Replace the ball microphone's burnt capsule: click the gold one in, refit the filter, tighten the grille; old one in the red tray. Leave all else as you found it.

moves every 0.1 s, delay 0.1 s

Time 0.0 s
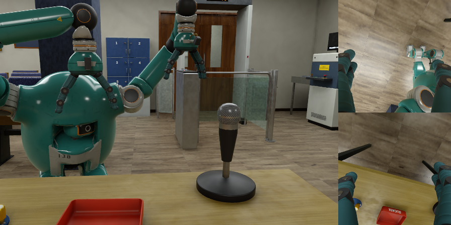C511 R446530427500600500589500545126t500425646i512574647m488574647e375490408 L515509488501600500410501456126t500575645i512426647m488426647e508480556

hold
R500497500e503506497 L500497501e506502499
R500489501e509512493 L499490501e515503497
R500481501499500500500e513511493 L500482501e518498495
R500476500e513505496 L500477501e514491495
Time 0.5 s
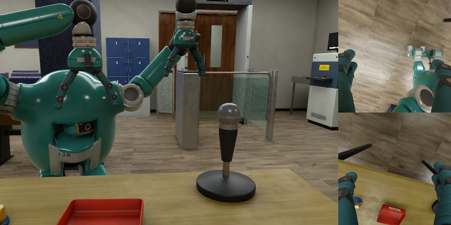C511 R445525428500600500589500545126t500425646i512574647m488574647e379493406 L515505489501600500410501456126t500575645i512426647m488426647e513480555

R500474500e512500499 L500474500e509486495
R500477499e508494501 L500476500500500500500e505484496
R500481499e503487502 L500480499e504484498
R500484500e499484502 L501484499e504485499
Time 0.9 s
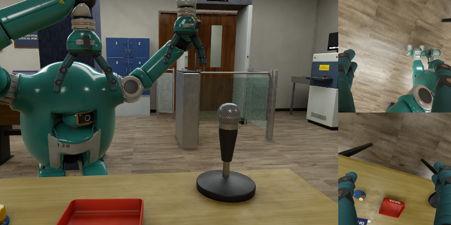C511 R445515427500600500590500545126t500425646i512574647m488574647e382490407 L515494489501600500410501456126t500575645i512426647m488426647e516473553

R501491500e498487501 L501491499e504489500
R501499499501500500500
hold
hold
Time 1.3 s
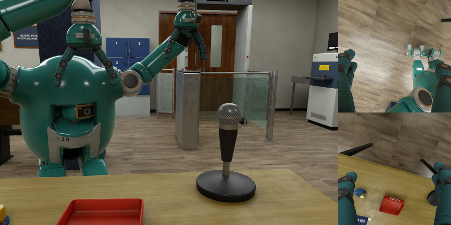C511 R446513427500600501590500545126t500425646i512574647m488574647e382487407 L515492488501600500410501456126t500575645i512426647m488426647e517470553

hold
hold
L500500500 B503501504
B511506516
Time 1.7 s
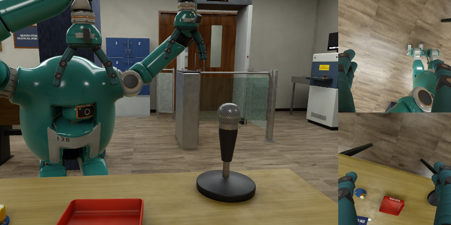C511 R446512427500600501589500545126t500425646i512574647m488574647e382487407 L515492488501600500410501456126t500575645i512426647m488426647e517470553

B523512533
B533518548
B541523559
B544526564
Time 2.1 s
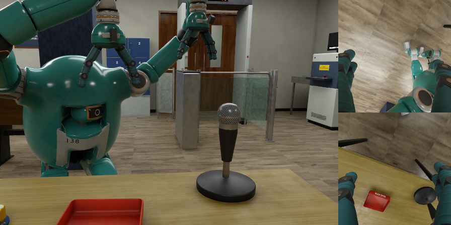C511 R471512427500600501583500557126t500425646i512574647m488574647e411487397 L532492496501600500417501444126t500575645i512426647m488426647e525470561

B545526566
B542524562
B535520552
B526515539
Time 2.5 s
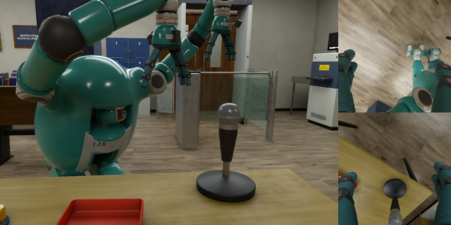C511 R507513431499600501570500571126t500425646i512574647m488574647e453487392 L554492511501600500429501430126t500575645i512426647m488426647e534470574

L497498501500500500500 B515508523
hold
L497499500
hold
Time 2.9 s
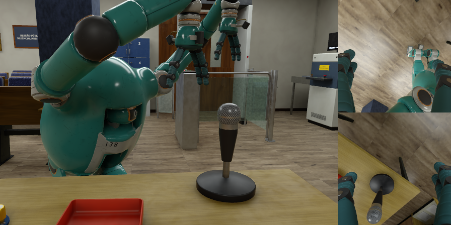C511 R514512434499600500567500574126t500425646i512574647m488574647e462487392 L557492516501600500432501427126t500575645i512426647m488426647e536470577

hold
hold
hold
hold
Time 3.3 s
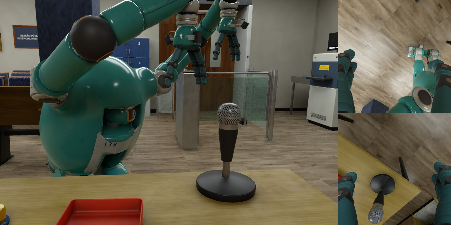C511 R514512434499600500568500574126t500425646i512574647m488574647e461487391 L557492516501600500432501427126t500575645i512426647m488426647e535470577

hold
L501501500
L504503498498497500500
L508507496495494501500
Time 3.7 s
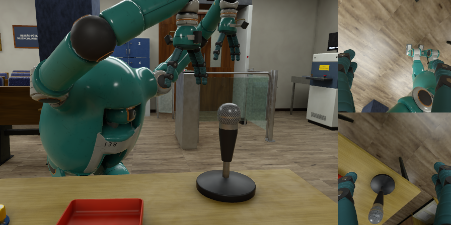C511 R514512434499600500568500574126t500425646i512574647m488574647e461487391 L558492515501600500432500426126t500575645i512426647m488426647e536470577

L512512494493492501500e506511506
L515516492491489502500e506512507
L518520488489486503500e510517508
L520523483488484504500e513521506
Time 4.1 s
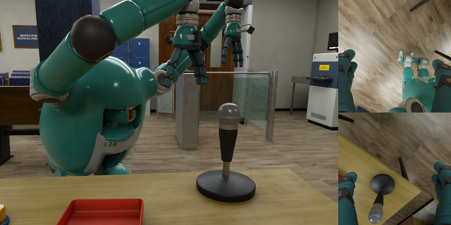C511 R514512434500600501568500574126t500425646i512574647m488574647e461487391 L564499511499599485446487417126t500575645i512426647m488426647e539477580

L521526478487483505500e516525504
L521528472486483506500
L518529466486483508500e518526498
L515530461486484509500e520527494
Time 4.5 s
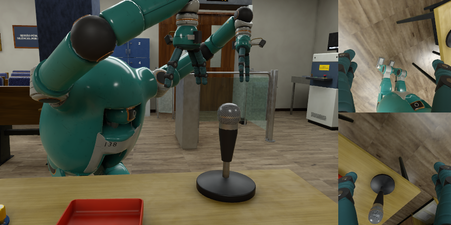C511 R514512434500600500568500574126t500425646i512574647m488574647e462487391 L573511499496593464472465411126t500575645i512426647m488426647e547488581

L510529456487485509500
L504526452488487510500e519521485
L499525451489488511500e517518484
L494521451490490510500e516517482
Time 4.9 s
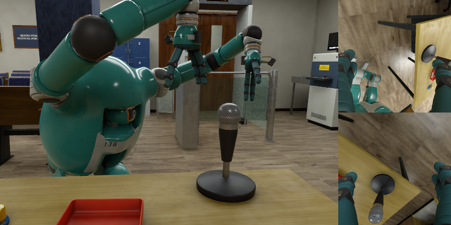C511 R514512434499600500568500574126t500425646i512574647m488574647e462487391 L576523477491584446497446416126t500575645i512426647m488426647e556499575

L489519453491492509500e515515480
L486515457492494509500e512510481
L484512461494495508500e510506482
L485510468495496507500e508504483
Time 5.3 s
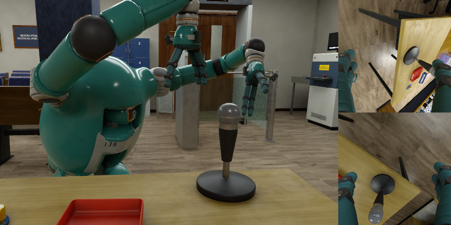C511 R514512434499600500568500574126t500425646i512574647m488574647e462487391 L570530457487576436513437423126t500575645i512426647m488426647e562504565

L486507474496497505500e506502486
L489505481497498504500e505503488
L493503489e503503493
L497502496e501500497
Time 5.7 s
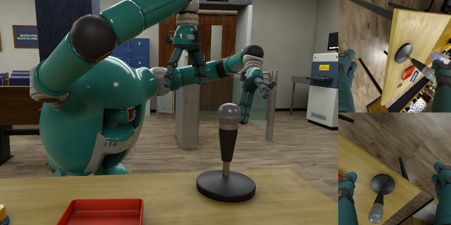C511 R514512434499600500568500574126t500425646i512574647m488574647e462487391 L566532449484572432519435426126t500575645i512426647m488426647e564505561

L499500499
hold
hold
R501500499500502500500t500501500i500499500m500499500 L500500499500500501500t500499500i500501500m500501500
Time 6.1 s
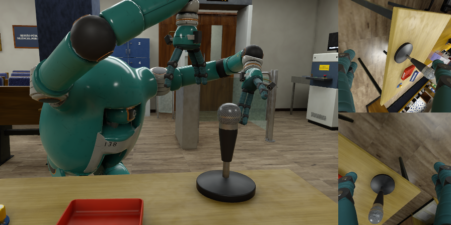C511 R514512434499600500568500574126t500425646i512574647m488574647e462487391 L565532448484572432519435427126t500575645i512426647m488426647e565505560

R503499493500511500500t500509500i500491500m500491500e492489499 L497501497500498503500t500491500i500509500m500509500
R506498487500522500500t500512500i500488500m500488500e486480499 L494502493501495506500t500488500i500512500m500512500
R508497483500528499500t500511500i500489500m500489500e484476501 L490503489502492509500t500489500i500511500m500511500
R509497482500530499500t500508499i500490499m500490499e487479503 L488504486503490512500t500492500i500511500m500511500
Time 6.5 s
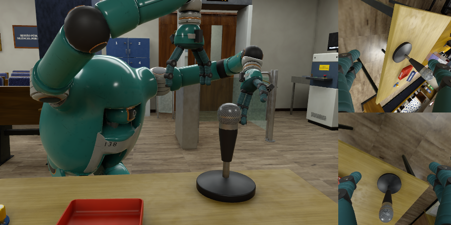C511 R516512429500600500585500552109t500436646i512562647m488562647e457480391 L563533445483571432530438428109t500564646i512437647m488437647e566506558

R509496481500531500500t500507500i500489500m500489500e494488503 L486505484503490513500t500493500i500511500m500511500
R509496481500531500500t500506500i500489500m500489500e496495501 L486505483503489514500t500494500i500511500m500511500
R509498481500531500500t500506500i500489500m500489500e498497501 L486506483503488514500t500494500i500504500m500504500
R508498481500531500500t500507500i500496500m500496500e499498501 L486507483503489514500t500494500i500504500m500504500
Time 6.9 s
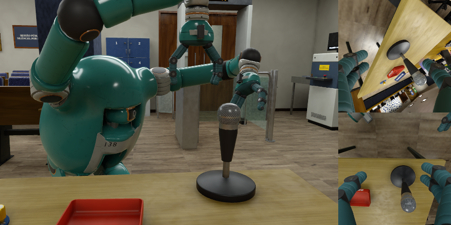C511 R520510421500600500599500512091t500443646i512551647m488551647e455476392 L558535438479570432551448431092t500557646i512448647m488448647e567507553

R509498482500531499500t500508500i500496500m500496500e500497502 L487507483503489514500t500493500i500503500m500503500
R509499482500530499500t500508500i500497500m500497500e501497502 L488508483504488514500t500496500i500507500m500507500
R509499481500530500500t500504501i500493500m500493500e502498503 L488508482504488514500t500501500i500502500m500502500
R509499481500530500500t500499500i500498500m500498500e503498504 L488508482503489514500t500498500
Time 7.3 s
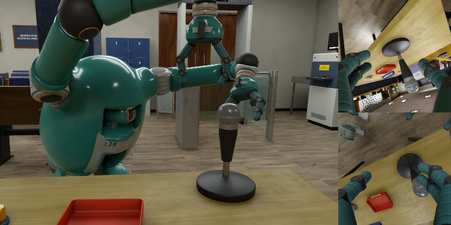C511 R524510413500600500594500466077t500452646i512546647m488546647e455475393 L552538431477569432572465440081t500551646i512453647m488453647e569509546

R509500481500531500500t500502500 L489509482503489514500t500489500i500508500m500508500
R509500482500531500500t500510499i500493499m500493499 L490510483503488514500t500497500i500499500m500499500
R509500482500531500500t500502500i500501500m500501500 L490511482503488514500t500494500i500504500m500504500
R509500481500530500500t500500499 L491511482503489513500t500504500i500496500m500496500
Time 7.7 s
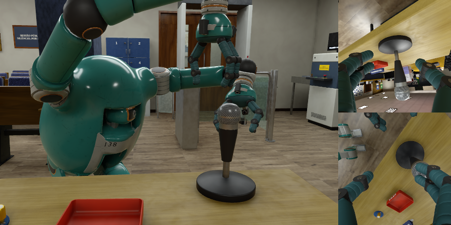C511 R529510404500600500563501423066t500457646i512541646m488541646e458475396 L547543422474566430588487455074t500546646i512455647m488455647e570512536

R509501481500530500500t500497500 L491512482503489514500
R509502481500531500500 L492512483503489513500
R509502481499531500500e507500508 L493512484502491510500t500502499
R509502482499530499500e509500508 L494511484501494507500
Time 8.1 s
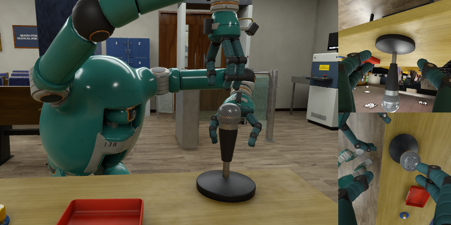C511 R533511395499600500521500402073t500454646i512544647m488544647e462476399 L543548414473564428595505469079t500549646i512453647m488453647e570515529

R509501483500529499500e510502510 L495510487
R508502484500526500500 L497507491
R504501491500515500500 L499503495500500500500
R501501497
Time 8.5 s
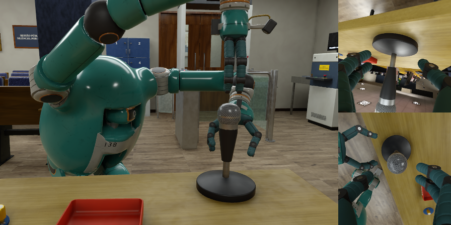C511 R536511389500600500485500401073t500454646i512544647m488544647e466477403 L542551409473564428595509471079t500549645i512453647m488453647e570518525

hold
hold
R500503500500508500500t500504500i500496500m500496500 L496502491
R499506500500516500500t500505500i500495500m500495500 L492505480
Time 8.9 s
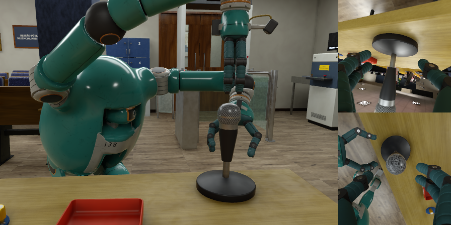C511 R536511389500600500483500401073t500454646i512544647m488544647e466477402 L542551409473564428595509472079t500549645i512453647m488453647e570518525

R498508499500518500500 L487508467
R498508499500518500500t500505500i500495500m500495500 L484511461
R498508500500518500500t500505500i500495500m500495500 L486516466
R498508500500518500500t500508499i500494499m500494499 L491519477
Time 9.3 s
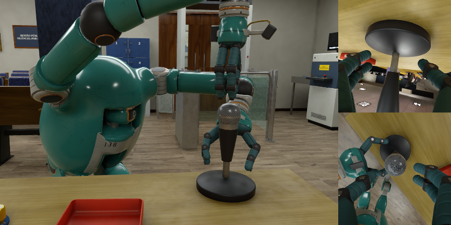C511 R535515389500600500454500411060t500461646i512538647m488538647e463478399 L535557393472564428595509471079t500549645i512453647m488453647e567522508

R499508500500518500500t500502500i500498500m500498500 L496518489e496505490
R499508500500518500500 L499514497e499502498
R499508499501518500500 L499518500e499508499
R500509498501518500500 L499522500t500500501
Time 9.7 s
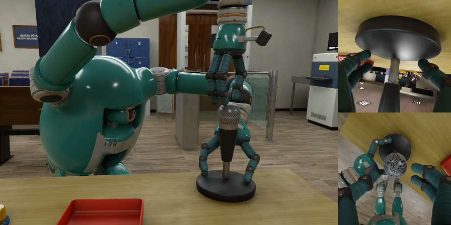C511 R534518389500600500431500428055t500464646i512536647m488536647e462479397 L535559390473562426596507472079t500549645i512452646m488453647e566523506

R501509498500518500500 L499523501
R501509498500518500500e498499498
R501509498501518500500e498498499
R501509498501518500500
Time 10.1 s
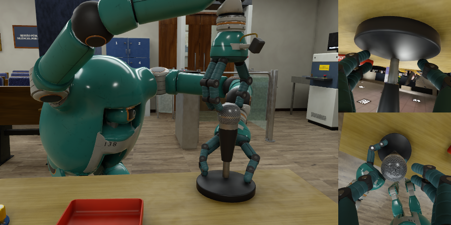C511 R534522389500600500414500449056t500463646i512536647m488536647e461479395 L535559390474561425596507472079t500548645i512451646m488453647e566523506

R501509498500518500500 L498523500
R502509498500518500500 Lt500501501
R501509498500518501500
R501509497501517500500 Li500502501
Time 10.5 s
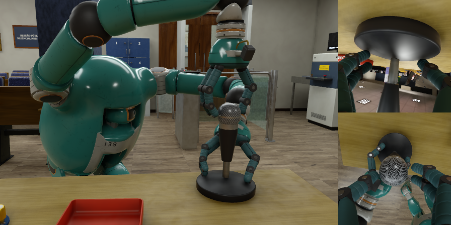C511 R534525389500600499403500475056t500463646i512536647m488536647e460480395 L535559390474561425596507472079t500548645i512451646m488453647e566523506

R501506498501510500500
Lt500502501
R501501498
hold
L498523500504501501500
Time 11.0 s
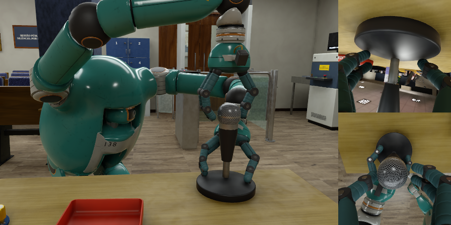C511 R534527389500600500401500484056t500463646i512536647m488536647e460480394 L535559390474561425596507472079t500549646i512452646m488453647e566523506

hold
R502502497 Li500502502
R502502496500500500500
R502502496
hold
R501502497
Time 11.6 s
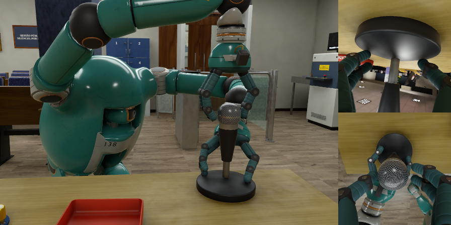C511 R534527389500600500401500484056t500463646i512536647m488536647e460480394 L535559390474561426596507472079t500549646i512452647m488453647e566523506

hold
Rt500505500i500495500m500495500
L499522500
R501501498500498500500t500505500i500495500m500495500 L499521500
R501501498500492500500t500500499i500495500m500495500 L499520499
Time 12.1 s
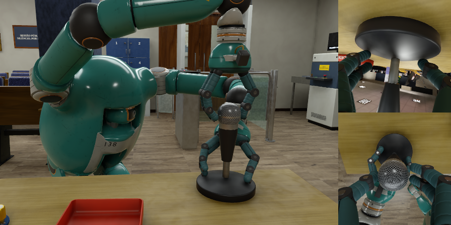C511 R534527389500600500402500483049t500466646i512532647m488532647e460480394 L535559390473561426596507472079t500549646i512452647m488453647e566523506

R501501498500484500500i500495500m500495500 L498519499
R500502498500474500500i500495500m500495500 L498518500t500502500i500502500
R500502497500467500500i500494500m500494500e500501498 L498517500
R501501497500458500500i500499500m500494500
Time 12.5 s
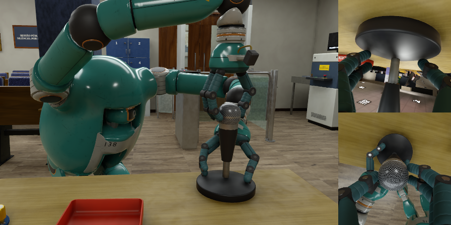C511 R534527388500600500414500449045t500465645i512527647m488526647e460481393 L535559390474562426596507472080t500549646i512453647m488453647e566523506

R501501498500451500500t500500501m500494500
R501501498500449500500t500508499i500493498m500495498e501503499
R502501497500448500500t500520495i500482495m500486495
R503501498499448500500t500532489i500474491m500478491 Li500500501
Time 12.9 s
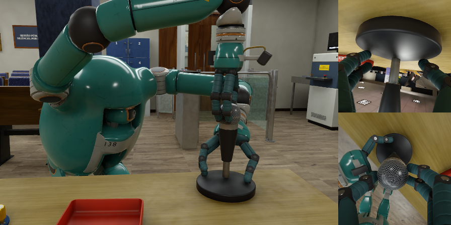C511 R533527388500600500473500404040t500467645i512527647m488522646e460483393 L535559390474562426596507472080t500550645i512453646m488453647e566523506

R504501497500448499500t500532488i500473490m500477491
R504500498500448500500t500533488i500471490m500476491e502502501 Lt500500501
R504500499500447500500t500532488e503501502
R504500500500447500500e502501502
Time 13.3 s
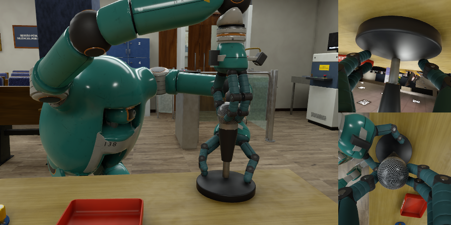C511 R534527387500600500549500413038t500469645i512526647m488522646e461485392 L535559390474562426596507472080t500549646i512452647m488453647e566523506

R504500500500448499500 Lt500500501
R504500501500448500500 Lt500499500i500500501
R503500502500448500500 Lt500500499
R502500502500447500500e500502500 Lt500500499
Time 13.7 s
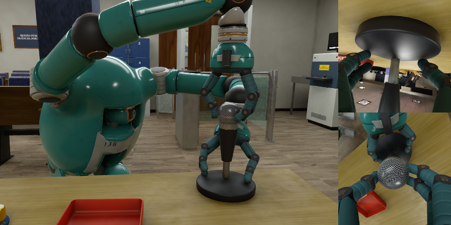C511 R535527387500600500596500473038t500469645i512527647m488522646e462486392 L535559390474562426596507472079t500549645i512452647m488453647e566523506

R502500502500447500500 Lt500501500
R501500502500448500500
R500500502500448501500e501501501
R500500502500448501500 Lt500500501i500501500
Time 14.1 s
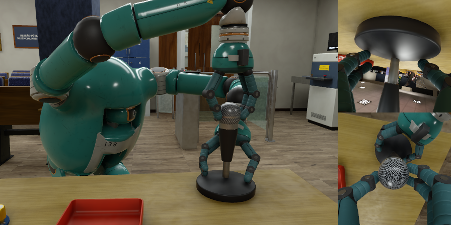C511 R536527388501600500587500550038t500469645i512527647m488523647e463487392 L535559390473562426596508471080t500549645i512452647m488453647e566523506

R499500502500448501500
R498500502500448500500
R497500501499448500500e497500497
R497500500499448501500
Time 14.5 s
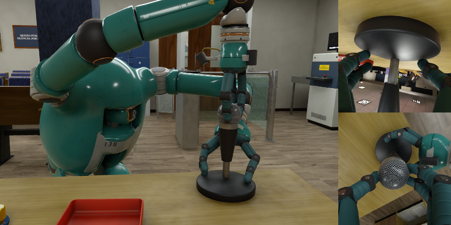C511 R536527389501600500526500597038t500469645i512527647m488522646e463488392 L535559390474562426596507472079t500548645i512451646m488453647e566523506

R497500499499448501500
R496500499499448501500e498500498 Lt500501501
R496500498499449501500e496500498
R496500497499448501500e498501498 Li500501501
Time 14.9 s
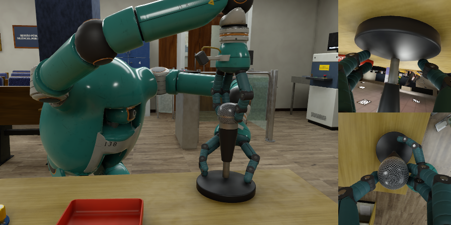C511 R536527389500600500450500587038t500469645i512527647m488522646e463489392 L535559389474562426596507472080t500549646i512452646m488453647e566523506

R497500497499448500500e499500498
R497500496499449500500
R498500495499454500500 Lt500500501
R499500495499473500500
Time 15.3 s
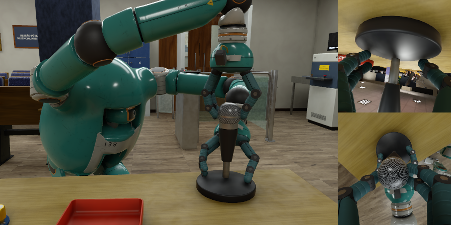C511 R535527390499600500404499528038t500469645i512527647m488522646e463490392 L535559390473562426596507472080t500550646i512452646m488453647e566523506

Ri500470489
R500500495500499499500 Li500501501
hold
Lt500499500
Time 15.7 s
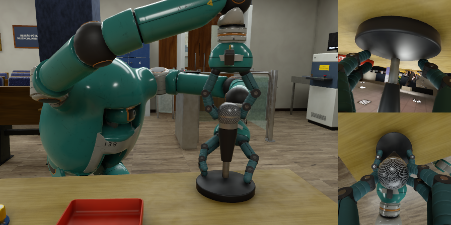C511 R534527390500600500402499519038t500469645i512527647m488522646e463490391 L535559390473562426596507472080t500549646i512452647m488453647e566523506

R501501498500500500500
Li500501501
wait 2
R501501499500500500500
Lt500500499
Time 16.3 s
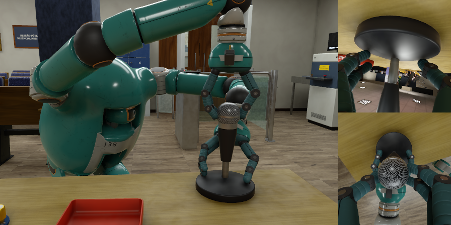C511 R534527390499600500402499519038t500469645i512527647m488522646e463490391 L534559389473562426596507471080t500549646i512451647m488453647e566523506

Li500502501
hold
hold
R502501497500502499500t500516495i500484495m500488496 L500515502t500499501
R502500495500504499500t500499500i500499500m500499500 L500514502
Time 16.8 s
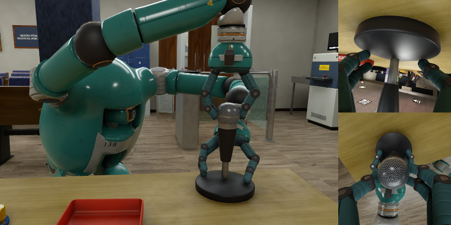C511 R534527390499600500402499519038t500469645i512527647m488522646e463490391 L534559389473562426595508471080t500549645i512451647m488453647e566524505

R502500495500504499500t500498500i500501500m500501500 L500513502503500499500i500503500
R502500496500504499500t500497500i500502500m500502500 L500512502
Rt500496500i500502500m500502500 L500511502
R501501497499507500500t500494500i500506499m500508499 Li500504500
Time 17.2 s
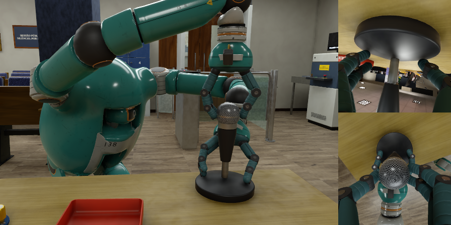C511 R534526389500600500403500523044t500467645i512530647m488526647e463490391 L534559389473562426596507472080t500549645i512451647m488453647e566523505

R501500497500525500500t500497500i500506499m500510499 L501510502
R501500497500544500500t500500501m500510499
R501500498501553500500i500501500m500504500e500497501
R501500499501555500500m500499500
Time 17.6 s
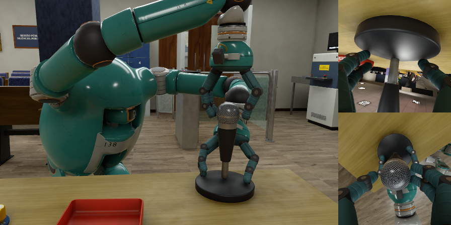C511 R535526388500600500424500565056t500463645i512536647m488536646e463490391 L534559389474563427596507472080t500549645i512451647m488453647e566523505

R501499499500554500500m500498500 Li500505500
R501500499500554500500i500499500e499497501
R500501499501554500500
R500501499501554500500 Lt500498500
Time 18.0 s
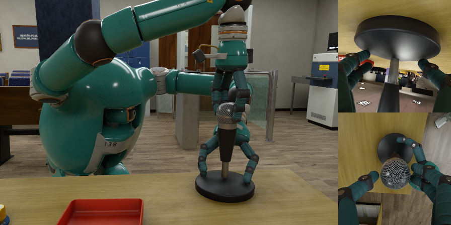C511 R535526388500600500497500600054t500464646i512535647m488535646e463489392 L534559389473563427596507471080t500549645i512451646m488453647e566523505

R500501500501554500500e498497500
R501501500501555500500
R500501500501555500500 Li500506501
R500501500500554500500e499497500
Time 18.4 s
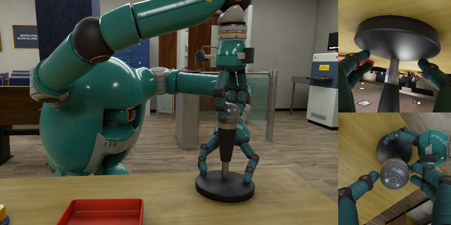C511 R534526388500600500564500577054t500464646i512535647m488535646e462488392 L534559389473563427596507471080t500549645i512451646m488453647e566523505

R500501499500554500500
R501500499501555500500
R501500500501555500500e499496502 Li500507500
R501501500501554500500
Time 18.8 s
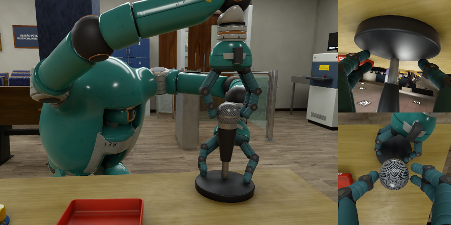C511 R534526388500600500600500494054t500464646i512535647m488535646e462486392 L534559389473563427596507471080t500549645i512451647m488453647e566523505

R500501500501554500500
R500501499501554500500e499497500 Lt500497501
R501501499500554500500 Li500507500
R501500499500555500500e500494502
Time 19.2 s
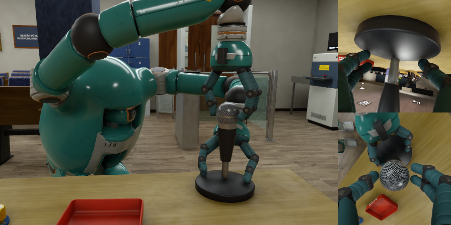C511 R534526388500600500572500430054t500464646i512535647m488535646e462486392 L534559389473563427596507471081t500550645i512451647m488453647e566523505

R501501500501555500500
R501501500501554500500
R501502499501554500500e500496502 Li500508500
R501501499500554500500
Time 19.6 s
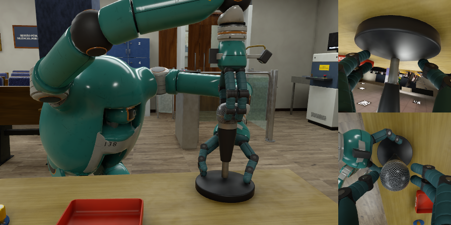C511 R535526389500600500486500401054t500464646i512535647m488535646e461483393 L534559389474563427596507471080t500550646i512451646m488453647e566523505

R501500499500555500500
R501500499501555500500 Lt500496500
R501501499501555500500e500494503
R501501499501551501500
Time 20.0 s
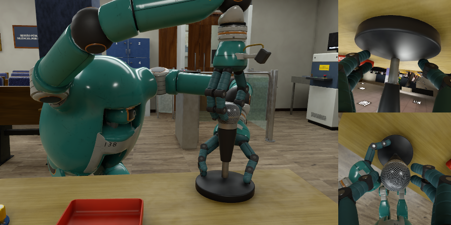C511 R535526388500600500417500444054t500464646i512535647m488535646e461482394 L534559389474563427596507471080t500550646i512452646m488453647e566523505

R501500499500531500500
R500501499500511500500
R500501499 Lt500496500
Li500509501
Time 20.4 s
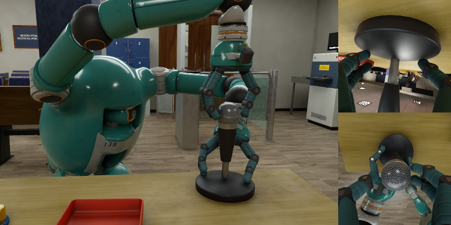C511 R535526388500600500402500479054t500464646i512535647m488535646e461481394 L534559389474563427596507471080t500550646i512451646m488453647e566523505

hold
hold
R500500500 Lt500495499
R500500501 Li500509500
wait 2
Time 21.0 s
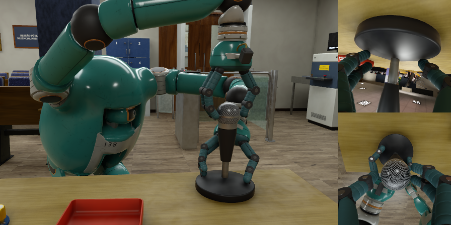C511 R535526389500600500402500479054t500464646i512535647m488535646e461481394 L534559389473563427596508471080t500549645i512451647m488453647e566523505

Li500510500
Lt500495501
Rt500505500i500495500m500495500
R501501499500498500500
R501501499500497500500t500505500i500495500m500495500
R501501499500497500500t500506500i500495500m500495500
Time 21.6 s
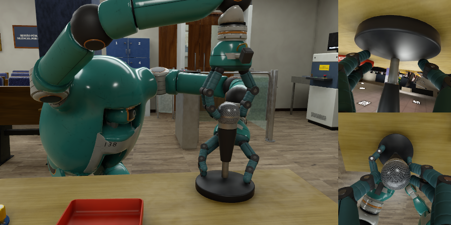C511 R535526389500600500403500476046t500468646i512531647m488531646e461481394 L534559389473563427596507472080t500549645i512452647m488453647e566523505

R501501499500498500500t500506500i500499500m500500501
R501501499500498500500t500507498i500495499m500495499 Li500510500
R500501500500486500500t500519493i500485496m500485496
R500501500500464500500t500530487i500475492m500475492 Lt500494501
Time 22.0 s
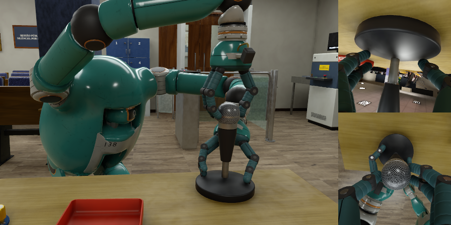C511 R535526389500600500406500466042t500471646i512531647m488530646e461481394 L534559389473563427596507472080t500549645i512452647m488453647e566523505

R500500500500450500500t500532486i500473491m500474492 Li500511500
R501500499499446500500t500532486i500472491m500474492e501501500
R501500499499446500500 Lt500494500
R501500499500446500500
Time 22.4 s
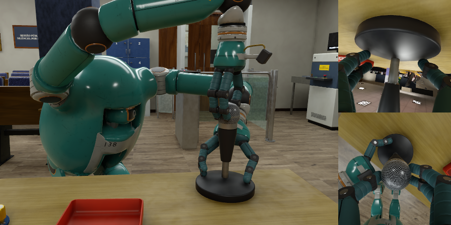C511 R534526389500600499458499409040t500472645i512530646m488529646e461483393 L534559389474563427596507472080t500549646i512452647m488453647e566523505

R501500499500446500500
R501499499500445499500e500502498
R501499500500445499500
R502500500500445500500
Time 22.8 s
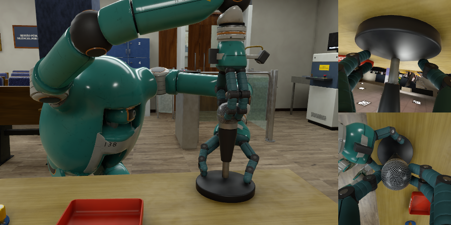C511 R534526389500600500538500407040t500472645i512530646m488529646e461485392 L534559389474563427596507472080t500550646i512452647m488453647e566523505

R502499500500445500500e501501501
R502499500500445500500 Lt500493500
R502499501500445499500
R502499501500446499500
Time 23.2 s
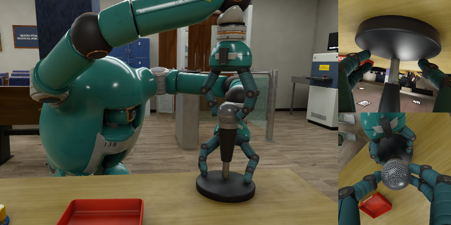C511 R534526388500600500594500466040t500472645i512530646m488529646e461486392 L535559389474563427596507472080t500550646i512452647m488453647e566523505

R501499501500445500500e501502500
R502499502500445500500
R502499502500445500500
R501499502500446500500e501500501
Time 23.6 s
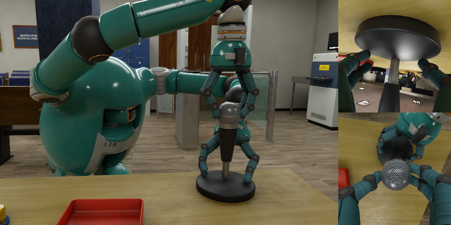C511 R534526388500600500589500546040t500472645i512530646m488529646e462488392 L535559389474563427596507472080t500549646i512452647m488453647e566523505

R501499502500446500500
R501499502500445500500 Lt500493500
R501499502500445500500
R500499502500445500500e499500500
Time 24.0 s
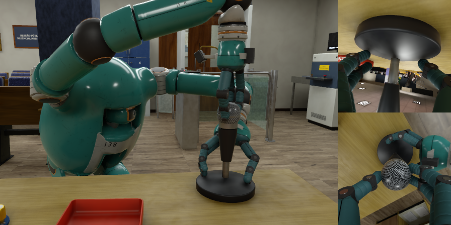C511 R535526388500600500526500597040t500472645i512529646m488529646e463489392 L535559389474563427596507472080t500549646i512452647m488453647e566523505

R500499502500445500500 Li500512500
R500499502500445500500
R500499502500445500500
R499499501499446500500e500500499
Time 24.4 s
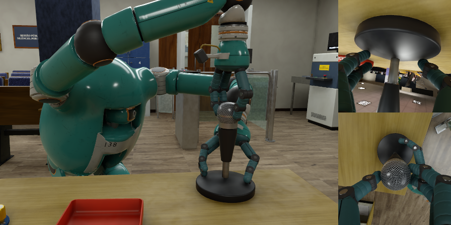C511 R535526388500600500446500584040t500472645i512529646m488529646e463490392 L535559389474563427596507472080t500549645i512452647m488453647e566523505

R499499501499446500500
R499499501500445500500
R499499500500457500500e501499500 Li500513499
R499499500500480500500
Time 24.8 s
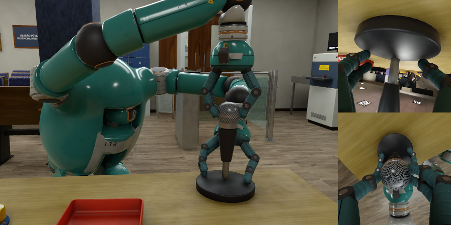C511 R535526389500600500404500529040t500471645i512529646m488528646e463491391 L535559389474563427596507472080t500549645i512452647m488453647e566523505

hold
hold
R500500499500500500500 Lt500492500
hold
Li500513500
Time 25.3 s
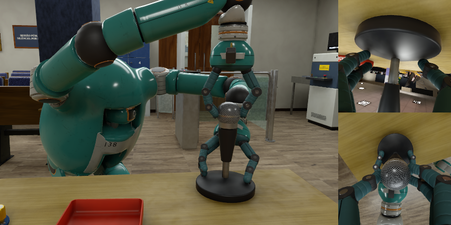C511 R535526389500600500402500519040t500472645i512529646m488529646e464490392 L534559389474563427596507472080t500549645i512452646m488453647e566523505

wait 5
Rt500531487i500475492m500476492
R500500499500501500500t500515495i500488497m500488497
R500499499500503500500t500499500i500500501m500500501 Li500514500
R500499499500503500500t500499500i500502500m500502500
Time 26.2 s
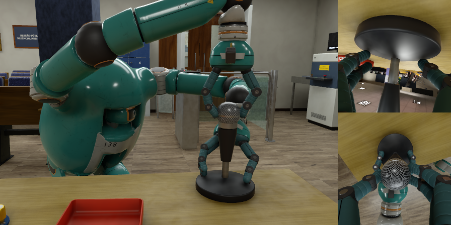C511 R535526389500600500402500520041t500471645i512529646m488529646e464490392 L534559389474563427596507472080t500549645i512452646m488453647e566523505

R500500499500503500500t500498500i500503500m500503500
Rt500498500i500504500m500503500
R500500499500506500500t500497500i500504500m500503500
R500501500500525500500i500502500
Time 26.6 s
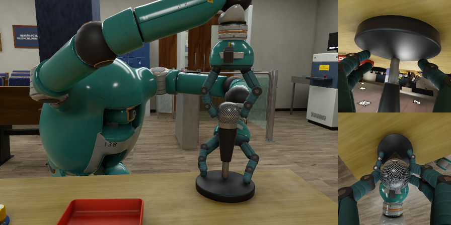C511 R535526388500600500403500525048t500468645i512533647m488532647e463490392 L534559389473563427596507471080t500549645i512452646m488453647e566523505

R501501500500544500500t500498500
R501502499501553500500m500501500 Li500514501
R501502499501554500500t500499500m500501500e498497500
R500501499500554500500t500499500
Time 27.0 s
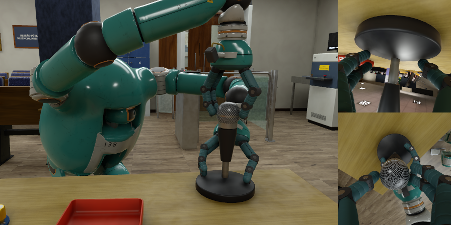C511 R534526388500600500439500579051t500465645i512534647m488534647e463490392 L534559389473563427596507471080t500549645i512452647m488453647e566523505

R500500500500554500500i500501500
R500501500501555500500 Li500514500
R500501499501555500500e498496500
R500501499500555500500
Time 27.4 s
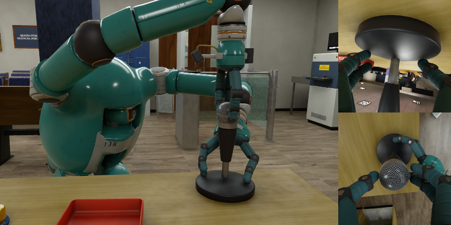C511 R534526388500600500517500599053t500465645i512535647m488534647e462489391 L534559389473563427596507471080t500549645i512452647m488453647e566523505

R501500500500554500500 Li500514499
R501501500501554500500
R500501499501554500500e499498500
R500501499501555500500
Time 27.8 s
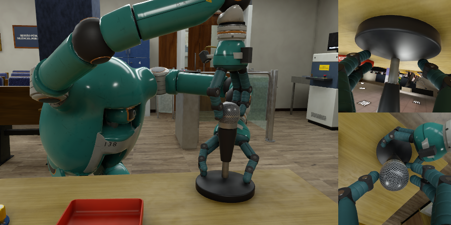C511 R534526389500600500578500563053t500465645i512535647m488534647e462488391 L534559389473563427596507471080t500549645i512452647m488453647e566523505

R501500500501555500500e498494502
R501500500501555500500
R500500499500554500500
R500501499500554500500
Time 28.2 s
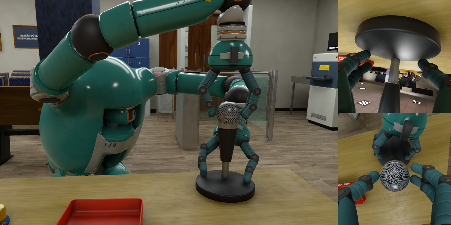C511 R534526389500600500597500474053t500465645i512535647m488534647e462486392 L534559389473563427596507471080t500549645i512452647m488453647e566523505

R501501500501555500500
R501501500501555500500e499497501 Li500514499
R501501500501555500500
R501500499500555500500e499494502
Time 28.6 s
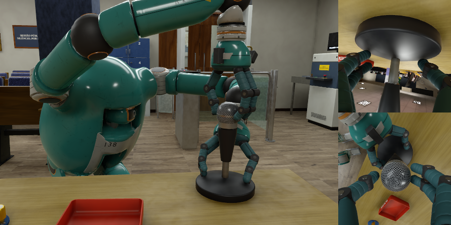C511 R534526389500600500547500412053t500465645i512535647m488534647e461485392 L534559389473563427596507471079t500549645i512452647m488453647e566523505

R501501499500555500500
R501501499501554500500
R501501499501554500500
R501501499501555500500e500496502
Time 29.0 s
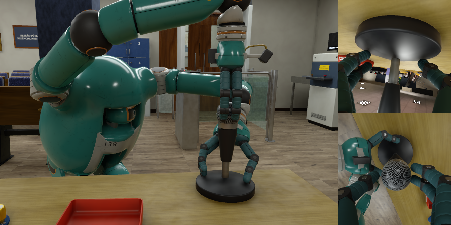C511 R534526389500600500466500406053t500465645i512535647m488534647e461484393 L534559389473563427596507471079t500549645i512452646m488453647e566523505

R501501499500555500500
R501500499500554500500e500494503
R501500499501551500500
R501501499501531500500
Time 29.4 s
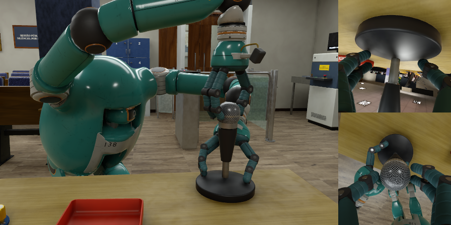C511 R535526389500600500408500461053t500465645i512535647m488534647e461482394 L534559389473563427596507471079t500549645i512452646m488453647e566523505

R501501499500511500500
hold
hold
R500500500500498500500t500504500i500496500m500496500
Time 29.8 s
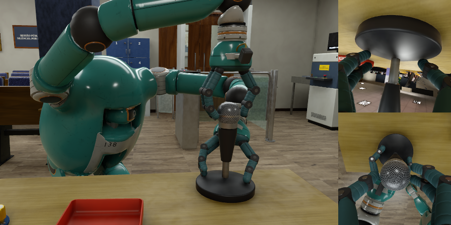C511 R535526389500600500402500479053t500465645i512535647m488534647e461482394 L534559389473563427596507471079t500549645i512452646m488453647e566523505

R500500500500497500500t500505500i500495500m500495500
Ri500495500m500495500 Li500514500
R501501499500498501500t500505500i500495500m500495500
R501501499500497501500t500499500i500495500m500495500
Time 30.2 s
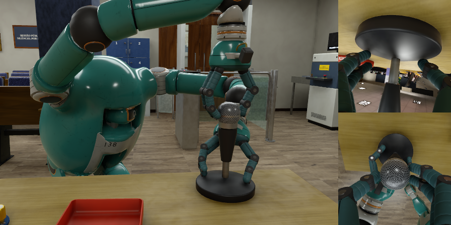C511 R535526389500600500403500476045t500468645i512531647m488530647e461482394 L534559389473563427596507471079t500549645i512452646m488453647e566523505

R501501499500493500500t500501500i500499500m500499500
R500501499500475500500t500513497i500490498m500490498
R501500500500456500500t500526491i500481494m500482494e500500500
R501500500500448500500t500534486i500474491m500475491 Li500513500
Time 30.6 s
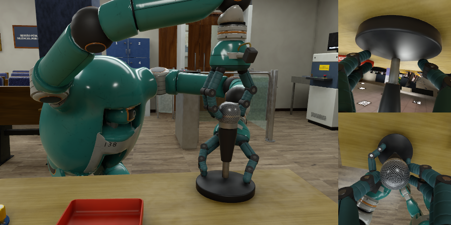C511 R534526389500600500413500450042t500470645i512530647m488528647e461482394 L534559389474563427596507472079t500549645i512452647m488453647e566523505

R500499500500446500500t500532487i500474491m500475491
R500498500500445500500t500532487i500472491m500474491
R501498500500445499500e500500499
R501498500500445499500 Lt500492501
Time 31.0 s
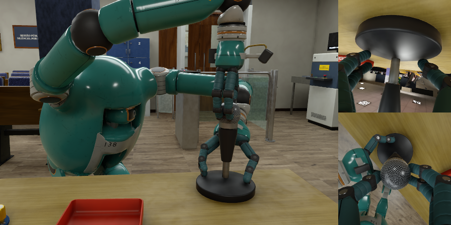C511 R534526389500600500478500403040t500472645i512529647m488528646e461484393 L534559389474563427596507472079t500549645i512452647m488453647e566523505

R501498501500446500500
R501498501500445500500
R501498501500444500500
R501498501500445500500e501500501
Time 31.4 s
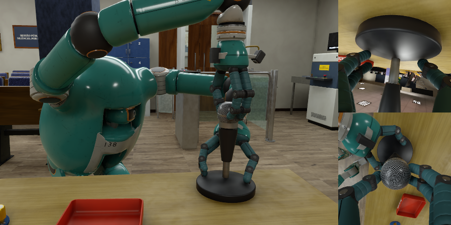C511 R534526388500600500556500417040t500472645i512530647m488528646e461486392 L535559389474563427596507472079t500549646i512452647m488453647e566523505

R501498502500445500500 Lt500493500
R500498502500445500500
R500498502500445500500
R500498502500445500500e500500500 Li500513500
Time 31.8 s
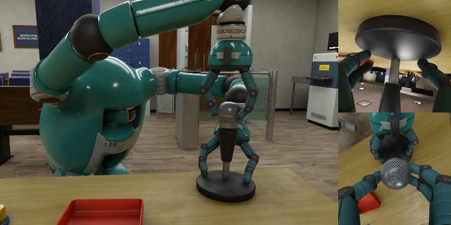C511 R534526388500600500599500486040t500472645i512530647m488528646e462487391 L535559390474563427596507472079t500548646i512452647m488453647e566523505

R500498502500444500500
R499498503500444500500
R499498503500445500500
R499498502500445501500e501498502 Lt500494500
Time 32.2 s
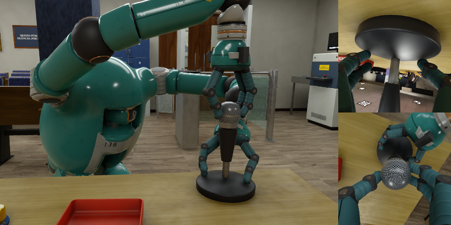C511 R534526388501600500577500564040t500472645i512530647m488528647e462489391 L535559389474563427596507471079t500548646i512452647m488453647e566523505

R499498502500445501500 Lt500494500
R498498502500444501500 Lt500495499
R498498501500445500500
R498498501499445500500
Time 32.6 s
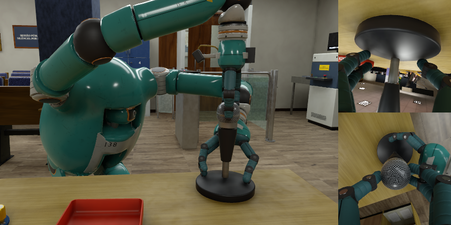C511 R535526388500600500504500600040t500472645i512530647m488528646e463489392 L534559390473563427595507471079t500548645i512452647m488453647e566523505

R498498500499445500500e500497500
R498498500499445501500
R498498499499446500500
R499498499499445500500 Lt500496500i500514499
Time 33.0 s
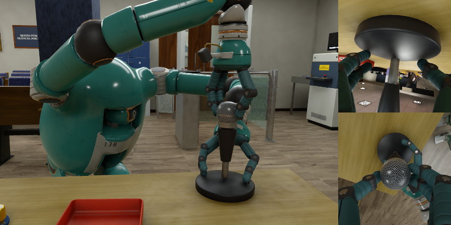C511 R535526389500600500429500570040t500472645i512529647m488527646e463490392 L534559389473563427595507471079t500548645i512452647m488453647e566523505

R499498499499449500500
R499498498500469500500 Lt500496501
R499498498500489500500
hold
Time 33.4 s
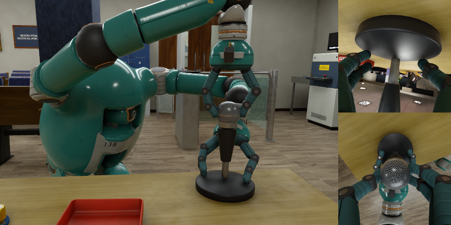C511 R535526389500600500402500519040t500472645i512529647m488527646e464491392 L534559389473563427595507471079t500549645i512453646m488453647e566523505

hold
R500501499500500500500
Li500512500
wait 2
R501501499500500500500
hold
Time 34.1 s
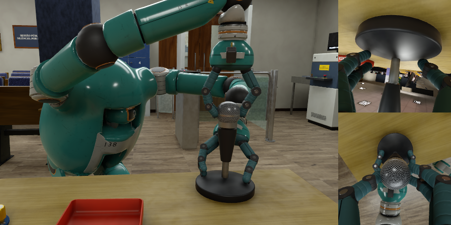C511 R535526389499600500402499517040t500472645i512529647m488527646e464491392 L534559389473562427596507471079t500549646i512453646m488453647e566523505

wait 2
R500500499t500530488i500473491m500475492
R500499499500502500500t500515496i500486497m500488497
R500498498500503500500t500499500i500500501m500500501 L501510502
R499498498500503499500t500499500i500502500m500502500 L501509502
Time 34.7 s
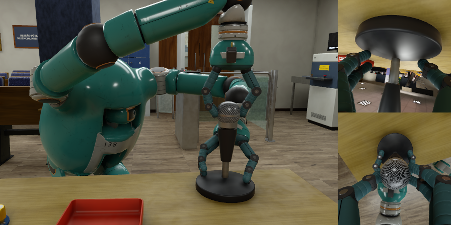C511 R535525389499600500402499519041t500471645i512530647m488528647e464491392 L534559389473562427596507471079t500549646i512453646m488453647e566523505

R500498498500503499500t500498500i500503500m500503500 L501509502502500500500i500511500
R500499498500503500500t500498499i500504499m500503499
R500500499500506500500t500496500i500504500m500505500
R500501500500525500500t500496500
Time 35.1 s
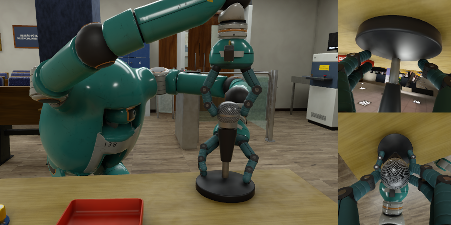C511 R534525388500600500403500524048t500467645i512533647m488531647e464491392 L534559389473562427596507471079t500549646i512453647m488453647e566523505

R500502500500544500500i500501500m500503500
R500502499501553500500t500499500
R500502499501554500500e499496500 Li500510500
R500502499501554500500
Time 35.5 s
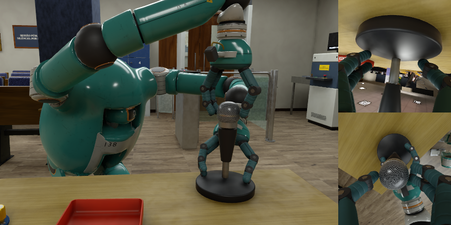C511 R534525389500600500430500571053t500464645i512535647m488534647e463491391 L534559389473562427596507471079t500549646i512453647m488453647e566523505

R501501500500555500500
R501501500501554500500
R500500500501554500500 Li500509500
R500501499501555500500e499495500 Lt500496500
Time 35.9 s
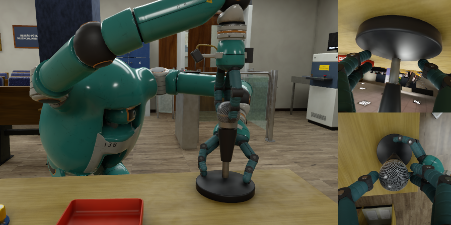C511 R534525389500600500515500599053t500464645i512535647m488535647e463490391 L534559389473562427596507471079t500549646i512453647m488453647e566523505

R500501499501555500500
R500500500500555500500
R501501500500554500500
R501500500501554500500
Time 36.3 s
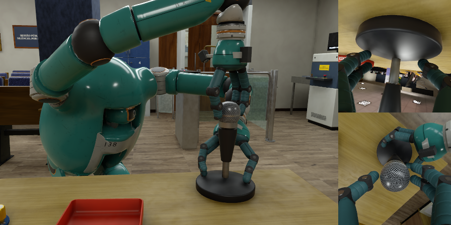C511 R534525389500600500577500564053t500464645i512535647m488535647e462489391 L534559389473563427596507471079t500549646i512453647m488453647e566523505

R500500500501555500500e500495501 Li500508501
R500501500501555500500
R501501499500555500500
R501501499501554500500 Li500508500
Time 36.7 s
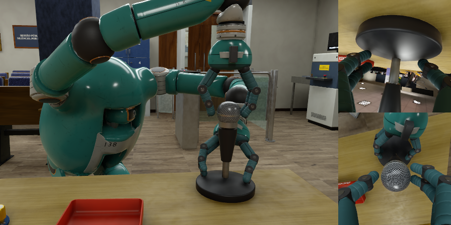C511 R534525389500600500599500486053t500464645i512535647m488535647e462488391 L534559389473563427596507471079t500549646i512453647m488453647e566523505

R501501500501554500500e499496501
R500501499501554500500
R500500499500555500500 Li500507500
R501500500500555500500
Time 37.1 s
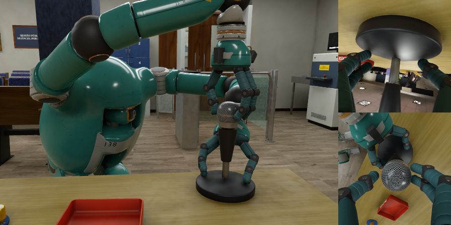C511 R534526389500600500548500412053t500464645i512535647m488535647e462487391 L534559389473563427596507471079t500549645i512453647m488453647e566523505

R501500500500555500500e500496502
R501501499501554500500
R501501499501555500500
R501501499501555500500e499496501
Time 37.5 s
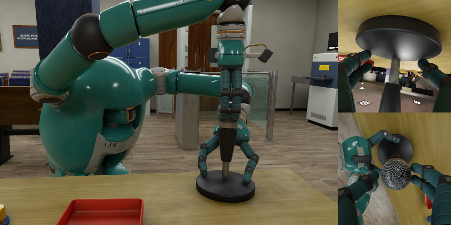C511 R534525389500600500468500405053t500464645i512535647m488535647e462486392 L534559389473562427596507471079t500549645i512453647m488453647e566523505

R501500499500555500500 Li500506500
R501500499500554500500
R501501500501550500500
R500501499500532500500
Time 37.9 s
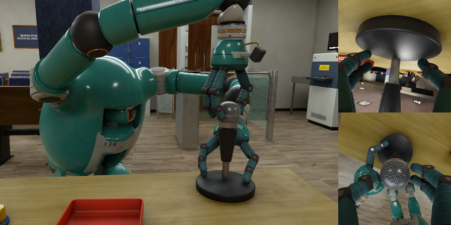C511 R534525389500600500409500460053t500464645i512535647m488535647e462485393 L534559389473562427596507471079t500549645i512453647m488453647e566523505

R500501499500511500500
hold
Li500506500
Rt500504500i500495500m500496500 Lt500497501
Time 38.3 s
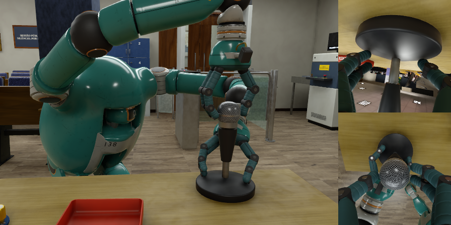C511 R534526389500600500403500477053t500464645i512534647m488535647e461485392 L534559389473563427596507471079t500549645i512453647m488453647e566523505

R500500499500499500500t500505500i500494500m500495500 Li500505500
R501500499500498500500m500495500
R501500499500497500500t500505500i500494500m500495500 Lt500497500
R500501499500497501500t500499500i500499500m500495500 L501509501502500500500t500498500
R500501499500497500500m500495500e500496501
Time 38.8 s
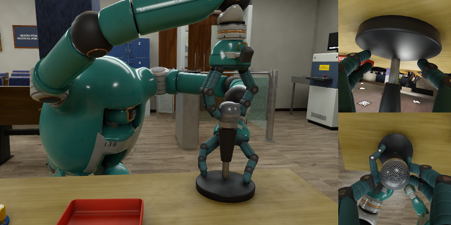C511 R534525389500600500403500474044t500468646i512530647m488529647e462485393 L534559389474563427596507471079t500548646i512452647m488453647e566523505

R501501500500494500500t500507499i500494499m500496499
R501500500500476500500t500521494i500484495m500486496 Lt500498500
R501500499500456500500t500532488i500475491m500477492 Li500505500
R501499499500447500500t500533486i500472490m500474490 Lt500499500
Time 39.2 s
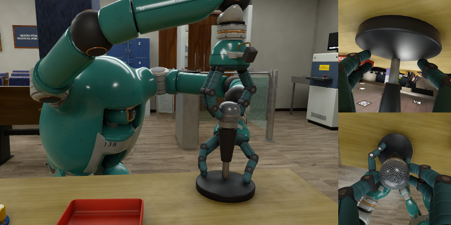C511 R534525389500600500414500450041t500470645i512529647m488527647e462485392 L534559389474563427596507472079t500549646i512452646m488453647e566523505

R501498499499445500500i500472490e500502500
R501498499499445499500m500474491
R501497499500445499500 Lt500498499
R501497500500445500500e501500501 L500508502
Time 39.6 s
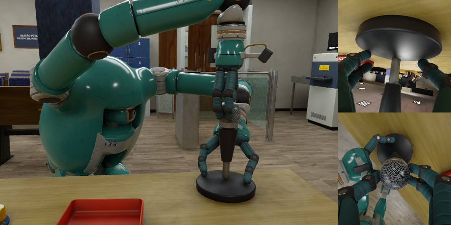C511 R534525388500600500479500402039t500471645i512529647m488526646e462487392 L534559389474563427596507472079t500549646i512453646m488453647e566523505

R502497500499445500500
R502497501500445500500 Lt500498500i500504500
R501497501500446500500e501500501 Li500503501
R501497501500445499500 Lt500497501
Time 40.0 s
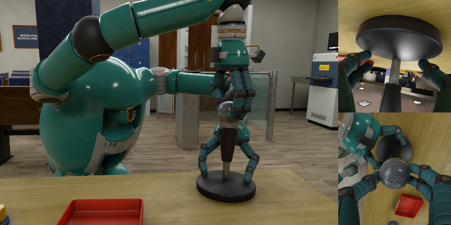C511 R534525388499600500558500418039t500471645i512529647m488526646e462487392 L534559389474563427596507472080t500550645i512453646m488453647e566523505

R501497502500444499500
R501497502500444500500
R501497502499445500500e501498502
R501497503499445500500
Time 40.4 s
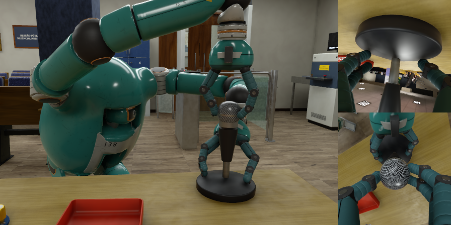C511 R534525388500600500599500488039t500471645i512529647m488527646e463488392 L535559389474563427596507472079t500549645i512453647m488453647e566523505

R500497503500445500500
R500497503500444500500 Li500503501
R499497503500444500500e500500500
R499497503500445500500
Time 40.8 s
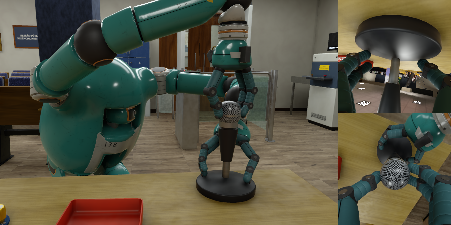C511 R535525388500600500576500566040t500471645i512529647m488527646e463489392 L535559389474563427596507472079t500548645i512452647m488453647e566523505

R499497502500445500500 Lt500499501i500503500
R498497502500445500500e500499500
R498497501499444501500
R498497501499444501500
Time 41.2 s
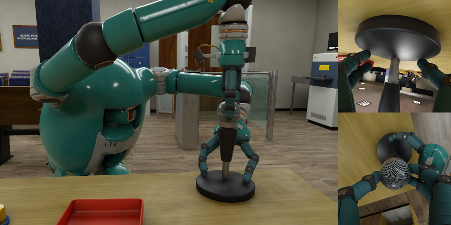C511 R535525388500600500502500600040t500471645i512528647m488526646e464490392 L535559390474563427596507472079t500548646i512452647m488453647e566523505

R498497501500446500500
R498497500500446500500e498497500 Li500504500
R498499499499445500500 Lt500500499
R500500499499445500500
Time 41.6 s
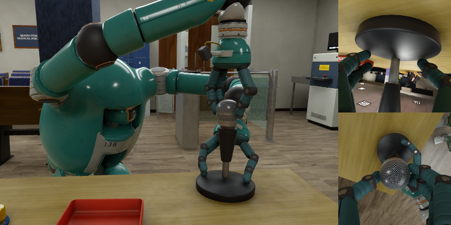C511 R534524389500600500428500569039t500471645i512529647m488526646e463490392 L534559390474563427596507472079t500549646i512453647m488453647e566523505

R501501499500449500500
R501501500500468500500
Li500503500
Lt500499501
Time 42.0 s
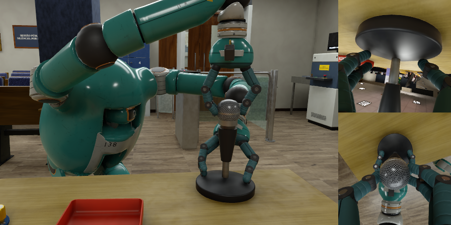C511 R534525389500600500401500516039t500471645i512529647m488526646e464491392 L534559389474563427596507471079t500549645i512453646m488453647e566523505

R500500499500500500500
hold
Li500502501
R500495500
R500488500
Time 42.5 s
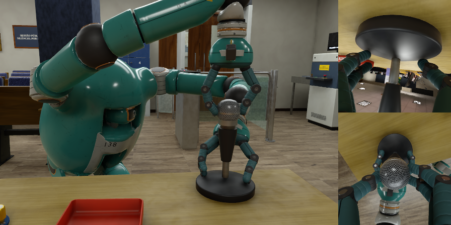C511 R534524389500600500401500516039t500471645i512529647m488526646e464491392 L534559389474563427596507472079t500549646i512452647m488453647e566523505

R501481500500501500500
R498478498500503500500
R485483489500504500500e486487494
R470492479500505500500e469489478 Li500502500
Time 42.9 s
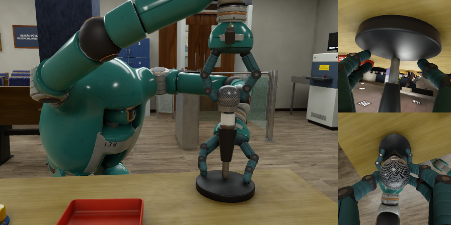C511 R533516388500600500402500519039t500471645i512529647m488526646e465487395 L534559389474563427596507471079t500549646i512452647m488453647e566523505

R460501474500506500500e459497469
R459509473500506501500e456498472 Lt500500499
R463521475500506501500e457504474
R469531479501506500500e462513476
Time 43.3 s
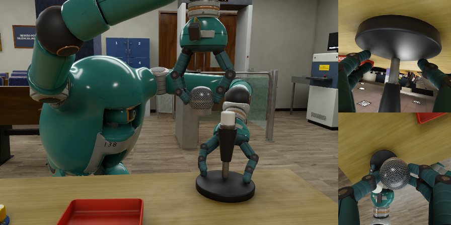C511 R515519375500600499404500529039t500471645i512529647m488526646e444485380 L534559389474563427596507471079t500549645i512452646m488453647e566523505

R478541484501506500500e470519480
R486547490500506500500e479520485 Lt500500501
R493550494500505501500e486521489
R497550496500505501500e491520492
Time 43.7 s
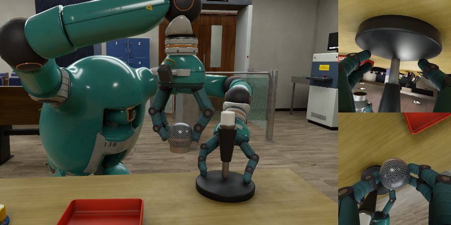C511 R507539370500600500407500537039t500471645i512529647m488526646e433494373 L534559389474563427596507472079t500549645i512452646m488453647e566523505

R499549498500506500500e495521493
R500546499500505500500e495525493
R501535500501503500500e497520495
R501524500e499511498
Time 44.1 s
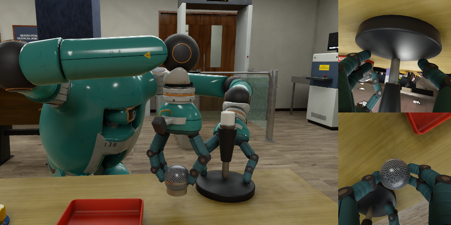C511 R507558370500600500410500543039t500471645i512529647m488526646e432503370 L534559389474563427596507472079t500549646i512452646m488453647e566522505

R501516500500500500500e499506499
R500509500
R501503499
Li500501501
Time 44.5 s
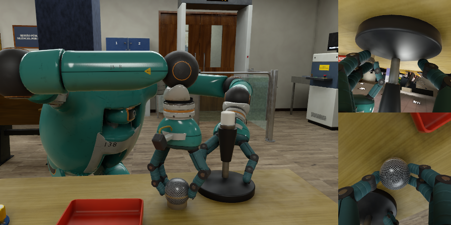C511 R507562370500600500410500543039t500471645i512529647m488526646e432505370 L534559389474563427596507472079t500549646i512452646m488453647e566523505

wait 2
R501501499
Li500501500
hold
R500501500
R500500499
hold
R501501499
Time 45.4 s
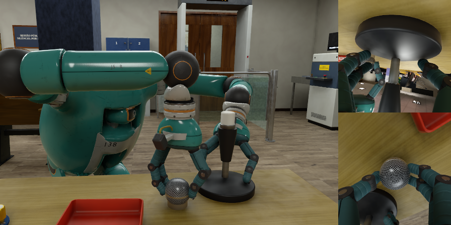C511 R507562370500600500410500543039t500471645i512528647m488526646e432505370 L534559389474563427596507472079t500549646i512452647m488453647e566523505

hold
Rt500523492i500479494m500482494 Li500501500
R499502500500501500500t500507499i500494499m500495499
R499503500500502500500t500499500i500501500m500501500
R499503500500503500500t500498500i500502500m500502500 Lt500500499
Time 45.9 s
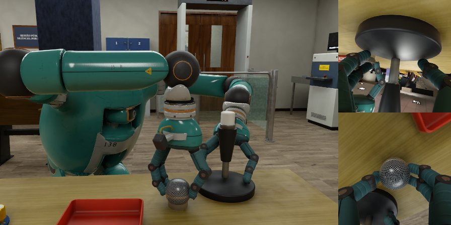C511 R507562370500600500410500544041t500469645i512529647m488527646e432505370 L534559389474563427596507472079t500549646i512452646m488453647e566523505

Rt500498500i500504500m500503500
R500501499t500497500i500505500m500505500
R501497499500501500500t500495500m500507500
R501487500t500497500m500505500
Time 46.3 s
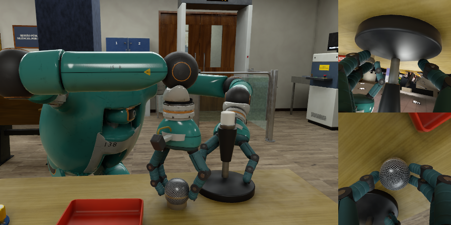C511 R507562370500600500411500546048t500466645i512533647m488531646e432505370 L534559389473563427596507471080t500549645i512452646m488453647e566523505

R500476500 Lt500500501i500501501
R500462499
R501451500
R504448502e509477508
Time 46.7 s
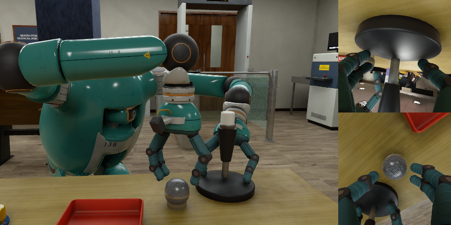C511 R507552370500600500412500547053t500464645i512535647m488534646e432501370 L534559389474563427596507472080t500549645i512452647m488453647e566523505

R508449505e514475511
R515450509e521476515
R522456514e530479519
R532468519e537484523
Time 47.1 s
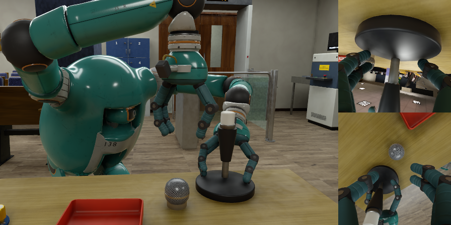C511 R512527373500600500412500547053t500464645i512535647m488534646e442489378 L534559389474563427596507472080t500549645i512452647m488453647e566523505

R540480524500501500500e543487528
R543488526e544490532
R540495524
R529503517
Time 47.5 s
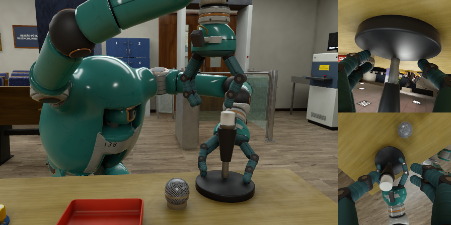C511 R528518384500600500412500548053t500464645i512535647m488534646e460484391 L534559389474563427596507472080t500549646i512452647m488453647e566523505

R517508509
R507506503 Li500502500
hold
hold
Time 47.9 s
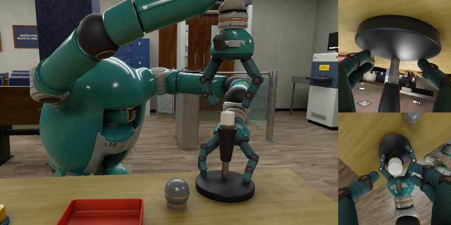C511 R535520388500600500412500548053t500464645i512535647m488534646e464485394 L534559389474563427596507472080t500549646i512452647m488453647e566523505

R500509499t500504501i500495500m500495500
R500517499
R500518499t500505500i500495500m500495500
R500514499t500505500i500495500m500495500
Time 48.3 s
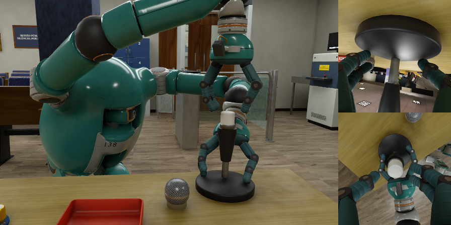C511 R534524388500600500412500548048t500467646i512532647m488532646e463487393 L534559389474563427596507472080t500549646i512452647m488453647e566523505

R501508499t500505500i500495500m500495500
R501503499t500505500i500495500m500495500
Rt500505500i500495500m500495500
Rt500505500i500495500m500495500
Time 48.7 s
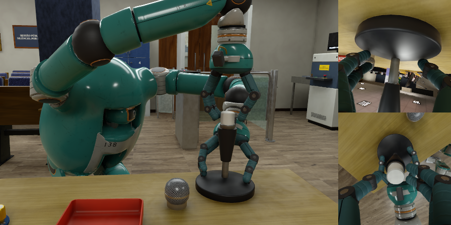C511 R535527388500600500412500548036t500473646i512526647m488525646e462489391 L534559389474563427596507472080t500549646i512452647m488453647e566523505

Rt500505500i500495500m500495500
Rt500505500i500495500m500495500
Rt500505500i500495500m500495500
Rt500502500i500498500m500495500
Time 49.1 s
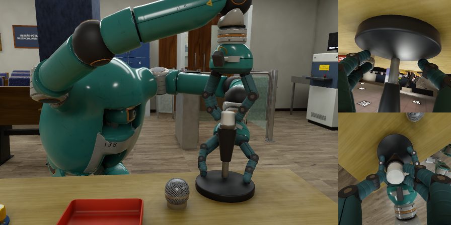C511 R535527388500600500412500548025t500478646i512521647m488520647e462489391 L534559389474563427596507472080t500549646i512452647m488453647e566523505

Rm500499500
Rt500505498i500496498m500498499
R500500500t500506498m500498499
R500495500i500496499m500497499
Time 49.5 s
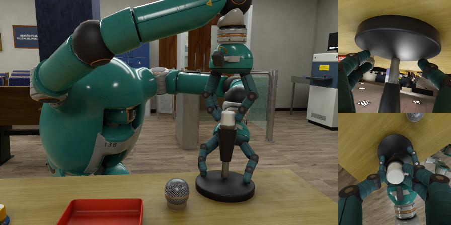C511 R535527388500600500412500548023t500479646i512520647m488519647e462489391 L534559389474563427596507472080t500549646i512452647m488453647e566523505

R500489499
R500483499 Li500503500
R497481500m500496499
R481486503i500495499e481490489
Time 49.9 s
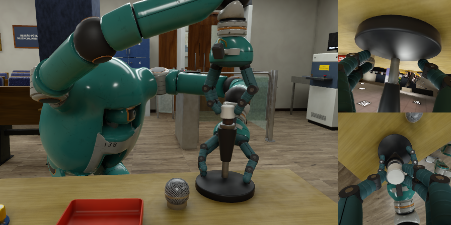C511 R534523388500600500412500548023t500479645i512520647m488519647e463487393 L534559389474563427596507472080t500549646i512452647m488453647e566523505

R464496505e462493473
R454503506e452493470
R452510507t500506498e451496473
R456520507i500495498e456504476
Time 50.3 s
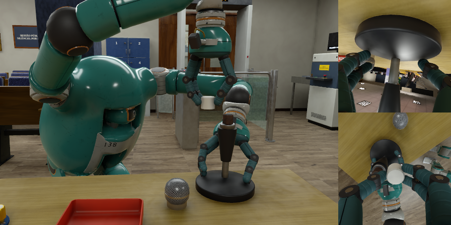C511 R521519390501600499412501548023t500479645i512520647m488519647e449484384 L534559389474563427596507472080t500549646i512452646m488453647e566523505

R462531506501500501500e463511480
R473541504m500495498e472516484
R483546502e481519487
R491548501e489519490 Lt500499500
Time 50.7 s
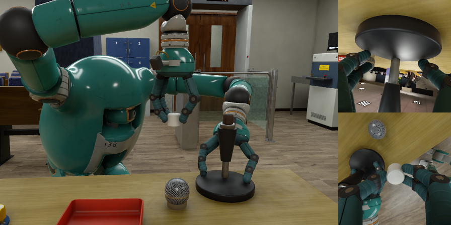C511 R504534393500600499412501548022t500480645i512520647m488519646e431490373 L534559389474563427596507471080t500549646i512452646m488453647e566523505

R496549500e495521492
R498548500e499524493 Li500503501
R500544500
R501533500
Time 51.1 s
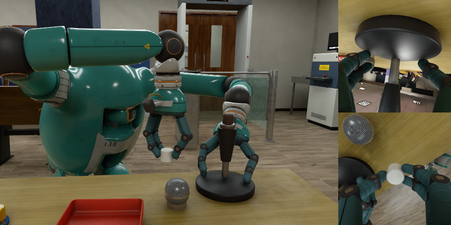C511 R501555393500600500412500548022t500480645i512519647m488519646e430499370 L534559389474563427596507471080t500549645i512452646m488453647e566523505

R501523499
R500515499
R500509499
R501504499
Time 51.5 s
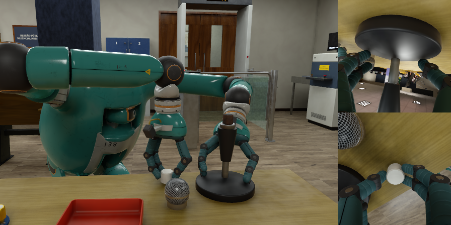C511 R501564393500600500412500547022t500480645i512519647m488519646e430503370 L534559389474563427596507471080t500549645i512452647m488453647e566523505

hold
Lt500499501
hold
Rt500505499i500496499m500497499
R500501500500501500500t500502500i500499500m500499500 L501509501t500498500
R500501500500502500500t500499500i500501500m500501500
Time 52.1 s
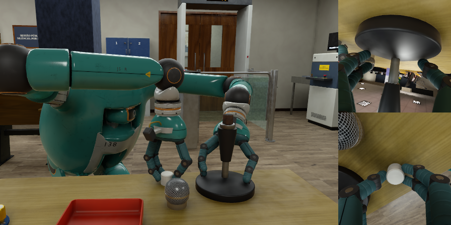C511 R502565393500600500412500548023t500479646i512520647m488519646e430503369 L534559389474563427596507472080t500549646i512452647m488453647e566523505

R500500499500503500500t500498500i500502500m500502500 L500510501
R500499499500503500500t500497500i500503500m500503500 L500511501
R501491499t500496500i500504500m500504500
R501481499t500495500i500505500m500505500 L500512501
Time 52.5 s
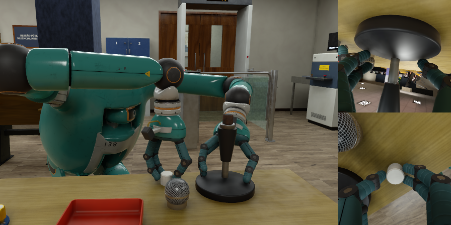C511 R502563393500600500414500551029t500476646i512523647m488522646e430502370 L534559389474562427596507472079t500549646i512451647m488453647e566523505

R500469499
R500459500500499500500m500503500e501480505 L500513502i500504500
R502455499e501478506 Lt500499499
R504454499500499501500e505480507 L500514502
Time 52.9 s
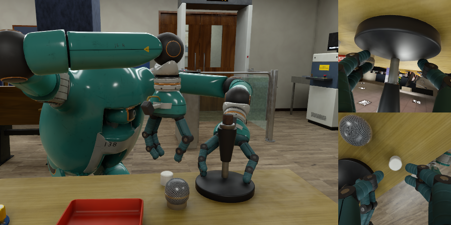C511 R502547393501600500414501550037t500472646i512526647m488526646e430495371 L534559389474562426596507472080t500549645i512452646m488453647e566523505

R508454498e510480509 Lt500499500
R514455497500499500500 L501515502i500504501
R523460496500499500500
R532466494500499500500 L501516502i500505501
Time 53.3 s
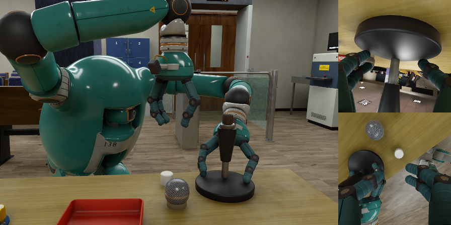C511 R508527392500600500413500549037t500472646i512526647m488526646e437487376 L534559389473562426596507471080t500549645i512452646m488453647e566523505

R540478493500499500500
R545488492500499500500
R546494491
R542497492
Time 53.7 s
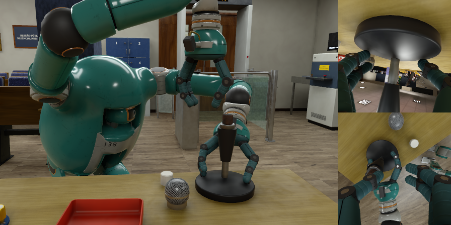C511 R524520390499600501412499548037t500472646i512526647m488526646e450485384 L534559389473562426596507471080t500549645i512451646m488453647e566523505

R530503494
R517508496 Lt500499501i500506501
R508507496
R503504497
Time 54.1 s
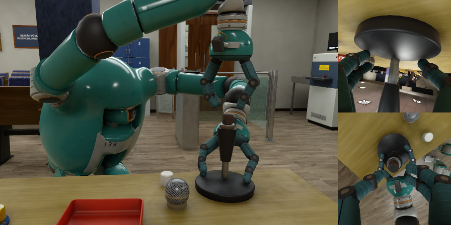C511 R534521389499600500412500548037t500472646i512526647m488526646e464486394 L534559389473562426596507471080t500549646i512451646m488453647e566523505

hold
Li500506501
R501502499t500505500i500495500m500496500
R501508499t500506500m500495500e496501497
R500514498t500506500i500495500e495503494 Li500507501
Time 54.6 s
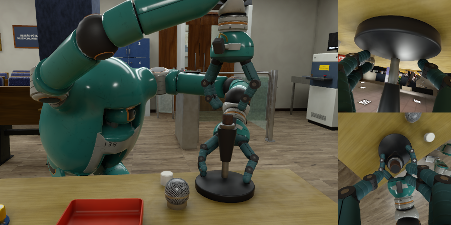C511 R535522389500600500412500548033t500474646i512525647m488525646e463486393 L534559389473562426596507471080t500549646i512452647m488453647e566523505

R500515498t500506500i500495500m500495500e497504494
R501513499t500506500i500495500m500495500
R502507499t500506500i500495500m500495500 Lt500499500
Rt500506500i500494500m500495500
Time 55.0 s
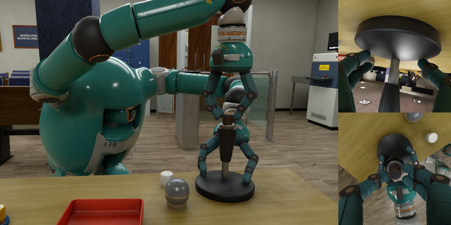C511 R534527388500600500412500548022t500481646i512519647m488520646e462488392 L534559389473562426596507471080t500549646i512452647m488453647e566523505

Rt500500499i500494500m500495500
Rt500499499i500499499m500495500
Ri500500499m500495500
Rt500507498i500494498m500497499 Li500507501
Rt500519493i500485495m500489495
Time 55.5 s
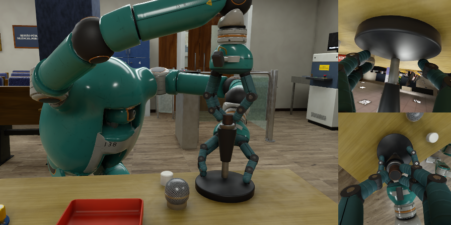C511 R534527388500600500412500548015t500483645i512516647m488513647e462488392 L534559389473562426596507471080t500549646i512452647m488453647e566523505

Rt500525488i500480492m500484492
Rt500523489
R501501499i500481492
R501501499500499500500
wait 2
R501498499
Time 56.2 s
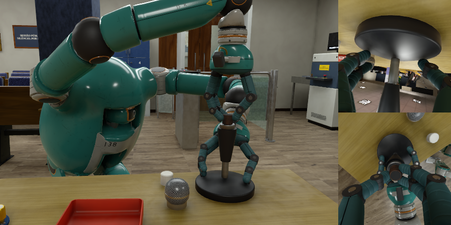C511 R535528388500600500412500547012t500485645i512515646m488512646e462488392 L534559389473562426596507471080t500549646i512452647m488453647e566523505

R501495499
R501493499t500523489i500480492m500484493 Li500508500
R501494499t500522489i500481492m500485493
R501494499 Lt500498500
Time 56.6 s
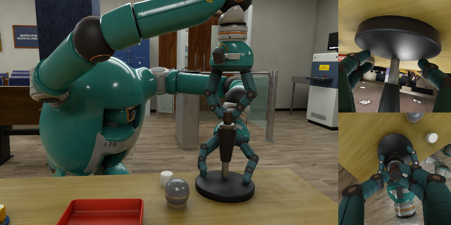C511 R535525388500600500412500547012t500485645i512515647m488512646e463487393 L534559389473562426596507471080t500549646i512452647m488453647e566523505

R501495499
R501496499
R501496498
R501497498
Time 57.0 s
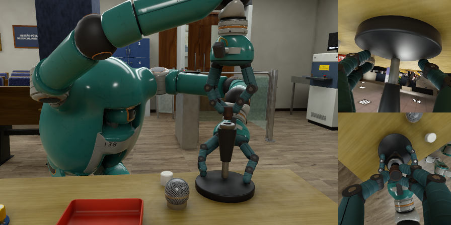C511 R535523388500600500412500547012t500485645i512515647m488512646e463486393 L534559389473562426596507471080t500550645i512452646m488453647e566523505

hold
hold
Lt500497500
R499501498
R492501493500502500500 L501514502
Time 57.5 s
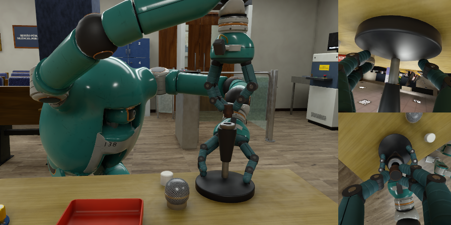C511 R535522388500600500412500547012t500485645i512515647m488512646e463486394 L534559389473562426596507471080t500550645i512452646m488453647e566523505

R482502485500503500500 L501511502
R470504477501504500500 L501509502i500508501
R461507472501505500500e460502471 L501506502
R457510470500505500500 L501504502
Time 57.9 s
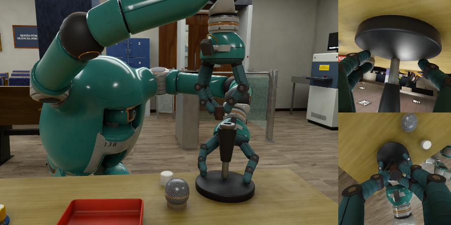C511 R525523381500600500415500552012t500485645i512515647m488512646e450487383 L534559389473563427596507471080t500549645i512452647m488453647e566523505

R457513470500506501500 L501502502
R459516471501506501500 L501499501t500496500
R459519471501506500500e457510482 L501497501
R459520471500506500500e457508486 Lt500498501
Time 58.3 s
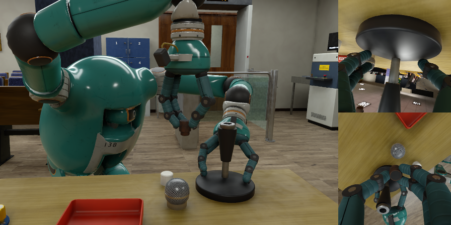C511 R506529367500600500419500559012t500485645i512515647m488512646e431491373 L534559390473564428596508472076t500547645i512455647m488453647e566522505

R458520471500506500500e459509489 Lt500502500i500500499
R459522472500506501500e461511492 Li500495499
R460523472500506501500e463509495 Li500493500
R463527474500505500500e465508497 Li500494500
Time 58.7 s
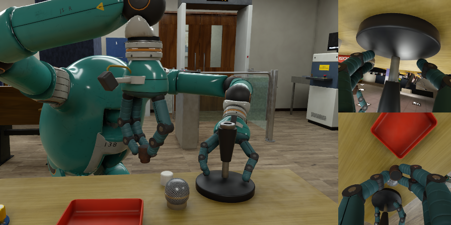C511 R488538354500600500425500567012t500485645i512515647m488512646e413495369 L534558390474564428596507472076t500548645i512456647m488453647e566522505

R468530478500504500500 Li500497500
R479528485
R489524491
R496514497
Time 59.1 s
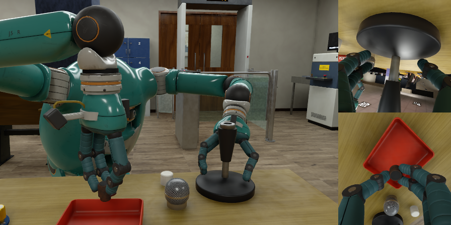C511 R476551345500600500429500570012t500485645i512515647m488512646e404499368 L534558390474564428596507472079t500548645i512452647m488453647e566522505

hold
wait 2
R500500500
hold
R499500501
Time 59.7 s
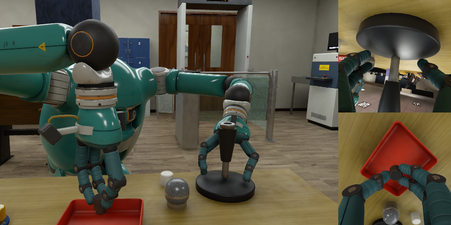C511 R475553345500600500428500570012t500485645i512515647m488512646e404499368 L534558390474564428596507472079t500548645i512452647m488453647e566522505

hold
hold
hold
R500508500
R500516500
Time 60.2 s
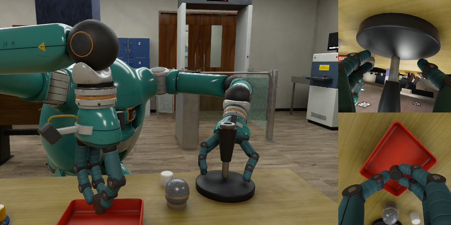C511 R475553345500600500428500570012t500485645i512515647m488512646e403499368 L534558390474564428596507472079t500548645i512452647m488453647e566522505

R500519500 L500500500
R500517500
R500512500
R500508500
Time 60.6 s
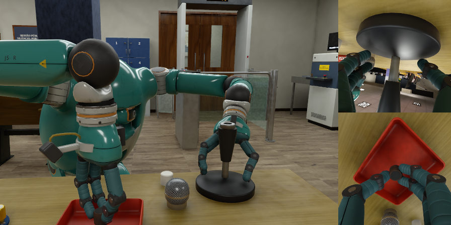C511 R475560345500600500428500570012t500485645i512515647m488512646e403502368 L534558390474564428596507472079t500548645i512452647m488453647e566522505

hold
hold
hold
R500501500
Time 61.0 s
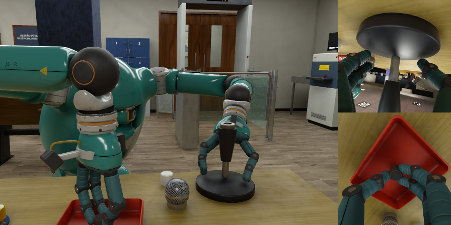C511 R475562345500600500428500570012t500485645i512515647m488512646e403502367 L534558390474564428596507472079t500548645i512452647m488453647e566522505

R500502500
hold
Rt500524488i500478491m500482492
Rt500527486i500476489m500480490
Rt500529484i500474488m500478489
Rt500523488i500480491m500483492
R500501500500501500500t500508497i500493498m500494498
R500501500500502500500t500499500i500501500m500501500
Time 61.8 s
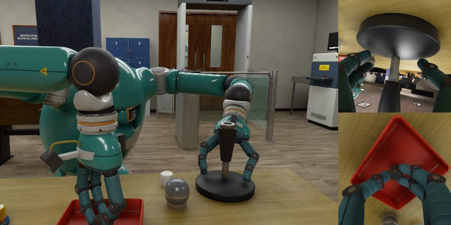C511 R475562345500600500429500570012t500485645i512515646m488512646e403502367 L534558390474564428596507472079t500548645i512452647m488453647e566522505

R500501500500503500500t500498500i500502500m500502500
R500501500500503500500t500497500i500503500m500503500
Rt500496500i500504500m500504500
R500498500t500487500i500513500m500515500
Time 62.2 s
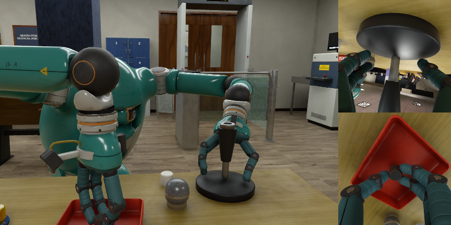C511 R475562345500600500431500573017t500481645i512517647m488515646e403502367 L534558390474564428596507472079t500548645i512452647m488453647e566522505

R500489500t500490500i500513500m500516500
R498478500500501500500i500508500m500511500
R491468501500502500500t500498500m500504500
R481464503500503500500e483485506
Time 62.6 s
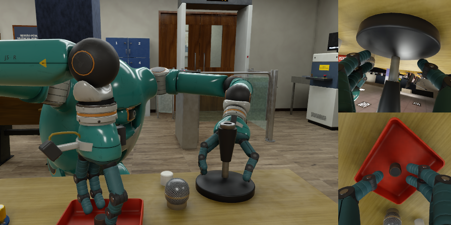C511 R475558345500600500432500573040t500471645i512529647m488528646e403501368 L534558390474564428596507472079t500548645i512452647m488453647e566522505

R466474505500503500500
R454488506500503500500
R449497507501503500500
R449500507501503500500
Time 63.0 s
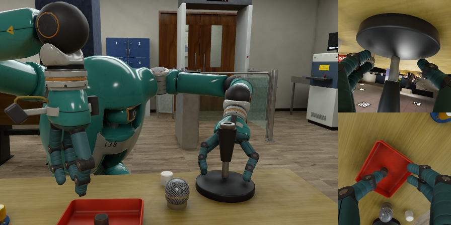C511 R458546347500600499436501577041t500471645i512529647m488529646e384496373 L534558390474564428596507472079t500548645i512452647m488453647e566522505

R449501507500504500500
R450502507500504501500
R456511506501503501500
R465520505501502500500
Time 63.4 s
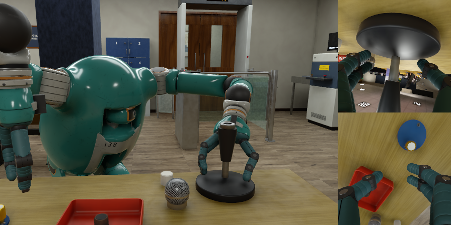C511 R436547350500600499440501580041t500471645i512529647m488529646e366496383 L534558390474564428596507472079t500548645i512452647m488453647e566522505

R479523503
R492519501
R498511500
R500504500
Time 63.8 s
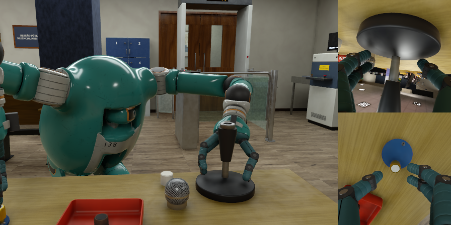C511 R428556351500600500441500581041t500471645i512529647m488529646e361496386 L534558390474564428596507472079t500548645i512452647m488453647e566522505

hold
hold
R500506501t500504501i500496500m500497501
R500512501i500495500m500496501
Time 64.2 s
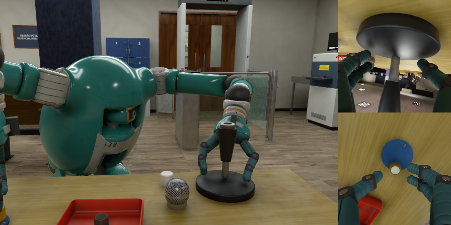C511 R428557351500600500441500581041t500471645i512529647m488529646e361496386 L534558390474564428596507472079t500548645i512452647m488453647e566522505

R500513501t500505500i500495500m500496500
R501510500t500506500i500495500m500495500
R500506500t500506500i500495500m500494500
Rt500506500i500495500
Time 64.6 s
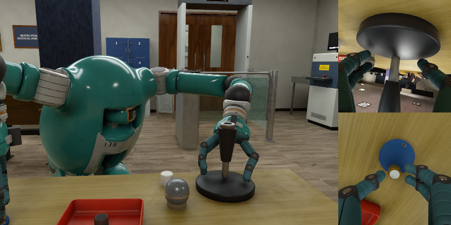C511 R428562351500600500441500581029t500477646i512523647m488524647e361496386 L534558390474564428596507472079t500548645i512452647m488453647e566522505

Rt500506500i500495500m500495500
Rt500506500i500495500m500495500
Rt500506500i500495500m500495500
Rt500501500i500499500m500495500
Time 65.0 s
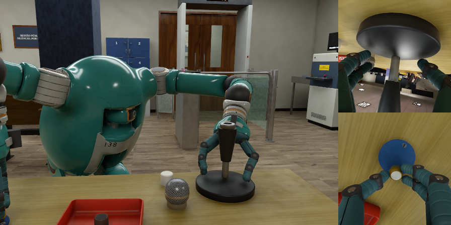C511 R428562351500600500441500581017t500484646i512518647m488518647e361496386 L534558390474564428596507472079t500548645i512452647m488453647e566522505

Rt500500499m500494499
Rt500508497i500494498m500496498
Rt500520491i500485494m500488495
Rt500527487i500481492m500484493
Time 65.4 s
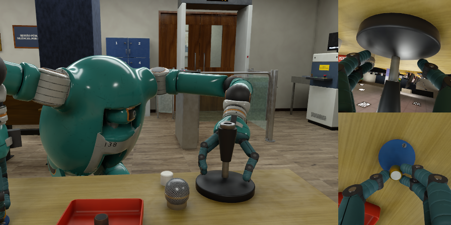C511 R428562351500600500441500581015t500485646i512517647m488515647e361496386 L534558390474564428596507472079t500548645i512452647m488453647e566522505

R501498500t500524488i500481492
R503489501i500480492m500483493
R507480503t500522489
R518473506500497500500
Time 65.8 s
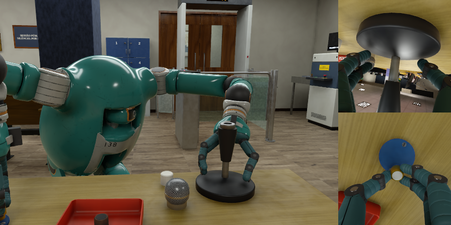C511 R429559352500600500441500581012t500487645i512517647m488515646e362496386 L534558390474564428596507472079t500548645i512452647m488453647e566522505

R531471510500495501500
R540474513500494501500
R545478514500494500500
R547482515500494500500e539497480
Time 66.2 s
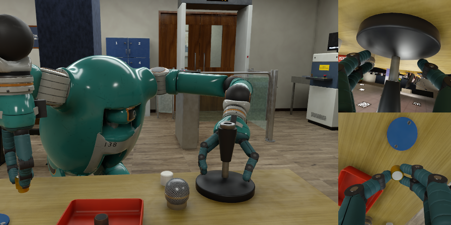C511 R443547357500600500435500576012t500487645i512517647m488515646e374496378 L534558390474564428596507472079t500548645i512452647m488453647e566522505

R547485516500495500500
R547486516500495500500
R547487516500494500500
R547486515500494499500
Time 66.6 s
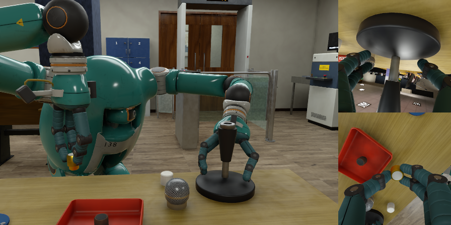C511 R462541363499600500430500571012t500487645i512517647m488515646e388495372 L534558390474564428596507472079t500548645i512452647m488453647e566522505

R548486515500494499500e547494494
R548486516500494500500e548492498
R548486516500494500500e549493501
R548487516500494500500e549492505
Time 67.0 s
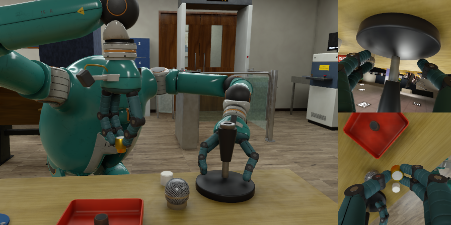C511 R485534371499600500423499563012t500487645i512517647m488515646e415491370 L534559390474564428596507472079t500548645i512452647m488453647e566522505

R547487515500494500500
R547486515500494499500
R548486516500494499500
R548486516499495500500
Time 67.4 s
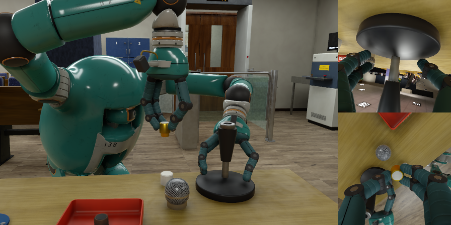C511 R507528379500600501417499556012t500487645i512517647m488515646e437489376 L534558390474564428596507472079t500548645i512452647m488453647e566522505

R548487515499495499500
R545487515500495499500t500523488i500479491m500482492e545491529
R542489514t500526486i500476490m500479491
R531495510499499499500t500529483i500474488m500477489
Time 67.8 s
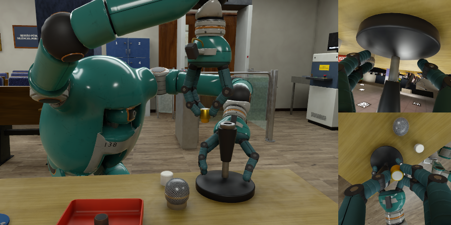C511 R527522386499600501413499550012t500487645i512517647m488515646e458486389 L534559390474564428596507472079t500548645i512452647m488453647e566522505

R519503505t500530482i500473487m500476488
R509504501t500528484i500475489m500478490
Rt500522489i500480492m500483493
R500500500t500521489m500484493
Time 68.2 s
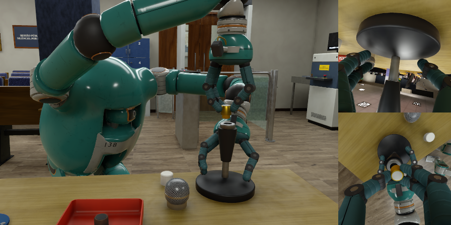C511 R534523388500600500413500549011t500487645i512517647m488514646e463486393 L534558390474564428596507472079t500548645i512452647m488453647e566522505

hold
R500500500
R503501499501500502500
R504503498502500505500
R503505499
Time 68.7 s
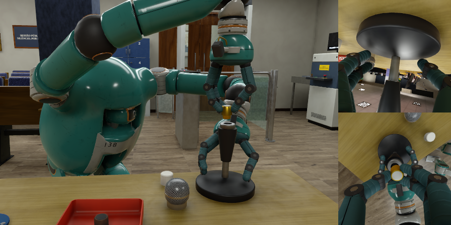C511 R535523388498600501413498549012t500487645i512517647m488515646e466487396 L534558390474564428596507472079t500548645i512452647m488453647e566522505

R501506500
R500506500
R500506500
R500506500
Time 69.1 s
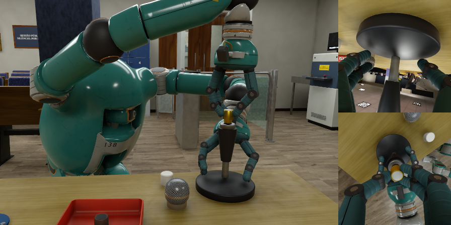C511 R535526388496600501413496549012t500487645i512517647m488515646e466488395 L534558390474564428596507472079t500548645i512452647m488453647e566522505

R500506500
hold
hold
hold
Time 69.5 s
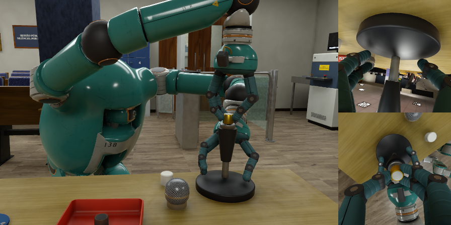C511 R535528388496600501413496549012t500487645i512517647m488515646e466489395 L534558390474564428596507472079t500548645i512452647m488453647e566522505

R500505500t500521490
R500509500t500524487i500478490m500481491
R500512500t500527485i500475489m500479490
R500514500t500530483i500473487m500477489
R501516500t500531482i500475489
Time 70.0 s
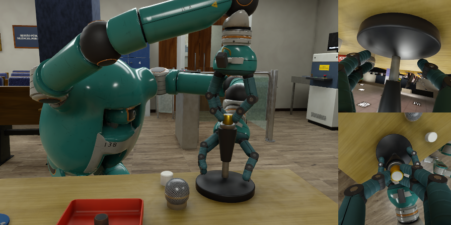C511 R535528388496600501413496549011t500487645i512516646m488514645e465489394 L534558390474564428596507472079t500548645i512452647m488453647e566522505

R501518500
R501519500
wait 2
R500511500
R500504500
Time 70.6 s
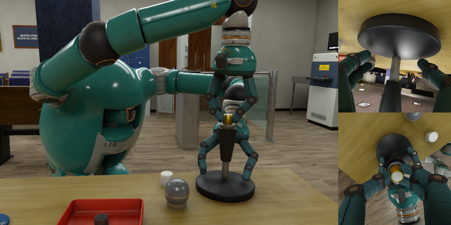C511 R535528388497600501413497549011t500487645i512516646m488514645e465490394 L534558390474564428596507472079t500548645i512452647m488453647e566522505

R501501500
R500498500
R500498500
R500498500t500528484i500476489m500479490
Rt500529483i500475489m500478490
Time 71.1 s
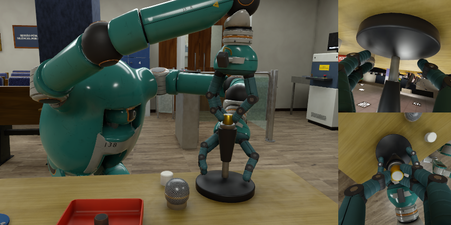C511 R535528388496600501413496549011t500487645i512517646m488514646e466489395 L534558390474564428596507472079t500548645i512452647m488453647e566522505

Rt500530482i500474488m500477489
R500500500
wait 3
R500499500500501500500t500526486i500478491m500480491
R500498500500502500500t500511495i500490497m500491497
R500498500500503500500t500499500i500501500m500501500
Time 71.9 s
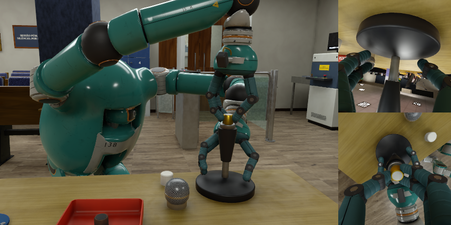C511 R535528388496600501414495550012t500487645i512517647m488515646e466489395 L534558390474564428596507472079t500548645i512452647m488453647e566522505

R500498500t500498500i500502500m500502500
R500498500500501500500t500497500i500503500m500503500
R500496500t500497499i500503499m500503499
R500489500t500488500i500510500m500510500
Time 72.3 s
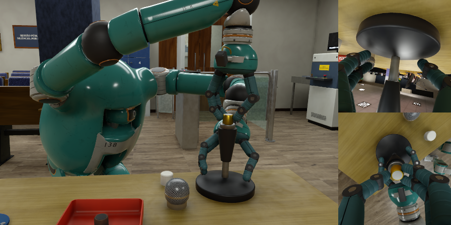C511 R535527388496600502415495552019t500484645i512520647m488518646e466489395 L534558390474564428596507472079t500548645i512452647m488453647e566522505

R498483501500498500500t500484501i500514500m500516500
R485483503500494499500t500487501i500510500m500512501
R470489505500492499500i500505500
R459497505500492499500t500497500e455491468
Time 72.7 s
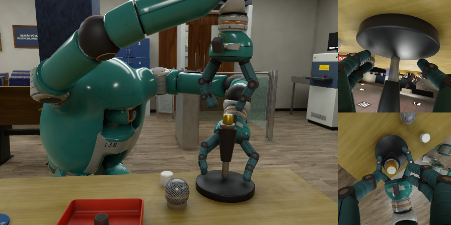C511 R531521389496600501412496547045t500470646i512532647m488531647e464486394 L535558390474564428596507472079t500548645i512452647m488453647e566522505

R455505507500491500500e452492471
R455513508500491500500e453500473
R459521507500491500500
R467531506501490500500
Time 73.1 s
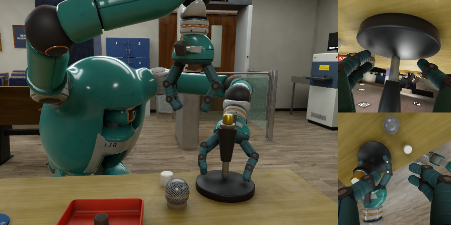C511 R512524392498600500406498535047t500468646i512532647m488532647e444484381 L534558390474564428596507472079t500548645i512452647m488453647e566522505

R476539504501490499500
R484544503500491499500
R491545502500491500500e489518491
R496544501500492500500e494518493
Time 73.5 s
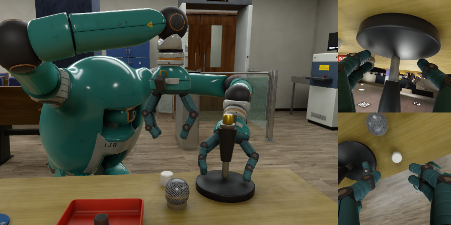C511 R502541393499600500402499521047t500468646i512532647m488532647e432492373 L534558390474564428596507472079t500548645i512452647m488453647e566522505

R498540500500494499500e498521494
R500530499500496499500
R500521499
R500510500
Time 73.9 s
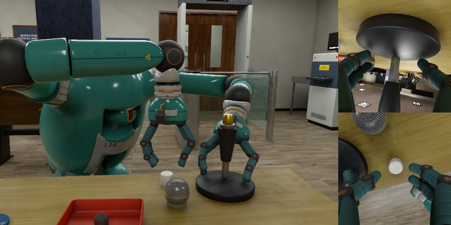C511 R502557393500600500401500513047t500468646i512532647m488532647e430501370 L534558390474564428596507472079t500548645i512452647m488453647e566522505

hold
hold
R500507501t500505500i500495500m500495500
R500515501t500506500m500494500
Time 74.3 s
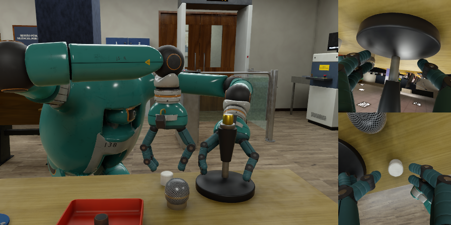C511 R502559393500600500401500513046t500468646i512531647m488531647e430502370 L534558390474564428596507472079t500548645i512452647m488453647e566522505

R500517501i500495500
R500513500t500506500i500495500m500494500
R500507500t500506500i500495500m500494500
Rt500506500i500495500m500494500
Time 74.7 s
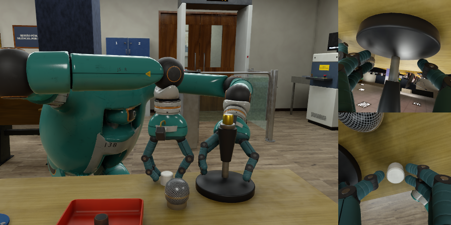C511 R502565393500600500401500513031t500476646i512525647m488524647e430505369 L534558390474564428596507472079t500548645i512452647m488453647e566522505

Rt500506500i500495500m500494500
Rt500506500i500495500m500494500
Rt500501500i500494500m500494500
Rt500504499i500497499m500497499
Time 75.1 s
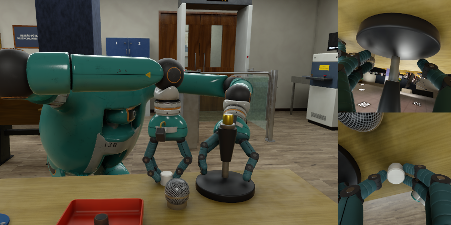C511 R502565394500600500401500513023t500480646i512521647m488519648e430505369 L534558390474564428596507472079t500548645i512452647m488453647e566522505

Rt500507497i500496498m500496498
Ri500497498
R500499500t500509497i500495498m500495498
R500491500500501500500i500494499
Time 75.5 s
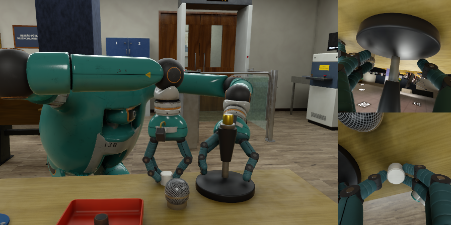C511 R502565393500600500401500513023t500480646i512521647m488519647e430505369 L534558390474564428596507472079t500548645i512452647m488453647e566522505

R500480500500503500500
R500468500500505500500e499483503
R500458500500506500500
R501453500500507501500
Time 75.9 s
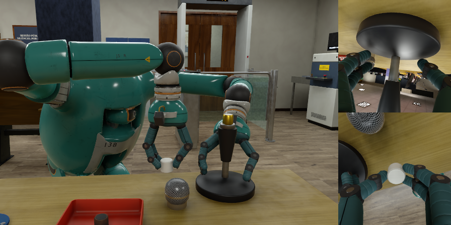C511 R502551393500600500402501519022t500481646i512521647m488519647e430498370 L534558390474564428596507472079t500548645i512452647m488453647e566522505

R503453500500508501500
R507453499500508500500e509478509
R512454498500508500500e513479511
R521458497500508500500e522482514
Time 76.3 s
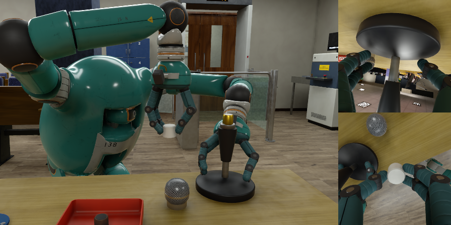C511 R505530393500600500405500532022t500481646i512521647m488519647e434490374 L534558390474564428596507472079t500548645i512452647m488453647e566522505

R530466495500508500500e531484518
R539476494500508500500e538487522
R544486493500508500500
R545491492500507499500
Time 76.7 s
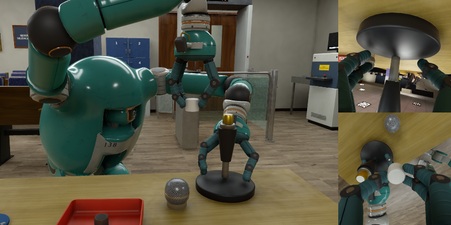C511 R521519391499600501410499543022t500481646i512521647m488519647e450484384 L534558390474564428596507472079t500548645i512452647m488453647e566522505

R541496493500506499500
R530502494
R518507496
R508506498
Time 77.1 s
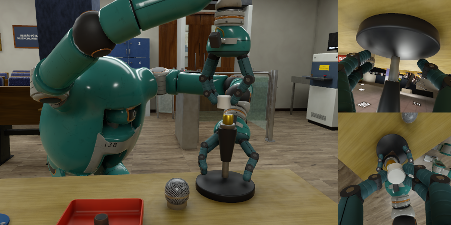C511 R534520389500600501412499548022t500481646i512521647m488519647e463485394 L534558390474564428596507472079t500548645i512452647m488453647e566522505

R502502499499500500500
hold
hold
R501501500499500501500
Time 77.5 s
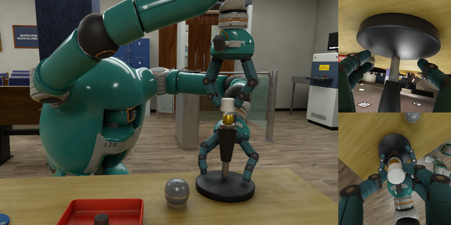C511 R535520389499600500412500548022t500481646i512521647m488519647e464485395 L534558390474564428596507472079t500548645i512452647m488453647e566522505

R502503499499500502500
R502505500499500502500
R501507500
R500509500
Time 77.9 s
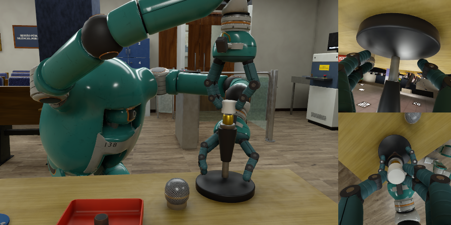C511 R535522389497600499412498548022t500481646i512521647m488519647e466486396 L534558390474564428596507472079t500548645i512452647m488453647e566522505

R500511499
R500511500
R500511500
hold
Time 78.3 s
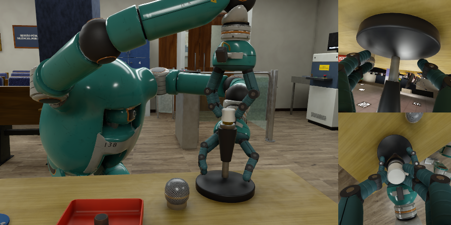C511 R535527388497600499412498548022t500481646i512521647m488519647e465489394 L534558390474564428596507472079t500548645i512452647m488453647e566522505

R500502500
R500500500
hold
Rt500505499i500495499m500495499
R500500500500501500500t500502500i500498500m500498500
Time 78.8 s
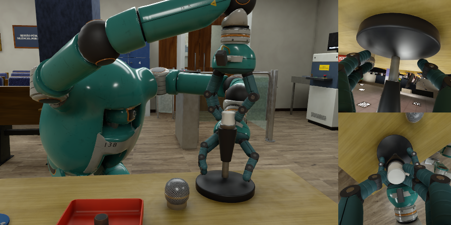C511 R535527388497600499412498548022t500481646i512521647m488519647e465489393 L534558390474564428596507472079t500548645i512452647m488453647e566522505

R500500500500502500500t500499500i500501500m500501500
R500500500500503500500t500498500i500502500m500502500
R500498500t500497500i500504500m500504500
R500490500500501500500t500496500i500505500m500505500
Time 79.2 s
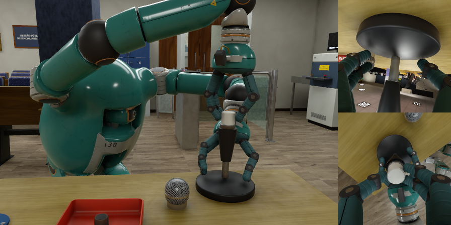C511 R535527388497600499414498551026t500479646i512523647m488521647e465489393 L534558390474564428596507472079t500548645i512452647m488453647e566522505

R498481499t500488499i500511499m500511499e500488507
R487479493500499499500t500481499i500517499m500518499e489486496
R474483484501498499500t500480499i500518499m500520499
R464494477501498500500t500486500
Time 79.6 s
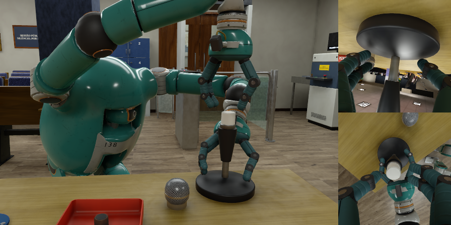C511 R530519385498600499413499550059t500461645i512538647m488537647e460484391 L534559390474564428596507472079t500548645i512452647m488453647e566522505

R459504475500498500500m500508500
R460516476500498499500
R465526478501498499500i500501500e459513473
R474536483501498500500e467515480
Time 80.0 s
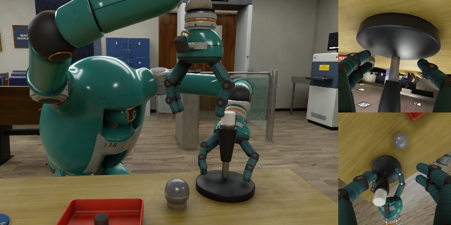C511 R513525374500600499412500547073t500455646i512545646m488545647e441488378 L534558390474564428596507472079t500548645i512452647m488453647e566522505

R481544488501498500500e474518484
R489547493500498500500
R495544496500498500500
R498534499
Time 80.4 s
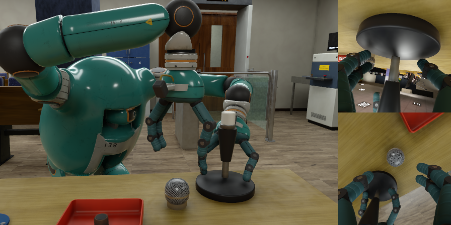C511 R507545370500600500410500544073t500455646i512545646m488545647e433497372 L534558390474564428596507472079t500548645i512452647m488453647e566522505

R499522500
R500511500
hold
hold
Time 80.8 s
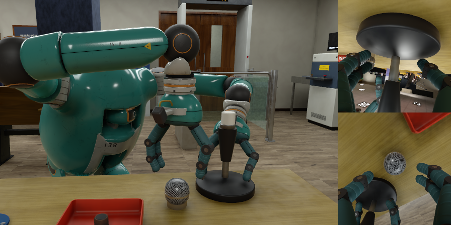C511 R507551370500600500410500544073t500455646i512545646m488545647e432500371 L534558390474564428596507472079t500548645i512452647m488453647e566522505

R500500500
R500501500t500504500i500496500m500496500
R499507499t500505500i500495500m500495500
R498514498i500495500m500495500
R499520498t500505500i500495500m500495500
R500523500t500505500i500495500m500495500e498508498
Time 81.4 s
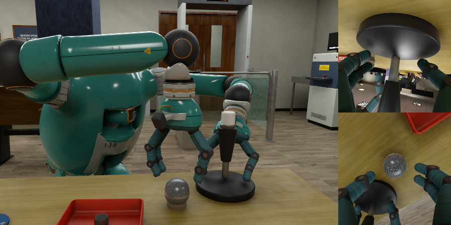C511 R507555370500600500410500544064t500459646i512540646m488540647e432502370 L534558390474564428596507472079t500548645i512452647m488453647e566522505

R500519501t500505500i500495500m500495500e499504499
R500512500t500505500i500495500m500495500
R500506500t500505500i500495500m500495500
Rt500505500i500495500m500495500
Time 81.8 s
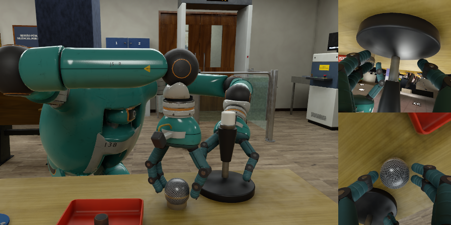C511 R507562370499600500410500544053t500465646i512535646m488535647e431504370 L534558390474564428596507472079t500548645i512452647m488453647e566522505

Rt500505500i500495500m500495500
Rt500505500i500495500m500495500
Rt500506500i500495500m500495500
Rt500500499i500501500m500495500
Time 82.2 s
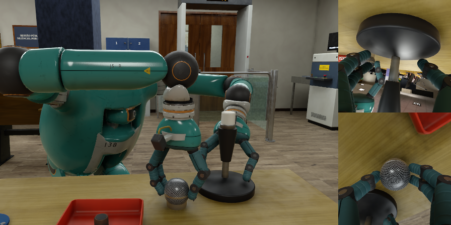C511 R507562370500600500410500544044t500469646i512531647m488530647e431504370 L534558390474564428596507472079t500548645i512452647m488453647e566522505

Rt500507498i500495499m500495499
Rt500520493i500485496m500486496
Rt500532488i500476493m500478493
Rt500534486i500474492m500475492
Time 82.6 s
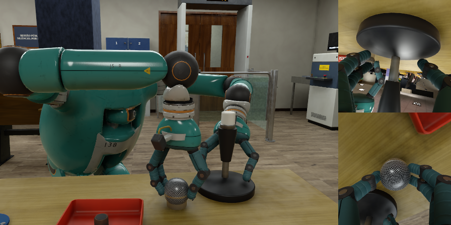C511 R507562370500600500410500544040t500472645i512530646m488528647e431504370 L534558390474564428596507472079t500548645i512452647m488453647e566522505

R500498500i500473491m500474491
R500490500500499500500
R500480500500498500500
R500467500500497500500
R500457500500495500500
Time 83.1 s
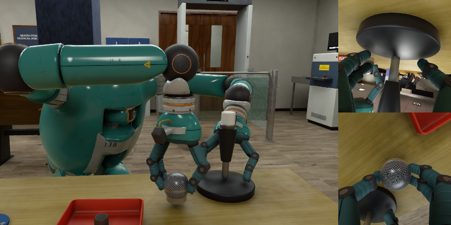C511 R507556370499600500409500542040t500472645i512530646m488528646e432501370 L534558390474564428596507472079t500548645i512452647m488453647e566522505

R501452501500494500500
R502452502500494500500e507478508
R505452504500494500500e511478510
R510452507500495500500e517479513
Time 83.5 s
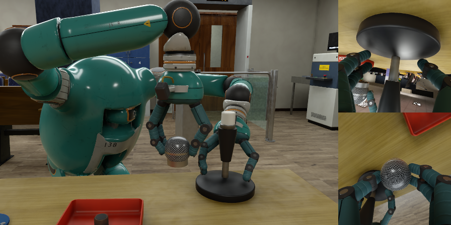C511 R507535370500600500406500534040t500472645i512530646m488528646e435492374 L534558390474564428596507472079t500548645i512452647m488453647e566522505

R518458512500495500500e525480517
R526463517500494500500e532480522
R533475521499494500500
R538485524499494500500
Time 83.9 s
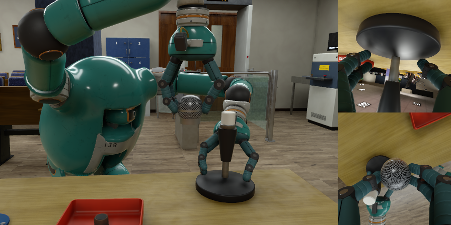C511 R517517376500600500403500526040t500472645i512530646m488528646e448484383 L534558390474564428596507472079t500548645i512452647m488453647e566522505

R538492524500495500500
R535495523500496500500
R525501517
R515506510
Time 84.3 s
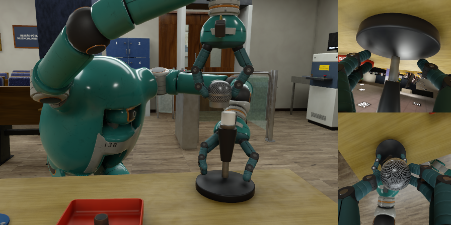C511 R532514387499600500402499519040t500472645i512530646m488528646e464483396 L534558390474564428596507472079t500548645i512452647m488453647e566522505

R507505504
hold
hold
R500501500
R501503500
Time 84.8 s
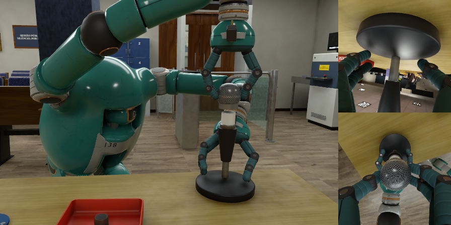C511 R535516389500600500402500519040t500472645i512530646m488528646e465484397 L534558390474564428596507472079t500548645i512452647m488453647e566522505

R501505500
R501506500
R500508499
R500510500501500501500
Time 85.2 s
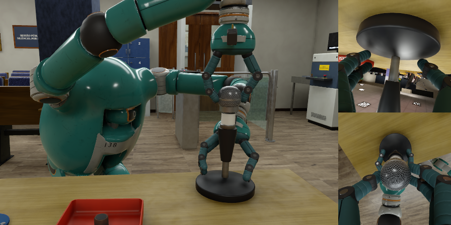C511 R535518389500600500402500519040t500472645i512530646m488528646e465485396 L534558390474564428596507472079t500548645i512452647m488453647e566522505

R500512500
R500512500
R499512500e495502494
R500511500
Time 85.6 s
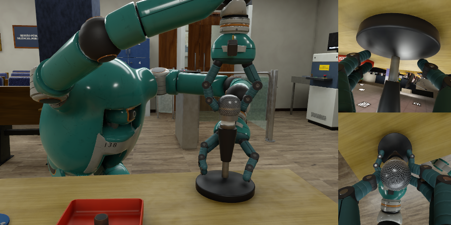C511 R535524389499600501402499519040t500472645i512530646m488528646e464488393 L534558390474564428596507472079t500548645i512452647m488453647e566522505

hold
R500502500
hold
hold
R500501500500521500500
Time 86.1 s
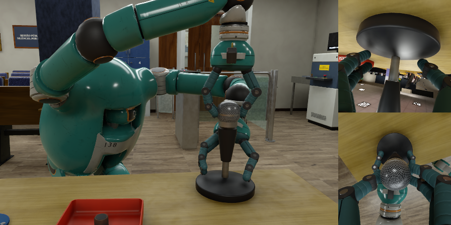C511 R535526389499600501402499519040t500472645i512530646m488528646e464488393 L534558390474564428596507472079t500548645i512452647m488453647e566522505

R500500499500543500500
R500500499500551500500
R499500499500551500500e497497499
R499500499500551499500
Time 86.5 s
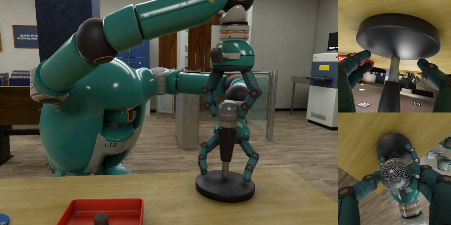C511 R535526388499600501431499572040t500472645i512530646m488528646e463488393 L534558390474564428596507472079t500548645i512452647m488453647e566522505

R498500500500552500500
R498500500501552500500e496497498
R498500500501552500500
R498500501500552500500
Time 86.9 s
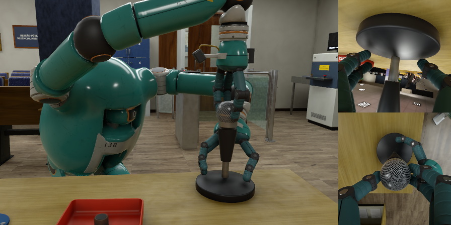C511 R535526388500600501502499600040t500472645i512529646m488528646e462486392 L535558390474564428596507472079t500548645i512452647m488453647e566522505

R498500501501552500500e496495499
R498500502501552500500
R498500503501552500500
R498500503501551500500
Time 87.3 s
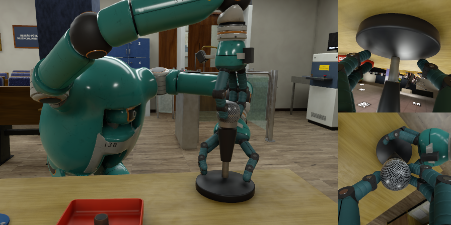C511 R534526388501600500572499569040t500472645i512529646m488528646e460485392 L534559390474564428596507472079t500548645i512452647m488453647e566522505

R498500503501551501500e497493502
R499500504501552501500
R499500504501552500500
R499500504501551500500
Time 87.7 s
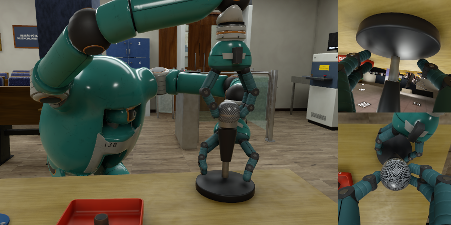C511 R534526388501600500600499497040t500472645i512530646m488528646e460483392 L534558390474564428596507472079t500548645i512452647m488453647e566522505

R500501504501551500500e499495502
R500501504500551500500e499494503
R501500504500552500500e500496503
R501501504501552500500e501494504
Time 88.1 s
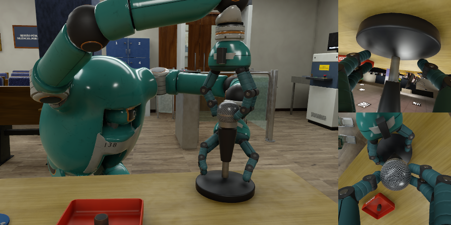C511 R534526388501600499569499427040t500472645i512530646m488528646e460481393 L534559390474564428596507472079t500548645i512452647m488453647e566522505

R501501504501551500500
R502501503501551500500
R502501503501552500500
R502501502500552500500
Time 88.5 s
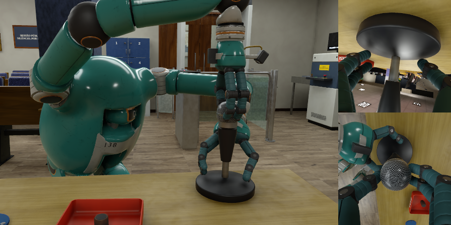C511 R534526389500600499498499400040t500472645i512530646m488528646e460479394 L534558390474564428596507472079t500548645i512452647m488453647e566522505

R502501502500552500500e502495505
R502501501501551500500
R502501501501551500500
R502501501501552500500e502495505
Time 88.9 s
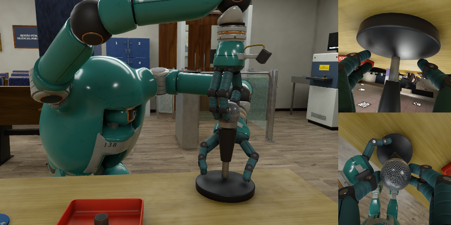C511 R534526389499600499428499431040t500472645i512530646m488528646e461478396 L534558390474564428596507472079t500548645i512452647m488453647e566522505

R502501500501549500500
R501501500500530500500
R501501500500510500500
hold
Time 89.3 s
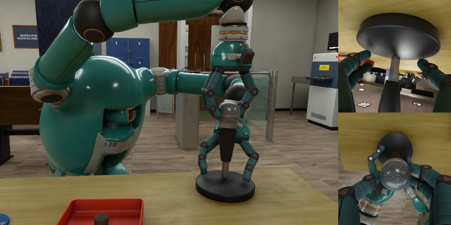C511 R535526389499600500402499480040t500472645i512530646m488528646e461477398 L534558390474564428596507472079t500548645i512452647m488453647e566522505

Rt500531487m500474490
Rt500524491i500479494m500480493
Rt500508498i500493499m500493499
R500501501500497499500t500499500i500501500m500501500
Rt500498500i500502500m500502500
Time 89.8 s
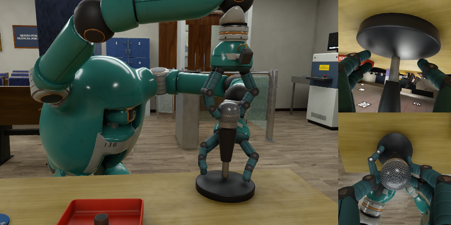C511 R535526389499600500402499480042t500471645i512531646m488529646e461477398 L534558390474564428596507472079t500548645i512452647m488453647e566522505

R500501500500497500500t500497500i500503500m500503500
R500501500500496500500t500496500i500504500m500504500
R500500500500493500500t500495500i500504500m500505500
R500499499500475500500
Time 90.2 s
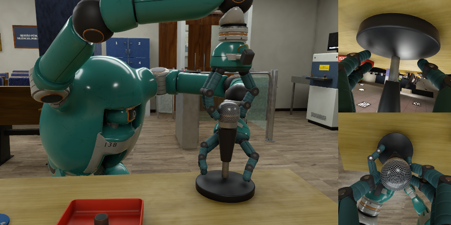C511 R535526389499600500403499475049t500467645i512534646m488532646e461477397 L534558390474564428596507472079t500548645i512452647m488453647e566522505

R499499500500456500500i500500501m500502500e499502498
R499499500500448500500i500499500
R499498499499445499500i500499500
R500500499499445500500e498503497
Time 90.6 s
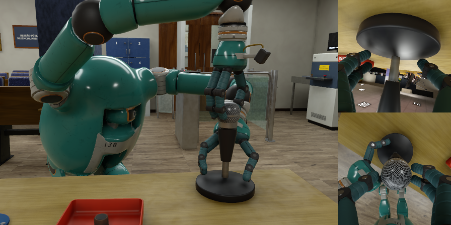C511 R534526389500600499447499415053t500464645i512535646m488535646e460479396 L534558390474564428596507472079t500548645i512452647m488453647e566522505

R500500500500446500500
R500500501500446500500
R499500500500446500500e498503497
R499500499500445500500
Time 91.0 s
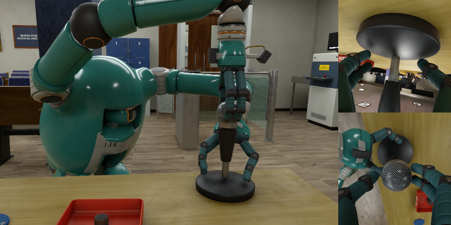C511 R534526389500600499526499403053t500464645i512535646m488535646e460480394 L534559390474564428596507472079t500548645i512452647m488453647e566522505

R500499500499445500500
R500500500499446500500
R500500499500445500500e500503498
R500500499500445500500
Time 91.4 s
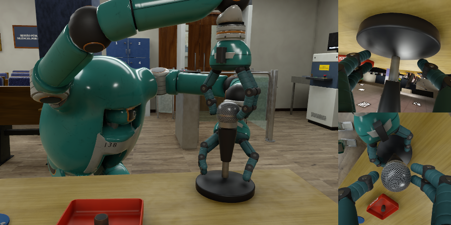C511 R534526389501600499589499454053t500464645i512535646m488535646e460482393 L534558390474564428596507472079t500548645i512452647m488453647e566522505

R500500500500445500500
R500501500500445500500e500504498
R500500500500446500500
R500499500499446500500
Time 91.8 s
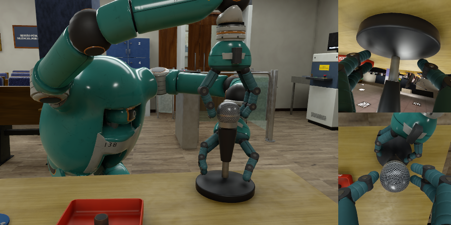C511 R534526389501600500597499525053t500464645i512535646m488535646e460484392 L534558390474564428596507472079t500548645i512452647m488453647e566522505

R500500500499446500500e501503500
R500500499500445500500
R501500499500445500500
R501501500499446500500e502503500
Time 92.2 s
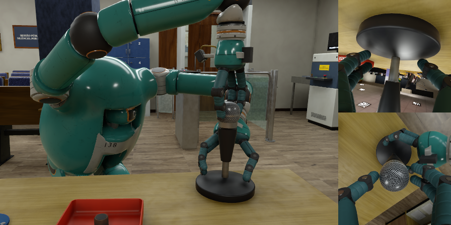C511 R534525389500600501547499588053t500464645i512535646m488535646e461485392 L534558390474564428596507472079t500548645i512452647m488453647e566522505

R500500500499445500500
R500500500500445500500
R501501500500445500500e501503501
R501500500499446500500
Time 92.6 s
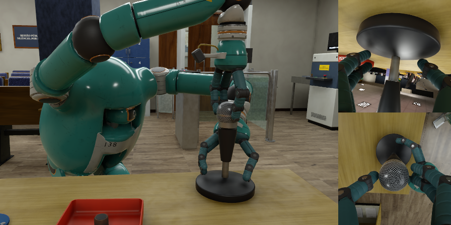C511 R534526388500600501457499590053t500464645i512535646m488535646e462487392 L534559390474564428596507472079t500548645i512452647m488453647e566522505

R500499501499446500500
R500500501500446500500e500502500
R500500500500449500500
R500499500500468500500
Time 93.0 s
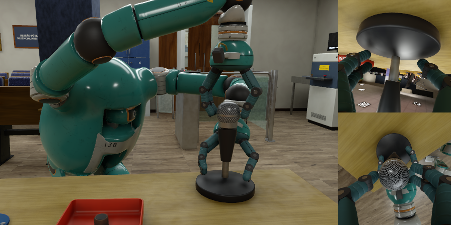C511 R534526389499600501405499532053t500464645i512535646m488535646e463488392 L534558390474564428596507472079t500548645i512452647m488453647e566522505

R500500500500489500500
hold
hold
R500500500500501500500t500504500i500496500m500496500
R500500500500502500500i500495500m500495500
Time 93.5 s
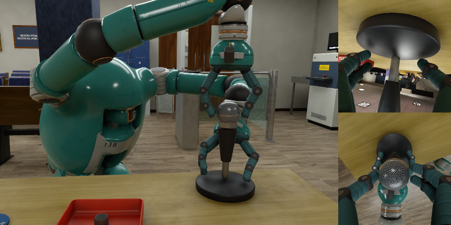C511 R534526389499600501403499522053t500464645i512535646m488535646e463488392 L534558390474564428596507472079t500548645i512452647m488453647e566522505

R500500500500503500500t500504500
R500500500500503500500t500504500i500495500m500495500
R500500500500502500500t500499500i500495500m500495500
R500500500500506500500i500499500
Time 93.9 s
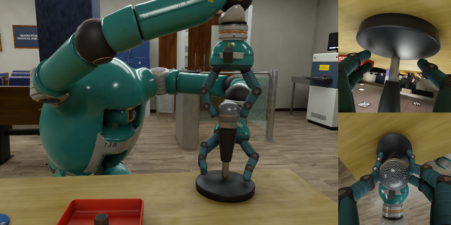C511 R534526389499600501403499526045t500468645i512530647m488530646e463488392 L534558390474564428596507472079t500548645i512452647m488453647e566522505

R500500500500525500500t500501500m500500501
R500500499500544500500t500515497i500491498m500492498e497497500
R500500499500553500500t500527492i500481495m500482495
R500500500501554500500t500534486i500474491m500475491
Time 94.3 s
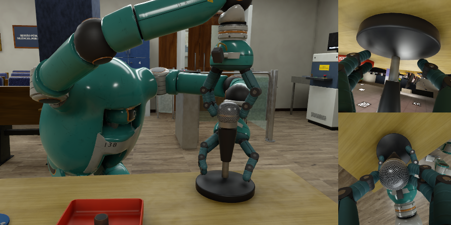C511 R535526389499600501425499566042t500469645i512529646m488528647e463488392 L534558390474564428596507472079t500548645i512452647m488453647e566522505

R499500500501554500500e497495500
R499500500500555500500t500533486i500474491m500475491
R499500501500554500500
R498500501501554500500
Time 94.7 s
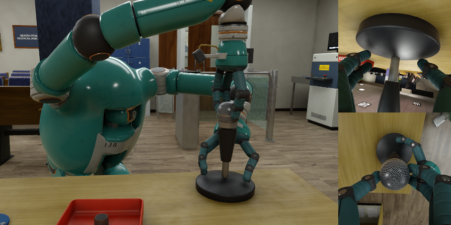C511 R535526388500600500499500600040t500470645i512528646m488527646e462486392 L534558390474564428596507472079t500548645i512452647m488453647e566522505

R498500501501554500500e497496499
R499500502501554500500
R499500502501554500500
R499500503501554500500e498495501
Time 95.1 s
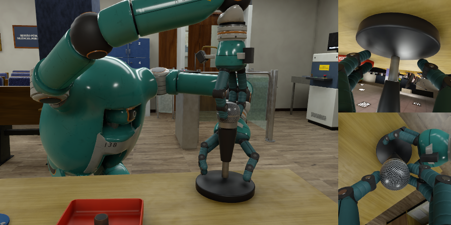C511 R535526388501600500573499569040t500470645i512528646m488527646e461485392 L534558390474564428596507472079t500548645i512452647m488453647e566522505

R499500503501554500500
R499500503501555500500
R500500503501555500500e499494502
R500500504501554500500
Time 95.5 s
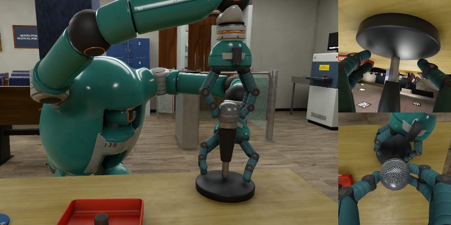C511 R534526388501600500600499492040t500471645i512528646m488527646e460483392 L534558390474564428596507472079t500548645i512452647m488453647e566522505

R500500504501553500500
R501500503501553500500e501495504
R501500503500555500500
R501500503500554500500
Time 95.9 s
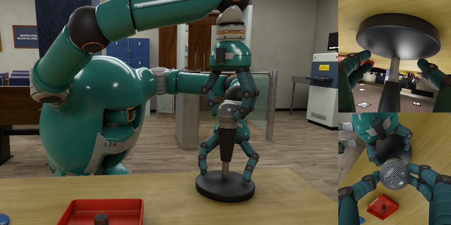C511 R534526388500600499562499421040t500471645i512528646m488527646e460481394 L534559390474564428596507472079t500548645i512452647m488453647e566522505

R502500503501554500500
R502500502501554500500e501495505
R502500502500554500500
R502500502500555500500
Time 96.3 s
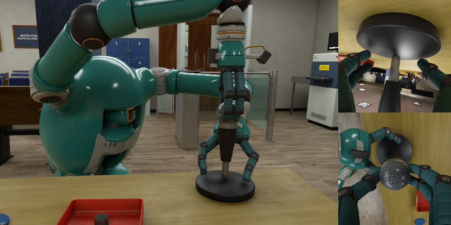C511 R534526388499600499484499401040t500471645i512528646m488527646e460479395 L534558390474564428596507472079t500548645i512452647m488453647e566522505

R502500501501554499500e501495504
R502500501501554499500
R501500501500555500500
R501501500500551500500e501495504
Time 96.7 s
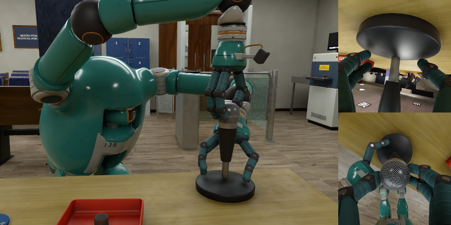C511 R534526389499600499417499445040t500471645i512528646m488527646e461478397 L534558390474564428596507472079t500548645i512452647m488453647e566522505

R501500500501532500500
hold
hold
hold
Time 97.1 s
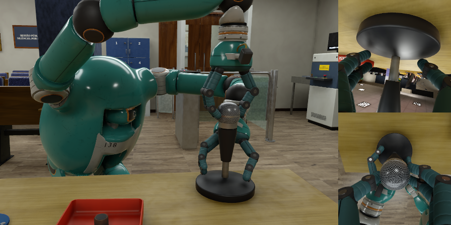C511 R534526389499600500402499480040t500471645i512528646m488527646e461477398 L534558390474564428596507472079t500548645i512452647m488453647e566522505

Rt500525492i500479494m500480494
R500500500500498500500t500509498i500493499m500493499
R500500500500497500500t500499500i500501500m500501500
R500501500500497499500t500498500i500502500m500502500
R500501500500497499500t500497500i500503500m500503500
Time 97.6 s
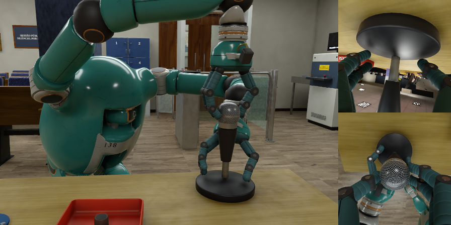C511 R534526389498600500402498478042t500469645i512529647m488528647e461477398 L534558390474564428596507472079t500548645i512452647m488453647e566522505

R500500500500494500500t500496500i500504500m500504500
R500500500500476500500
R501500500499456500500t500499500m500504500
R500500500499447500500t500499500e500502498
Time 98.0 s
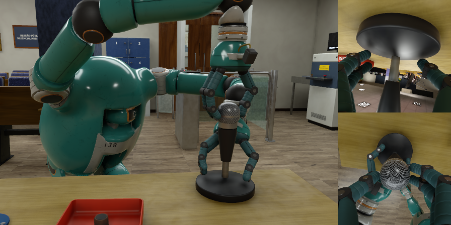C511 R534526389499600500412499452051t500465645i512534647m488532647e461478396 L534558390474564428596507472079t500548645i512452647m488453647e566522505

R500501501500446500500i500501500
R499500501500445500500
R499500500500446500500m500501500e498503497
R500500499500445500500t500499501
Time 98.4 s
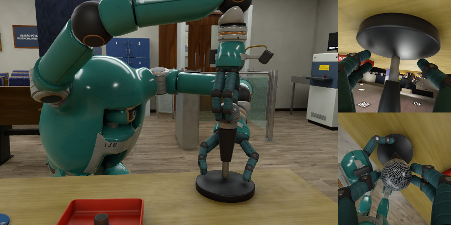C511 R534526389499600499476499403052t500465645i512534647m488534647e460480395 L534558390474564428596507472079t500548645i512452647m488453647e566522505

R500500500500446499500
R500500500500445499500
R499499499499446500500e499502498
R499500499499446500500
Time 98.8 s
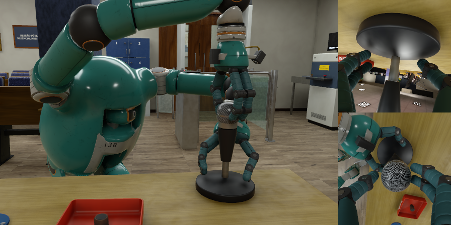C511 R534526389501600500546499411054t500464646i512534647m488534647e460482393 L534558390474564428596507472079t500548645i512452647m488453647e566522505

R500500500499445500500
R500501500500446500500e501503498
R500500500500446500500
R500500500499446500500
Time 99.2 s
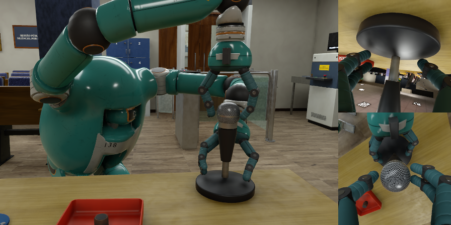C511 R534526389501600500597499474054t500464646i512534647m488534647e460483392 L534558390474564428596507472079t500548645i512452647m488453647e566522505

R500500500499445500500
R501500499500445500500e502502501
R501500499500446500500
R500499500499445500500
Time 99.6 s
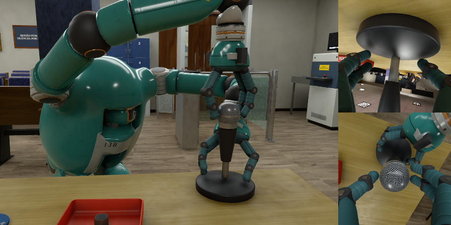C511 R534526388501600501579499562054t500464646i512534647m488534647e461485392 L534559390474564428596507472079t500548645i512452647m488453647e566522505

R500500500499445500500
R501500500500446500500e502503501
R500500500500446500500
R500500500499445500500
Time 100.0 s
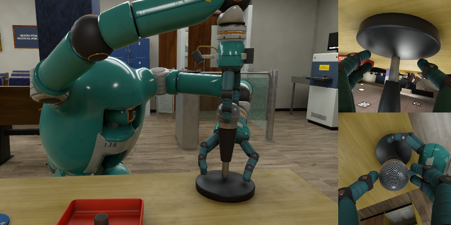C511 R534526388500600501508499600054t500464646i512534647m488534647e462487392 L534558390474564428596507472079t500548645i512452647m488453647e566522505

R500501500499445500500e502501501
R501500500499445500500
R501499500499446500500
R500500501500446500500
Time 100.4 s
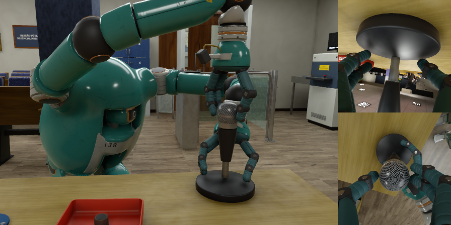C511 R534526388500600501439499579054t500464646i512534647m488534647e462488392 L534559390474564428596507472079t500548645i512452647m488453647e566522505

R500500500500449500500e501501500
R500500500500468500500
R500500500500489500500
hold
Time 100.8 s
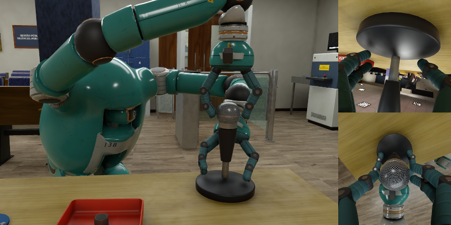C511 R534526389499600501403499522054t500464646i512534647m488534647e463488392 L534558390474564428596507472079t500548645i512452647m488453647e566522505

hold
R500500500500501500500t500505500i500496500m500496500
R500500500500502500500i500495500m500495500
R500500500500503500500t500506500i500495500m500495500
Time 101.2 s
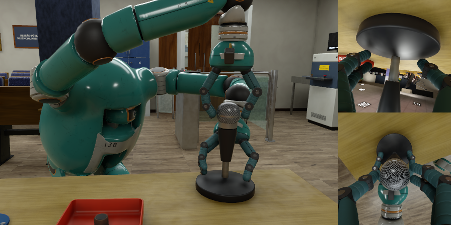C511 R534526389499600501403499523050t500466646i512533647m488533647e463489392 L534558390474564428596507472079t500548645i512452647m488453647e566522505

R500500500500503500500t500506500i500495500m500495500
R500500500500503500500t500501500i500495500m500495500
R500500500500506500500t500502499i500499500m500499500
R500500500500524500500t500514496i500491498m500491498
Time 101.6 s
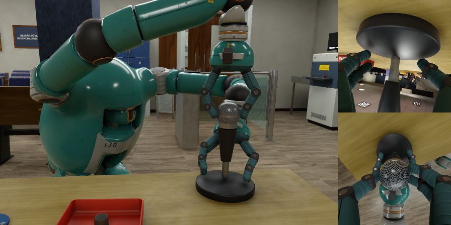C511 R534526389499600501404499528044t500468646i512530647m488529647e463489392 L534558390474564428596507472079t500548645i512452647m488453647e566522505

R500500500500544500500t500527491i500482495m500482495e498497500
R499500500500553500500t500535485i500474491m500475491
R499500500500554500500
R498500500501555500500t500534485i500474491m500475491e497496499
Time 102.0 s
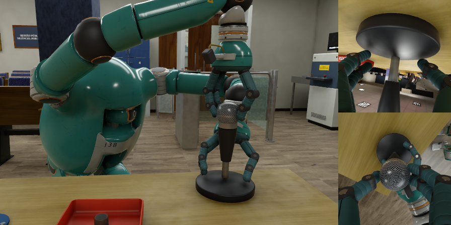C511 R535526388500600501449499586040t500471645i512528646m488527646e463488392 L534558390474564428596507472079t500548645i512452647m488453647e566522505

R498499501501555500500
R498499501501555500500
R498499502501554500500
R498499502501554500500e496495499
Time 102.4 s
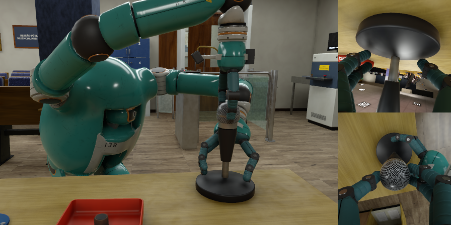C511 R535526388501600501529499596040t500471645i512528646m488527646e461487391 L534558390474564428596507472079t500548645i512452647m488453647e566522505

R498499503501555501500
R498499503501555501500
R499499504501554500500e497495501
R499499504501554500500e497492502
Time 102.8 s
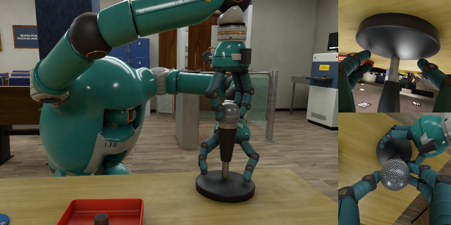C511 R534526388501600500590499543040t500471645i512528646m488527646e460485392 L534559390474564428596507472079t500548645i512452647m488453647e566522505

R499499504501554500500
R500500505501555500500
R501500505500555500500
R501499504500554500500e500494504
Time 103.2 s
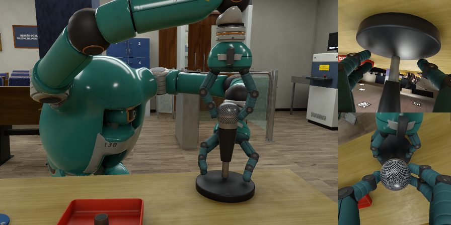C511 R534526388501600499593499462040t500471645i512529646m488528646e460483392 L534558390474564428596507472079t500548645i512452647m488453647e566522505

R501500504501554500500e500493504
R502500504501554499500e501495503
R502500503501553499500e501495503
R502500503501554500500
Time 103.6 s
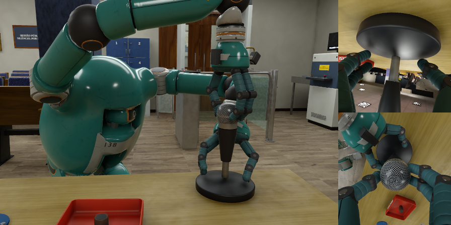C511 R534526388500600499535499406040t500471645i512529646m488528646e460481394 L534559390474564428596507472079t500548645i512452647m488453647e566522505

R503500502500555500500
R503500502500555500500
R503500501501555500500e502495506
R502500501501554500500
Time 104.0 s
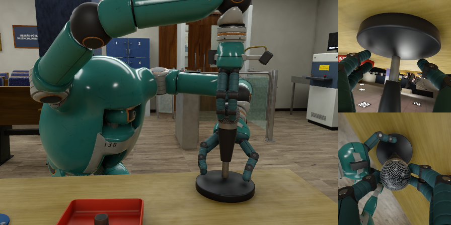C511 R534526389499600499464499407040t500471645i512529646m488528646e460480395 L534558390474564428596507472079t500548645i512452647m488453647e566522505

R502500501500555500500
R502500500500554500500
R501500500500550499500e500494503
R501500500500532499500
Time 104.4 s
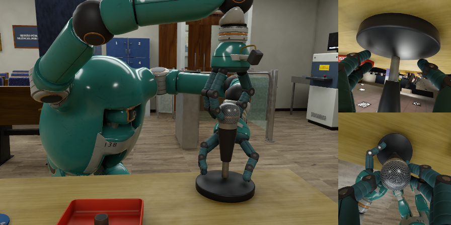C511 R535526389499600500404499471040t500471645i512529646m488528646e461477397 L534558390474564428596507472079t500548645i512452647m488453647e566522505

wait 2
R500500500500500500500
hold
Rt500525491i500479494m500480494
R500500500500499500500t500509498i500493499m500493499 L500501500
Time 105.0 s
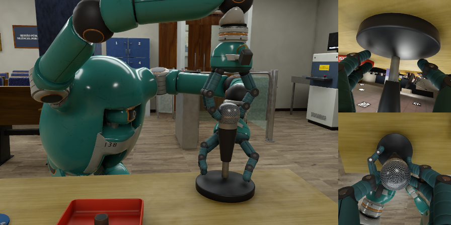C511 R535526389499600500402499481040t500471645i512529646m488528646e461477397 L534558390474564428596507472079t500548645i512452647m488453647e566522505

R500500500500498500500t500499500i500501500m500501500 L500503500
R500500500500497500500t500498500i500502500m500502500 L500505501
R500500500500497499500t500497500i500503500m500503500 L500505501
R500500500501498499500t500497500i500504500m500504500 L500507500
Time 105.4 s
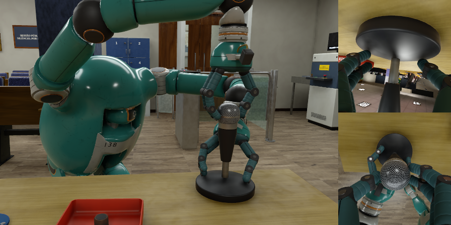C511 R535526389499600499403499477046t500468645i512532647m488530646e461477397 L534559390474563427596507472079t500548645i512452647m488453647e566523505

R500500500500494500500t500496500i500504500m500505500 L500510500
R501501500500475500500i500502500 L500512501t500501501
R501501500500456500500i500501500m500502500 L500515501
R500501499500448500500e499503498
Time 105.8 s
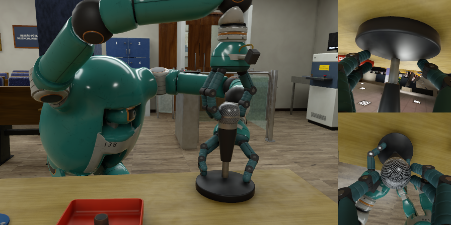C511 R535526389499600500412499452052t500465645i512534647m488534646e461478397 L534559390474562426596507472079t500548645i512452646m488453647e566523506

R500500499499446500500
R500500499499446500500 Lt500502500
R500501499500445500500e499503496
R501501499500445500500
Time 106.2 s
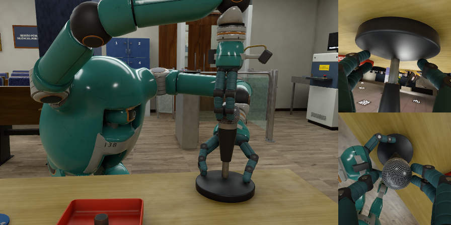C511 R534526389500600499485499401053t500464645i512535647m488534646e460480395 L534559390474562426596507472079t500548646i512452646m488453647e566523506

R501500499500445500500
R500501498500446500500e499503497 Lt500502500i500501501
R500501498500446500500
R501501499500446500500
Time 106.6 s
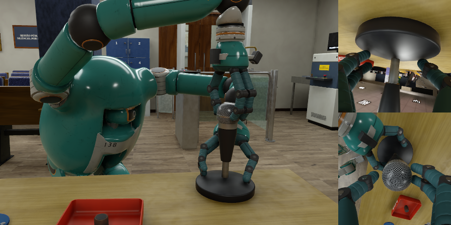C511 R534526389501600499555499417053t500464645i512535647m488535646e460481394 L534559390474562426596507472079t500548645i512452646m488453647e566524506

R501501498499446500500 Lt500502500
R501500498499446500500e500501499
R500501499500446500500
R501501499500446500500 Li500501501
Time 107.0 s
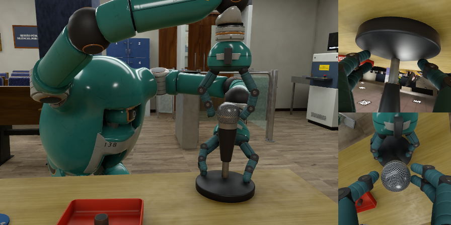C511 R534526389501600500600499494053t500464645i512535647m488535646e460483392 L534559390474562426596507472079t500549645i512452646m488453647e566524506

R501501498500445500500 Lt500503501
R501500498499445500500e502502500
R501501499499446500500
R501501499500446500500 Lt500503500
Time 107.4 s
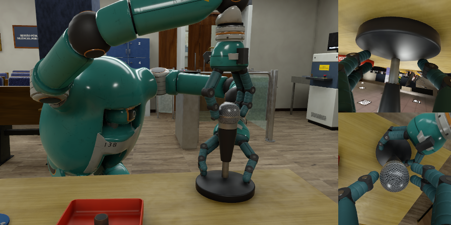C511 R534526389501600500572499570053t500464645i512535647m488535646e461485391 L534559390474562426596507472079t500549646i512452647m488453647e566524506

R501502498500445501500e503503501
R502501498499445500500
R502500499499446500500
R501501499500445500500
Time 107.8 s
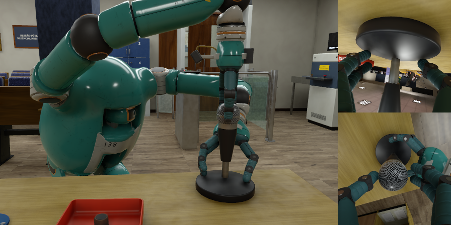C511 R534526389500600501497499600053t500464645i512535647m488535646e462487392 L534559390474562426596507472079t500549646i512452647m488453647e566523506

R501501499500445500500e501501501
R501501499499446500500
R501500499499446500500
R501501499500446500500e502502500
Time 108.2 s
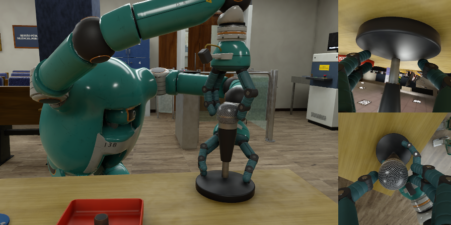C511 R534526389500600501424499566053t500464645i512535647m488535646e463488392 L534559390474562426596507472079t500549646i512452647m488453647e566524506

R501501499500449500500
R501501499500468500500
hold
hold
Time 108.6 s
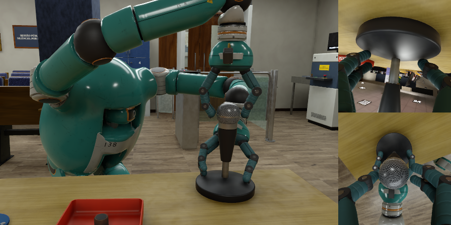C511 R534526389499600501402499522053t500464645i512535647m488535646e463489392 L534559390474562426596507472079t500549646i512452647m488453647e566523506

R501501499500500500500
Rt500504500i500496500m500496500
R501501498500501500500i500495500m500495500
R501501498500502500500t500505500i500495500 Li500499500
R501501499500503500500t500504500i500495500m500495500
R501501499500503500500t500499500i500495500m500495500
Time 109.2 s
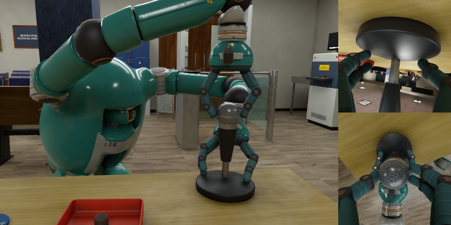C511 R534526389499600500403499524046t500468645i512530647m488530646e463489392 L534559390474562426596507472079t500549646i512452647m488453647e566523506

R501501499500502500500i500499500m500495500
R501501499500506500500m500495500 L500515500i500500501
R501501498500525500500t500508499i500495499m500496499 Lt500503500
R501501498501544500500t500521495i500485496m500487496e500495501
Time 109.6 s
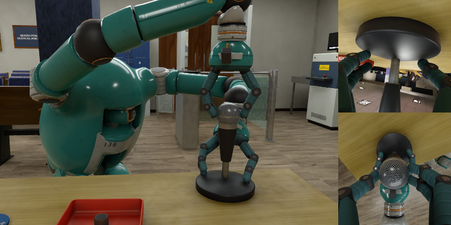C511 R534526389499600500404499529045t500466645i512529647m488527647e463489392 L534559390474562426596507472079t500549646i512452646m488453647e566523506

R501502498501552500500t500532489i500476492m500478492
R501501498501554500500t500533487i500474491m500476491
R500501498501553501500t500534486i500473491m500475491
R500501499501553501500e498496501
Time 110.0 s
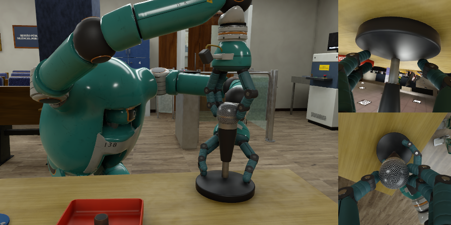C511 R535526389500600501457499590039t500470645i512527646m488525646e463488392 L534559390474562426596507472079t500549645i512452647m488453647e566524506

R499501499501555500500t500533487
R499501499501554500500
R499501500501553501500e497497501
R499501500501554501500
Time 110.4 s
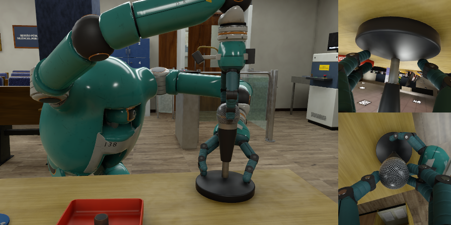C511 R535526388501600500537499593039t500470645i512527646m488525646e462486392 L534559390474562426596507472079t500549645i512452647m488453647e566523506

R498501501502553500500 Lt500504500
R498501501501554500500e496496499
R499501502501554500500
R499501502501554500500
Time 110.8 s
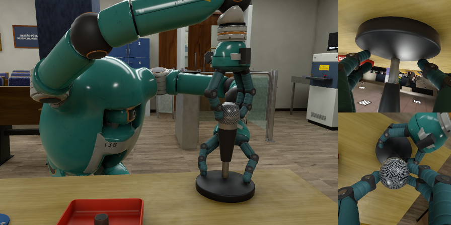C511 R535526388501600499593499536039t500470645i512528646m488525646e461485392 L534559390473562426596507471079t500549645i512452647m488453647e566524506

R499501502502554500500e499494501
R500501503502554500500
R500501503501553500500
R501501503501553500500
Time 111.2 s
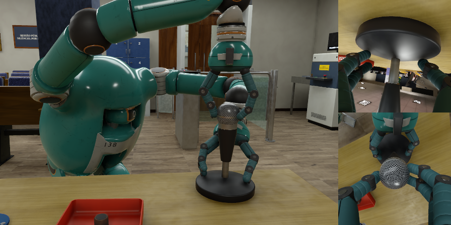C511 R534526388501600499590499456039t500470645i512528647m488525646e460483393 L534559390473562426596507471080t500549645i512452646m488453647e566524506

R501501503501553500500e499494503
R502501503501554500500
R502501502500554500500
R501501498500480500500 L501501499500500500500
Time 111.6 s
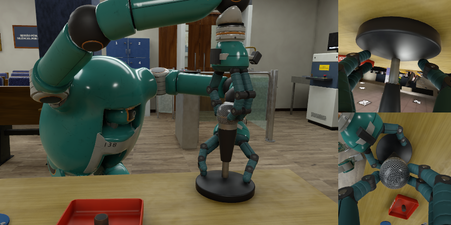C511 R534526388500600499531499405039t500471645i512527647m488527646e461481394 L534559390473562426596507471080t500549645i512452647m488453647e566524506

Rt500531487m500470489
R498501497 Lt500501500
L500501500t500498500
Lt500497500i500502500
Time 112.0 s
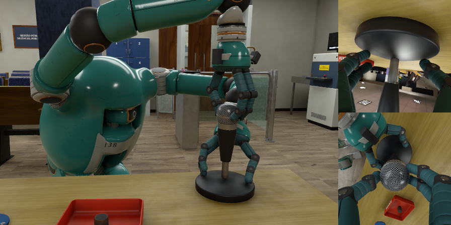C511 R534526388500600499556499417039t500471645i512526646m488527646e460483393 L534559390473562426596507471083t500552645i512451647m488453647e566524506

L500503500
R499501498500502501500 L500506500
R499501498500506501500e499497502 L500509500i500502499
R499501498500509500500 L500512500t500497500i500502500m500502500
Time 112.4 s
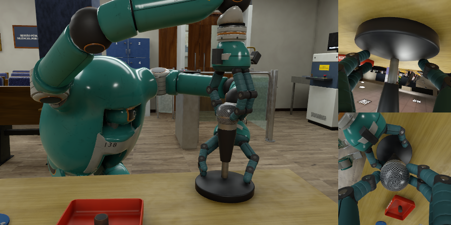C511 R534526388500600499552499415039t500471645i512526646m488527646e461482393 L534559389473561426596507471081t500550645i512451647m488453647e566524506

R499501498500512500500 L500513501t500493500i500505500m500505500
R499501498500513500500 L500513501t500490500i500508501m500507500
R499501498500514501500 Lt500492500i500507501m500504500
R499501498500513501500 L500513501t500494500m500501500
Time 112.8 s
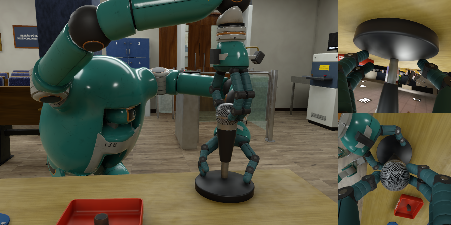C511 R534526388500600499536499407039t500471645i512526646m488527646e460482393 L535559389473561425595507471077t500548645i512449646m488458647e566524506

R499501498500512500500 Lt500496500i500506500m500498499
R499501498500511500500 Lt500497500m500497499
R498501498501511501500 Lt500498501i500505501m500497500
R498501498501511501500 Lt500499500m500497500
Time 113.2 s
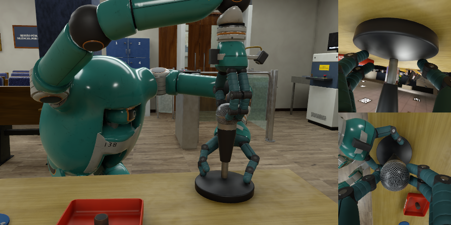C511 R534526388500600499523499403039t500471645i512526646m488528646e460482394 L535560389473560425595507471078t500548645i512449646m488456646e566525506

R500501499500498500500 L500501499500500500500
hold
hold
R500501500500503500500
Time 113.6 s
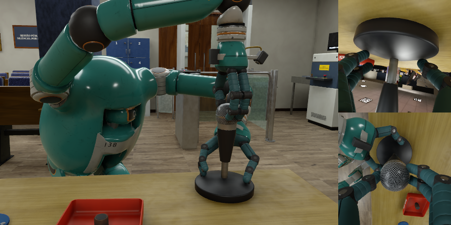C511 R534526388500600499526499403039t500471645i512526646m488528646e460482393 L534559389472560425595507471079t500548645i512450647m488454646e566525506

hold
L500500500500500500500
hold
Li500503500
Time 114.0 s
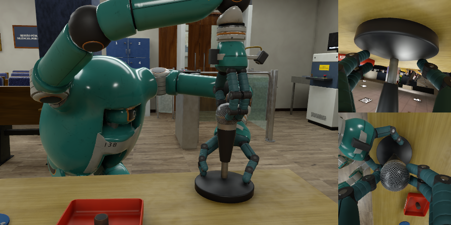C511 R534526388500600499525499403039t500471645i512526646m488528646e460482393 L534559389472560425595507470078t500548645i512451647m488454646e566525506

hold
L500500500500500500500
hold
hold
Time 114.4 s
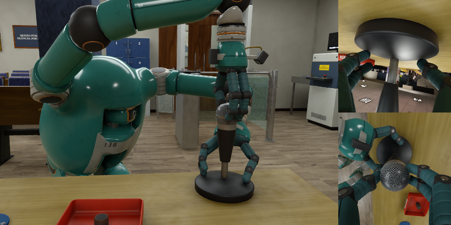C511 R534526388500600499524499403039t500471645i512526646m488528646e460482393 L534559390472560425595508470078t500548645i512452647m488454646e566525506

hold
R501500500500501500500t500529489i500477492m500474491
R501500500500502500500t500513496i500489497m500488497 Lt500502500i500499500m500497500
R501500500500503500500t500499500i500501500m500500501 Lt500509501i500493501m500491501
R500500500500503500500t500498500i500502500m500502500 L500499500t500515500i500487500m500485500
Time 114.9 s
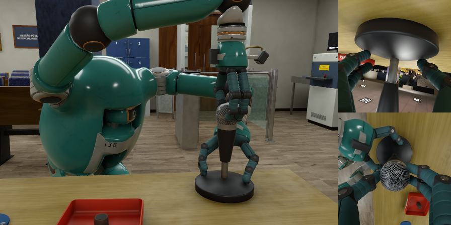C511 R534526388500600499522499402041t500469645i512527647m488528647e461482394 L534559390472560425595508470082t500550646i512451647m488451647e566525506

R500500500t500498500i500503500m500503500 L501490500500499499500t500514500i500486500m500486500
R500498500t500497500i500504500m500503500 L502480504i500491499
R500490500t500491500i500512500m500510500 L506473517t500504500
R500480500t500482500i500519500m500517500 L511472532
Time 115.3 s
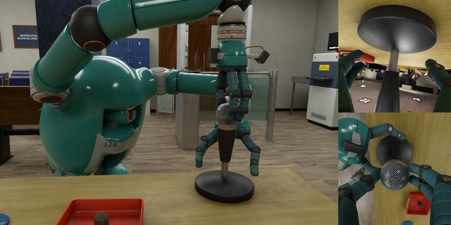C511 R534524388500600499521499402050t500465645i512532647m488533647e461481394 L536552393473561425596507471108t500563646i512438647m488438647e567521510

R496469503t500483501i500518500m500518500 L514473541
R490464506 L513478542
R477474512 L510483535
R467489517t500499500e464485481 L507489524
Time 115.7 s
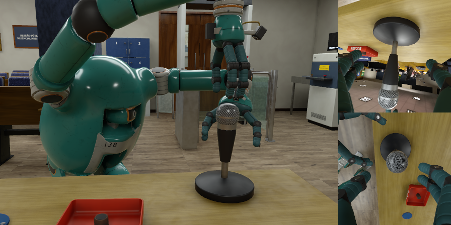C511 R529511391500600499521499402084t500449646i512549647m488550647e457475395 L541542410474561425596507472110t500564646i512437646m488437647e570515527

R468497515e466488483 L504494512
R476499512 L502498504
R488500506
R496499502
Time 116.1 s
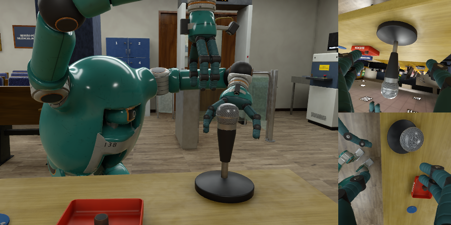C511 R519510396500600498521498402084t500449646i512550647m488550647e446472389 L542540414473561425596507471110t500564646i512437646m488437647e570514530

hold
hold
hold
hold
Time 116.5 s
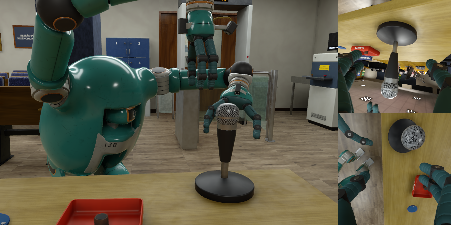C511 R519510396500600499521499402084t500449646i512550647m488550647e446472389 L542540413473561425596507471110t500564646i512437646m488437647e570514530

hold
hold
hold
hold
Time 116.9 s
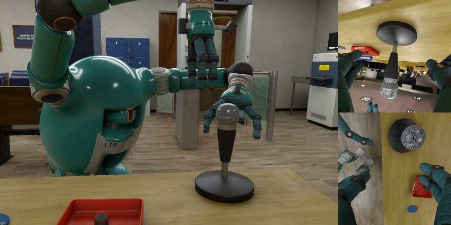C511 R519510396500600499521499402084t500449646i512550647m488550647e446472389 L542540413473561425596507471110t500564646i512437646m488437647e570514530

done
